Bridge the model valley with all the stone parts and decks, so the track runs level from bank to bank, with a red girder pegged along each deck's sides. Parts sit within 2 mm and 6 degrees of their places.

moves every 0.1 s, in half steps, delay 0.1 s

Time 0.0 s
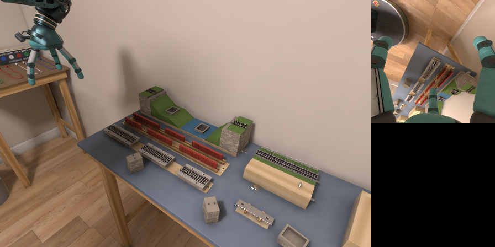C534 R388569432500600500560500580148t500416653i573542653m427542653e395491383

hold
R500494500
R500480500e500480500
R500464500e500462500
R500454500e500454500
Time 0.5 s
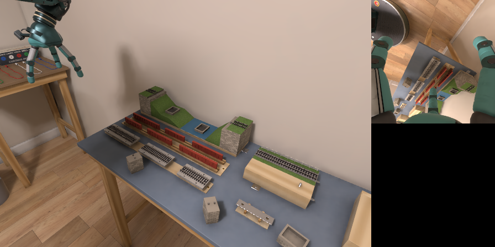C534 R388565432500600500560500580148t500416653i573542653m427542653e395487383

R501454498e500456500
R501460498e500458500
R501476498e501476498
R500492500e501496498
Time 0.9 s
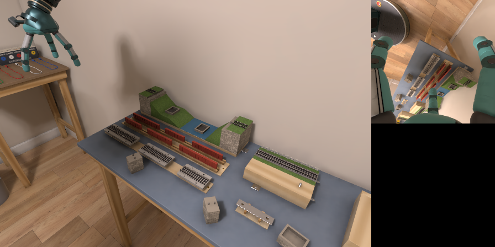C534 R388557432500600500560500580148t500416653i573542653m427542653e395479383

hold
hold
hold
hold
R500506506504494500500t500505500i496498500m504498500
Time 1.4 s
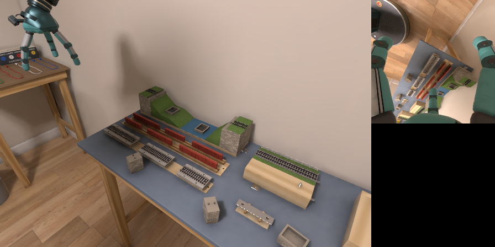C534 R388557432500600500560500580148t500416653i573542653m427542653e395479383

R502514518511486500500t500510500i491495500m509495500
R503522527517480500500t500512500i490494500m510494500
R502524530521474501500t500510500i491495500m509495500
R502526530522470499500t500507500i491495500m509495500
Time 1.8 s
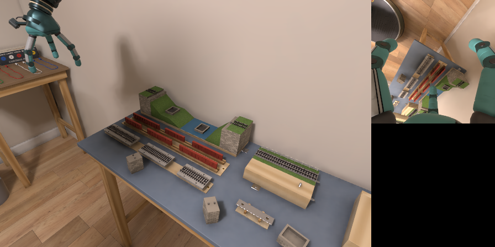C534 R388560436499600509550493586130t500427653i563537653m437537653e394485382

R502526530522468499500t500505500i491495500m509495500e493538489
R502524529522468498500t500505500i491495500m509495500e495556483
R502522522522468498500t500506500i491495500m509495500
R500520517520468497500t500507500i490494500m510494500
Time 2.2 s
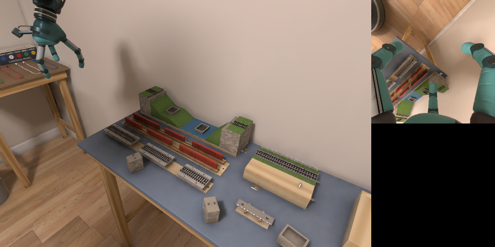C534 R388565443496597525529478593109t500434653i553531653m447531653e393497379

R499520515518466496500t500508500i490494500m510494500
R499516515518466496500t500508500i492495500m508495500
R499516508517466494500t500508500i496498500m504498500
R499514504515466493500t500508500i497498500m503498500
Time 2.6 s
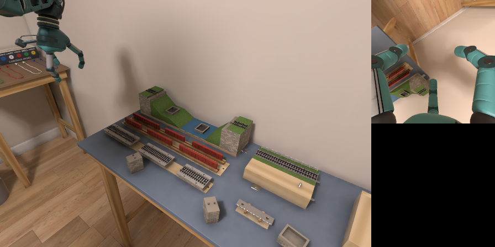C534 R388569446491593536504464593087t500444653i543525653m457525653e392506375

R500514500515466493500t500508500
R499512497515466493500t500505499i489494498m511494498
R498512493514466490500t500501500i499500500m501500500
R500510489512466490500t500501500
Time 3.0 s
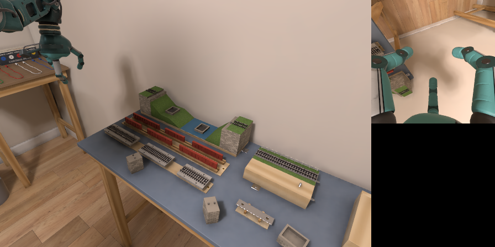C534 R388572446485589543478454586072t500452652i537521652m463521652e391516370

R502510484512466490500
R501508479510466489500
R503508475509466486500
R504506472507466486500
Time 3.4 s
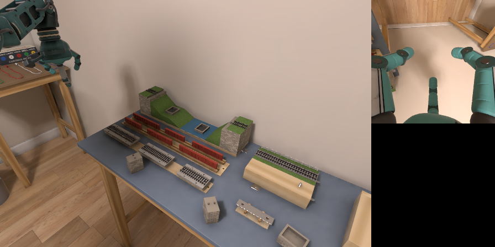C534 R388574443481587546454450573077t500452653i540523653m460523653e390526362

R505506468507466486500
R506504462506466485500
R507504458504466482500
R511502453504466482500
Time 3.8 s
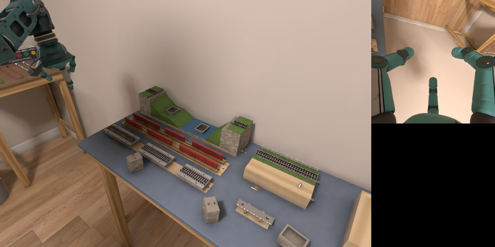C534 R389575435479587545431454556077t500452653i540523653m460523653e390534354

R512500449502466482500
R514500445501468479500
R515498442499468478500
R520496435498468478500
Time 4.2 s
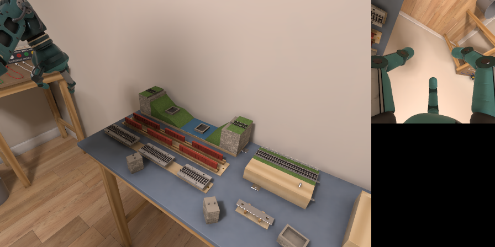C534 R392575424481589542414464536077t500452653i540523653m460523653e389542343

R521492431498470478500
R523490425496470477500
R526488422494472475500
R529486421493474474500
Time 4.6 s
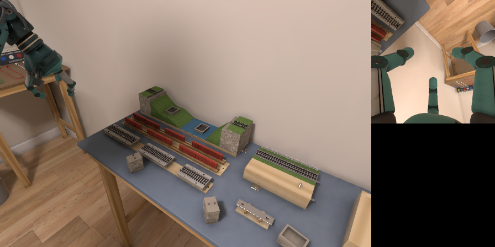C534 R397573408487592536403481515077t500452653i540523653m460523653e389548330

R526486422491478478500
R521488437494482483500
R516490457494488487500
R508494477496494492500
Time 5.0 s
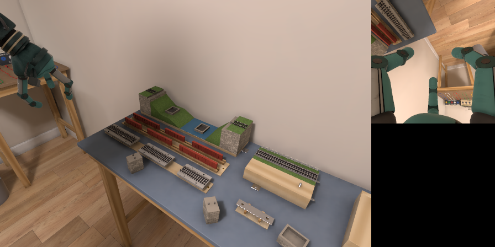C534 R402570393497595531400496501077t500452653i540523653m460523653e389552321

hold
hold
hold
hold
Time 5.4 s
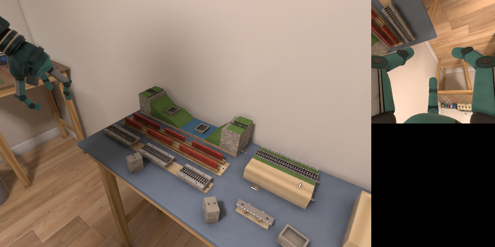C534 R403570391499596530400499499077t500452653i540523653m460523653e389552320

B503500495
B507500486
B513500474
R506502502 B518499464
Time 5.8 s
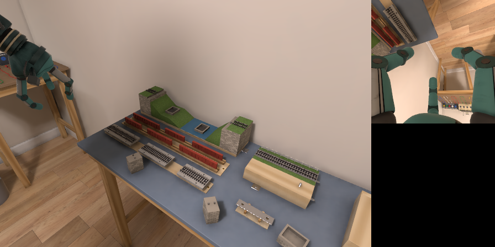C534 R406570392499595530400499502077t500452653i540523653m460523653e392552322

B524499455
R506502502 B528499448
B532498440
B535498433
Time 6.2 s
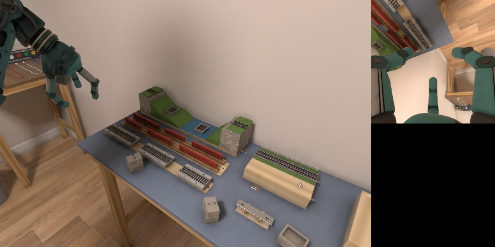C534 R429570395503596529401499516077t500452653i540523653m460523653e406552328

R503500499 B538498429
B540497425
B541497420
B542497420
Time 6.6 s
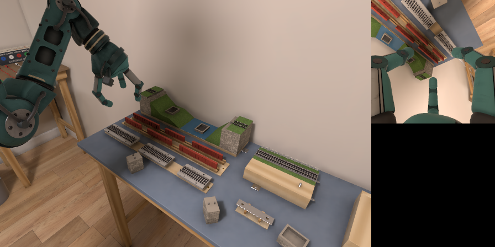C534 R464570393510596528407499537077t500452653i540523653m460523653e427552333

B542497420
B542496420
B540497423
B539497428
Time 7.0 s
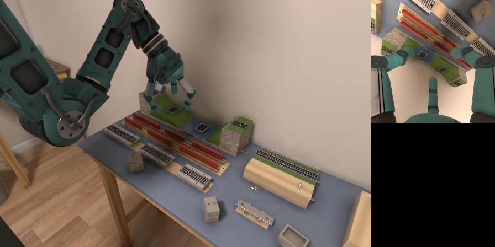C534 R501570383516596525419499559077t500452653i540523653m460523653e450552333

B536497433
B533497438
B529498447
B524498456
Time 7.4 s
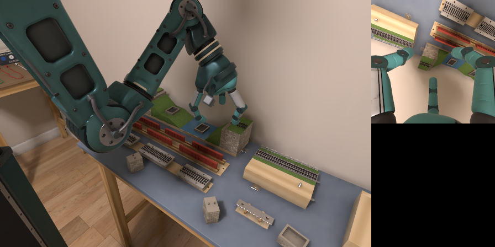C534 R529570367521596521432498574077t500452653i540523653m460523653e468552329

B519499464
B514499473
R495498502 B510499482
hold
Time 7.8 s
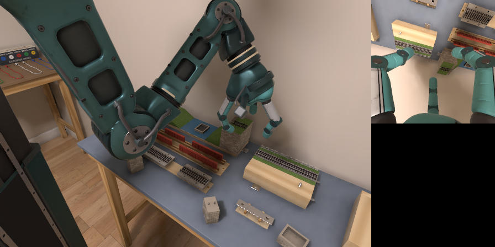C534 R542570358523596519440498580077t500452653i540523653m460523653e476552326

hold
hold
hold
R500500500
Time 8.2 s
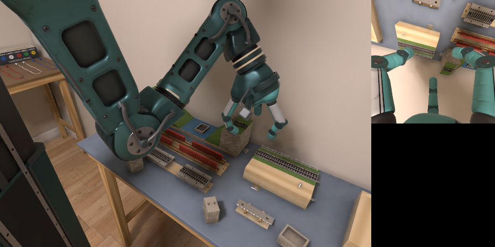C534 R542570357523596519440499580077t500452653i540523653m460523653e477552326

hold
hold
hold
hold
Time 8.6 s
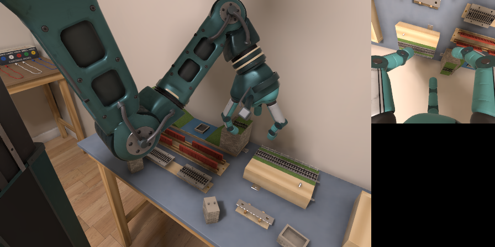C534 R543570357523596519440499580077t500452653i540523653m460523653e477552326

R503508491
R513518477497500501500
R523532461494498504500
R532544448492498504500
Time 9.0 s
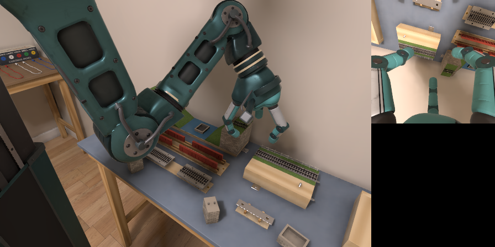C534 R544573354522596517440499580077t500452653i540523653m460523653e476552324

R536554437490496505500
R537558433487496506500
R539558433486496508500
R540558432486496508500
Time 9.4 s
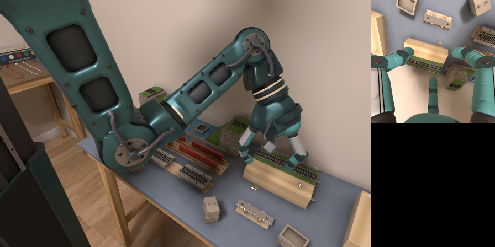C534 R552584340517598510438502578077t500452653i540523653m460523653e477553320

R540556432487496506500
R539558433487496506500
R539556433486498508500
R538556437487498506500
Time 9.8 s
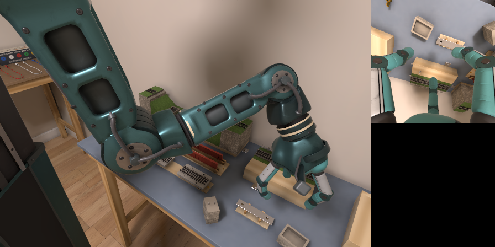C534 R560597326510599502435505576077t500452653i540523653m460523653e482552319

R527558455490496505500
R517558472492496504500
R507552488493498502500
R503544497
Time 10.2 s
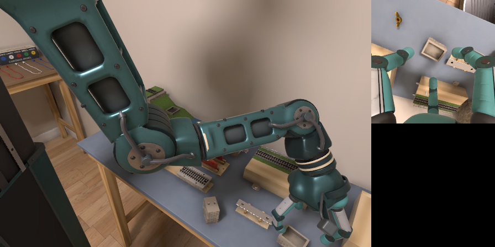C534 R565610316506600495433508574077t500452653i540523653m460523653e486550318

R500532500498500499500
R500520500
R500510500
hold
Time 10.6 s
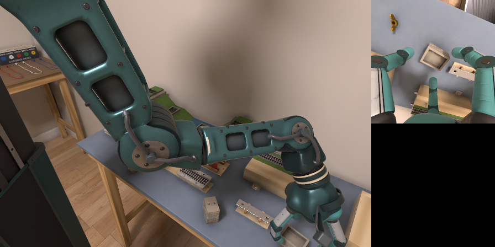C534 R566616316506600494433509574077t500452653i540523653m460523653e487550318

hold
hold
R500510500t500505500i495497500m505497500
R502520501
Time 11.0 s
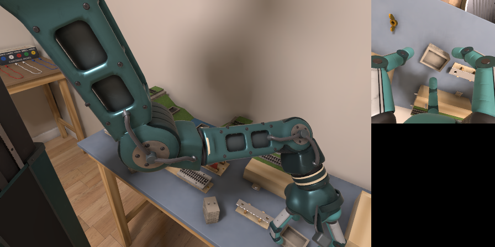C534 R566617316506600494433509574076t500453653i540523653m460523653e487550318

R504526501499498502500t500505500
R502526501t500505500i495497500m505497500
R502520501t500505500i495497500m505497500
R500514500t500506500i495497500m505497500
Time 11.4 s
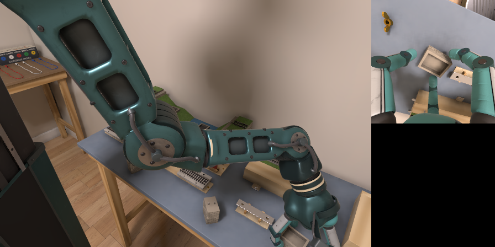C534 R566622316505600493433508573062t500460653i534519653m466519653e489549319

R500508500t500506500i495497500m505497500
Rt500506500i495497500m505497500
Rt500506500i495497500m505497500
Rt500506500i495497500m505497500
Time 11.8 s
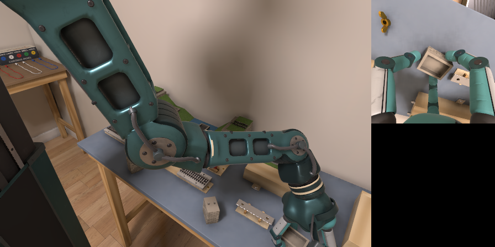C534 R566623316505600493433509573049t500467653i528516653m472516653e489549319

Rt500506500i499499500m501499500
Rt500501499i497499499m503499499
Rt500507497i489494496m511494496
Rt500512495i481489492m519489492
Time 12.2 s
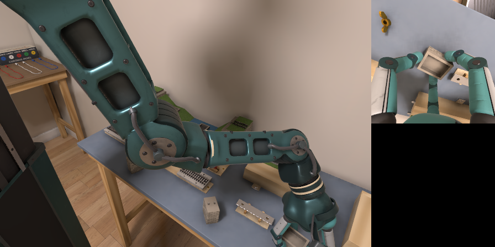C534 R566623316505600493433509573046t500470652i528516653m472516653e489549319

R500498500t500517494i477487489m523487489
R500486500t500515494
R500472500
R500452500500498500500
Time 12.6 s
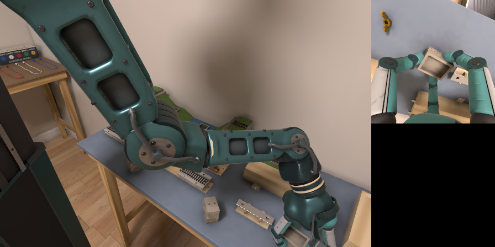C534 R566620316505600493433509573042t500472652i526515652m474515652e488550319

R499434502500494500500i478488490m522488490
R493418512500486500500i478488490m522488490
R484412526499478502500
R468430552499472502500
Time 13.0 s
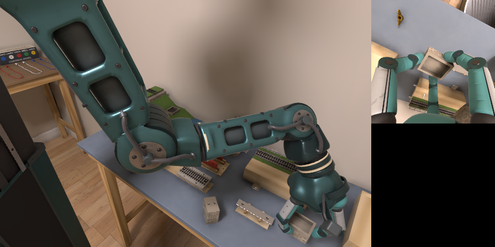C534 R565604319506600494426509566042t500472652i526515652m474515652e484551318

R455458577501468503500
R445484591501466503500i477488490m523488490
R444496594501464503500i477488490m523488490
R445500593501462503500i477488490m523488490
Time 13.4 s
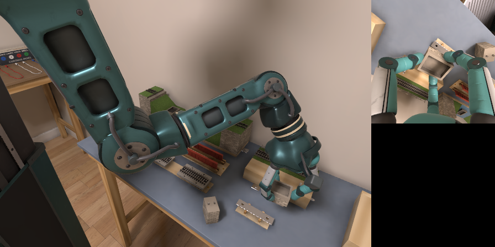C534 R554598337506600495411508546042t500472652i526515652m474515652e476553320

R448498590502462501500i477489490m523488490
R449500588504462501500i477489490m523489490
R449500586503462503500i477489490m523489490
R451500582501462503500i477489490m523489490
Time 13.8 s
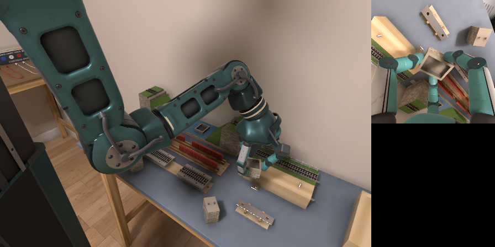C534 R542598356506600498402507519042t500472652i526515652m474515652e471554321

R451498582502462501500i477489490m523489490
R451498580502462501500i477489490m523489490
R453498581502462501500i477489490m523489490
R453498583504462501500i477489490m523489490
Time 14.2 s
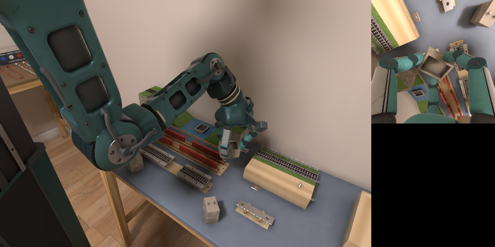C534 R532598374506600500401506490042t500472652i526515652m474515652e469554323

R453500581502462501500i477489490m523489490
R454500583502462501500i477489489m523489489
R457498587502462501500t500513495i476489489m524489489
R466498594503462499500i476490489m524490489
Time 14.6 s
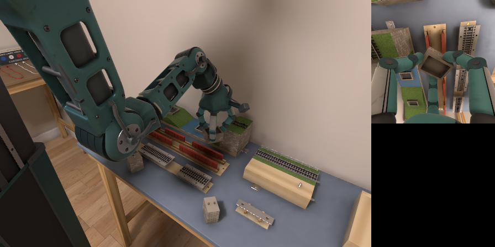C534 R522598392506600502407506463042t500472652i526515652m474515652e469553328

R472500598503462499500i476490490m524490490
R481502604503462499500i476490490m524490490
R493502606503462499500i476490490m524490490
R502504610503464499500i476490489m524490489
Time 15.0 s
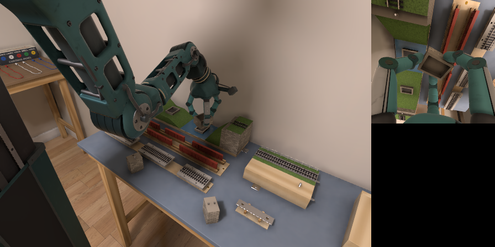C534 R518598414506600505422508438042t500472652i526515652m474515652e473549341

R508510605503468499500i476490489m524490489
R508530582503472499500i476490489m524490489
R507552551503478499500i476490489m524490489
R502560522503484499500i476490489m524490489
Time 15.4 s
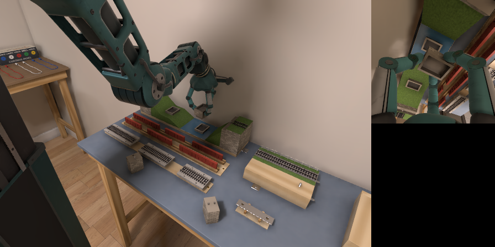C534 R519604433506600507437509423042t500472652i526515652m474515652e478541355

R502554505503490499500i476490489m524490489
R501542496i476491489m524491489
R501526498502498501500i476491489m524491489
R501514498i476491489m524491489
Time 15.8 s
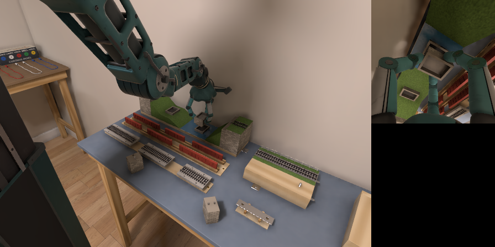C534 R519613433506600508441509420042t500472652i526515652m474515652e480540357

Ri476491490m524491490
Ri476491490m524491490
Ri476491489m524491489
R500500500i476491489m524491489
R502506505498500499500i476491489m524491489
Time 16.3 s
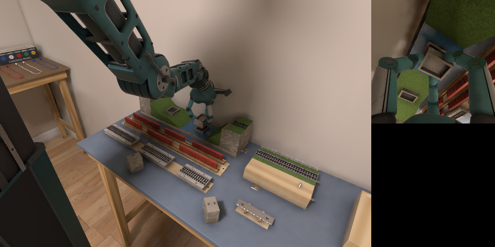C534 R519614433505600508441510420042t500472652i526515652m474515652e480540357

R505512508496500500500i475491489m524491489
R504514506i475491489m525491489
R502514501i475491489m525491489
R500510500i476491489m525491489
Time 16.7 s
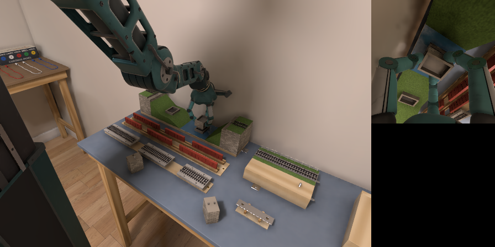C534 R520617434505600506441508420042t500472652i526515652m474515652e481537360

R500508500i476491489m524491489
R500508500i475491489m525491489
R501510498i475491489m525491489
R500512500i476492490m524492490
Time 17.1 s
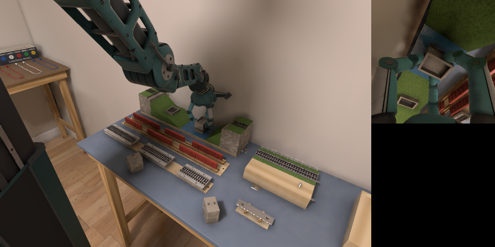C534 R520619434505600506441508420042t500472652i526515652m474515652e482536362

R499510502i476492490m524492490
Ri476492490m525492490
Ri475492489m525491489
Ri475492489m525491489
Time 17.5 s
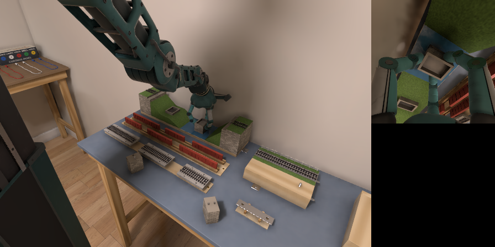C534 R520620434505600506441508420042t500472652i526515652m474515652e482535363

Ri476492490m525492490
Rt500509497i482493493m518493493
Rt500503499i493498498m507498498
Rt500499500i501500500m499500500
Rt500499500
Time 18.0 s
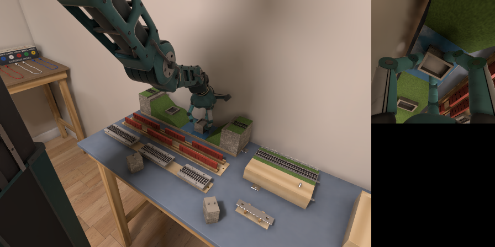C534 R520620434505600506441508420046t500471652i528516653m472516653e482535363

Rt500498500i501501500m499501500
Rt500498500i501501500m498501500
Rt500494500i504503500m495503500
Rt500491500i508504500m493504500
Ri506503500m495503500
hold
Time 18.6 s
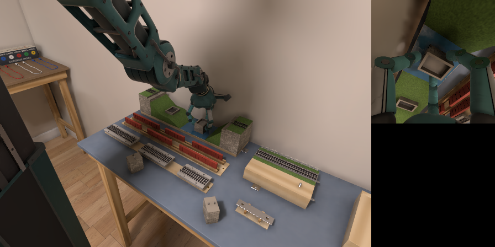C534 R520620434505600506441508420059t500463652i533519653m467519653e482535363

hold
hold
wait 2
R502484501t500498501m499501500
R502464501
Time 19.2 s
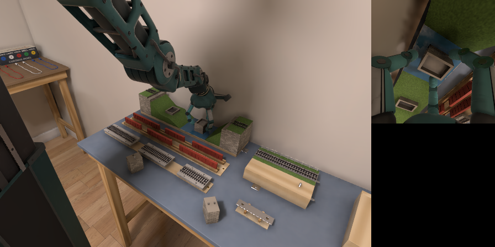C534 R520619434505600506441508420064t500460652i535520653m465520653e482535362

R501438498500504500500
R497420497500506500500
R484414486500506500500
R468424471500508500500
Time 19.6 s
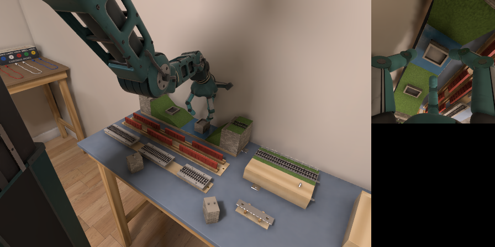C534 R519604433506600506438508422066t500458653i535520653m464521653e478541355

R448454449500512500500
R432482435498512499500
R424496427497512501500
R423500427499514502500
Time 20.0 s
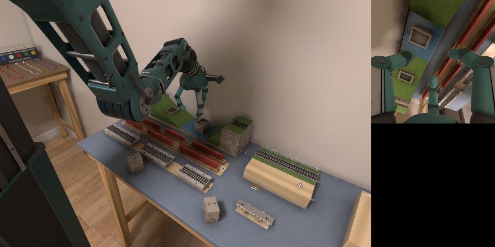C534 R505597421506600506432508427066t500458653i535520653m464521653e470549342

R423502427500514500500
R423504427500514500500
R422506429500514500500
R422508429500514500500
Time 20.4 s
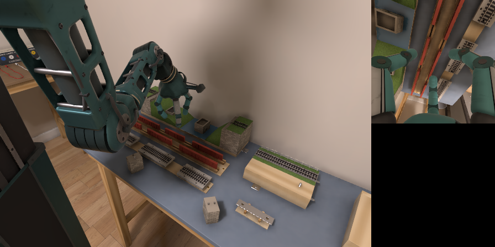C534 R489598405507600506424509435066t500458653i535520653m464521653e462554326

R422508429497512501500
R424508429497512501500
R426510430499512502500
R427514433500512500500
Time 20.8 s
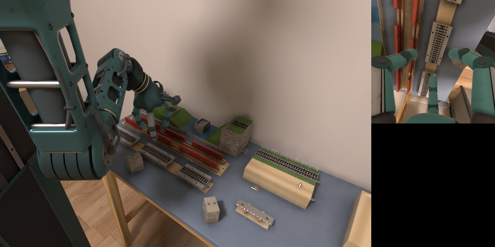C534 R472599389508600505419509443066t500458653i535520653m464521653e460555311

R437522440500510500500
R449532454499506502500
R468542471497504501500
R485546488497504501500
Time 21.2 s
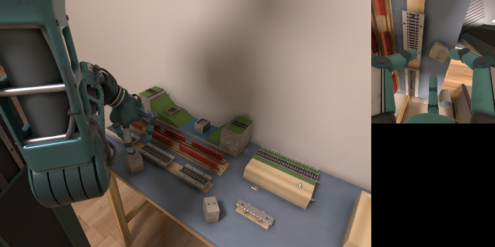C534 R461606379508600505416510447066t500458653i535520653m464521653e463554304

R496538499
R498524499
R500512500
hold
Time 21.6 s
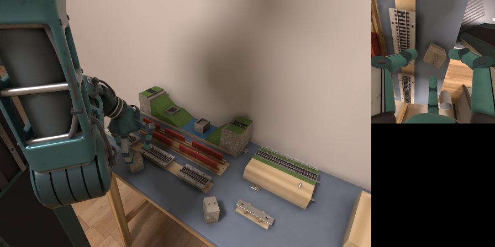C534 R461612379508600504415509448066t500458653i535520653m464521653e463554305

hold
hold
R500510500500498500500t500506500i495497500m505497500
R500524500500496500500
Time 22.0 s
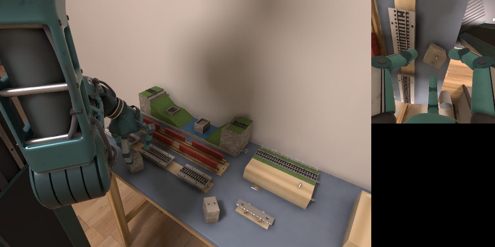C534 R461612379508600504415509448064t500459653i535520653m465520653e463554304

R500534500502494501500t500506500
R502534501502494501500t500506500i495497500m505497500
R502526501t500506500i495497500m505497500
R500518500t500506500
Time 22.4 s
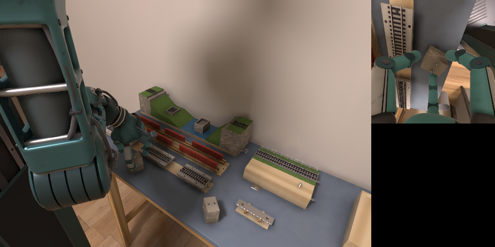C534 R461619379507600505417509445049t500468653i528516653m471517653e463554304

R500510500t500506500i495497500m505497500
Rt500506500i495497500m505497500
Rt500506500i495497500m505497500
Rt500506500i495497500m505497500
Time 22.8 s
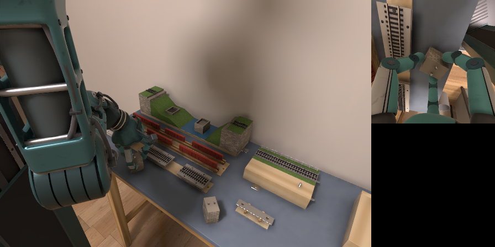C534 R461620379507600505417509445036t500475653i523513653m476514653e463554304

Rt500502499i499499499m502499499
Rt500507497i491495496m509495496
Rt500512494i483491492m517490492
Rt500516493i479488489m521488489
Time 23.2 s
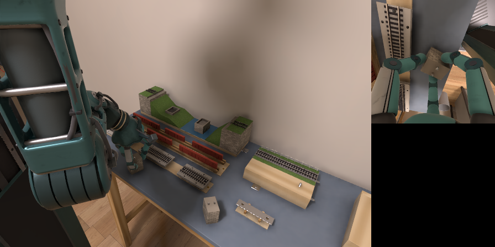C534 R461620379507600505417509445032t500478652i522513652m478513652e463554304

Rt500515493m521488489
hold
hold
R500488500
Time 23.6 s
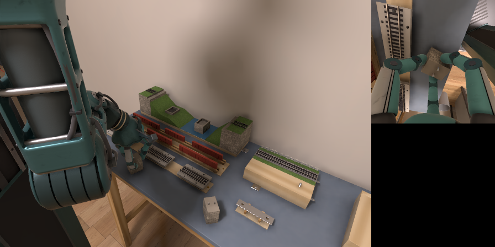C534 R461621379507600505417509445030t500479651i521512652m478513652e463554304

R500474500t500513494
R500456500
R501440503500498500500
R509424510500496500500
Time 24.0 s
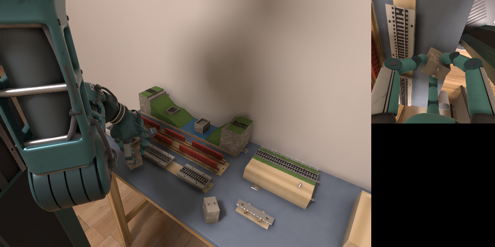C534 R461612379507600506417509444030t500479651i521512652m478513652e463554303

R525420520500494500500
R547438541498490499500i480490489m521489489
R566462558498488499500i479490489m521489489
R575482568500488500500i479490490m521489489
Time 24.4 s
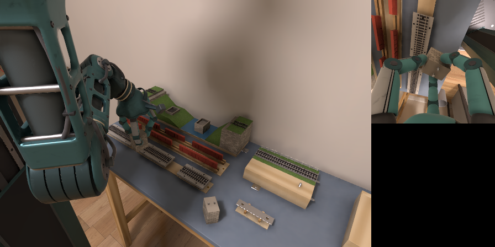C534 R470598387507600505421509439030t500479651i521512652m478513652e460555309

R579494569500488500500i480490490m522489489
R581496570501488498500i480490490m522489489
R579496569501488498500i479490490m522489489
R578498571501486498500i479490490m522489489
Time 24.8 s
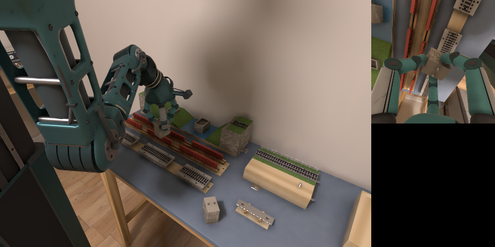C534 R487597402506600506427508432030t500479651i521512652m478513652e461554323

R578500571501486498500i479491490m522490489
R576500571502488501500i479491490m522490489
R576500573502488501500i479491490m522490489
R573502574501488498500i479491490m522490489
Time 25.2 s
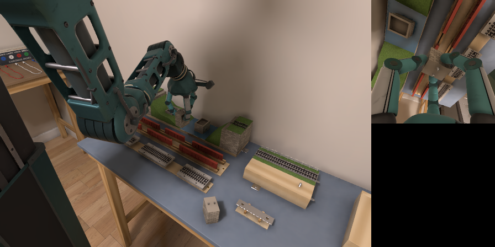C534 R504597418505600506434508425030t500479651i521512652m478513652e469550339

R569502572501488498500t500512495i479491490m522490489
R561506565502490501500i479491490m522490489
R554512556502494501500i479491490m522490489
R536526537501496498500i479491490m522490489
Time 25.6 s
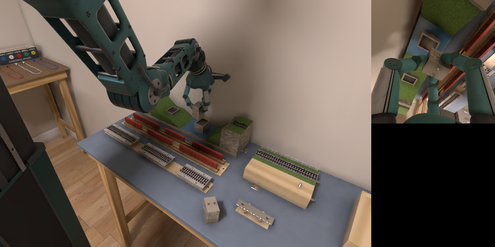C534 R518599432505600506439508421030t500479651i521512652m478513652e478542353

R518534520i479491490m522490489
R504532506i479492490m522490489
R499522502i478492490m522490489
R496512499502498501500i478492490m523490489
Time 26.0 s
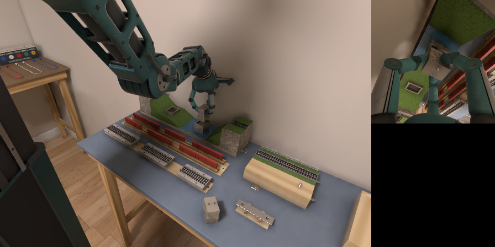C534 R521605434506600507440509420030t500479651i521512652m478513652e480539357

R498504499i478492490m523490489
Ri478492490m523490489
Ri478492489m523491488
Ri478492489m523491488
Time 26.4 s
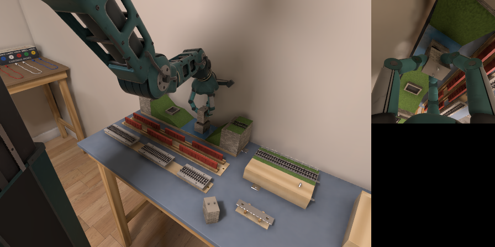C534 R520606434505600507441509420030t500479651i521512652m478513652e480540357

R497502501497502501500i478492490m523491489
R497506501497504503500i478492490m523491489
R497508501i478492490m523491489
R499510502i478492489m523491488
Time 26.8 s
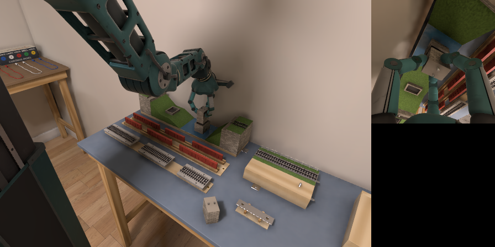C534 R520607435504600506439507421030t500479651i521512652m478513652e480539358

R499510502i478493489m523491488
R500508500i478493489m523491488
R501508498i478493489m523491488
R499512497i478493489m523491488
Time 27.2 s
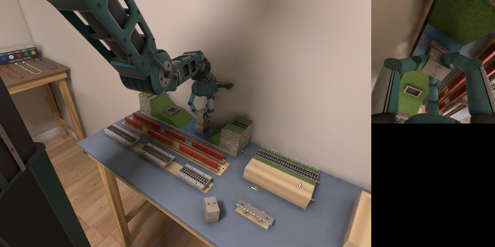C534 R520609435504600506439507421030t500479651i521512652m478513652e481538359

R500512500i478493489m523491489
R499508502i478493489m523492489
R500504500i477493489m523491488
Ri477493489m523491488
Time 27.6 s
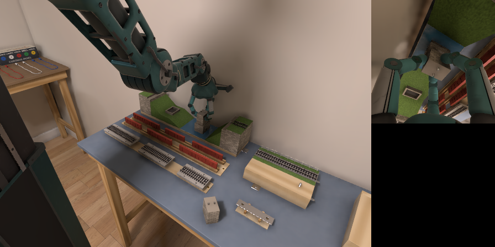C534 R520611435504600506439507421030t500479651i521512651m478513652e481538359

Ri477493489m523491488
Rt500511495i477493489m523492489
Ri477493489m523492489
Ri477493489m523492488
Rt500506498i488496495m512496495
Rt500501500i499500500m501500500
Rt500499500i501500500m499500500
Rt500498500i501501500m499501500
Rt500498500i501501500m499501500
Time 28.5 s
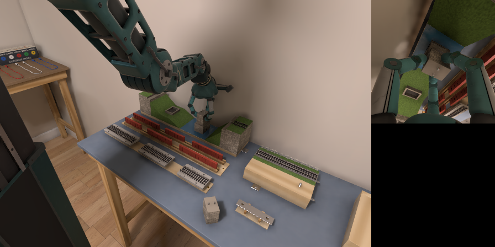C534 R520611435504600506439507421034t500477652i523513652m476514652e481538359

Rt500497500i502501500m498501500
Rt500490500i508504500m492504500
R500500500t500490500i510506500
Rt500492500i506504500m495503500
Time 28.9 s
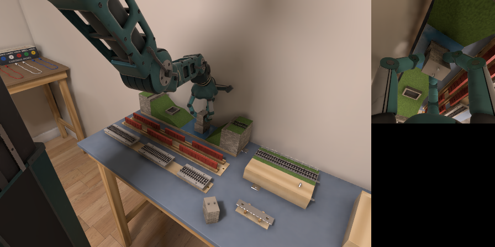C534 R520611435504600506439507421048t500469652i529517652m471517652e481538359

Rt500496500i502501500
hold
hold
R500482500t500496500i502501500m497502500
R499462497500502500500t500494500i505503500m495503500
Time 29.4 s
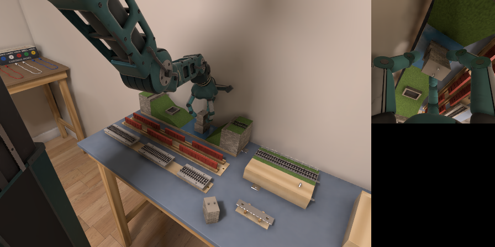C534 R520611435504600506439507421054t500465652i531518652m469518652e481538359

R497442484500510500500
R495434466499520502500
R492454435499528502500
R489480409499536502500
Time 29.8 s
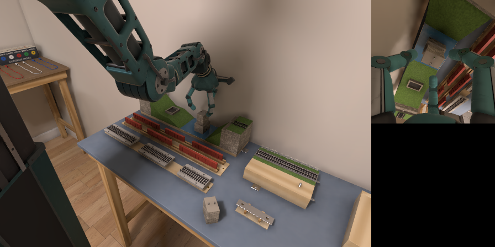C534 R519599430504600506432507427065t500459652i536521652m465520652e477543351

R490494398499538504500
R495496404499538504500
R501498411499538504500
R506498415499540504500
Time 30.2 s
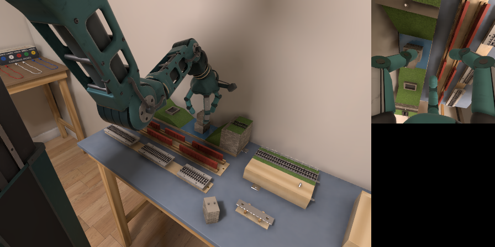C534 R517597409503600505414505449066t500459652i536521652m464521652e472550337

R511496419499540502500
R514496422497538501500
R518496423497538503500
R521494427499538502500
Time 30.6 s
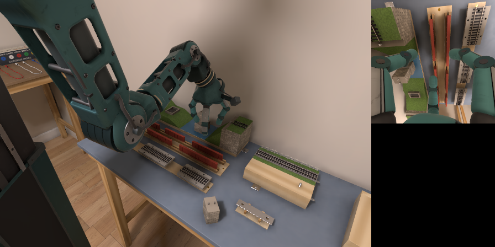C534 R520596392503600504403504475066t500459652i536521652m464521652e469553328

R522494429499538502500
R522496429497536501500
R522496429497536501500
R522494429497538501500
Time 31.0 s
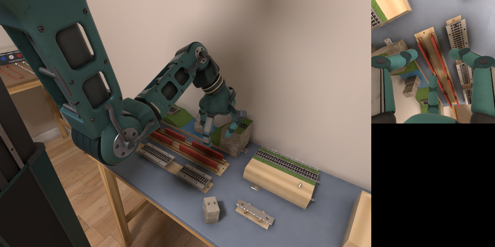C534 R524595376502600503400502503066t500459652i536521652m464521652e468554323

R522494429499538502500
R522494429499538502500
R520496428497538501500
R521494427497538501500
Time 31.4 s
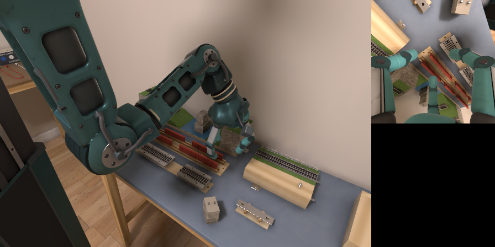C534 R529593361502600503405501531066t500459652i536521652m464521652e467554319

R523494425497538501500
R524494424499538502500
R523494421499538502500
R524494417497536501500
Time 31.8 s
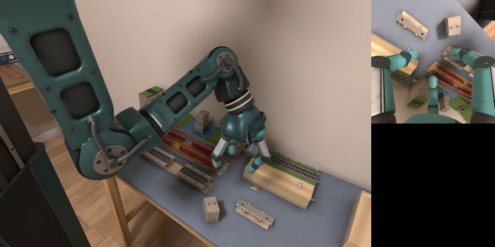C534 R534592344501600502418499557066t500459652i536521652m464521652e467554317

R525492413497536501500
R529492410497536501500
R525492413497534501500
R523494419497530501500
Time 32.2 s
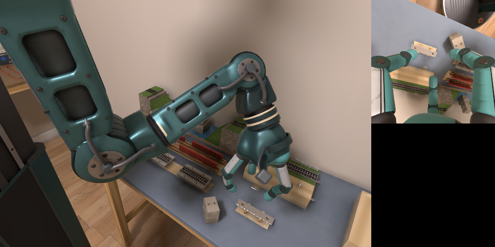C534 R539591325500600501436499577066t500459652i536521652m464521652e470554316

R520496433498522499500
R516496446498516499500
R512496462498510499500
R509496476
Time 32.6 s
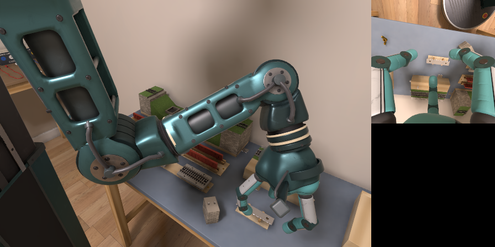C534 R543590312500600501449499586066t500459652i536521652m464521652e474554315

R504498489
hold
hold
hold
B500500504
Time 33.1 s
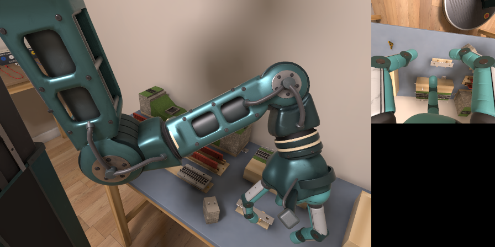C534 R544589310500600500450500586066t500459652i536521652m464521652e474554315

B501500510
B501500517
B502500525
B502500532
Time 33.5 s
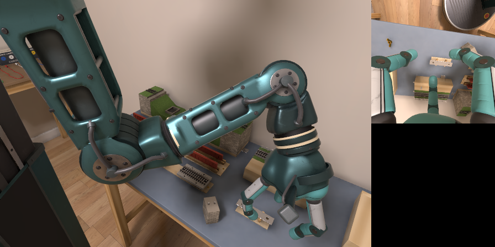C534 R545589313500600500447500585066t500459652i536521652m464521652e474554316

B503500538
B504500544
B505500550
B505500557
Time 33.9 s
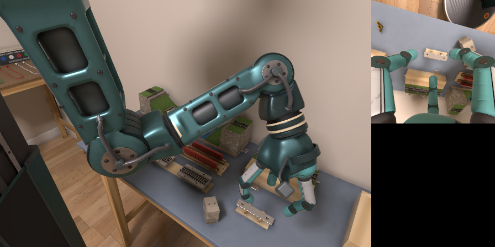C534 R545589325500600500437500578066t500459652i536521652m464521652e475554320

B505500561
R499500502 B506500566
B507500571
R499500502 B507500576
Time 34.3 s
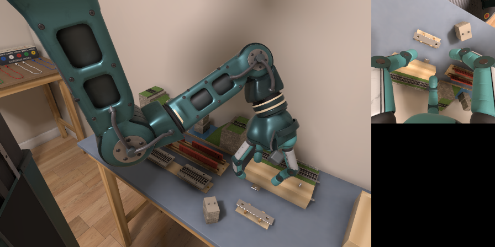C534 R543589344500600500424500565066t500459652i536521652m464521652e475554327

B507500580
B507500583
B508500585
B508500587
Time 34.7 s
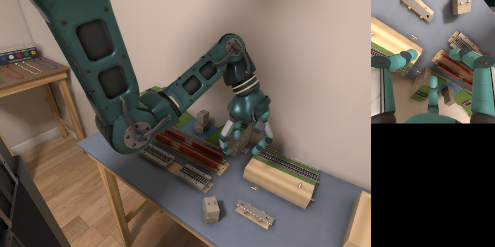C534 R536589367500600500411500546066t500459652i536521652m464521652e473554335

B508500589
B508500589
B509500589
B508500589
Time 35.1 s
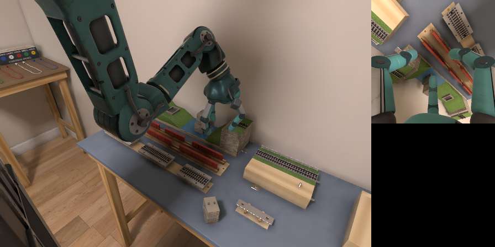C534 R522589390500600500403500523066t500459652i536521652m464521652e470554343

B508500590
B508500587
B508500584
B508500581
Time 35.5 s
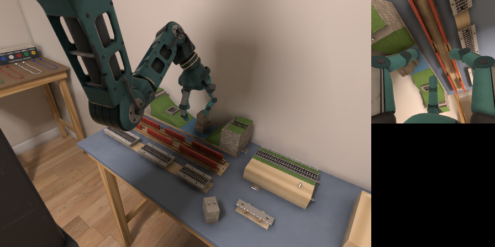C534 R503589409500600500400500498066t500459652i536521652m464521652e464554350

B508500578
B507500574
B506500570
B506500564
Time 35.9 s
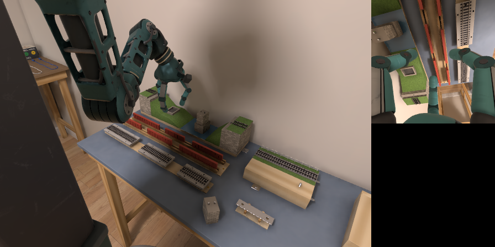C534 R483590420500600500403500476066t500459652i536521652m464521652e458554355

B506500559
B505500553
B505499546
B504499539
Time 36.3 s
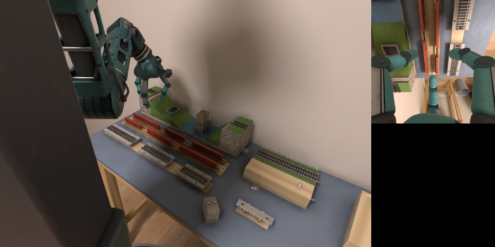C534 R466589426500600500408500460066t500459652i536521652m464521652e453554357

R503500499 B503499534
B503499527
B503499518
B502499512
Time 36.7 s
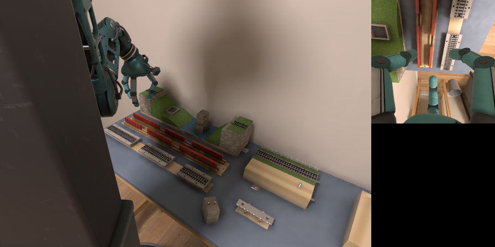C534 R457589428500600500413500452066t500459652i536521652m464521652e450554358

R502500501
hold
hold
hold
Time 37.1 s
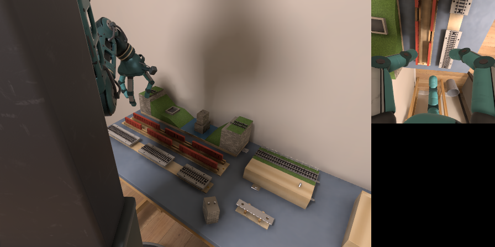C534 R455589428500600500413500450066t500459652i536521652m464521652e450554358

hold
hold
R509502486500506500500 B500500500
R522504470500512500500
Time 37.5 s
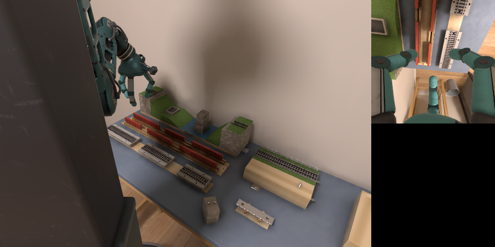C534 R456589428500600500413500451066t500459652i536521652m464521652e450554357

R537506445498520499500
R548508428498530499500
R552508423498536499500
R550508427498538499500
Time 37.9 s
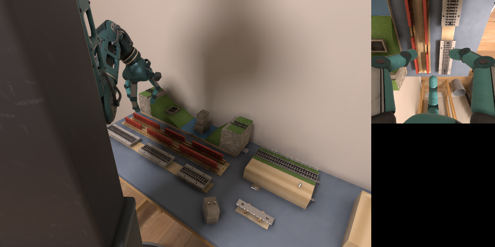C534 R464591416500600499406499467066t500459652i536521652m464521652e452555347

R549508431498538499500
R546508434496538499500
R545508436497538497500
R542508439497538497500
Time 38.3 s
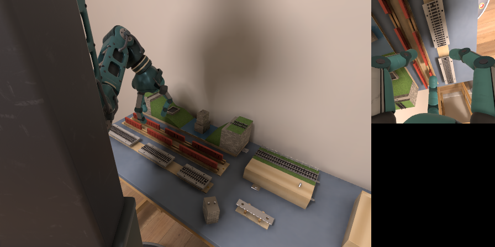C534 R474593401500600498400499495066t500459652i536521652m464521652e451554337

R541508441496538499500
R540506442499538497500
R540506442499538497500
R540508444497538497500
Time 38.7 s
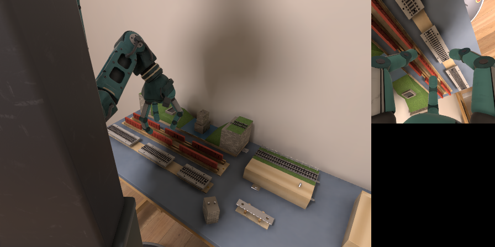C534 R483594388500600497403501524066t500459652i536521652m464521652e448554332

R538508444497536497500
R538506444497538497500
R540506444497538497500
R540508442497538497500
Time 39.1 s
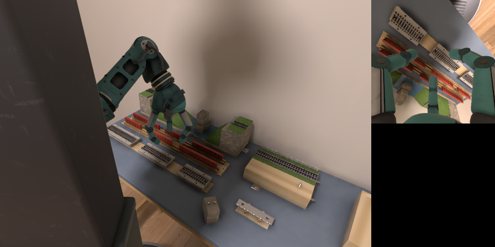C534 R492596376500600496413503550066t500459652i536521652m464521652e444553331

R540508442497538497500
R540506442497538497500
R541506441497538497500
R541506441497538497500
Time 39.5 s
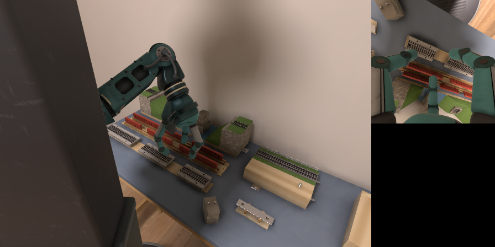C534 R500597363500600494431505572066t500459652i536521652m464521652e441554335

R542506439497538497500
R545508436498538495500
R548508432498536495500
R549510431497536497500
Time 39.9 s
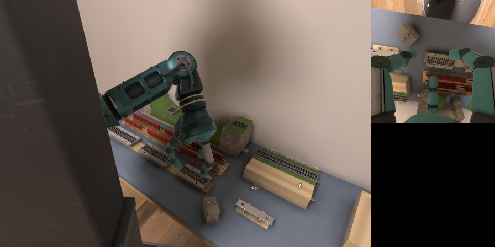C534 R510599349501600493455507589066t500459652i536521652m464521652e444554341

R546520434497534497500
R540530444497532497500
R525542467499526497500
R509546488499518497500
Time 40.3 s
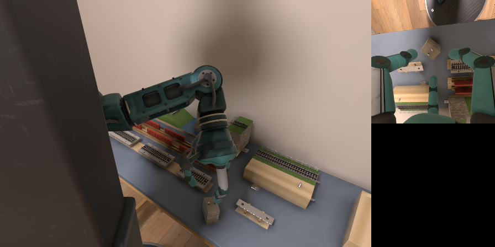C534 R519604336501600492478508597066t500459652i536521652m464521652e451555344

R501538498
R499526502499502497500
R499514502
hold
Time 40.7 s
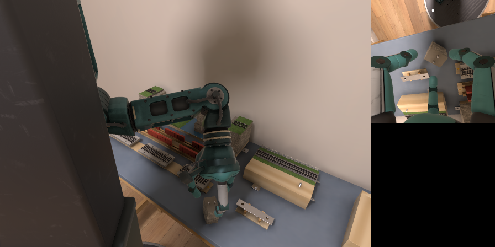C534 R519611335501600491484509598066t500459652i536521652m464521652e451555344

hold
hold
R498512499t500504500i496498500m504498500
R499524497500502500500
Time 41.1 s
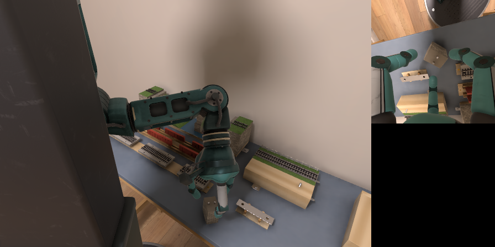C534 R519612335502600491484509598066t500459652i536521652m464521652e451555344

R499532497t500504500m504498500
R499532497t500504500i496498500m504498500
R499528497t500504500i496498500m504498500
R500520500t500504500i496498500m504498500
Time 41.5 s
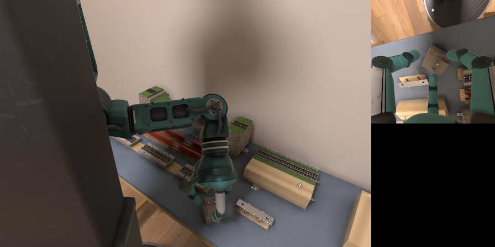C534 R519619335501600491485509598055t500465652i531518652m469518652e451555344

Rt500504500i496498500m504498500
R500502500t500504500i496498500m504498500
Rt500504500i496498500m504498500
Rt500504500i496498500m504498500
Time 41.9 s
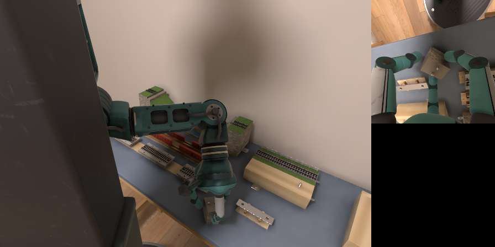C534 R519620335501600491485509598045t500470652i527516652m473515652e452555344

Rt500504500i496498500m504498500
Rt500504500i496498500m504498500
Rt500504500i496498500m504498500
Rt500504500i501500500m499500500
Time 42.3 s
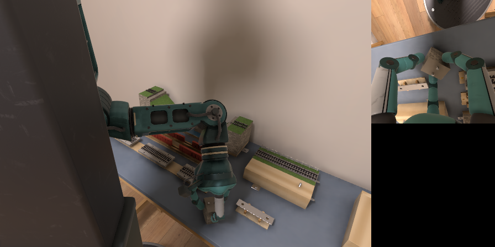C534 R519620335501600491485509598035t500475652i523513653m477513653e451555344

Rt500504501m499500500
Rt500501499i496497498m505497498
Rt500506497i487493495m513492495
Rt500512494i480488491m520488491
R500498500t500514494i479488490m521488489
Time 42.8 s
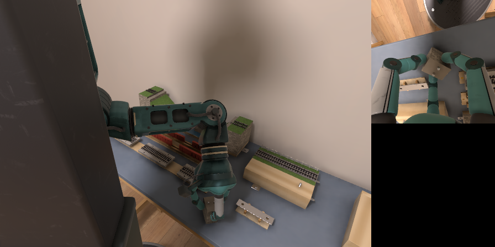C534 R519621335501600491485509598032t500478651i522513652m478512652e451555344

R500488500
R500474500t500511495
R500456500500498500500
R499440502500496500500
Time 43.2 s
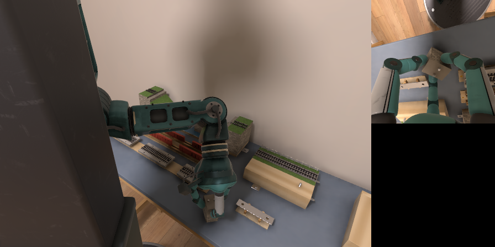C534 R519617335501600491485509598030t500480651i522513652m479512652e451555344

R495424513499484502500
R487420529501472503500
R479440550501466503500
R473464569501464503500
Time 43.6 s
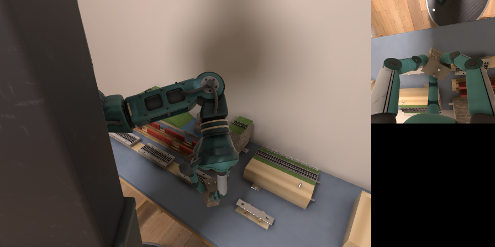C534 R517601339502600492470508595030t500480651i522513652m479512652e447555343

R471484574503464503500
R471494574503464503500
R474500571504462501500
R475502568504462501500
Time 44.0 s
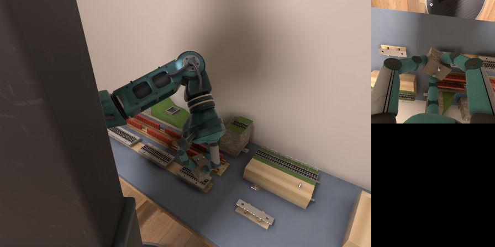C534 R511598355502600493446507584030t500480651i522513652m479512652e445554339

R476500566504464501500
R474498565504464501500
R475500563503464503500
R475500561501464503500
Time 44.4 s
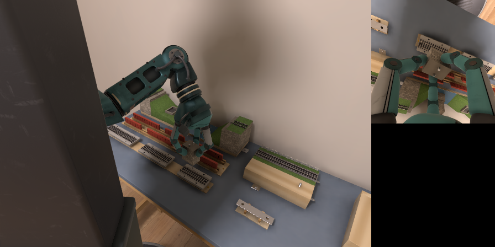C534 R506598369503600496425505566030t500480651i522513652m479512652e445554337

R477500562502464501500
R478498560504464501500
R477498558504464501500
R477498558502464501500
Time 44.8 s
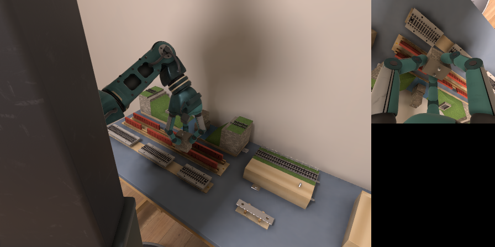C534 R501598382503600497410504543030t500480651i522513652m479512652e448554337

R476500559502462501500
R478498560503462499500
R479498558503464499500
R477498558502464501500
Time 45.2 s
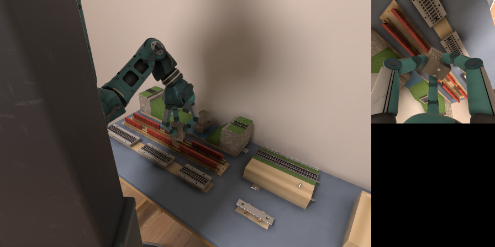C534 R496597395504600499401504517030t500480651i522513652m479512652e450555340

R476500559502464501500
R478500560503464499500t500510496i479489490m521489489
R478498560503464499500
R480498561502464501500
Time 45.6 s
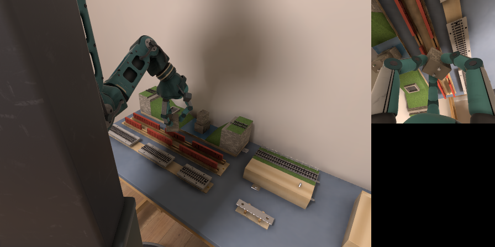C534 R491597408505600501401505490030t500480651i522512652m479512652e452555344

R483500564502464501500
R484500567503462499500
R486500567503462499500
R489500571503464499500
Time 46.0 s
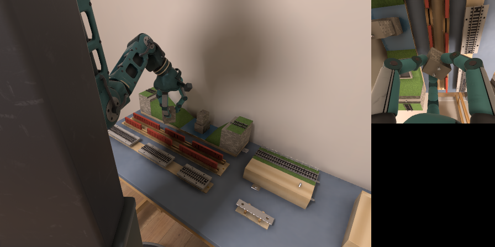C534 R487597422505600503407506463030t500480651i522512652m479512652e454554352

R493500572501464498500
R497500578501464498500
R502502582503464497500i479489489m521489489
R505502585503464497500
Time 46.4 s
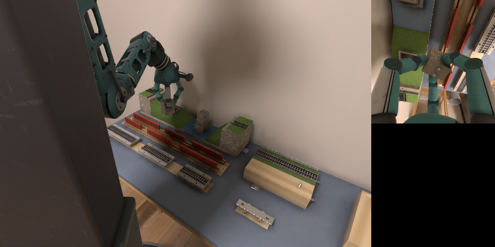C534 R486598438505600505421507439030t500480651i522512652m479512652e456553363

R508506582501468498500
R508512576501472498500
R504524553503478499500
R502534529503486499500
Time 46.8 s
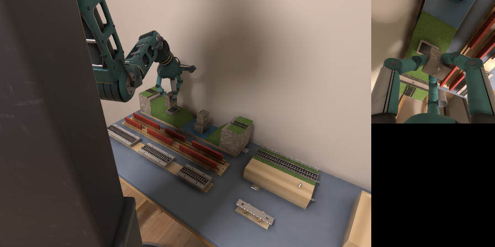C534 R487600455506600506437508423030t500480651i522512652m479512652e459549374

R501532509
R500522500
hold
R501504498
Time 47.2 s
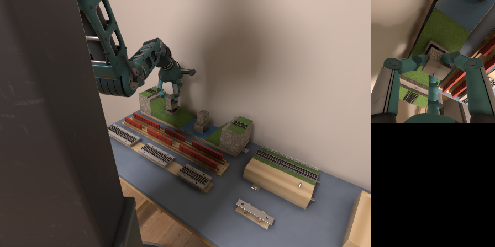C534 R487606457506600507440509420030t500480651i522512652m479512652e459549375

hold
hold
R502502505497500503500
R505506510494500504500
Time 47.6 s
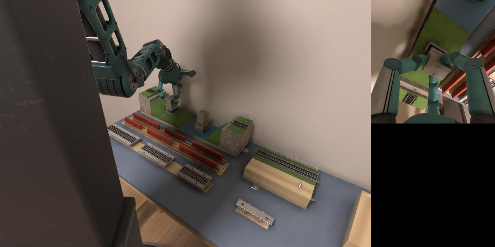C534 R487606458505600507440509420030t500480651i522512652m479512652e459548376

R505508508t500509496i478489489m521489489
R501510503
R500510500i478489489m521489489
R498510499i478489489m521489489
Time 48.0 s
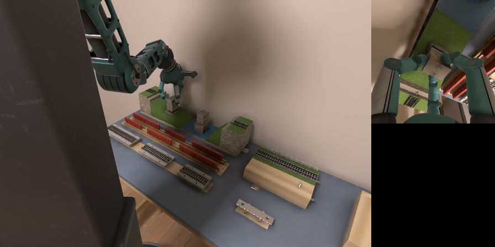C534 R488608459504600505440506420030t500480651i522512652m479512652e460548378

R500508500i478489489m521489489
R500508500i478489489m521489489
R500510500i478489489m521489489
R500510500i478489488m522489488
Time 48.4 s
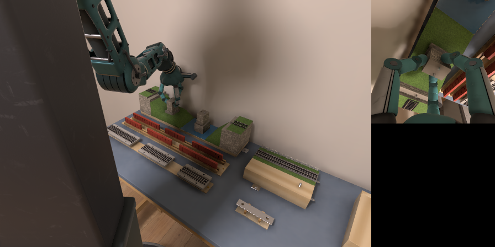C534 R488610459504600505440506420030t500480651i522512652m479512652e460547378

Ri478489488m522489488
Ri478489489m521489489
Ri478489489m521489489
Ri478489489m521489489
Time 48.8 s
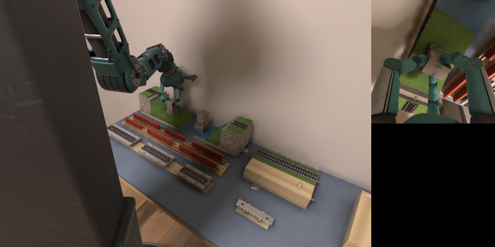C534 R488611459504600505440506420031t500479651i522513652m478513652e460547378

Rt500507497i483492492m516491492
Rt500502499i494497498m506497498
Rt500499500i501500500m499500500
Rt500499500
Rt500498500i501501500m499501500
Rt500498500i501501500m498501500
Rt500493500i505503500m495503500
Rt500489501i509505500m491505500
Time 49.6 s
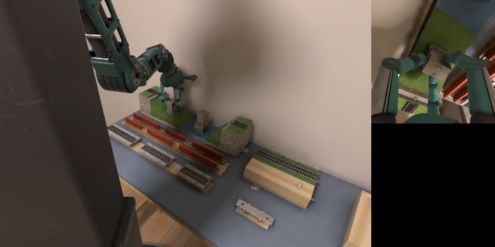C534 R488611459504600505440506420038t500475651i525514652m475514652e460547378

Rt500490501i507504500m494504500
Ri503502500
hold
Rt500499500
Rt500499500
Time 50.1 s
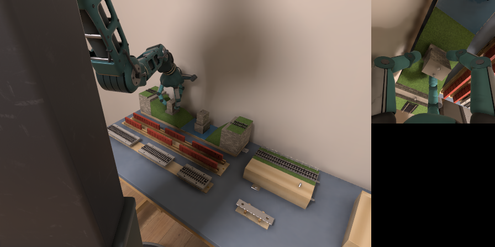C534 R488611459504600505440506420054t500465652i531518652m469518652e460547378

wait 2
R500484500t500494500i505503500m495503500
R499464497t500488500i510506500m490506500
R497444484500506500500t500484500i514508500m486508500
R495434466499514502500t500485500i513508500m486508500
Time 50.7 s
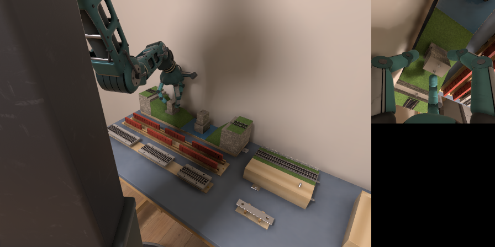C534 R488606458504600505440506420068t500457652i536521652m464521652e460548376

R490452435499520502500
R488480406499526502500m495503500
R491498392499530504500
R498502390497532503500
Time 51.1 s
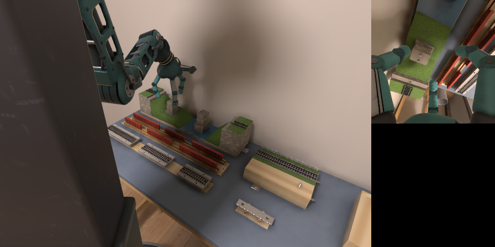C534 R486598443503600505427506431093t500445652i547527652m452527652e456553362

R510508393497534503500
R520514394497536501500
R533520397497536501500
R540524402497536501500
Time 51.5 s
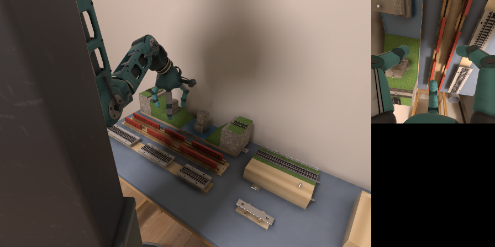C534 R489600420502600503412504452093t500445652i547527652m452528653e452555346

R543526405499536504500
R545526406499536502500
R547526407497536501500
R547526407497534501500
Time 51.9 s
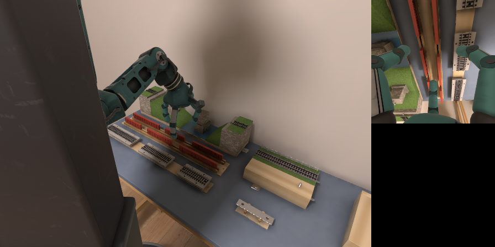C534 R498605399501600502403501477093t500445652i547527652m452528653e447554336

R547526407497532501500
R545526408496530500500
R541526417496526499500
R537528428498520499500
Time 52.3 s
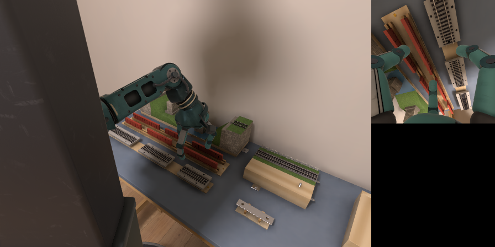C534 R508611379499600501400499501093t500445652i547527652m452528653e441553335

R528532446498514499500
R518534464498510499500
R509528482498506499500
R504522495
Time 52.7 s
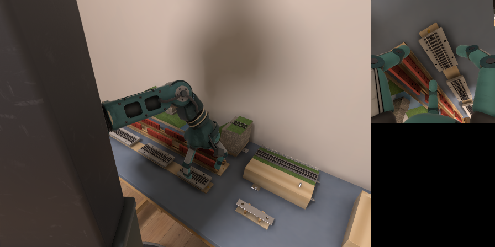C534 R513617369499600501401499511093t500445652i547527652m452528653e439554337

hold
R499504502
hold
hold
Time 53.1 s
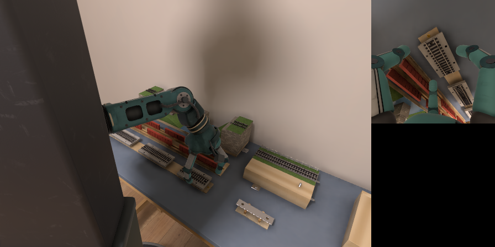C534 R513620369499600500401499512093t500445652i547527652m452528653e440554337

R499514497501500498500t500503500i497498500m502499500
R499528497t500506500i495497500m504498500
R499532497
R500524500t500505500i496497500m504498500
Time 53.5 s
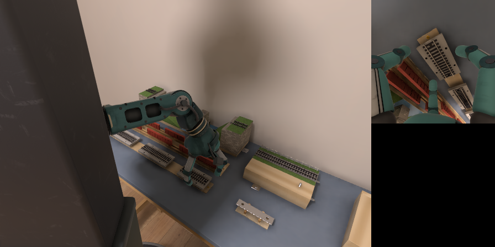C534 R513623368500600500401500512087t500449652i544526652m454526653e440554337

R502514501t500505500i496497500m504498500
Rt500505500i496498500m504498500
R500500500t500505500i496498500m504497500
Rt500505500i496498500m504497500
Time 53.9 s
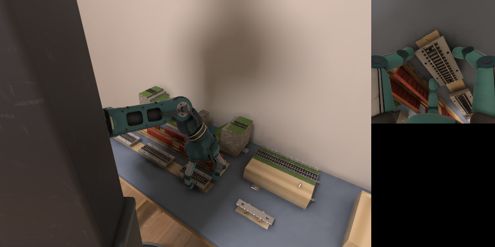C534 R513626368500600500401500512077t500454652i540523652m458524653e440554337

Rt500499500i500500501m504497500
Rt500499500m504497500
Rm504497500
Rt500503500i496498499m503498499
Rt500510498i487493497m511494497
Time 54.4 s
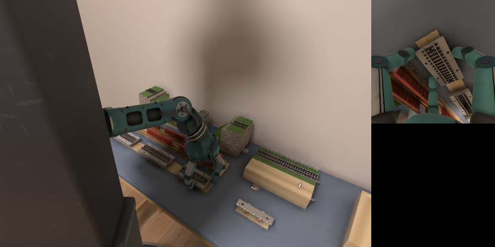C534 R513626368500600500401500512073t500455652i541524653m463521653e440554337

Rt500516496i479488494m518490494
Rt500517496i477487493m520488494
hold
Rm516491495
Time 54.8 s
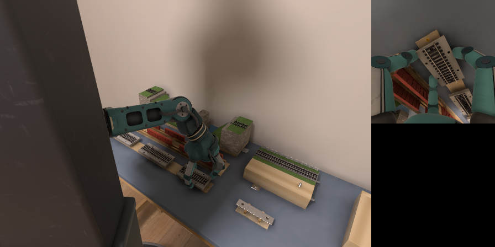C534 R513626368500600500401500512062t500465651i541524653m469518651e440554337

Rt500507498
R500498500
R500488500m515492495
R500472500m515492495
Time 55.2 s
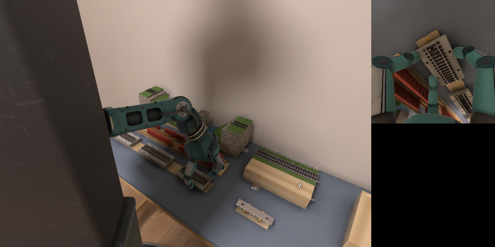C534 R513625368500600500401500512061t500466651i541524652m470518651e440554337

R499452502m515493495
R495438509m515493495
R481438535m515493495
R466446564m515493495
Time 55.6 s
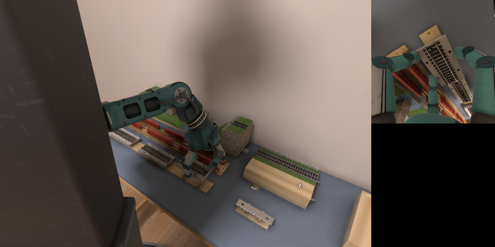C534 R511613372501600500401500512061t500466651i541524652m470518651e439553335

R458462585497500501500m515493495
R453476593m515493495
R451482599i475487493m516494495
R451484599i475487493m516494495
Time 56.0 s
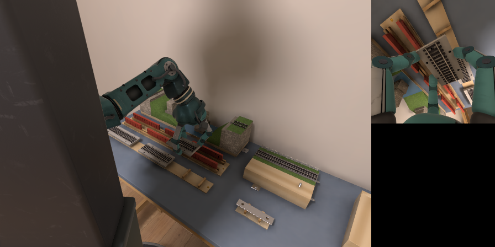C534 R502607390501600499401501512061t500466651i541524652m470518651e448554338

R451484599i475487493m516494495
R449484598499500502500i475487493m516494495
R449482598i475487493m516494495
R450482597i475487493m516495495
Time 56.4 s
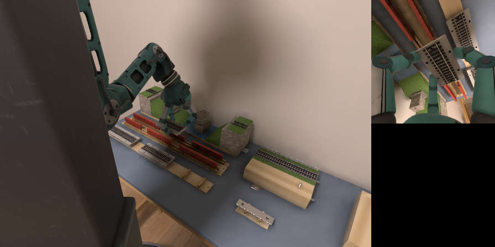C534 R491603412501600498401501512061t500466651i541524652m470518651e454554352

R451482597500500504500i475487493m516495495
R451482597i475487493m516495495
R457484599499500502500i475487493m516495495
R466486605i475487493m517495495
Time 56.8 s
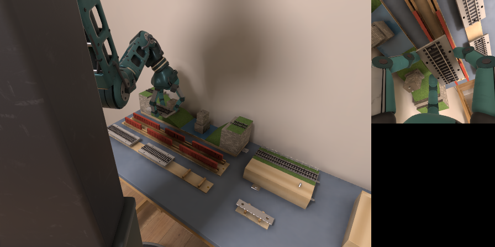C534 R480600433499600498401499512061t500466651i541524652m470518651e455550371

R482488606i475487493m517495495
R497492606i475487493m517496495
R511496598499500502500i475488493m517496495
R520500586i475488493m517496495
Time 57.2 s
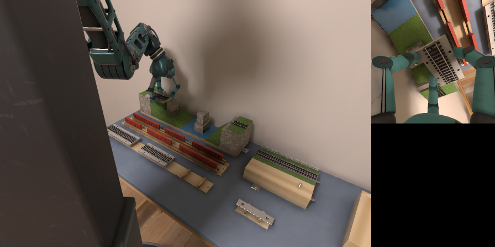C534 R479598455499600497401499512061t500466651i541524652m470517651e456539393

R518506566i475488493m517496495
R514514550i474488493m517496495
R507518526i474488493m517497495
R502518507i474488493m517497494
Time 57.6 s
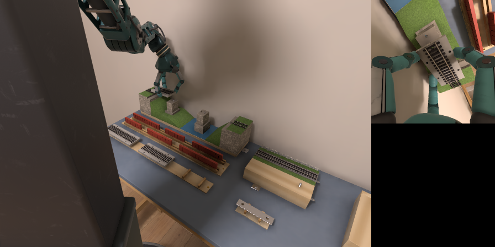C534 R482600467498600497401499512061t500466651i541524652m470517651e459528406

R499512497i474488493m517497494
Ri474488493m517497495
Ri474488493m517497495
Ri474488493m517497495
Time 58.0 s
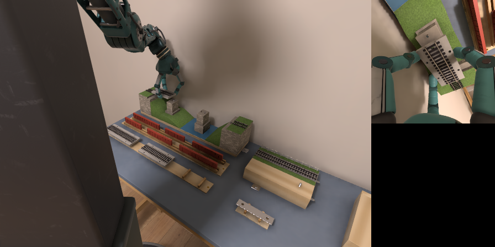C534 R482602466498600497401499512061t500466651i541524652m470517650e458528406

R500502500i474488493m517497495
R500504500i474488493m517498495
R502508501500498500500t500506498i474488493m517498495
R502512501i474488493m517498495
R500512500i474488493m517498495
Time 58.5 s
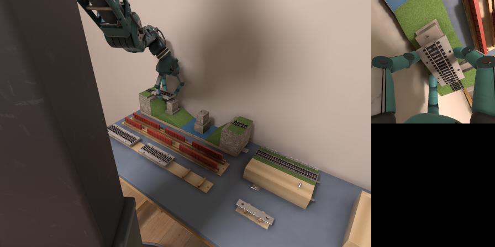C534 R482603466498600497401499511061t500466650i541524652m470517650e459527407

R500510500i474488493m517498495
R500510500i474488493m517498495
R500508500i474488493m517498495
R500508500i474488493m517498495
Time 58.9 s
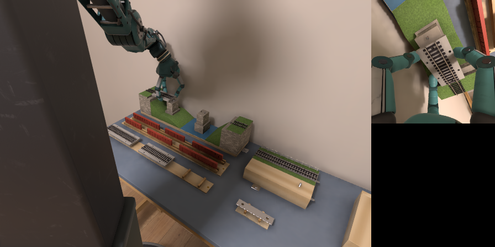C534 R482606466498600497401499511061t500466650i541524652m470517650e459526408

R500506500i474488493m517499495
Ri474488493m517499495
Rt500505499i474488494m517499496
Ri474488493m517499496
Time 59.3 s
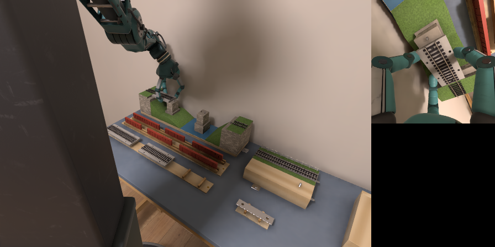C534 R482606466498600497401499511061t500466651i541524652m470517650e459526408

Rt500491500i499500500m493504500
Rt500489500i510506500
Rt500489500
Rt500492500i510506500m493504500
Rt500498501i502501500m497502501
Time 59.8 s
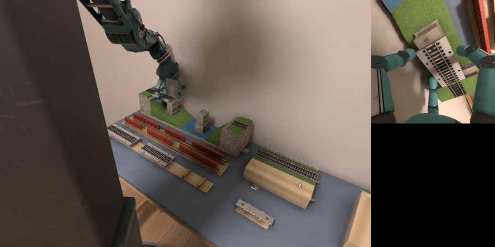C534 R482607466498600497401499511081t500454651i550529653m463521650e459526408

Rt500501501i497498500m499501502
Rm501499502
Ri496498500m503498502
hold
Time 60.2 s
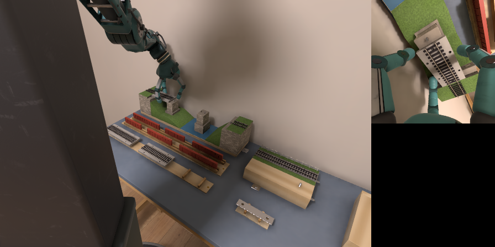C534 R482606466498600497401499511078t500455652i548528653m464521652e459526408

Rm501499501
Rm499501499
hold
Rm498501499
R500496500t500495501i496498500m492505501
R500484500t500490501i501501500m488507501
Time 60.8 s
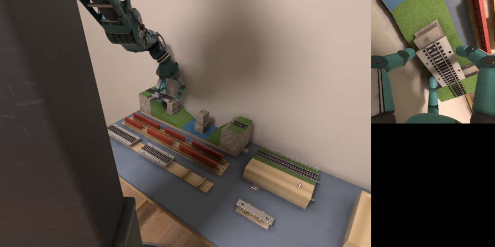C534 R482606466498600497401499511078t500454652i546527653m463521652e459526408

R500466500500498500500m488507501
R496438500502492501500t500494500m488507500
R489426490500486500500m495503500
R468444460501482498500m499501500
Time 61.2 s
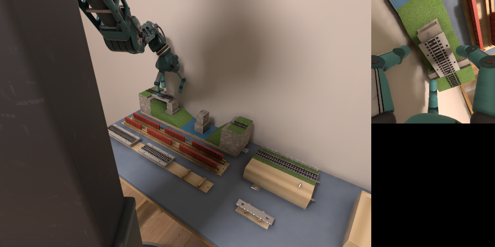C534 R481595466499600498400499506094t500445652i548527653m451528653e458532402

R446474433500480500500m501499500
R432496419500482500500
R428508418500486500500
R426518422500490500500
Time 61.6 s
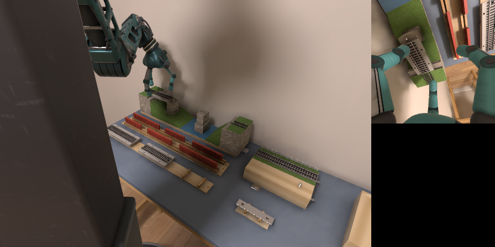C534 R468592450499600499400499493094t500445652i548528653m452528653e451545385

R428524424
R429532427500502500500
R429538431500508500500
R431544434500512500500
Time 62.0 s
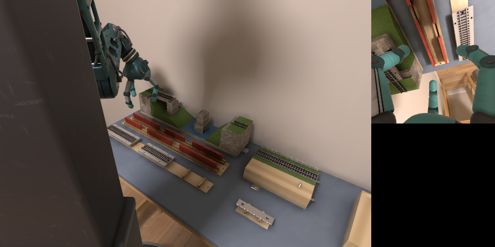C534 R452598435500600500400500493094t500445652i548528653m452528653e447551370

R435550438500516500500
R448558451500518500500
R464562465500518500500
R481558482499516502500
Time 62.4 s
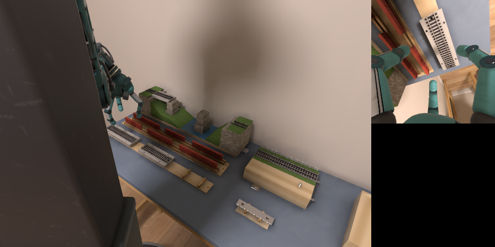C534 R441610424501600500400501506094t500445652i548528653m452528653e445552363

R494552493499512502500
R500538500
R500524500
hold
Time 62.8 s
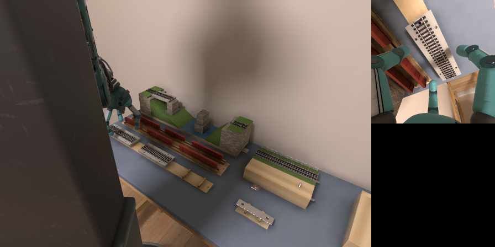C534 R440619423500600500401500511094t500445652i548528653m452528653e445552364

R500502500
R499500502
hold
R499502502t500503500i498499500m502499500
R500514500502502501500t500505500i496498500m504498500
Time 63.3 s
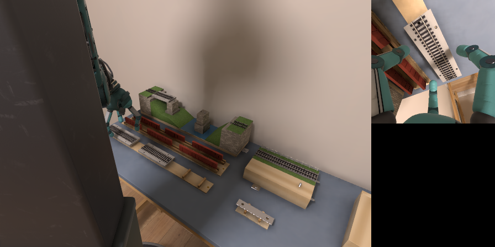C534 R440620423500600500401500511093t500445652i548527653m452528653e445552364

R500528500
R500532500t500505500i496498500m504498500
R499524502t500505500i496498500m504498500
R500514500t500505500i496498500m504498500
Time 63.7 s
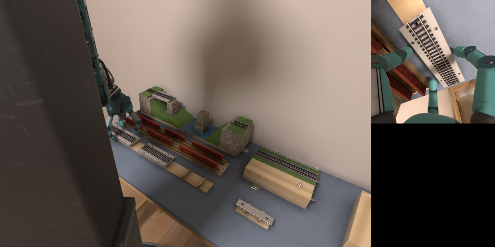C534 R440625423500600501401500512083t500452652i543525653m456525653e444552365

Rt500505500i496497500m504498500
Rt500505500i496497500m504497500
Rt500505500i496497500m505497500
Rt500499500i500500499
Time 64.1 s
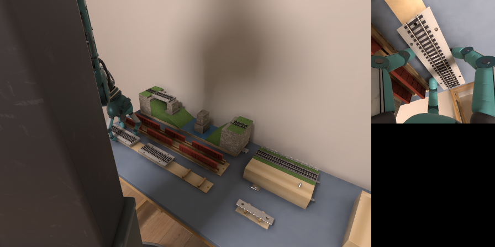C534 R440626423500600501401500512073t500457653i540523653m460523653e444552365

Rt500499500m505497500
Rm505497500
Rm505497499
Rt500503500i497498500
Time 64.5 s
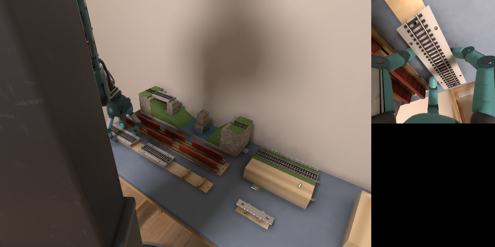C534 R440626423500600501401500512072t500456653i541524652m464521653e444552365

Rt500510498i488493498m511494496
Rt500516496i480488496m518489494
Rt500516496i477487495m520488493
hold
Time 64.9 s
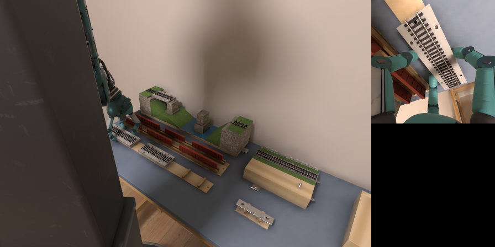C534 R440626423500600501401500512062t500465651i541524652m469518651e444552365

Ri476486494
R500498500t500507498i476486494m514492495
R500490500
R500478500m514493495
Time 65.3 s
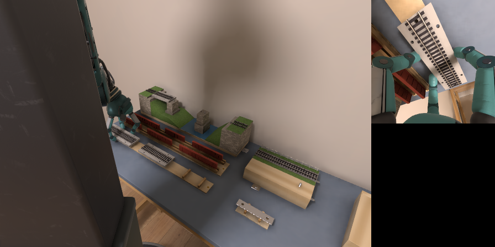C534 R440625423500600501401500512060t500467651i542524653m471517651e445552365

R502460501m515493495
R506444502m515493495
R526436505m515493495
R549436512m515494495
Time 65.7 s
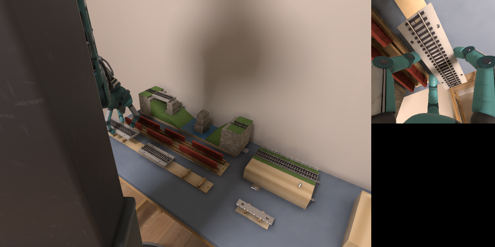C534 R442614424500600501401500512060t500467651i542524653m471517651e446552363

R573448516497500501500m515494495
R589464520m515494495
R596472523m515494495
R596474523498500499500m515495495
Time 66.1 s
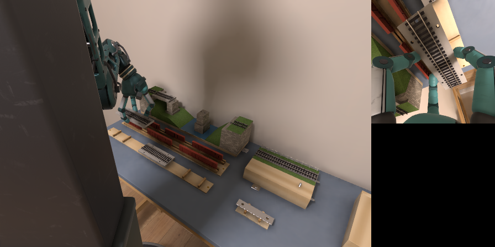C534 R460605428499600500401499512060t500467651i542524653m471517651e450552365

R595472524m515495495
R595474526498500499500m516495495
R593478530m516495495
R591482536m516496495
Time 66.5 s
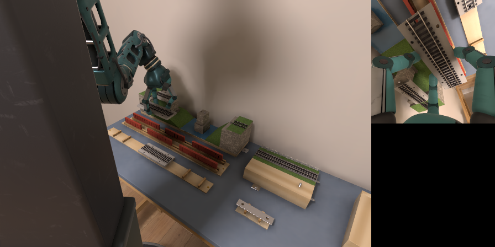C534 R480600433498600498401498512060t500467651i542524653m471517651e456550372

R587486543m516496495
R581492547498500499500m516496495
R572496548m516497495
R561500544m516497495
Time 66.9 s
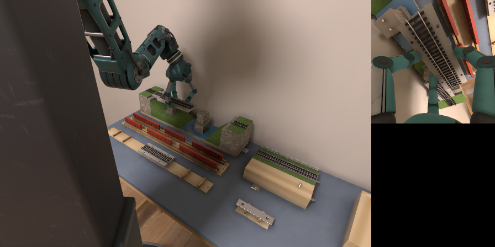C534 R498598443498600497401498512060t500467651i542524653m471517651e463544384

R545506534m517497495
R534514523m517497495
R519516513t501506498m516497495
R505516504m516498495
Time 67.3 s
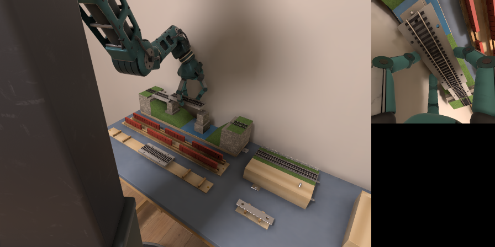C534 R506601449498600497401499512060t500467651i542524653m471517651e468540390

R500510500m516498495
Ri476486493m516498495
Rm516498495
Rm516498495
R498500499m516498495
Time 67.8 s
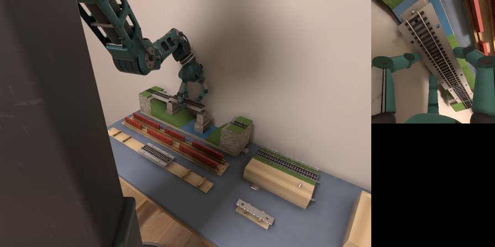C534 R506602449499600497401499512060t500466651i542524652m471517651e468540390

R496502500m516499495
R495506502501500503500m516499495
R497510503m516499495
R499510502t501505498m516499495
R500510500t501505499m516499496
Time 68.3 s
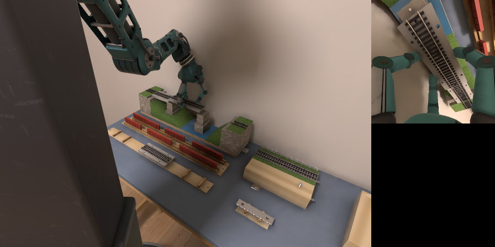C534 R505604449498600498401498512060t500466651i542524652m471517651e468540390

R500508500t501505499m516499496
R500508500t501505499m516499496
R500508500m516500495
R498506499m516500495
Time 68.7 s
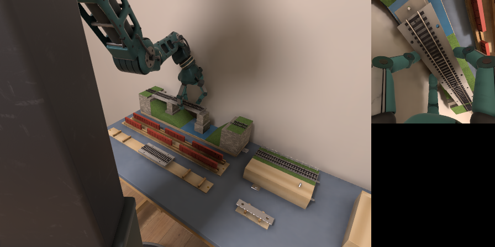C534 R505606449497600498401498512060t500466651i542524652m471517651e468540390

Rm516500495
Rt501505499m516500496
Rt501505499m516500496
Rt500490500i501501500m493504500
Rt500489500i510506500
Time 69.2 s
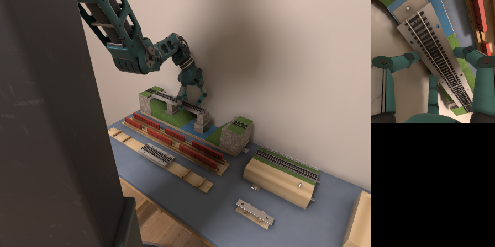C534 R505606449498600498401498512062t500465651i542524652m470517651e468540390

Rt500488500i510506500
Rt500491500i510506500m493504500
Rt500497501i501501500m492505501
Rt500500501i497498500m495503501
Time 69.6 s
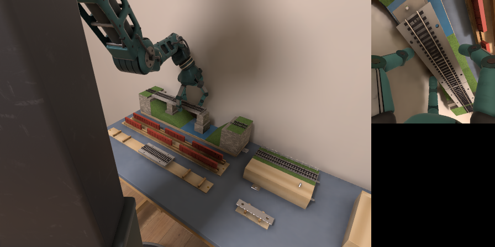C534 R505606449497600498401498512085t500452651i552530653m462522651e468540390

Rt500502501i495497500m498501501
hold
hold
hold
R500484500t500495501i497498500m496503501
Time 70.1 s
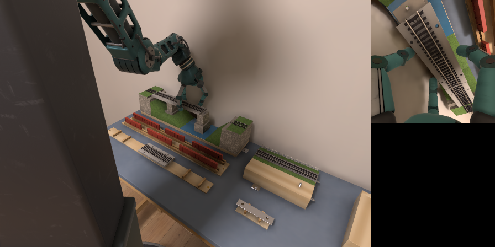C534 R505606449497600498401498512082t500454652i547527653m460523652e468540390

R500464500t500491501i501500500m492504501
R499438497t500492500
R494424487
R475444457
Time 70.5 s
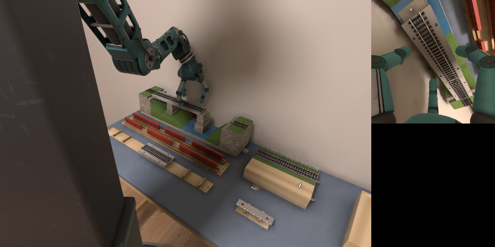C534 R505596449498600498401498512092t500446653i547527653m453527653e467541389

R455476426
R446498408499500497500
R446506403
R448516404500500500500
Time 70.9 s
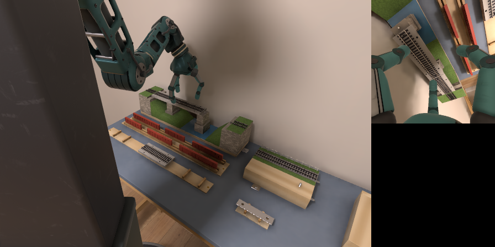C534 R496591433499600498401499512093t500445652i548528653m452528653e460550372

R454526406
R457534408500500500500
R460538411
R462546412
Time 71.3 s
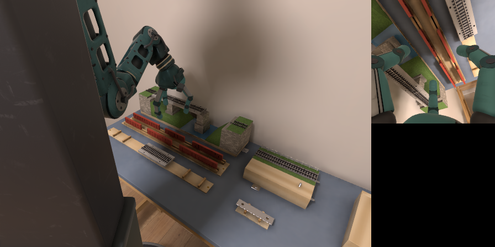C534 R486597413499600499401499512093t500445652i548528653m452528653e453555350

R465552417500500500500
R471558434501498498500
R481562453
R490560475500500500500
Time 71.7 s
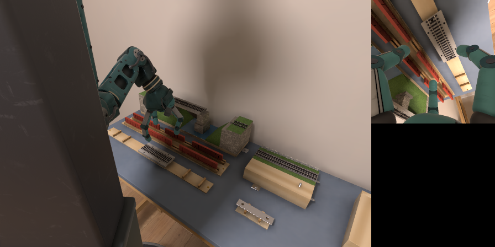C534 R479609397500600500401500511093t500445652i548528653m452528653e450554333

R496552492
R500538500
R500524500
R500512500
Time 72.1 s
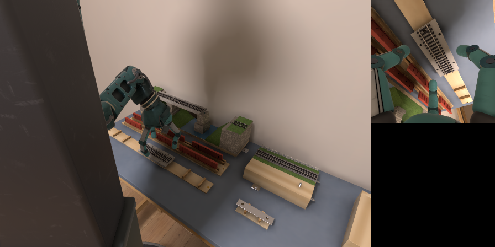C534 R478619395500600500401500511093t500445652i548528653m452528653e450554332

hold
hold
hold
R500514500t500505500i496498500m504498500
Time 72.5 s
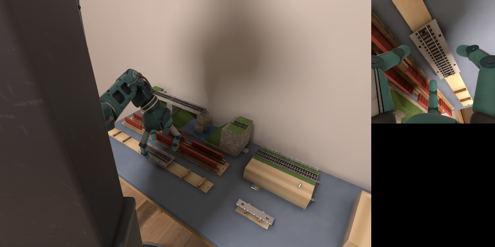C534 R478620395500600500401500511093t500445652i548528653m452528653e450554332

R500528500
R500530500t500505500i496498500
R500524500t500505500i496498500m504498500
Rt500505500i496498500m504498500
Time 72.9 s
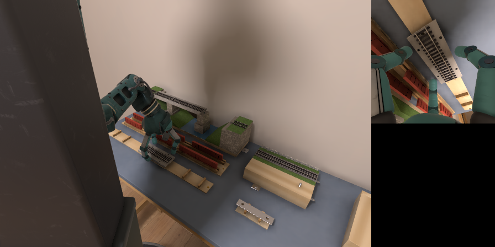C534 R478625395500600500401500511085t500450652i544526653m456526653e450554333

R500504500t500505500i496498500m504498500
Rt500505500i496497500m504497500
Rt500505500i496497500m505497500
Rt500505500i496497500
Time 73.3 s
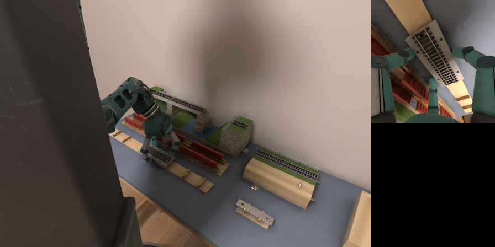C534 R478626395500600500401500511075t500456652i540523653m460523653e450554333

Rt500499500i500500499m505497500
Rm505497500
hold
Rm502499499
Rt500507499i492495500m508495498
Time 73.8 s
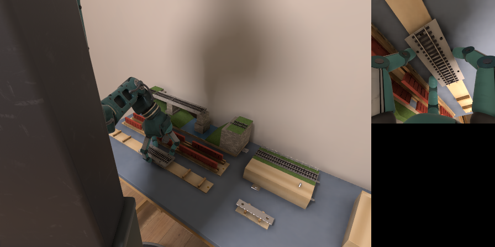C534 R478626395500600500401500511072t500456652i541524652m464521653e450554333

Rt500514497i483490497m516491495
Rt500518495i477487494m522488492
Rt500515496
Rt500511497
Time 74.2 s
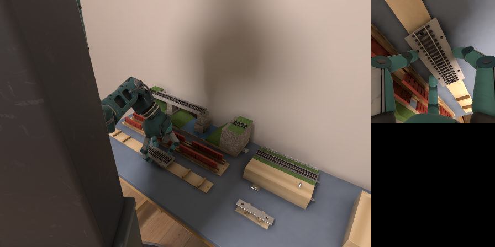C534 R478626395500600500401500511062t500465651i541524652m470518651e450554333

R500498500t500508498m515491495
R500488500
R500474500m514492495
R501456503
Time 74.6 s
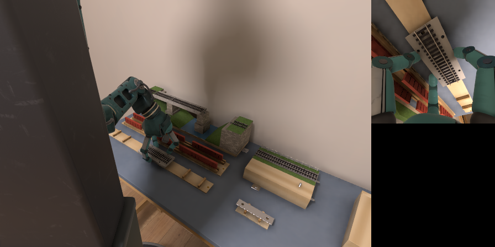C534 R478624395500600500401500511060t500466650i542524652m471517651e450554333

R507442505m515493495
R527434512m515493495
R554434522m515493495
R576446532m515493495
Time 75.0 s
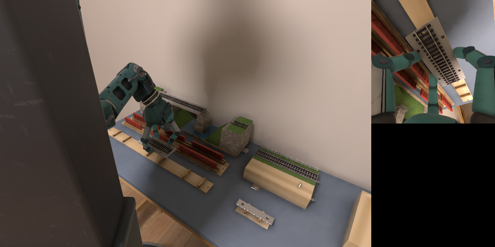C534 R482612396500600500401500511060t500466650i542524652m471517651e450554336

R588462539499500502500m515494495
R594468541497500501500m515494495
R594470541m515494495
R592472545m516494495
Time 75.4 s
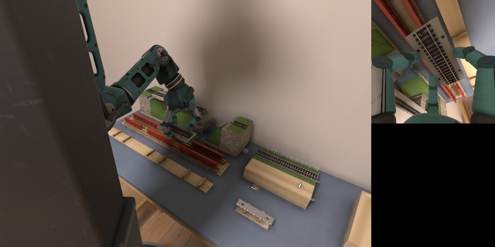C534 R501603405499600499401499511060t500466650i542524652m471517651e456554351

R591474548500500500500m516494495
R587480553m516495495
R583488558498500499500m516495495
R575494557m516495495
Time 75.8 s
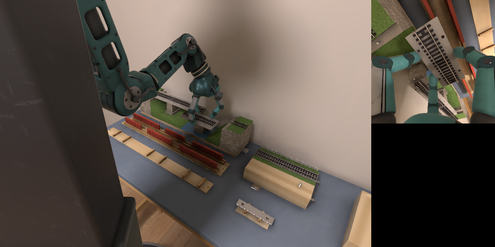C534 R520598415498600498401498511060t500466650i542524652m471517651e468550367

R564498553m516495495
R548506543m516496495
R533512531m516496495
R518516515m516496495
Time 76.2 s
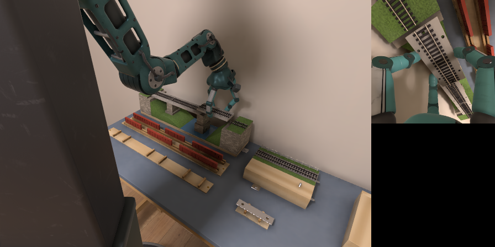C534 R533599426498600497401498511060t500466650i542524652m471517651e477544377

R505518504m517496495
R500512500m517496495
Rm517497495
Rm517497495
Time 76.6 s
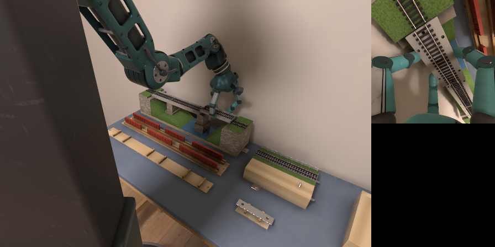C534 R535602427498600498401499511060t500466650i542524652m471517651e478544378

Rm517497495
Rm517497495
R498504499499500502500m517497495
R498508499t501507498m517497495
R500510500m517498495
R499510502m517498495
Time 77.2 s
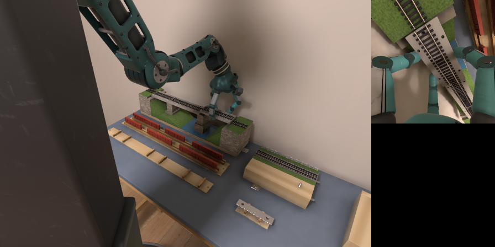C534 R534603427498600497401498511060t500466650i542524652m471517651e478543378

R499510502m517498495
R500508500m517498495
R500508500m517498496
R500510500t501506499m517498496
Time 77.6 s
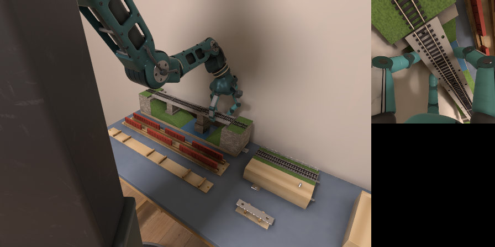C534 R534605427498600497401498511060t500466650i542524652m471517651e478543378

Rm517499496
Rm517499495
Rt501506498m517499495
Rt501506498m517499495
Rt500490500i500501500m493504500
Rt500488501i510506500
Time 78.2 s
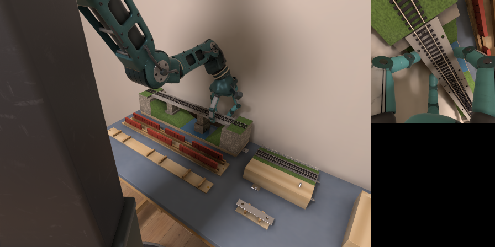C534 R534606427498600497401498511060t500466651i542524652m471517651e478543378

Rt500487501i510506500m493504500
Rt500490500i510506499m492505500
R500500500498500499500t500498500i501501500m492505500
Rt500501501i497498501m495503501
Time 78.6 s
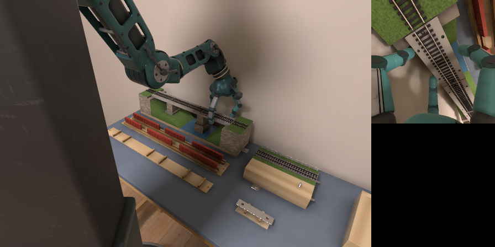C534 R534606427498600497401498511084t500452651i552530652m463522651e478543378

R500500500t500504502i495497501m498501501
Rt500502501
hold
Rt500499500
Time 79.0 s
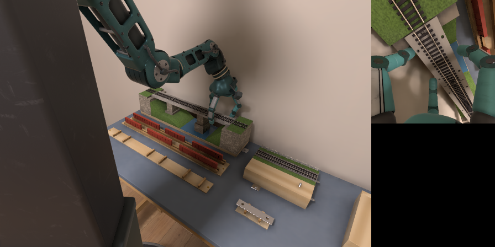C534 R534606427498600497401498511082t500454653i547527653m459524652e478543379

hold
Rm501500500
hold
R500498500t500503500i498499500m502499501
R500484500t500509500i493496500m507496500
R498464499t500512500i490494500m510494500
R496440499t500512500i490494500m511494500
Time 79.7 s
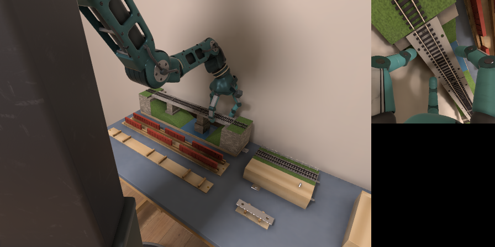C534 R534602427498600497401498512069t500462653i542524653m465520653e478543378

R488424493t500511500i490494500m510494500
R458442474502500501500t500506500i489494500m504497500
R427476456t500504500i489494500m505497500
R409498447i498499499m502499499
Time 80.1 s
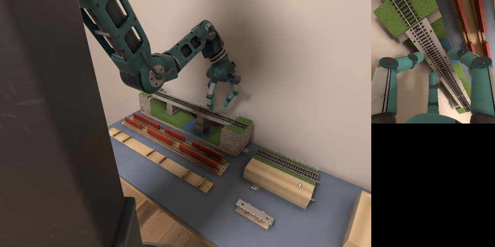C534 R526591422498600498401498511046t500472653i530517653m473516653e472547373

R404504448500500500500t500506498i495497498m508495498
R403512458t500501500i497498500m502499500
R402520472500502500500t500499500
R399528491502502501500i497498501
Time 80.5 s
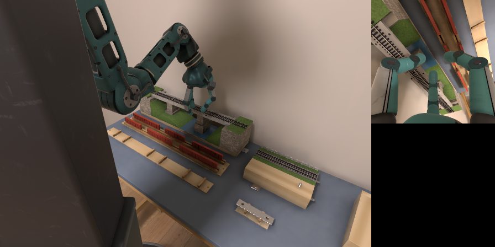C534 R505593413499600499401499512038t500474652i526515652m477513652e460553359

R399532503
R402538511500500500500
R410544514500500500500
R428552512
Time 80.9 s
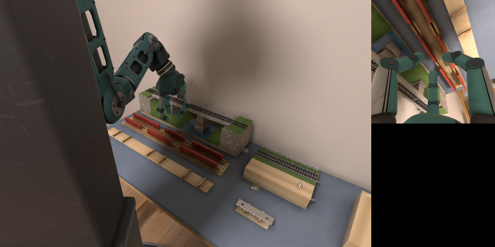C534 R484601415500600499401500512038t500472652i524514653m476514652e454554353

R450558509502500501500
R473558505
R490550503
R500538500
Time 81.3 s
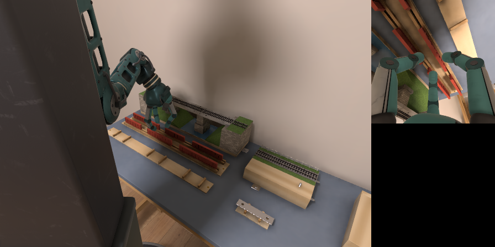C534 R477613416500600500401500512038t500472652i524514653m476514652e453554353

R500524500
R500512500
hold
hold
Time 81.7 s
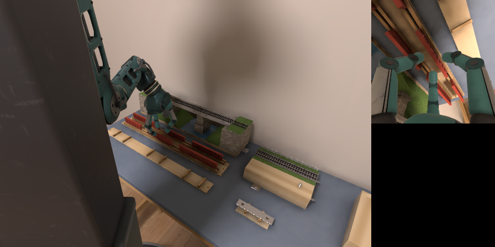C534 R477617416500600500401500512038t500472652i524514653m476514652e453554353

hold
R502514501t500505500i495497500m504498500
R502528501
R500530500t500505500i495497500m504498500
R500524500t500505500i495497500m504498500
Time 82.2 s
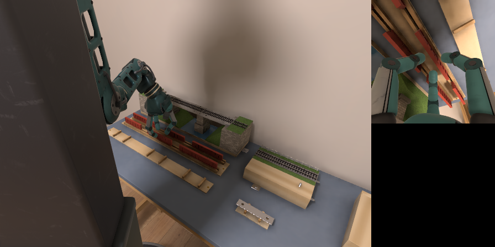C534 R477620416500600500401500512030t500477652i520512653m479512652e453554353

R500514500t500505500i495497500m504498500
Rt500505500i495497500m504498500
Rt500505500i495497500m504497500
Rt500505500i495497500m504497500
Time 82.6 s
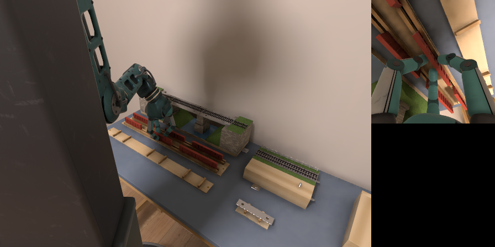C534 R477623416500600500401500512020t500482652i515509653m483510652e453554354

Rt500505500i495497500m504497500
Rt500505500i495497499m505497500
Rt500505500i494497499m505497500
Rt500505500i499499499m505497500
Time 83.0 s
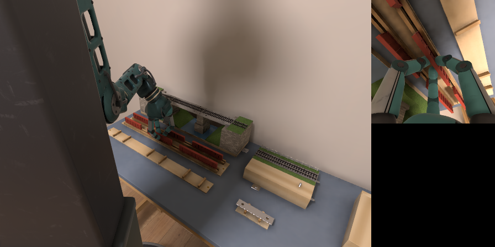C534 R477623416500600500401500512009t500488653i511506653m488507653e453554353

Rt500506500m505497500
Rt500506500m505497500
Rt500502499i497498499m502499499
Rt500510494i485491492m512493492
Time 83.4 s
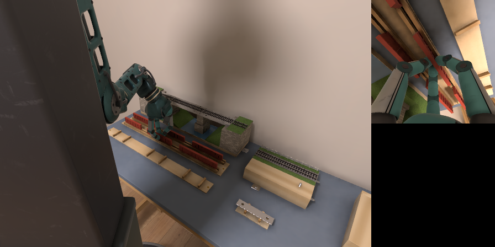C534 R477623416500600500401500512004t500492654i512507653m492504654e453554353

Rt500519487i474485482m523487481
Rt500525482i468481473m529483474
R500498500
R501488503t500523484
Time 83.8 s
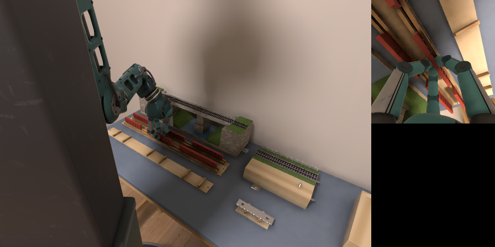C534 R477623416500600500401500512000t500494652i509505652m495503651e453554353

R501474503i469482475
R502454501
R507440498
R531430497
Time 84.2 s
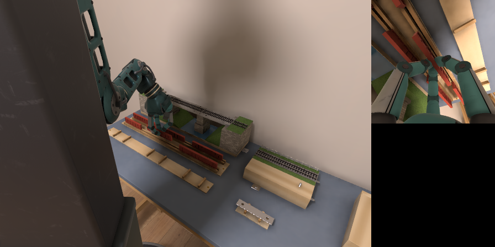C534 R477616416500600500401500512000t500494651i509505652m495503651e453554353

R556428493
R578440490
R593452491499498502500
R599456492
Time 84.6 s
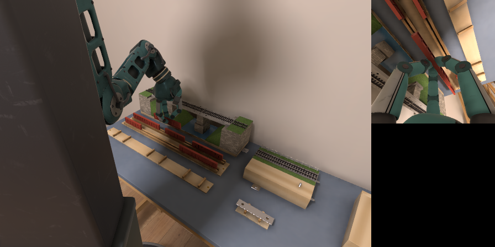C534 R490602415499600500401499512000t500494651i509505652m495503651e456554355

R600458494
R600464505
R599470519
R598480536500500500500
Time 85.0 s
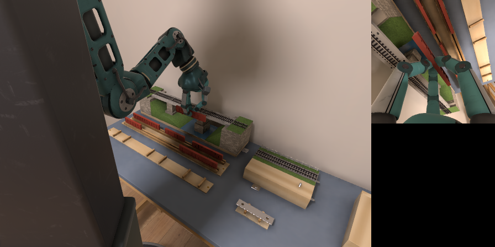C534 R512593415498600500401498511000t500494651i509505652m495503651e464552364

R591490548
R579496552
R566502548
R547518534
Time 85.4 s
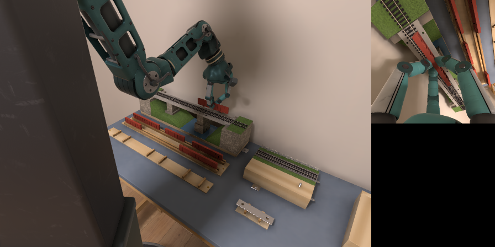C534 R531591425498600500401498511000t500494651i509505652m495503651e476545376

R527530520500500500500
R510530508
R501522503
R498512499
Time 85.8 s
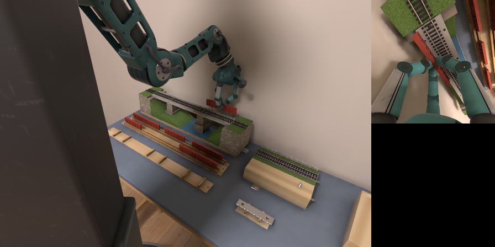C534 R536597429497600500401497511000t500494651i509505652m495503651e479543379

R498504499501500498500
hold
hold
R503502499502500501500
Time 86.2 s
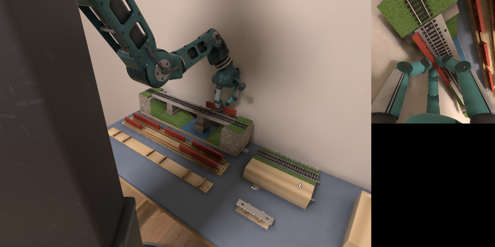C534 R536598429498600500401498511000t500494651i509505652m495503651e479543379

R503504499503500503500
R501504498
R500506500
R500508500
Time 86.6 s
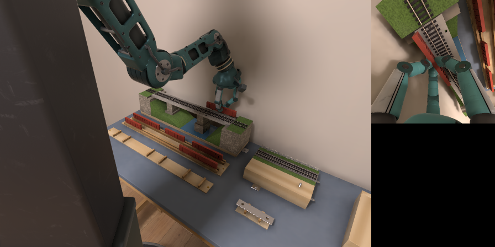C534 R536599428497600501401496511000t500494651i509505652m495503651e479543378

R500508500
R500508500
R500510500
hold
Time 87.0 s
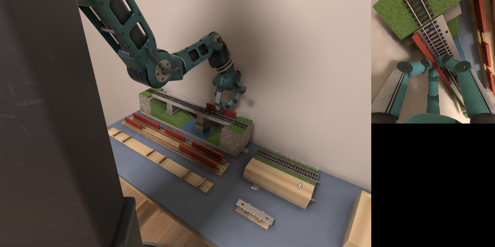C534 R536601428497600501401497511000t500494651i509505652m495503651e479543378

R500502500
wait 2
Rt500519487i473484479m524486480
Rt500503494i488493490m508495491
Rt500485500i507504499m489506500
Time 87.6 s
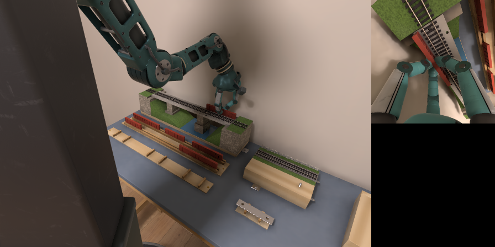C534 R536601428497600501401497511000t500493651i509505652m494503651e479543378

Rt500479501i514508500m482510501
Ri516509501m481511503
hold
Ri505503501m495503501
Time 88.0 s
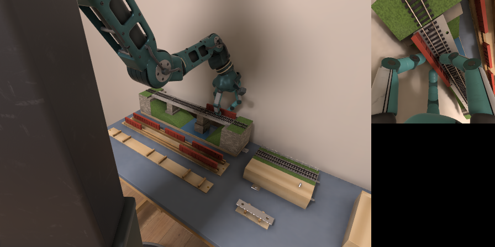C534 R536601428497600501401496511037t500473652i524514652m477513652e479543378

Ri500500501
hold
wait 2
R500484500
R498466499
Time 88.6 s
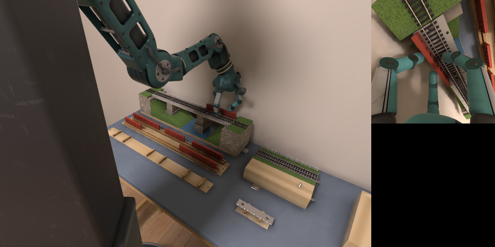C534 R536600428497600501401497511038t500473652i524514653m476514652e479543378

R494446493
R486436480
R470454453
R452484427498500499500
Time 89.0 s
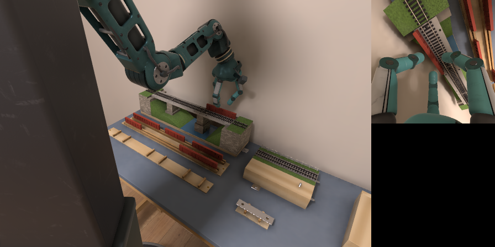C534 R533589424497600502401497511038t500472652i524514653m476514652e477545375

R442504415
R442512415499500497500
R447524417
R452538421498502499500
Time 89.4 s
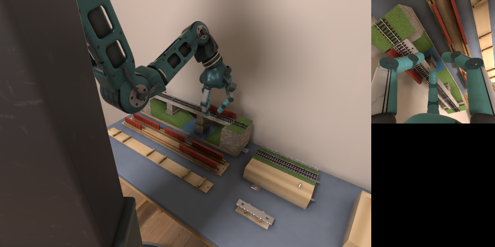C534 R521591405499600501401499511038t500472652i524514653m476514652e464553358

R462556430
R471568440498500499500
R479570452
R485566465
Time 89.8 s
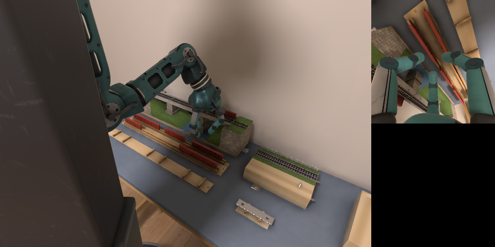C534 R514605392499600500401499512038t500472652i524514653m476514652e453555346

R491558479
R495548492499500497500
R499534497
R500522500
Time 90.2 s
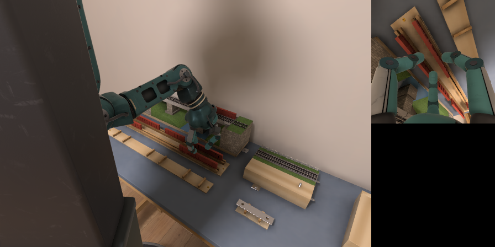C534 R513615389500600500401500512038t500472652i524514653m476514652e451555343

R500512500
hold
hold
R500498500
hold
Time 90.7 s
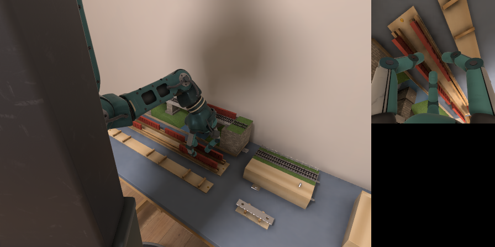C534 R513616389500600500401500512038t500472652i524514653m476514652e451555343

hold
R500514500t500504500i495497499m504498500
R500530500502502501500
R500532500t500504500i495497500m504498500
R500524500500500500500t500504500i496498500m504498500
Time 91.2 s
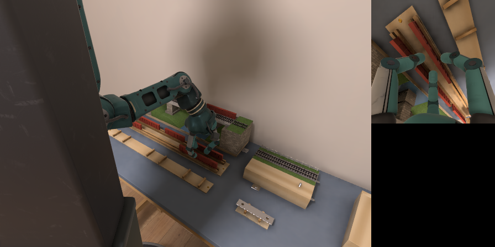C534 R513621389500600500401500512031t500476652i520511652m479512652e451555343

R500512500t500504500i496498500m504498500
R500504500t500504500i496497500m504498500
Rt500504500i496498500m504498500
Rt500504500i496498500m504498500
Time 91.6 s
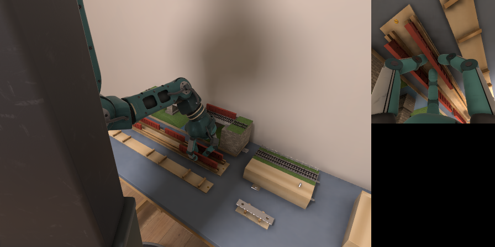C534 R513623389500600500401500512022t500480652i516509652m483510652e451555343

Rt500504500i496497500m504498500
Rt500504500i496497500m504498500
Rt500504500i496497500m504498500
Rt500504500i495497500m504497500
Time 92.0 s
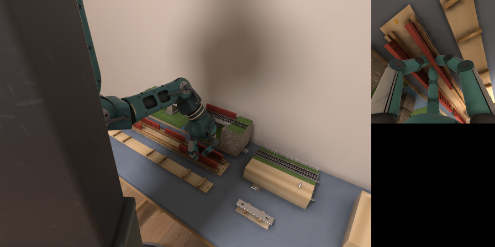C534 R513623389500600500401500512012t500485652i511506653m487508653e451555343

Rt500504500i499500500m504497500
Rt500505500m505497500
Rt500505500m505497500
Rt500505500m505497500
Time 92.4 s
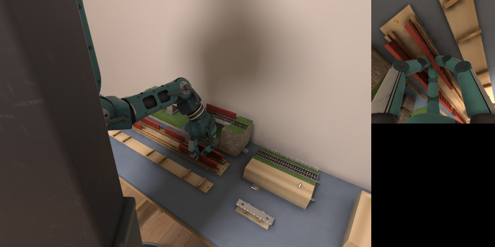C534 R513623389500600500401500512006t500489653i511506653m491505653e451555343

Rt500506500m504497499
Rt500505497i491495495m508496495
R500498500t500514491i479488487m519489486
R500488500t500522484i469482476m528484475
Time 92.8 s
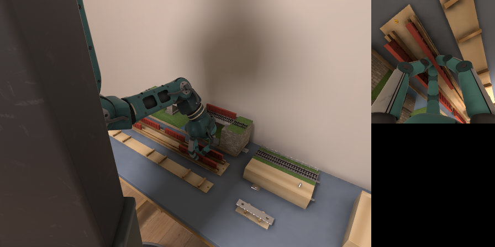C534 R513623389500600500401500512002t500492653i511506653m494504653e451555343

R500474500t500523483i469482474m530483473
R500456500m529483474
R499438502t500522485
R497418508
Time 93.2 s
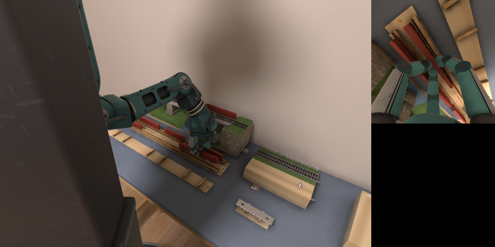C534 R513616389500600500401500512000t500494651i509505652m495503652e451555343

R491410518
R482418544
R470434570499500502500
R464448587
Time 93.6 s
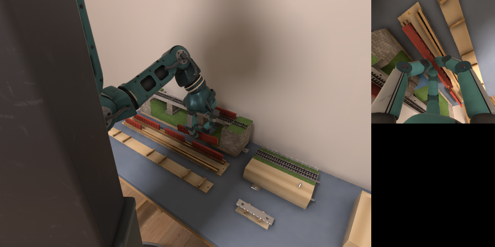C534 R510598396500600500401500512000t500494651i509505652m495503652e455555348

R462456592
R466460594
R471462596501500503500
R482468600
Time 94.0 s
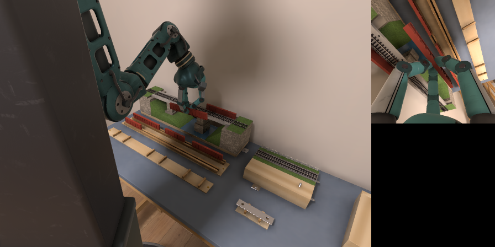C534 R502588416500600500401500512000t500494651i509505652m495503652e460552363

R497476601
R515486604499500502500
R527496601
R529508589
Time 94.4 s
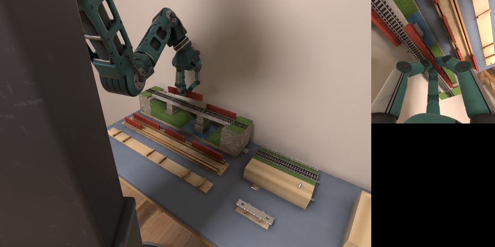C534 R503584438499600499401499512000t500494651i509505652m495503652e466544383

R524520568502498501500
R513534539
R506544513502500501500
R500540500
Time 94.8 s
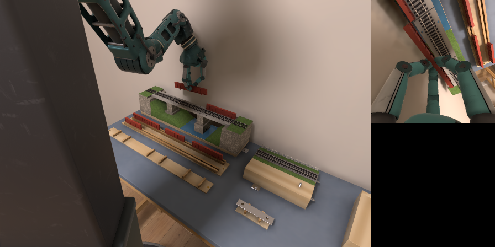C534 R507590450498600499401498512000t500494651i509505652m495503652e469539391

R501526498
R500514500
R500504500
hold
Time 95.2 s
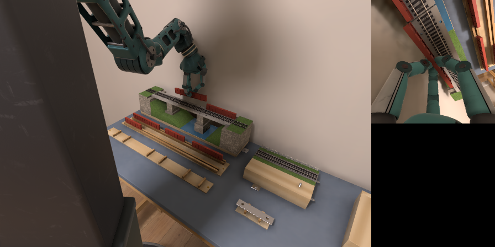C534 R507595450497600500401498512000t500494651i509505652m495503652e469539390

hold
R501502498503502503500
R501504498505504504500
R501508498505504504500
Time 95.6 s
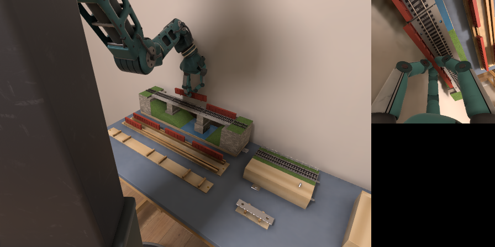C534 R507595450496600501401496513000t500494651i509505652m495503652e469540390

R500512500
R500516500
R499516502
R499514502
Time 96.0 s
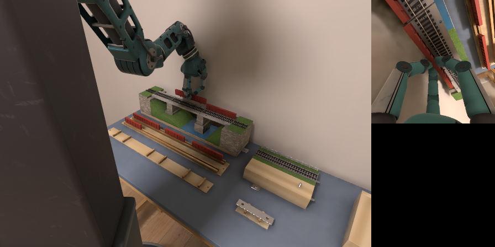C534 R507598450495600503401494514000t500494651i509505652m495503652e469540389

R500512500
R501510498
R500508500
R499508502
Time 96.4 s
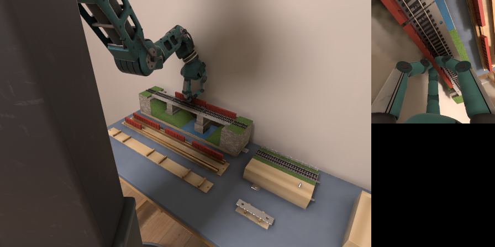C534 R507600450495600503401495514000t500494651i509505652m495503652e469540389

R500510500
R500508500
Ri470483475
hold
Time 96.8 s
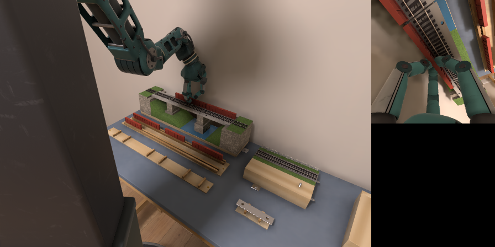C534 R507601450495600503401495514000t500494651i509505652m495503652e469540389

hold
Rt500518487i473485479m525486478
Rt500503495i489493491m509495491
Rt500486500i507504499m489506499
Rt500481502i514508501m482511501
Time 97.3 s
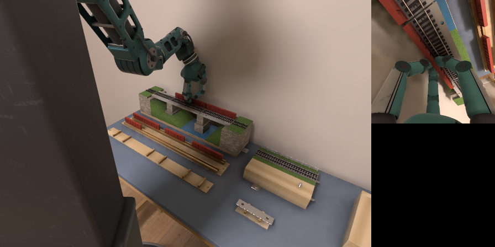C534 R507602450495600503401495514002t500491649i510506651m494504650e469540389

Rt500482503i516509502m480512503
Rt500489502i512507502
Ri510506502m495503501
Ri509505502
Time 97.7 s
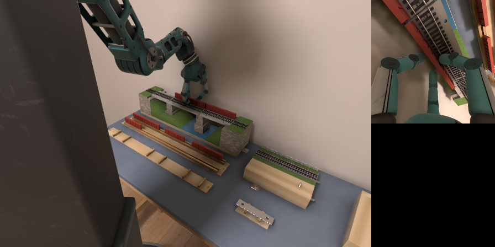C534 R507602451495600503401495514036t500473653i520512651m475514653e469540389

Ri509505503
Ri509505503
Ri509505503
Ri509505503
Ri510506504
R497494497
R497480497i510506504
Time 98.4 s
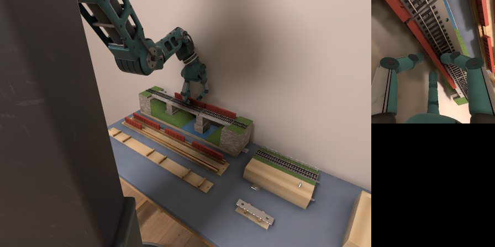C534 R507601451495600503401495514038t500472653i523514652m476514653e469540389

R491460495i500500501
R479442488498500499500i495497498
R458448474i493496498
R432476458
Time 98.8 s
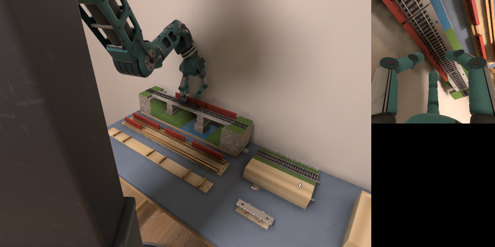C534 R504592449495600503401495514041t500472653i527516654m476514653e466542387

R415500447499498497500
R409506445
R407512453498500499500
R406522466496500499500
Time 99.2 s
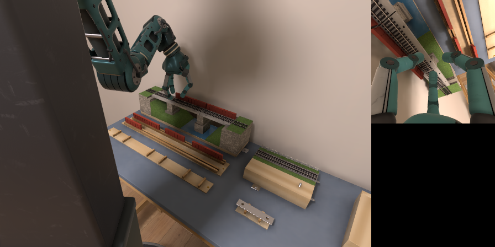C534 R486591438497600502401497513039t500472653i524514653m476514653e457549375

R406532483
R407540498498498499500
R408546507498498499500
R412550514
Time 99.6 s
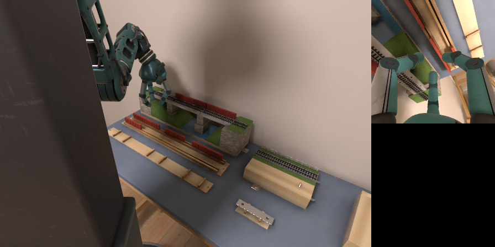C534 R466598435499600501401499512039t500472653i524514653m476514653e450550371

R420550515498500499500
R433548514
R449546511
R468544507500498500500
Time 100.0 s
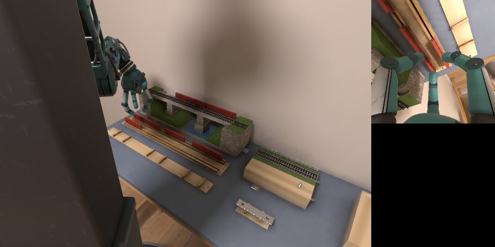C534 R450609437500600499401500512039t500472653i524514653m476514653e445548376

R486538503
R495528502
R499516502
R500506500
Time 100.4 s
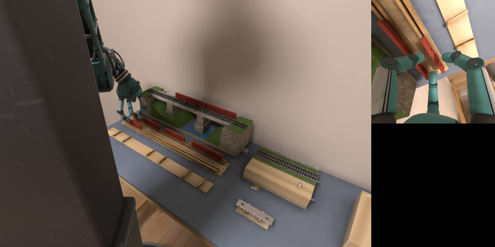C534 R447617438500600499401500511039t500472653i524514653m476514653e444548377

hold
hold
R502514501t500505500i495497500m505497500
R504528501
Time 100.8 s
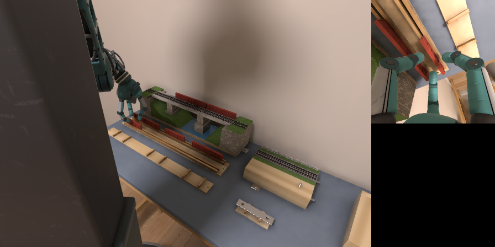C534 R447618438500600500401500511037t500473653i523513653m476514653e444548378

R502530501502502501500t500505500i495497500
R500524500t500505500i495497500m505497500
R500512500500500500500t500505500i495497500m505497500
R500504500t500505500i495497500m505497500
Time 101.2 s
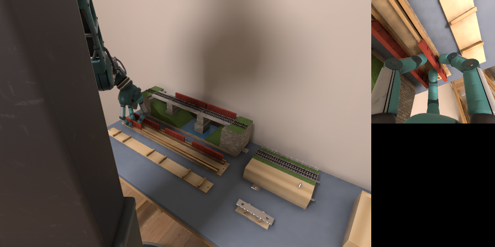C534 R447623438500600500401500512023t500480653i517510653m483510653e444547379

Rt500505500i495497500m505497500
Rt500505500i495497500m505497500
Rt500505500i495497500m505497500
Rt500505500i495497500m505497500
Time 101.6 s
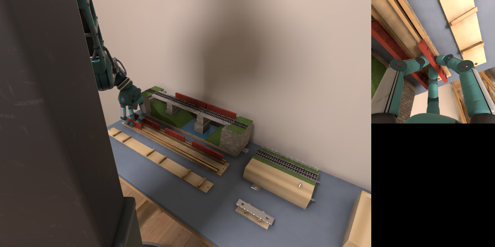C534 R447623439500600500401500512010t500486653i511507653m488507653e444547379

Rt500505500i494497500m505497500
Rt500506500i499499499m505497500
Rt500506499m506497499
Rt500503499i495497498m503498498
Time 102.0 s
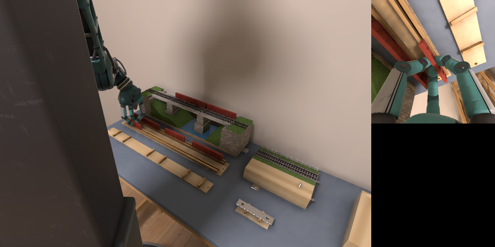C534 R447623439500600500401500512004t500491653i511506654m492504654e444547379

Rt500509494i482490490m513492491
Rt500518488i472484481m524486481
Rt500524483i466480471m530482473
hold
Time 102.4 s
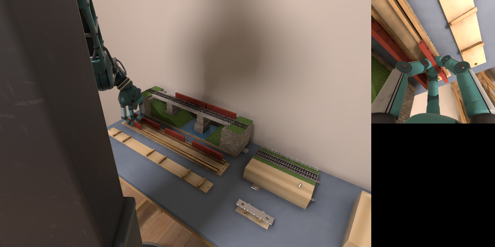C534 R447623438500600500401500512000t500493651i509505653m494503652e444547379

Rt500522485
Ri467481472
R502494501
R502482501
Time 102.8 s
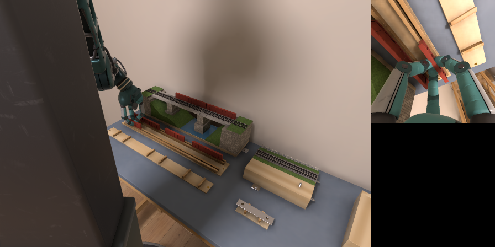C534 R447623438500600500401500512000t500494651i509505653m494503652e444547379

R502466501
R500450500
R502432501500496500500
R505414504500490500500
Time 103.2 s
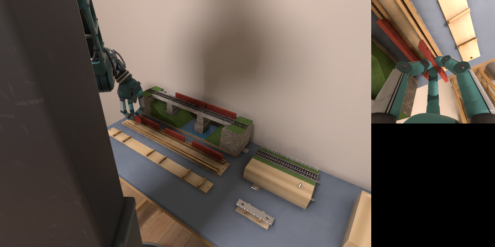C534 R447612439500600500401500511000t500494651i509505653m495503652e445548377

R519408511499488502500
R537412522499490502500
R555422537500492500500
R566434548500494500500
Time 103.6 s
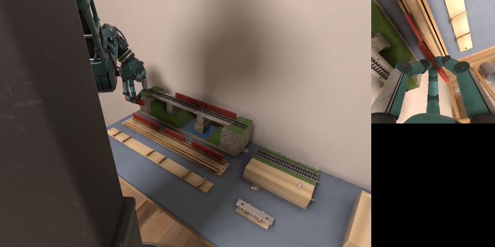C534 R454593443499600501400499503000t500494651i509505653m495503652e447547379

R569446555
R571460562
R571474569500504500500
R570486575500508500500
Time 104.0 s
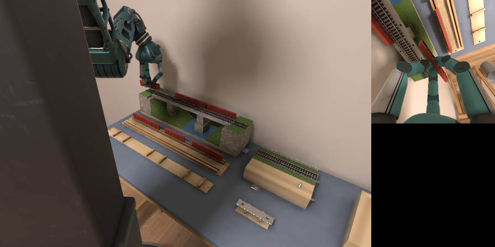C534 R470584456498600500400498503000t500494651i509505653m495503652e452540392

R564502570500510500500
R551518559502510501500
R534530540502508501500
R515540518502506501500
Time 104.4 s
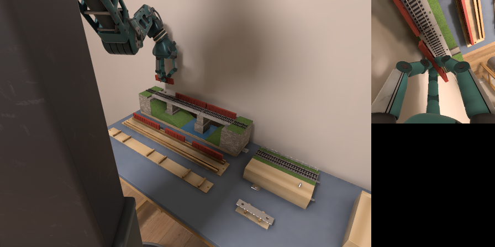C534 R481587469497600500400497510000t500494651i509505653m495503652e458529405

R503540503501504498500
R498530499501502498500
R497516501
R500508500
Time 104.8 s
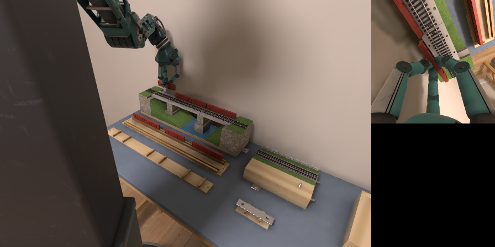C534 R481594470498600500401498511000t500494651i509505653m495503652e458528407

hold
hold
R500500500
hold
hold
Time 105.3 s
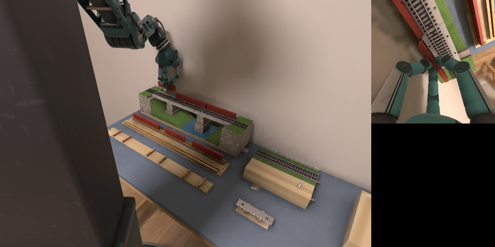C534 R481594470498600500401498511000t500494651i509505653m495503652e458528407

R500502500501502503500
R500504500503502503500
R500514500503502503500
R498522499
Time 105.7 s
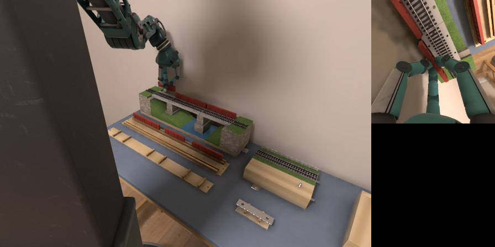C534 R481596470496600501401496513000t500494651i509505653m495503652e459528406

R498520499
R500516500
R500512500
R500508500
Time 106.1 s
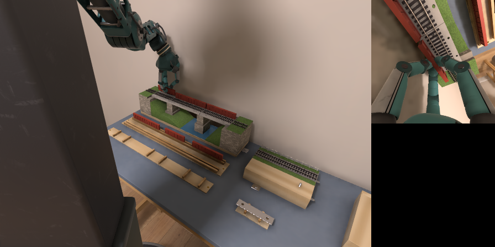C534 R481600470496600502401496513000t500494651i509505653m495503652e459527407

R500510500
R500510500
hold
hold
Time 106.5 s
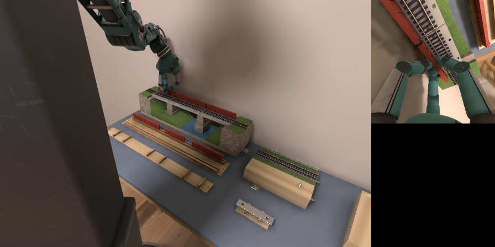C534 R481601470496600502401496513000t500494651i509505653m495503652e459527407

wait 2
Rt500518487i470483476m525485478
Rt500503495i487492489m509495491
Rt500485500i507504497m489506499
Rt500481502i514508499m482510501
Rt500481503i516509500m481511502
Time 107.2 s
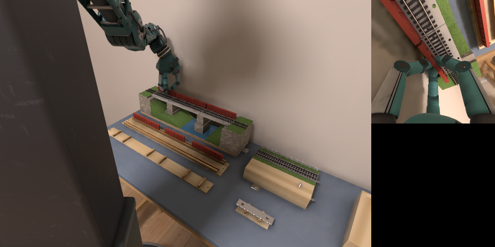C534 R481601470496600502401496513007t500487650i511506651m492505649e459527407

Rt500489502i512507502m486508503
Rt500496501i505503501m495503501
hold
Ri499500500
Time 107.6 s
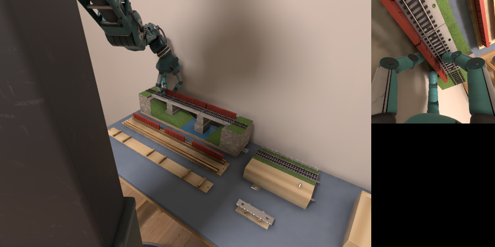C534 R481601470496600502401496513039t500473653i524514652m476514652e459527407

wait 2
R500486500
R500466500
R500442496
R499428487
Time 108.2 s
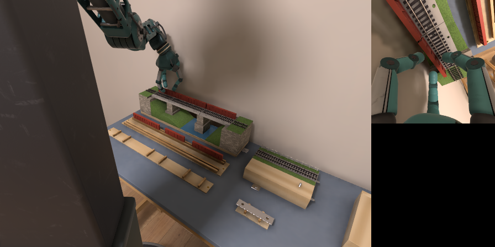C534 R481594470496600502401496513039t500473653i524514652m476514652e459529405

R491446454
R483476419498500499500
R480496399
R483502396499500497500
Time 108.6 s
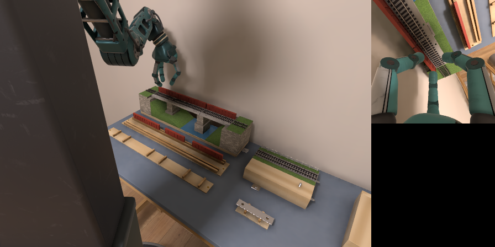C534 R478587455496600502401496513039t500473653i524514652m476514652e457540392

R493508397
R507514400
R530520407
R550524416498498499500
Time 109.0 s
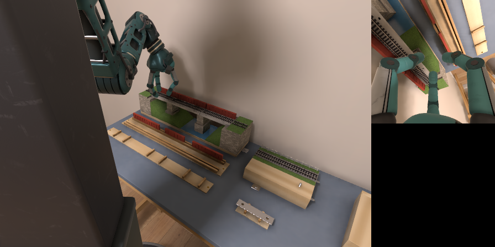C534 R480589434497600502401497513039t500473653i524514652m476514652e456550372

R566528426
R574530433497500497500
R576530438
R576530438
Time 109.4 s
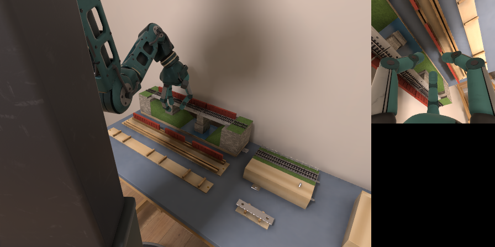C534 R495595419498600501401498512039t500473653i524514652m476514652e457553360

R576530438
R576530438
R574530438499500497500
R570532443
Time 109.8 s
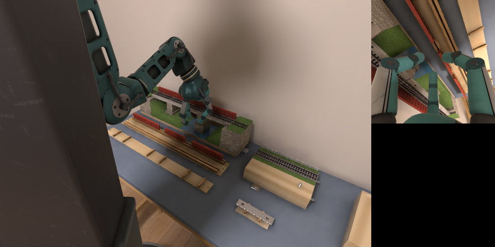C534 R511602406498600500401498512039t500473653i524514652m476514652e458554353

R560540452500500496500
R548546462
R527546478
R510542491
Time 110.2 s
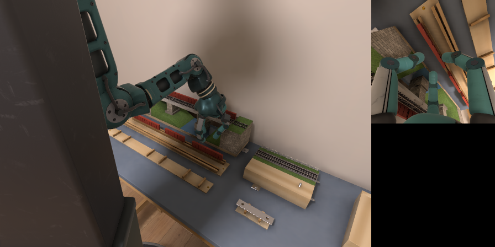C534 R522611397500600500401500512039t500473653i524514652m476514652e459554351

R503534497
R500524500
hold
R500502500
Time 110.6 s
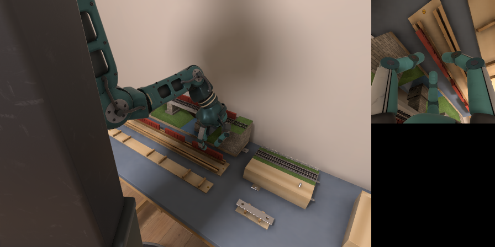C534 R522617397500600500401500512039t500473653i524514652m476514652e459554351

hold
hold
R500516500500498500500t500504500i498499500m502499500
R500530500t500506500i496498500m504497500
R500530500
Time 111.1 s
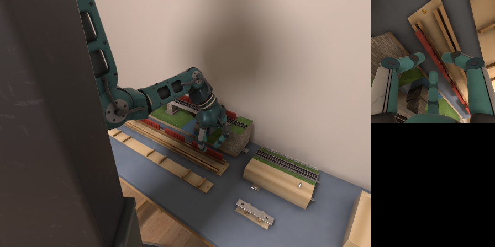C534 R522620397500600500401500511034t500476653i523513652m477513653e459554351

R500524500t500506500i496498500m504497500
Rt500506500i496498500m504497500
R498504499t500506500i496498500m504497500
Rt500506500i496498500m505497500
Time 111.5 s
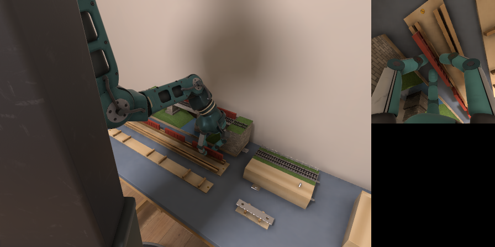C534 R522623397500600500401500511022t500483653i518510652m482510653e459554352

R500500500t500506500i496498500m505497500
Rt500506500i496498500m505497500
R500500500499500502500t500506500i496498500m505497500
Rt500506500i496498500m505497500
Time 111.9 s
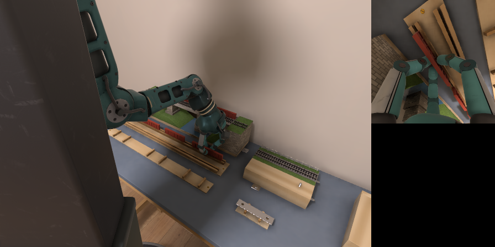C534 R522623397500600500401500511010t500490653i514508652m488507653e459554352

Rt500506500i496498500m505497500
Ri496498500m505497500
Rt500501499i500500499m505497500
Rt500507496i494496496m507496496
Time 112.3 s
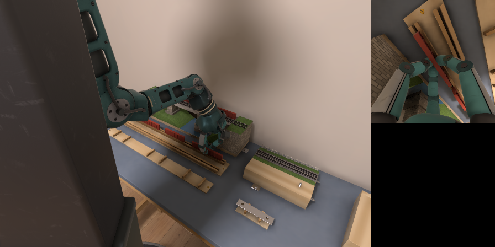C534 R522623397500600500401500511004t500493654i512507653m492505654e459554352

Rt500516490i482489488m518490487
Rt500525484i472484479m527484476
Rt500527482i470483477m529483474
R500498500t500523485i475485481m525485479
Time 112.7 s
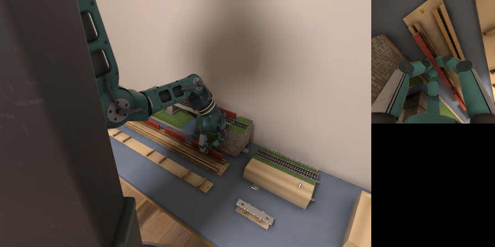C534 R522623397500600500401500511000t500495652i510506651m494503652e459554352

R500488500t500519488i480488486m520488484
R500476500
R500462500
R501446503
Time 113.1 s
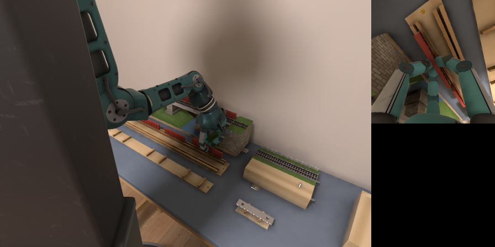C534 R522618397500600500401500511000t500495652i510506651m494504652e459554351

R499428508
R496416516499500502500
R496412528t500520488i478487485m522487483
R497416542497500503500t500522486i476486482m525486480
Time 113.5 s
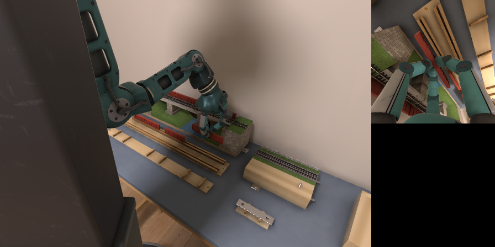C534 R521601400499600500401499511000t500495652i510506651m494504652e461554354

R512436560496500505500t500525484i473484479m527484477
R529460572t500524484i474485480m526485478
R538484571499500504500t500521487i477487484m523487482
R536502560t500519488i480488486m521488484
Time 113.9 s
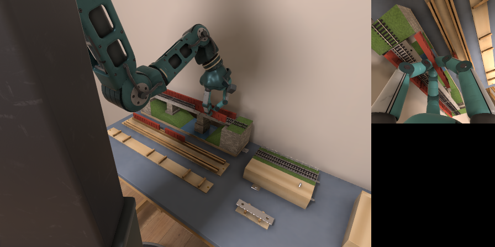C534 R526592414497600498401497511000t500495652i510506651m494504652e470550367

R526518539
R514530520500500500500t500521486i477487483m523486481
R504528508t500524484i474485480m526485478
R499520502t500522486i476486482m525486480
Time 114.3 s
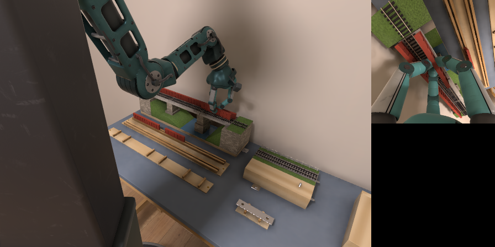C534 R530597420496600497401496511000t500495652i510506651m494504652e474547372

R500510500t500519488i480488486m521488484
hold
hold
hold
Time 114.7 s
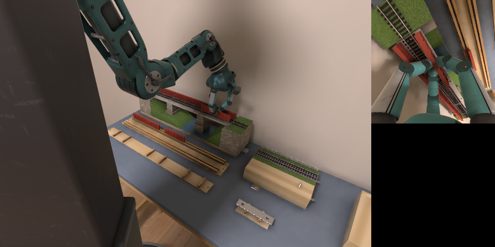C534 R530598420496600497401496511000t500495652i510506651m494504652e474547372

R501502498500496496500
R501504498498494493500
R498506499498496493500
R500508500
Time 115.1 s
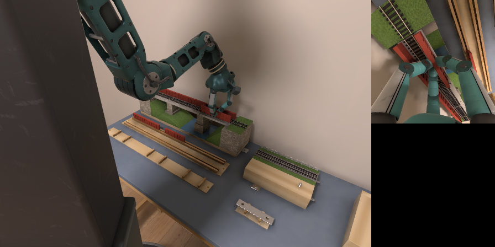C534 R530599420500600497400500509000t500495652i510506651m494504652e472548371

R500508500
R500508500
R500510500
R500510500
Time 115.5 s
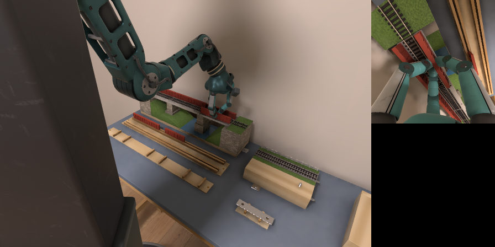C534 R530601420500600497400501509000t500495652i510506651m494504652e472548371

R500506500
hold
Rt500521486i477487483m523486481
Rt500523484i474485480m526485478
Rt500519488i479488485m521488483
Rt500507497i492496496m508496496
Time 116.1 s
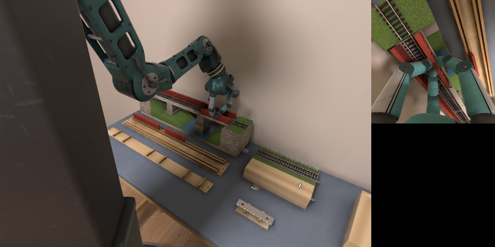C534 R530601420500600497400501509000t500495652i510506651m494504652e472548371

Rt500499500i501500500m499500500
Rt500499500i501501500m499501500
Rt500498500i501501500m498501500
Rt500498500i501501500
Rt500492500i504503500m496502500
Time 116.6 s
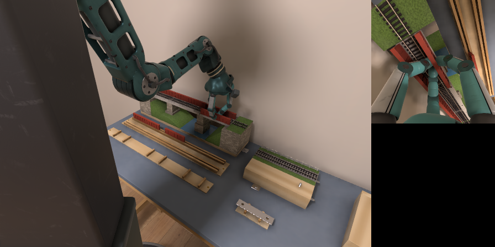C534 R530602420500600497400501508004t500493653i512507652m491505652e472548371

Rt500484500i511506500m491505500
Rt500477499i515509500m486508500
Rt500475499i512507500m485509500
Rt500480499i505503501m486508501
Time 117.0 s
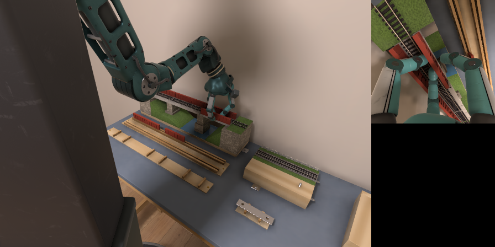C534 R530601419500600497400501509035t500472651i525514652m482511651e472548371

Rt500497501i500500501m488507501
Rt500506501i497498500
hold
Rt500505501
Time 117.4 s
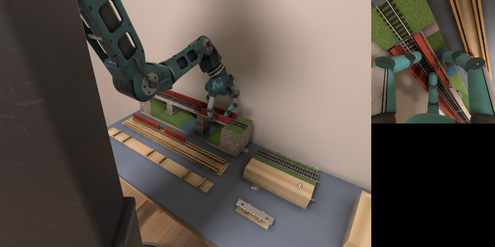C534 R530601419500600497400501509043t500470652i524514652m473516651e472548371

Rt500502501m497502502
Rm498501502
Rt500501500m499501502
Rm500500502
hold
Rm500500502
Rm501500501
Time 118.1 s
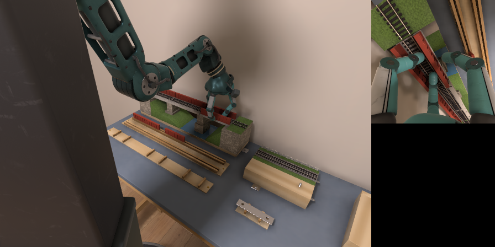C534 R530601420500600497400501508039t500473653i523514652m474515653e472548371

hold
Rm501499501
R501502498
R501490498
R497474497m502499500
R481454495
R459448489m501499499
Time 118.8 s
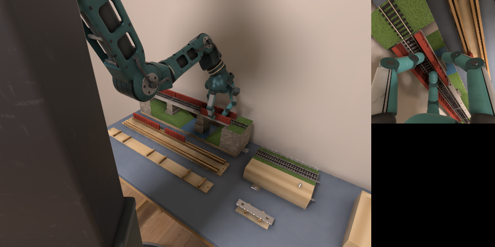C534 R529597419500600497400501509038t500473653i523514652m476514654e471548370

R433468480
R412494474m500500499
R400510482
R400518499501502503500
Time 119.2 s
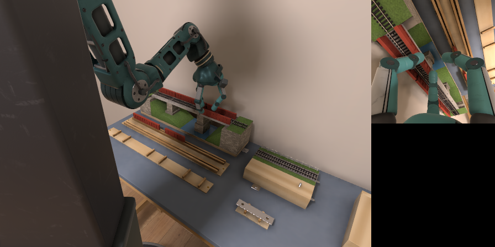C534 R514592415501600497400501509038t500473653i523514652m477514653e462552363

R406524519
R410528535
R414532547500502500500
R418532555502502501500
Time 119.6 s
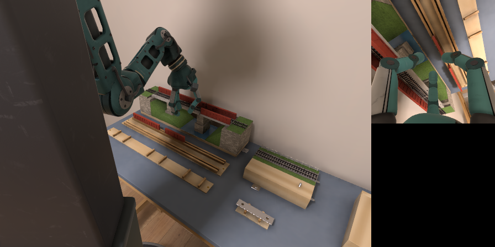C534 R494597420500600497400501510038t500473653i523514652m476514652e457553362

R420532556
R420532556
R421532554502502501500
R423532553
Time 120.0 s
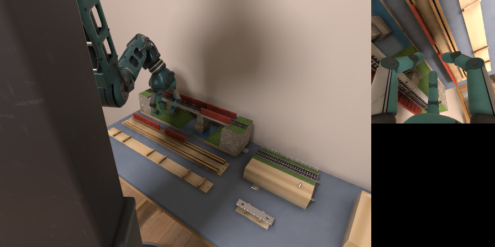C534 R476604432501600498401501510038t500473653i523514652m476514652e453551370

R431532547
R442532541501500503500
R460534528
R474534518
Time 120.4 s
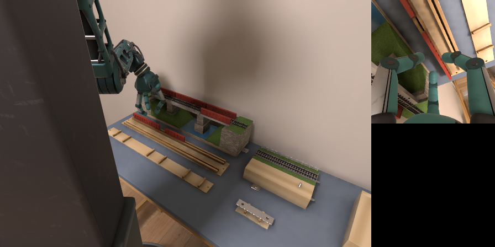C534 R462611442500600499401501511038t500473653i523514652m476514652e449547379

R488528509
R497520503
hold
hold
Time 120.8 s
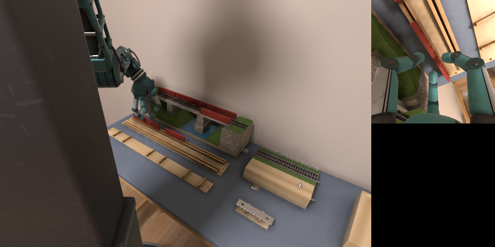C534 R460617443500600499401500511038t500473653i523514652m476514652e448546382

hold
hold
R500516500502502501500t500505500i496498500m504497500
R502528501503502499500
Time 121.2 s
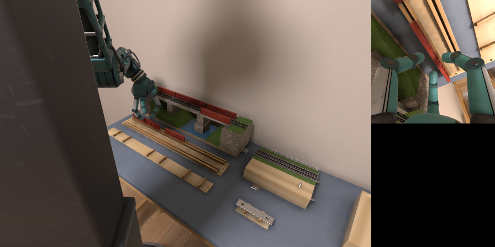C534 R460618443500600499401500512036t500473653i523513652m477513653e449546381

R502530501t500505500
R500522500t500505500i496498500m505497500
R500512500t500505500i496498500
Rt500505500m505497500
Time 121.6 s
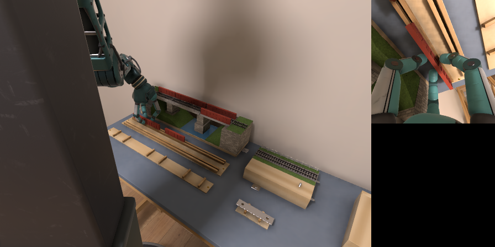C534 R460623443500600500401500512024t500480653i518511652m482510653e448546383

R500500500t500505500i496498500m505497500
Rt500505500i496498500m505497500
Rt500505500i496498500m505497500
Rt500505500i496498500m505497500
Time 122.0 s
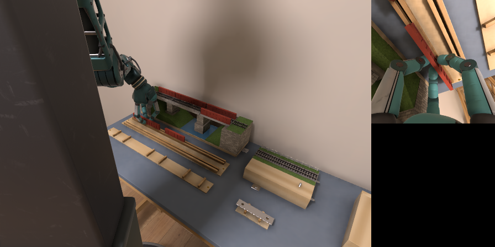C534 R460623443500600500401500512013t500486653i514508652m488507653e448546383

Rt500505500i496498500m505497500
Rt500505500i496498500m505497500
Rt500506500i496498500m505497500
Rt500504498i495497498m506497497
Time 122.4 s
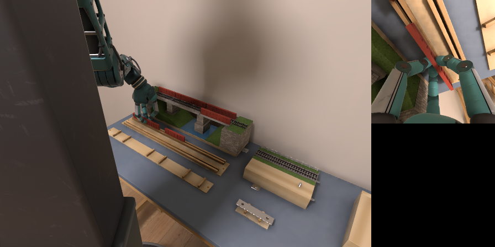C534 R460623443500600500401500512004t500491653i511507653m492504653e448546383

Rt500513492i483490489m517490488
Rt500521485i473484479m527485477
Rt500524483i470483475m529483474
Rm528484475
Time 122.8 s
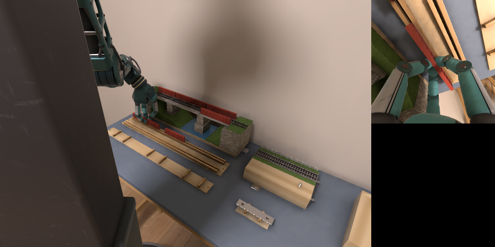C534 R460623443500600500401500512000t500494651i509505652m495503652e448546383

R500498500t500522485i472484477
R500490500
R500478500
R500460500
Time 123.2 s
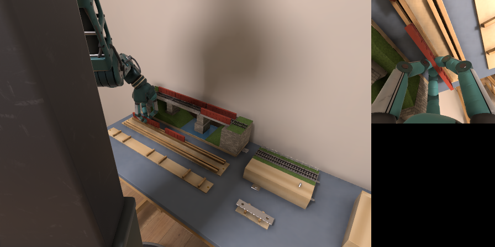C534 R460621443500600500401500512000t500494651i509505651m495503652e448546382

R504446500
R516434491499500502500
R532428482
R553432472499500502500
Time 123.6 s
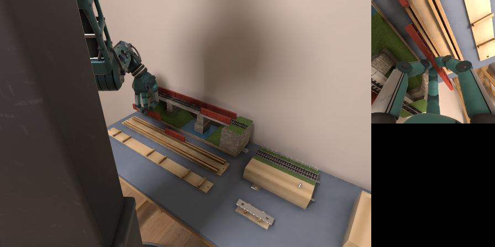C534 R463607442500600500401500512000t500494651i509505651m495503652e450548378

R568440465497500503500
R577448464497500503500
R581452472
R583462488497500501500
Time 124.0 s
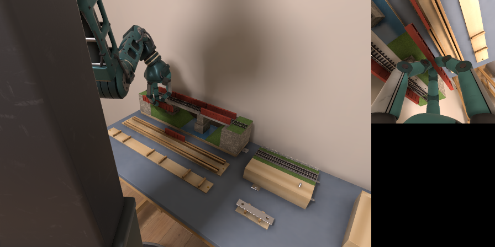C534 R479595435497600499401498512000t500494651i509505651m495503652e455550373

R585470508497500501500
R576484524499500502500
R565494532499500502500
R548502531
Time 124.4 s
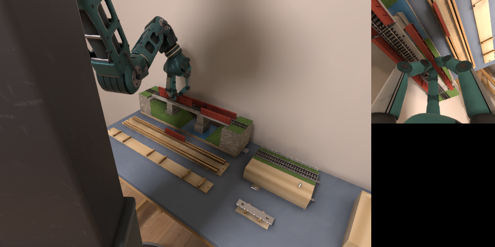C534 R495591438495600498401496512000t500494651i509505651m495503652e462547379

R535508526
R518514515
R507514505
R502508501
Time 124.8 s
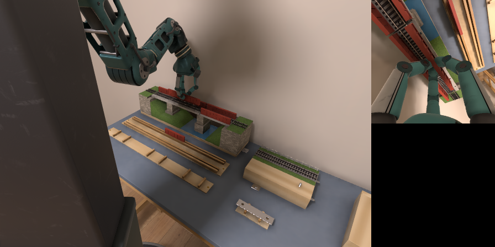C534 R500594442495600498401496512000t500494651i509505651m495503652e465544383

hold
hold
R501502498498500499500
R503506499
R503510499
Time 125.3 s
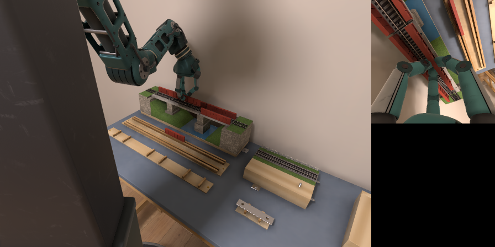C534 R501595442496600497401496512000t500494651i509505651m495503652e465544383

R500512500
R498514499
R500514500
R500514500
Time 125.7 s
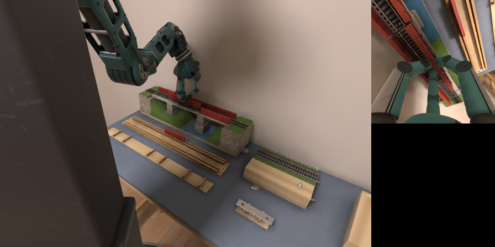C534 R501597441496600497401496512000t500494651i509505651m495503652e465545383

R500512500
R500512500
R500510500
R500510500
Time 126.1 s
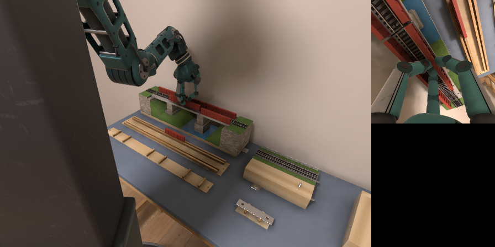C534 R501600441496600497401496512000t500494651i509505651m495503652e465545383

R500510500
hold
hold
hold
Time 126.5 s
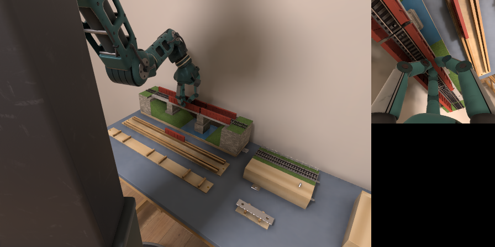C534 R501602442496600497401496512000t500494651i509505651m495503651e465545383

Rt500518487i475486480m524486479
Rt500503495i490494491m508495491
Rt500486500i507504499m489506499
Rt500481501i514508501m482511501
Rt500481503i516509503m481511503
Rt500488502i512507503
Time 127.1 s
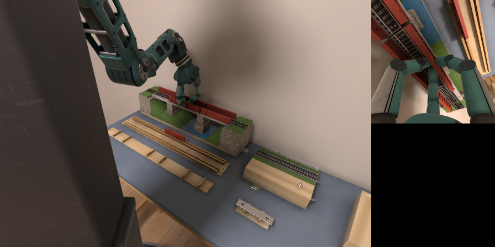C534 R501602442496600497401496512021t500481651i517510651m484509651e465545383

Rt500492502i504503501m495503501
Rt500494501
Rt500495501
hold
hold
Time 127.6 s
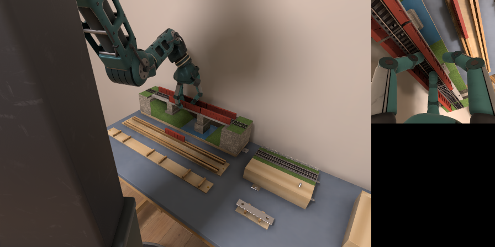C534 R501601442496600497401497512039t500472652i524514653m476514652e465545383

R500488500t500501500i495497499m504498499
R500470500t500507498i489494496m510494496
R499444497t500513495i484491493m515491493
R493428489t500500501i503502501m497502501
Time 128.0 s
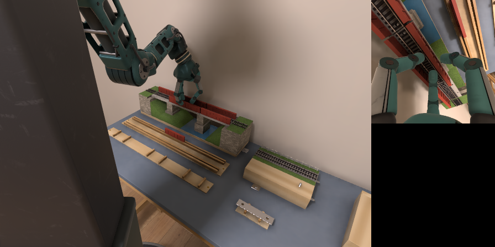C534 R501595441496600497401496512022t500478650i515509649m484509649e465545383

R476446461501500498500
R458478434
R453512419501500498500t500497501
R461536422501500498500
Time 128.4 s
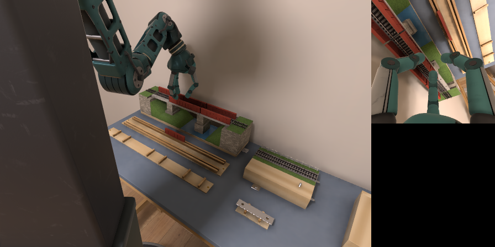C534 R494589430498600498401498512037t500473653i523513652m477513652e460550372

R480564439501500498500
R497582463501500498500
R505586481501500498500
R506576489
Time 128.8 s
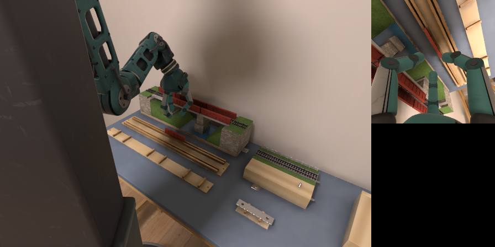C534 R492604420499600499401499512038t500473653i523513653m476514652e456553360

R502562494
R501548496
R501534498503500499500
R500522500
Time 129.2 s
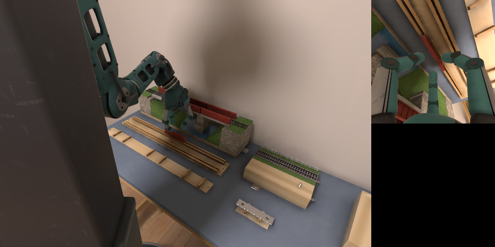C534 R492616419499600500401499512038t500473653i523513653m476514652e456553358

R500510500
hold
R500500500
hold
R500502500t500503500i497499500m502499500
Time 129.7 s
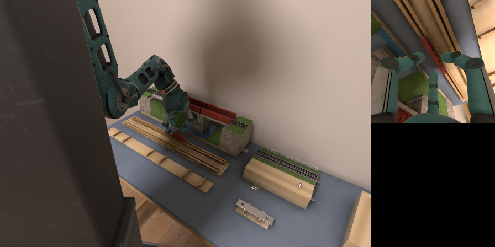C534 R492617419500600500401500512038t500473653i523513653m476514652e456554358

R500514500t500506500i496497500m504498500
R500526500
R500528500t500506500i495497500m504498500
R500522500t500506500i495497500m504498500
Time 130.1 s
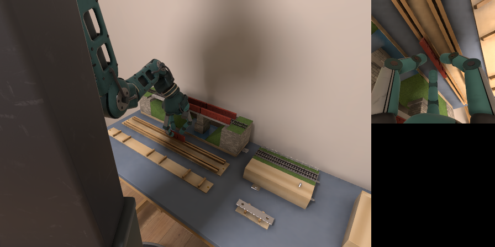C534 R492621419500600500401500512028t500479653i519511653m480512652e456553359

R500512500t500505500m504498500
Rt500506500i495497500m504498500
R500500500t500505500i495497500m504498500
Rt500505500i495497500m504498500
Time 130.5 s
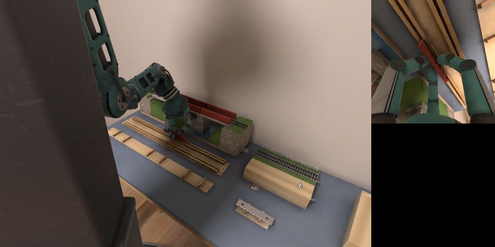C534 R492623419500600500401500512016t500486653i514508653m484509652e456553359

R500500500498500499500t500506500i495497500m504498500
Rt500506500i495497500m504498500
Rt500506499i499499499m504498500
Rt500506499m504498500
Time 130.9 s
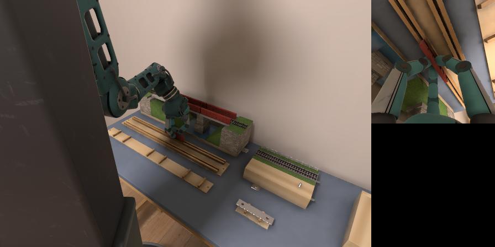C534 R492623419500600499401500512007t500491653i511506654m488507652e456553359

Rt500503499m504498500
Rt500501499m504497500
Rm505497500
Rm505497500
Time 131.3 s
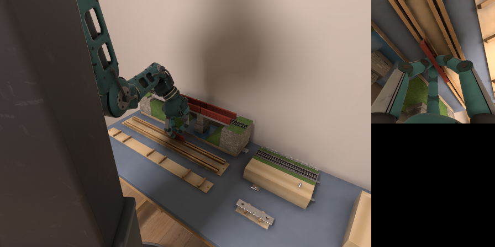C534 R492623419500600499401500512004t500492653i512507653m492505653e456553359

Rt500507497i492496496m507496496
Rt500516491i481489488m518490486
R500498500t500524485i471483478m527484476
R500488500t500525483i470483476m529483474
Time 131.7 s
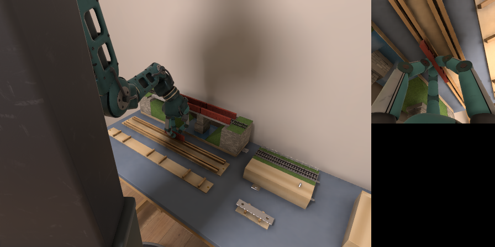C534 R492623419500600499401500512000t500494652i510506652m494503652e456553359

R499476502m528484475
R499456502
R500440500500496500500
R497422503500492500500
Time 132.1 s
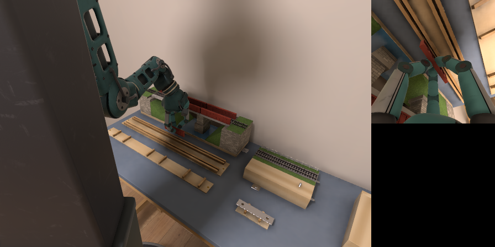C534 R492614419500600500401500511000t500494652i509505652m494503652e456554358

R488410510499490502500
R468416529499488502500
R450428550499490502500
R440440563497492501500
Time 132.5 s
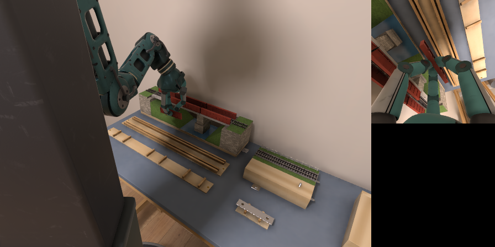C534 R486596425499600500400499503000t500494652i509505652m494503652e456553363

R437448568497494503500
R441454574499498504500
R451460580499502504500
R475472591499506504500
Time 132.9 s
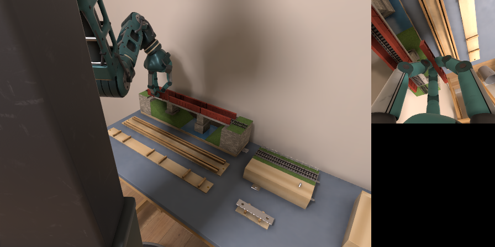C534 R473586441498600498400498502000t500494652i509505652m494503652e454547379

R496484597499508502500
R511504587499510502500
R515520569501510503500
R511536538502508501500
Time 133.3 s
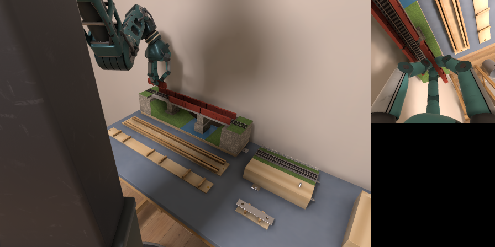C534 R474586459496600497400496508000t500494652i509505652m494503652e455537397

R504542512
R500536500500502500500
R501524498502502501500
R500512500
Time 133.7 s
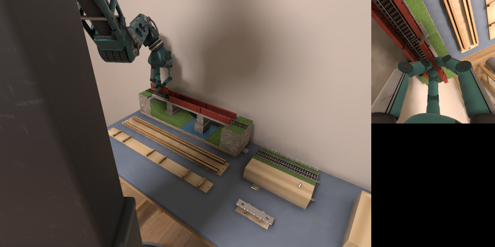C534 R475594461496600498401496511000t500494652i509505652m494503652e455535398

R500506500
hold
hold
R503502499498498499500
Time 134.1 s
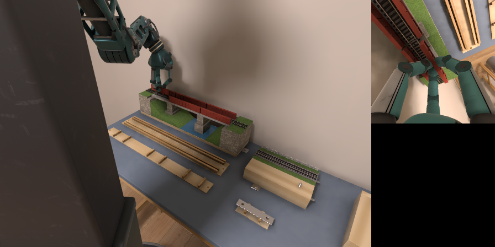C534 R475594461496600498401496511000t500494652i509505652m494503652e455536398

R505504498496496500500
R503512499
R502522501
R500522500
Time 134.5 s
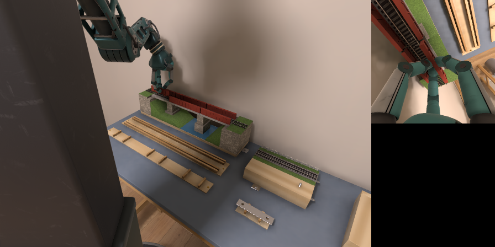C534 R475597461496600496401496509000t500494652i509505652m494503652e456535399

R500516500
R500510500
R500508500
R500510500
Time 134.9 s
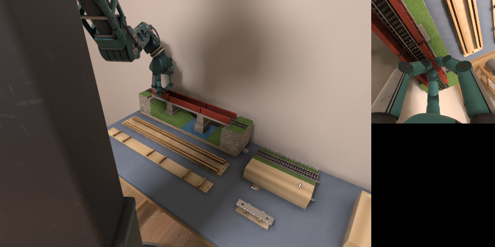C534 R475600461496600496401496509000t500494652i509505652m494503652e456535399

R500510500
hold
R500502500
hold
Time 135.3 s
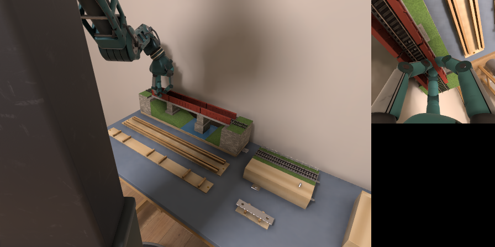C534 R475601461496600496401496509000t500494652i509505652m494503652e456535399

hold
Rt500519489i478487484m522487483
Rt500507496i492495495m508495495
Rt500499500i501500500m499500500
Rt500499500
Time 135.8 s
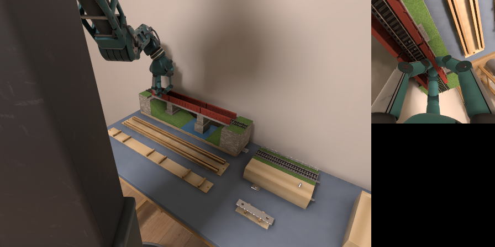C534 R475601461496600496401496509001t500493652i511506652m493504652e456535399

Rt500498500i501501500m499501500
Rt500498499i501501499m499501499
Rt500493500i504502500m495503500
Rt500488500i511506500m490506500
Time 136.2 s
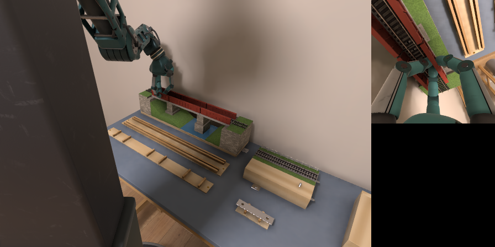C534 R475601461496600496401496509006t500490652i513507652m491505652e456535399

Rt500481500i515508500m485508500
Rt500481500i510506500m488507500
Rt500484500i504502500
Rt500490500
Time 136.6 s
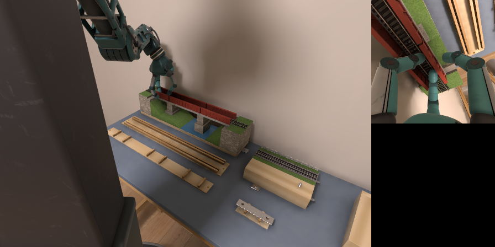C534 R475601461496600496401496509040t500470652i525514652m478513652e456535399

Rt500499501m498501501
Rt500505501
Rt500507501
hold
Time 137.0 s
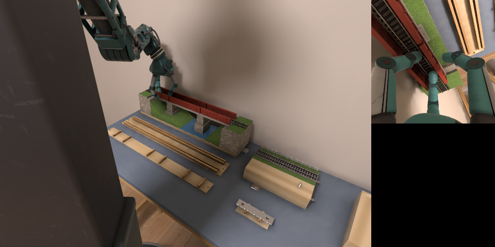C534 R475601461496600496401496509039t500470653i524514652m477513652e456535399

Rm498501501
R500498500t500497500i503501501m495503501
R500486500t500491500i507504501m489506501
R499470497t500486500i512507501m486508500
R496448492500496500500t500486500i513508500m487507500
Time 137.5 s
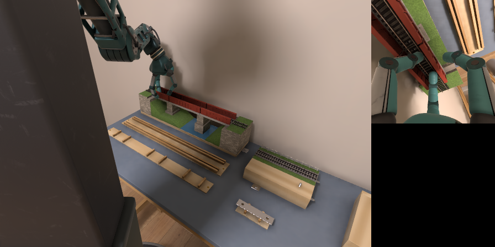C534 R475599461496600496401496509049t500467653i528516653m471517653e456535399

R492436482503492499500m492505499
R479454454503488497500
R465484421503484497500
R464500408501482496500
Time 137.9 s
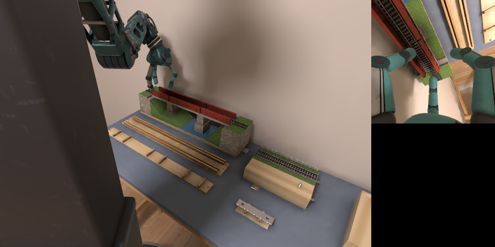C534 R472589454497600498400497503073t500455653i539522653m461523652e453543387

R471502406501482496500
R484500417501484498500
R493500427500486500500
R501498441500490500500
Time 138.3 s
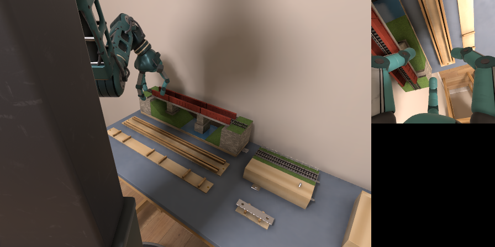C534 R467589435500600500401499490074t500455653i539523653m460523652e451551369

R502498454501494498500
R502498467
R499500478
R500500489
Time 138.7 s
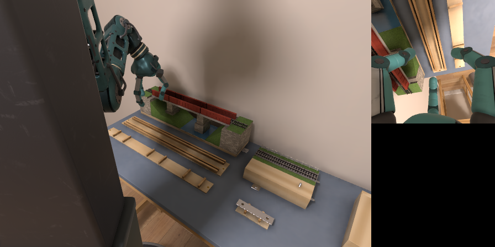C534 R467588426500600500401500486074t500455653i539523653m460523652e452553361

hold
hold
hold
hold
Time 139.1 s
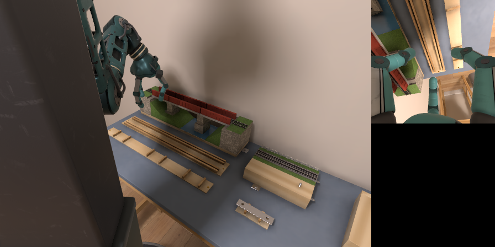C534 R467588425500600500401500486074t500455653i539523653m460523652e452553360

hold
hold
hold
hold
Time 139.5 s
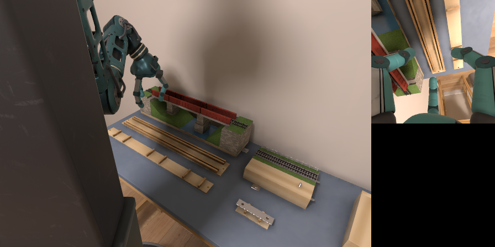C534 R467588425500600500401500486074t500455653i539523653m460523652e452553360

hold
hold
hold
hold
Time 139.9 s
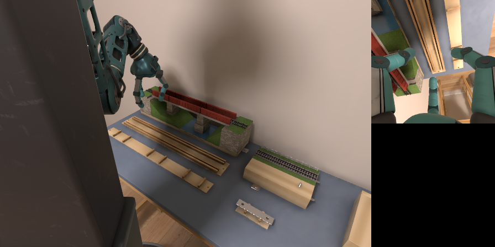C534 R467588425500600500401500486074t500455653i539523653m460523652e452553360

done
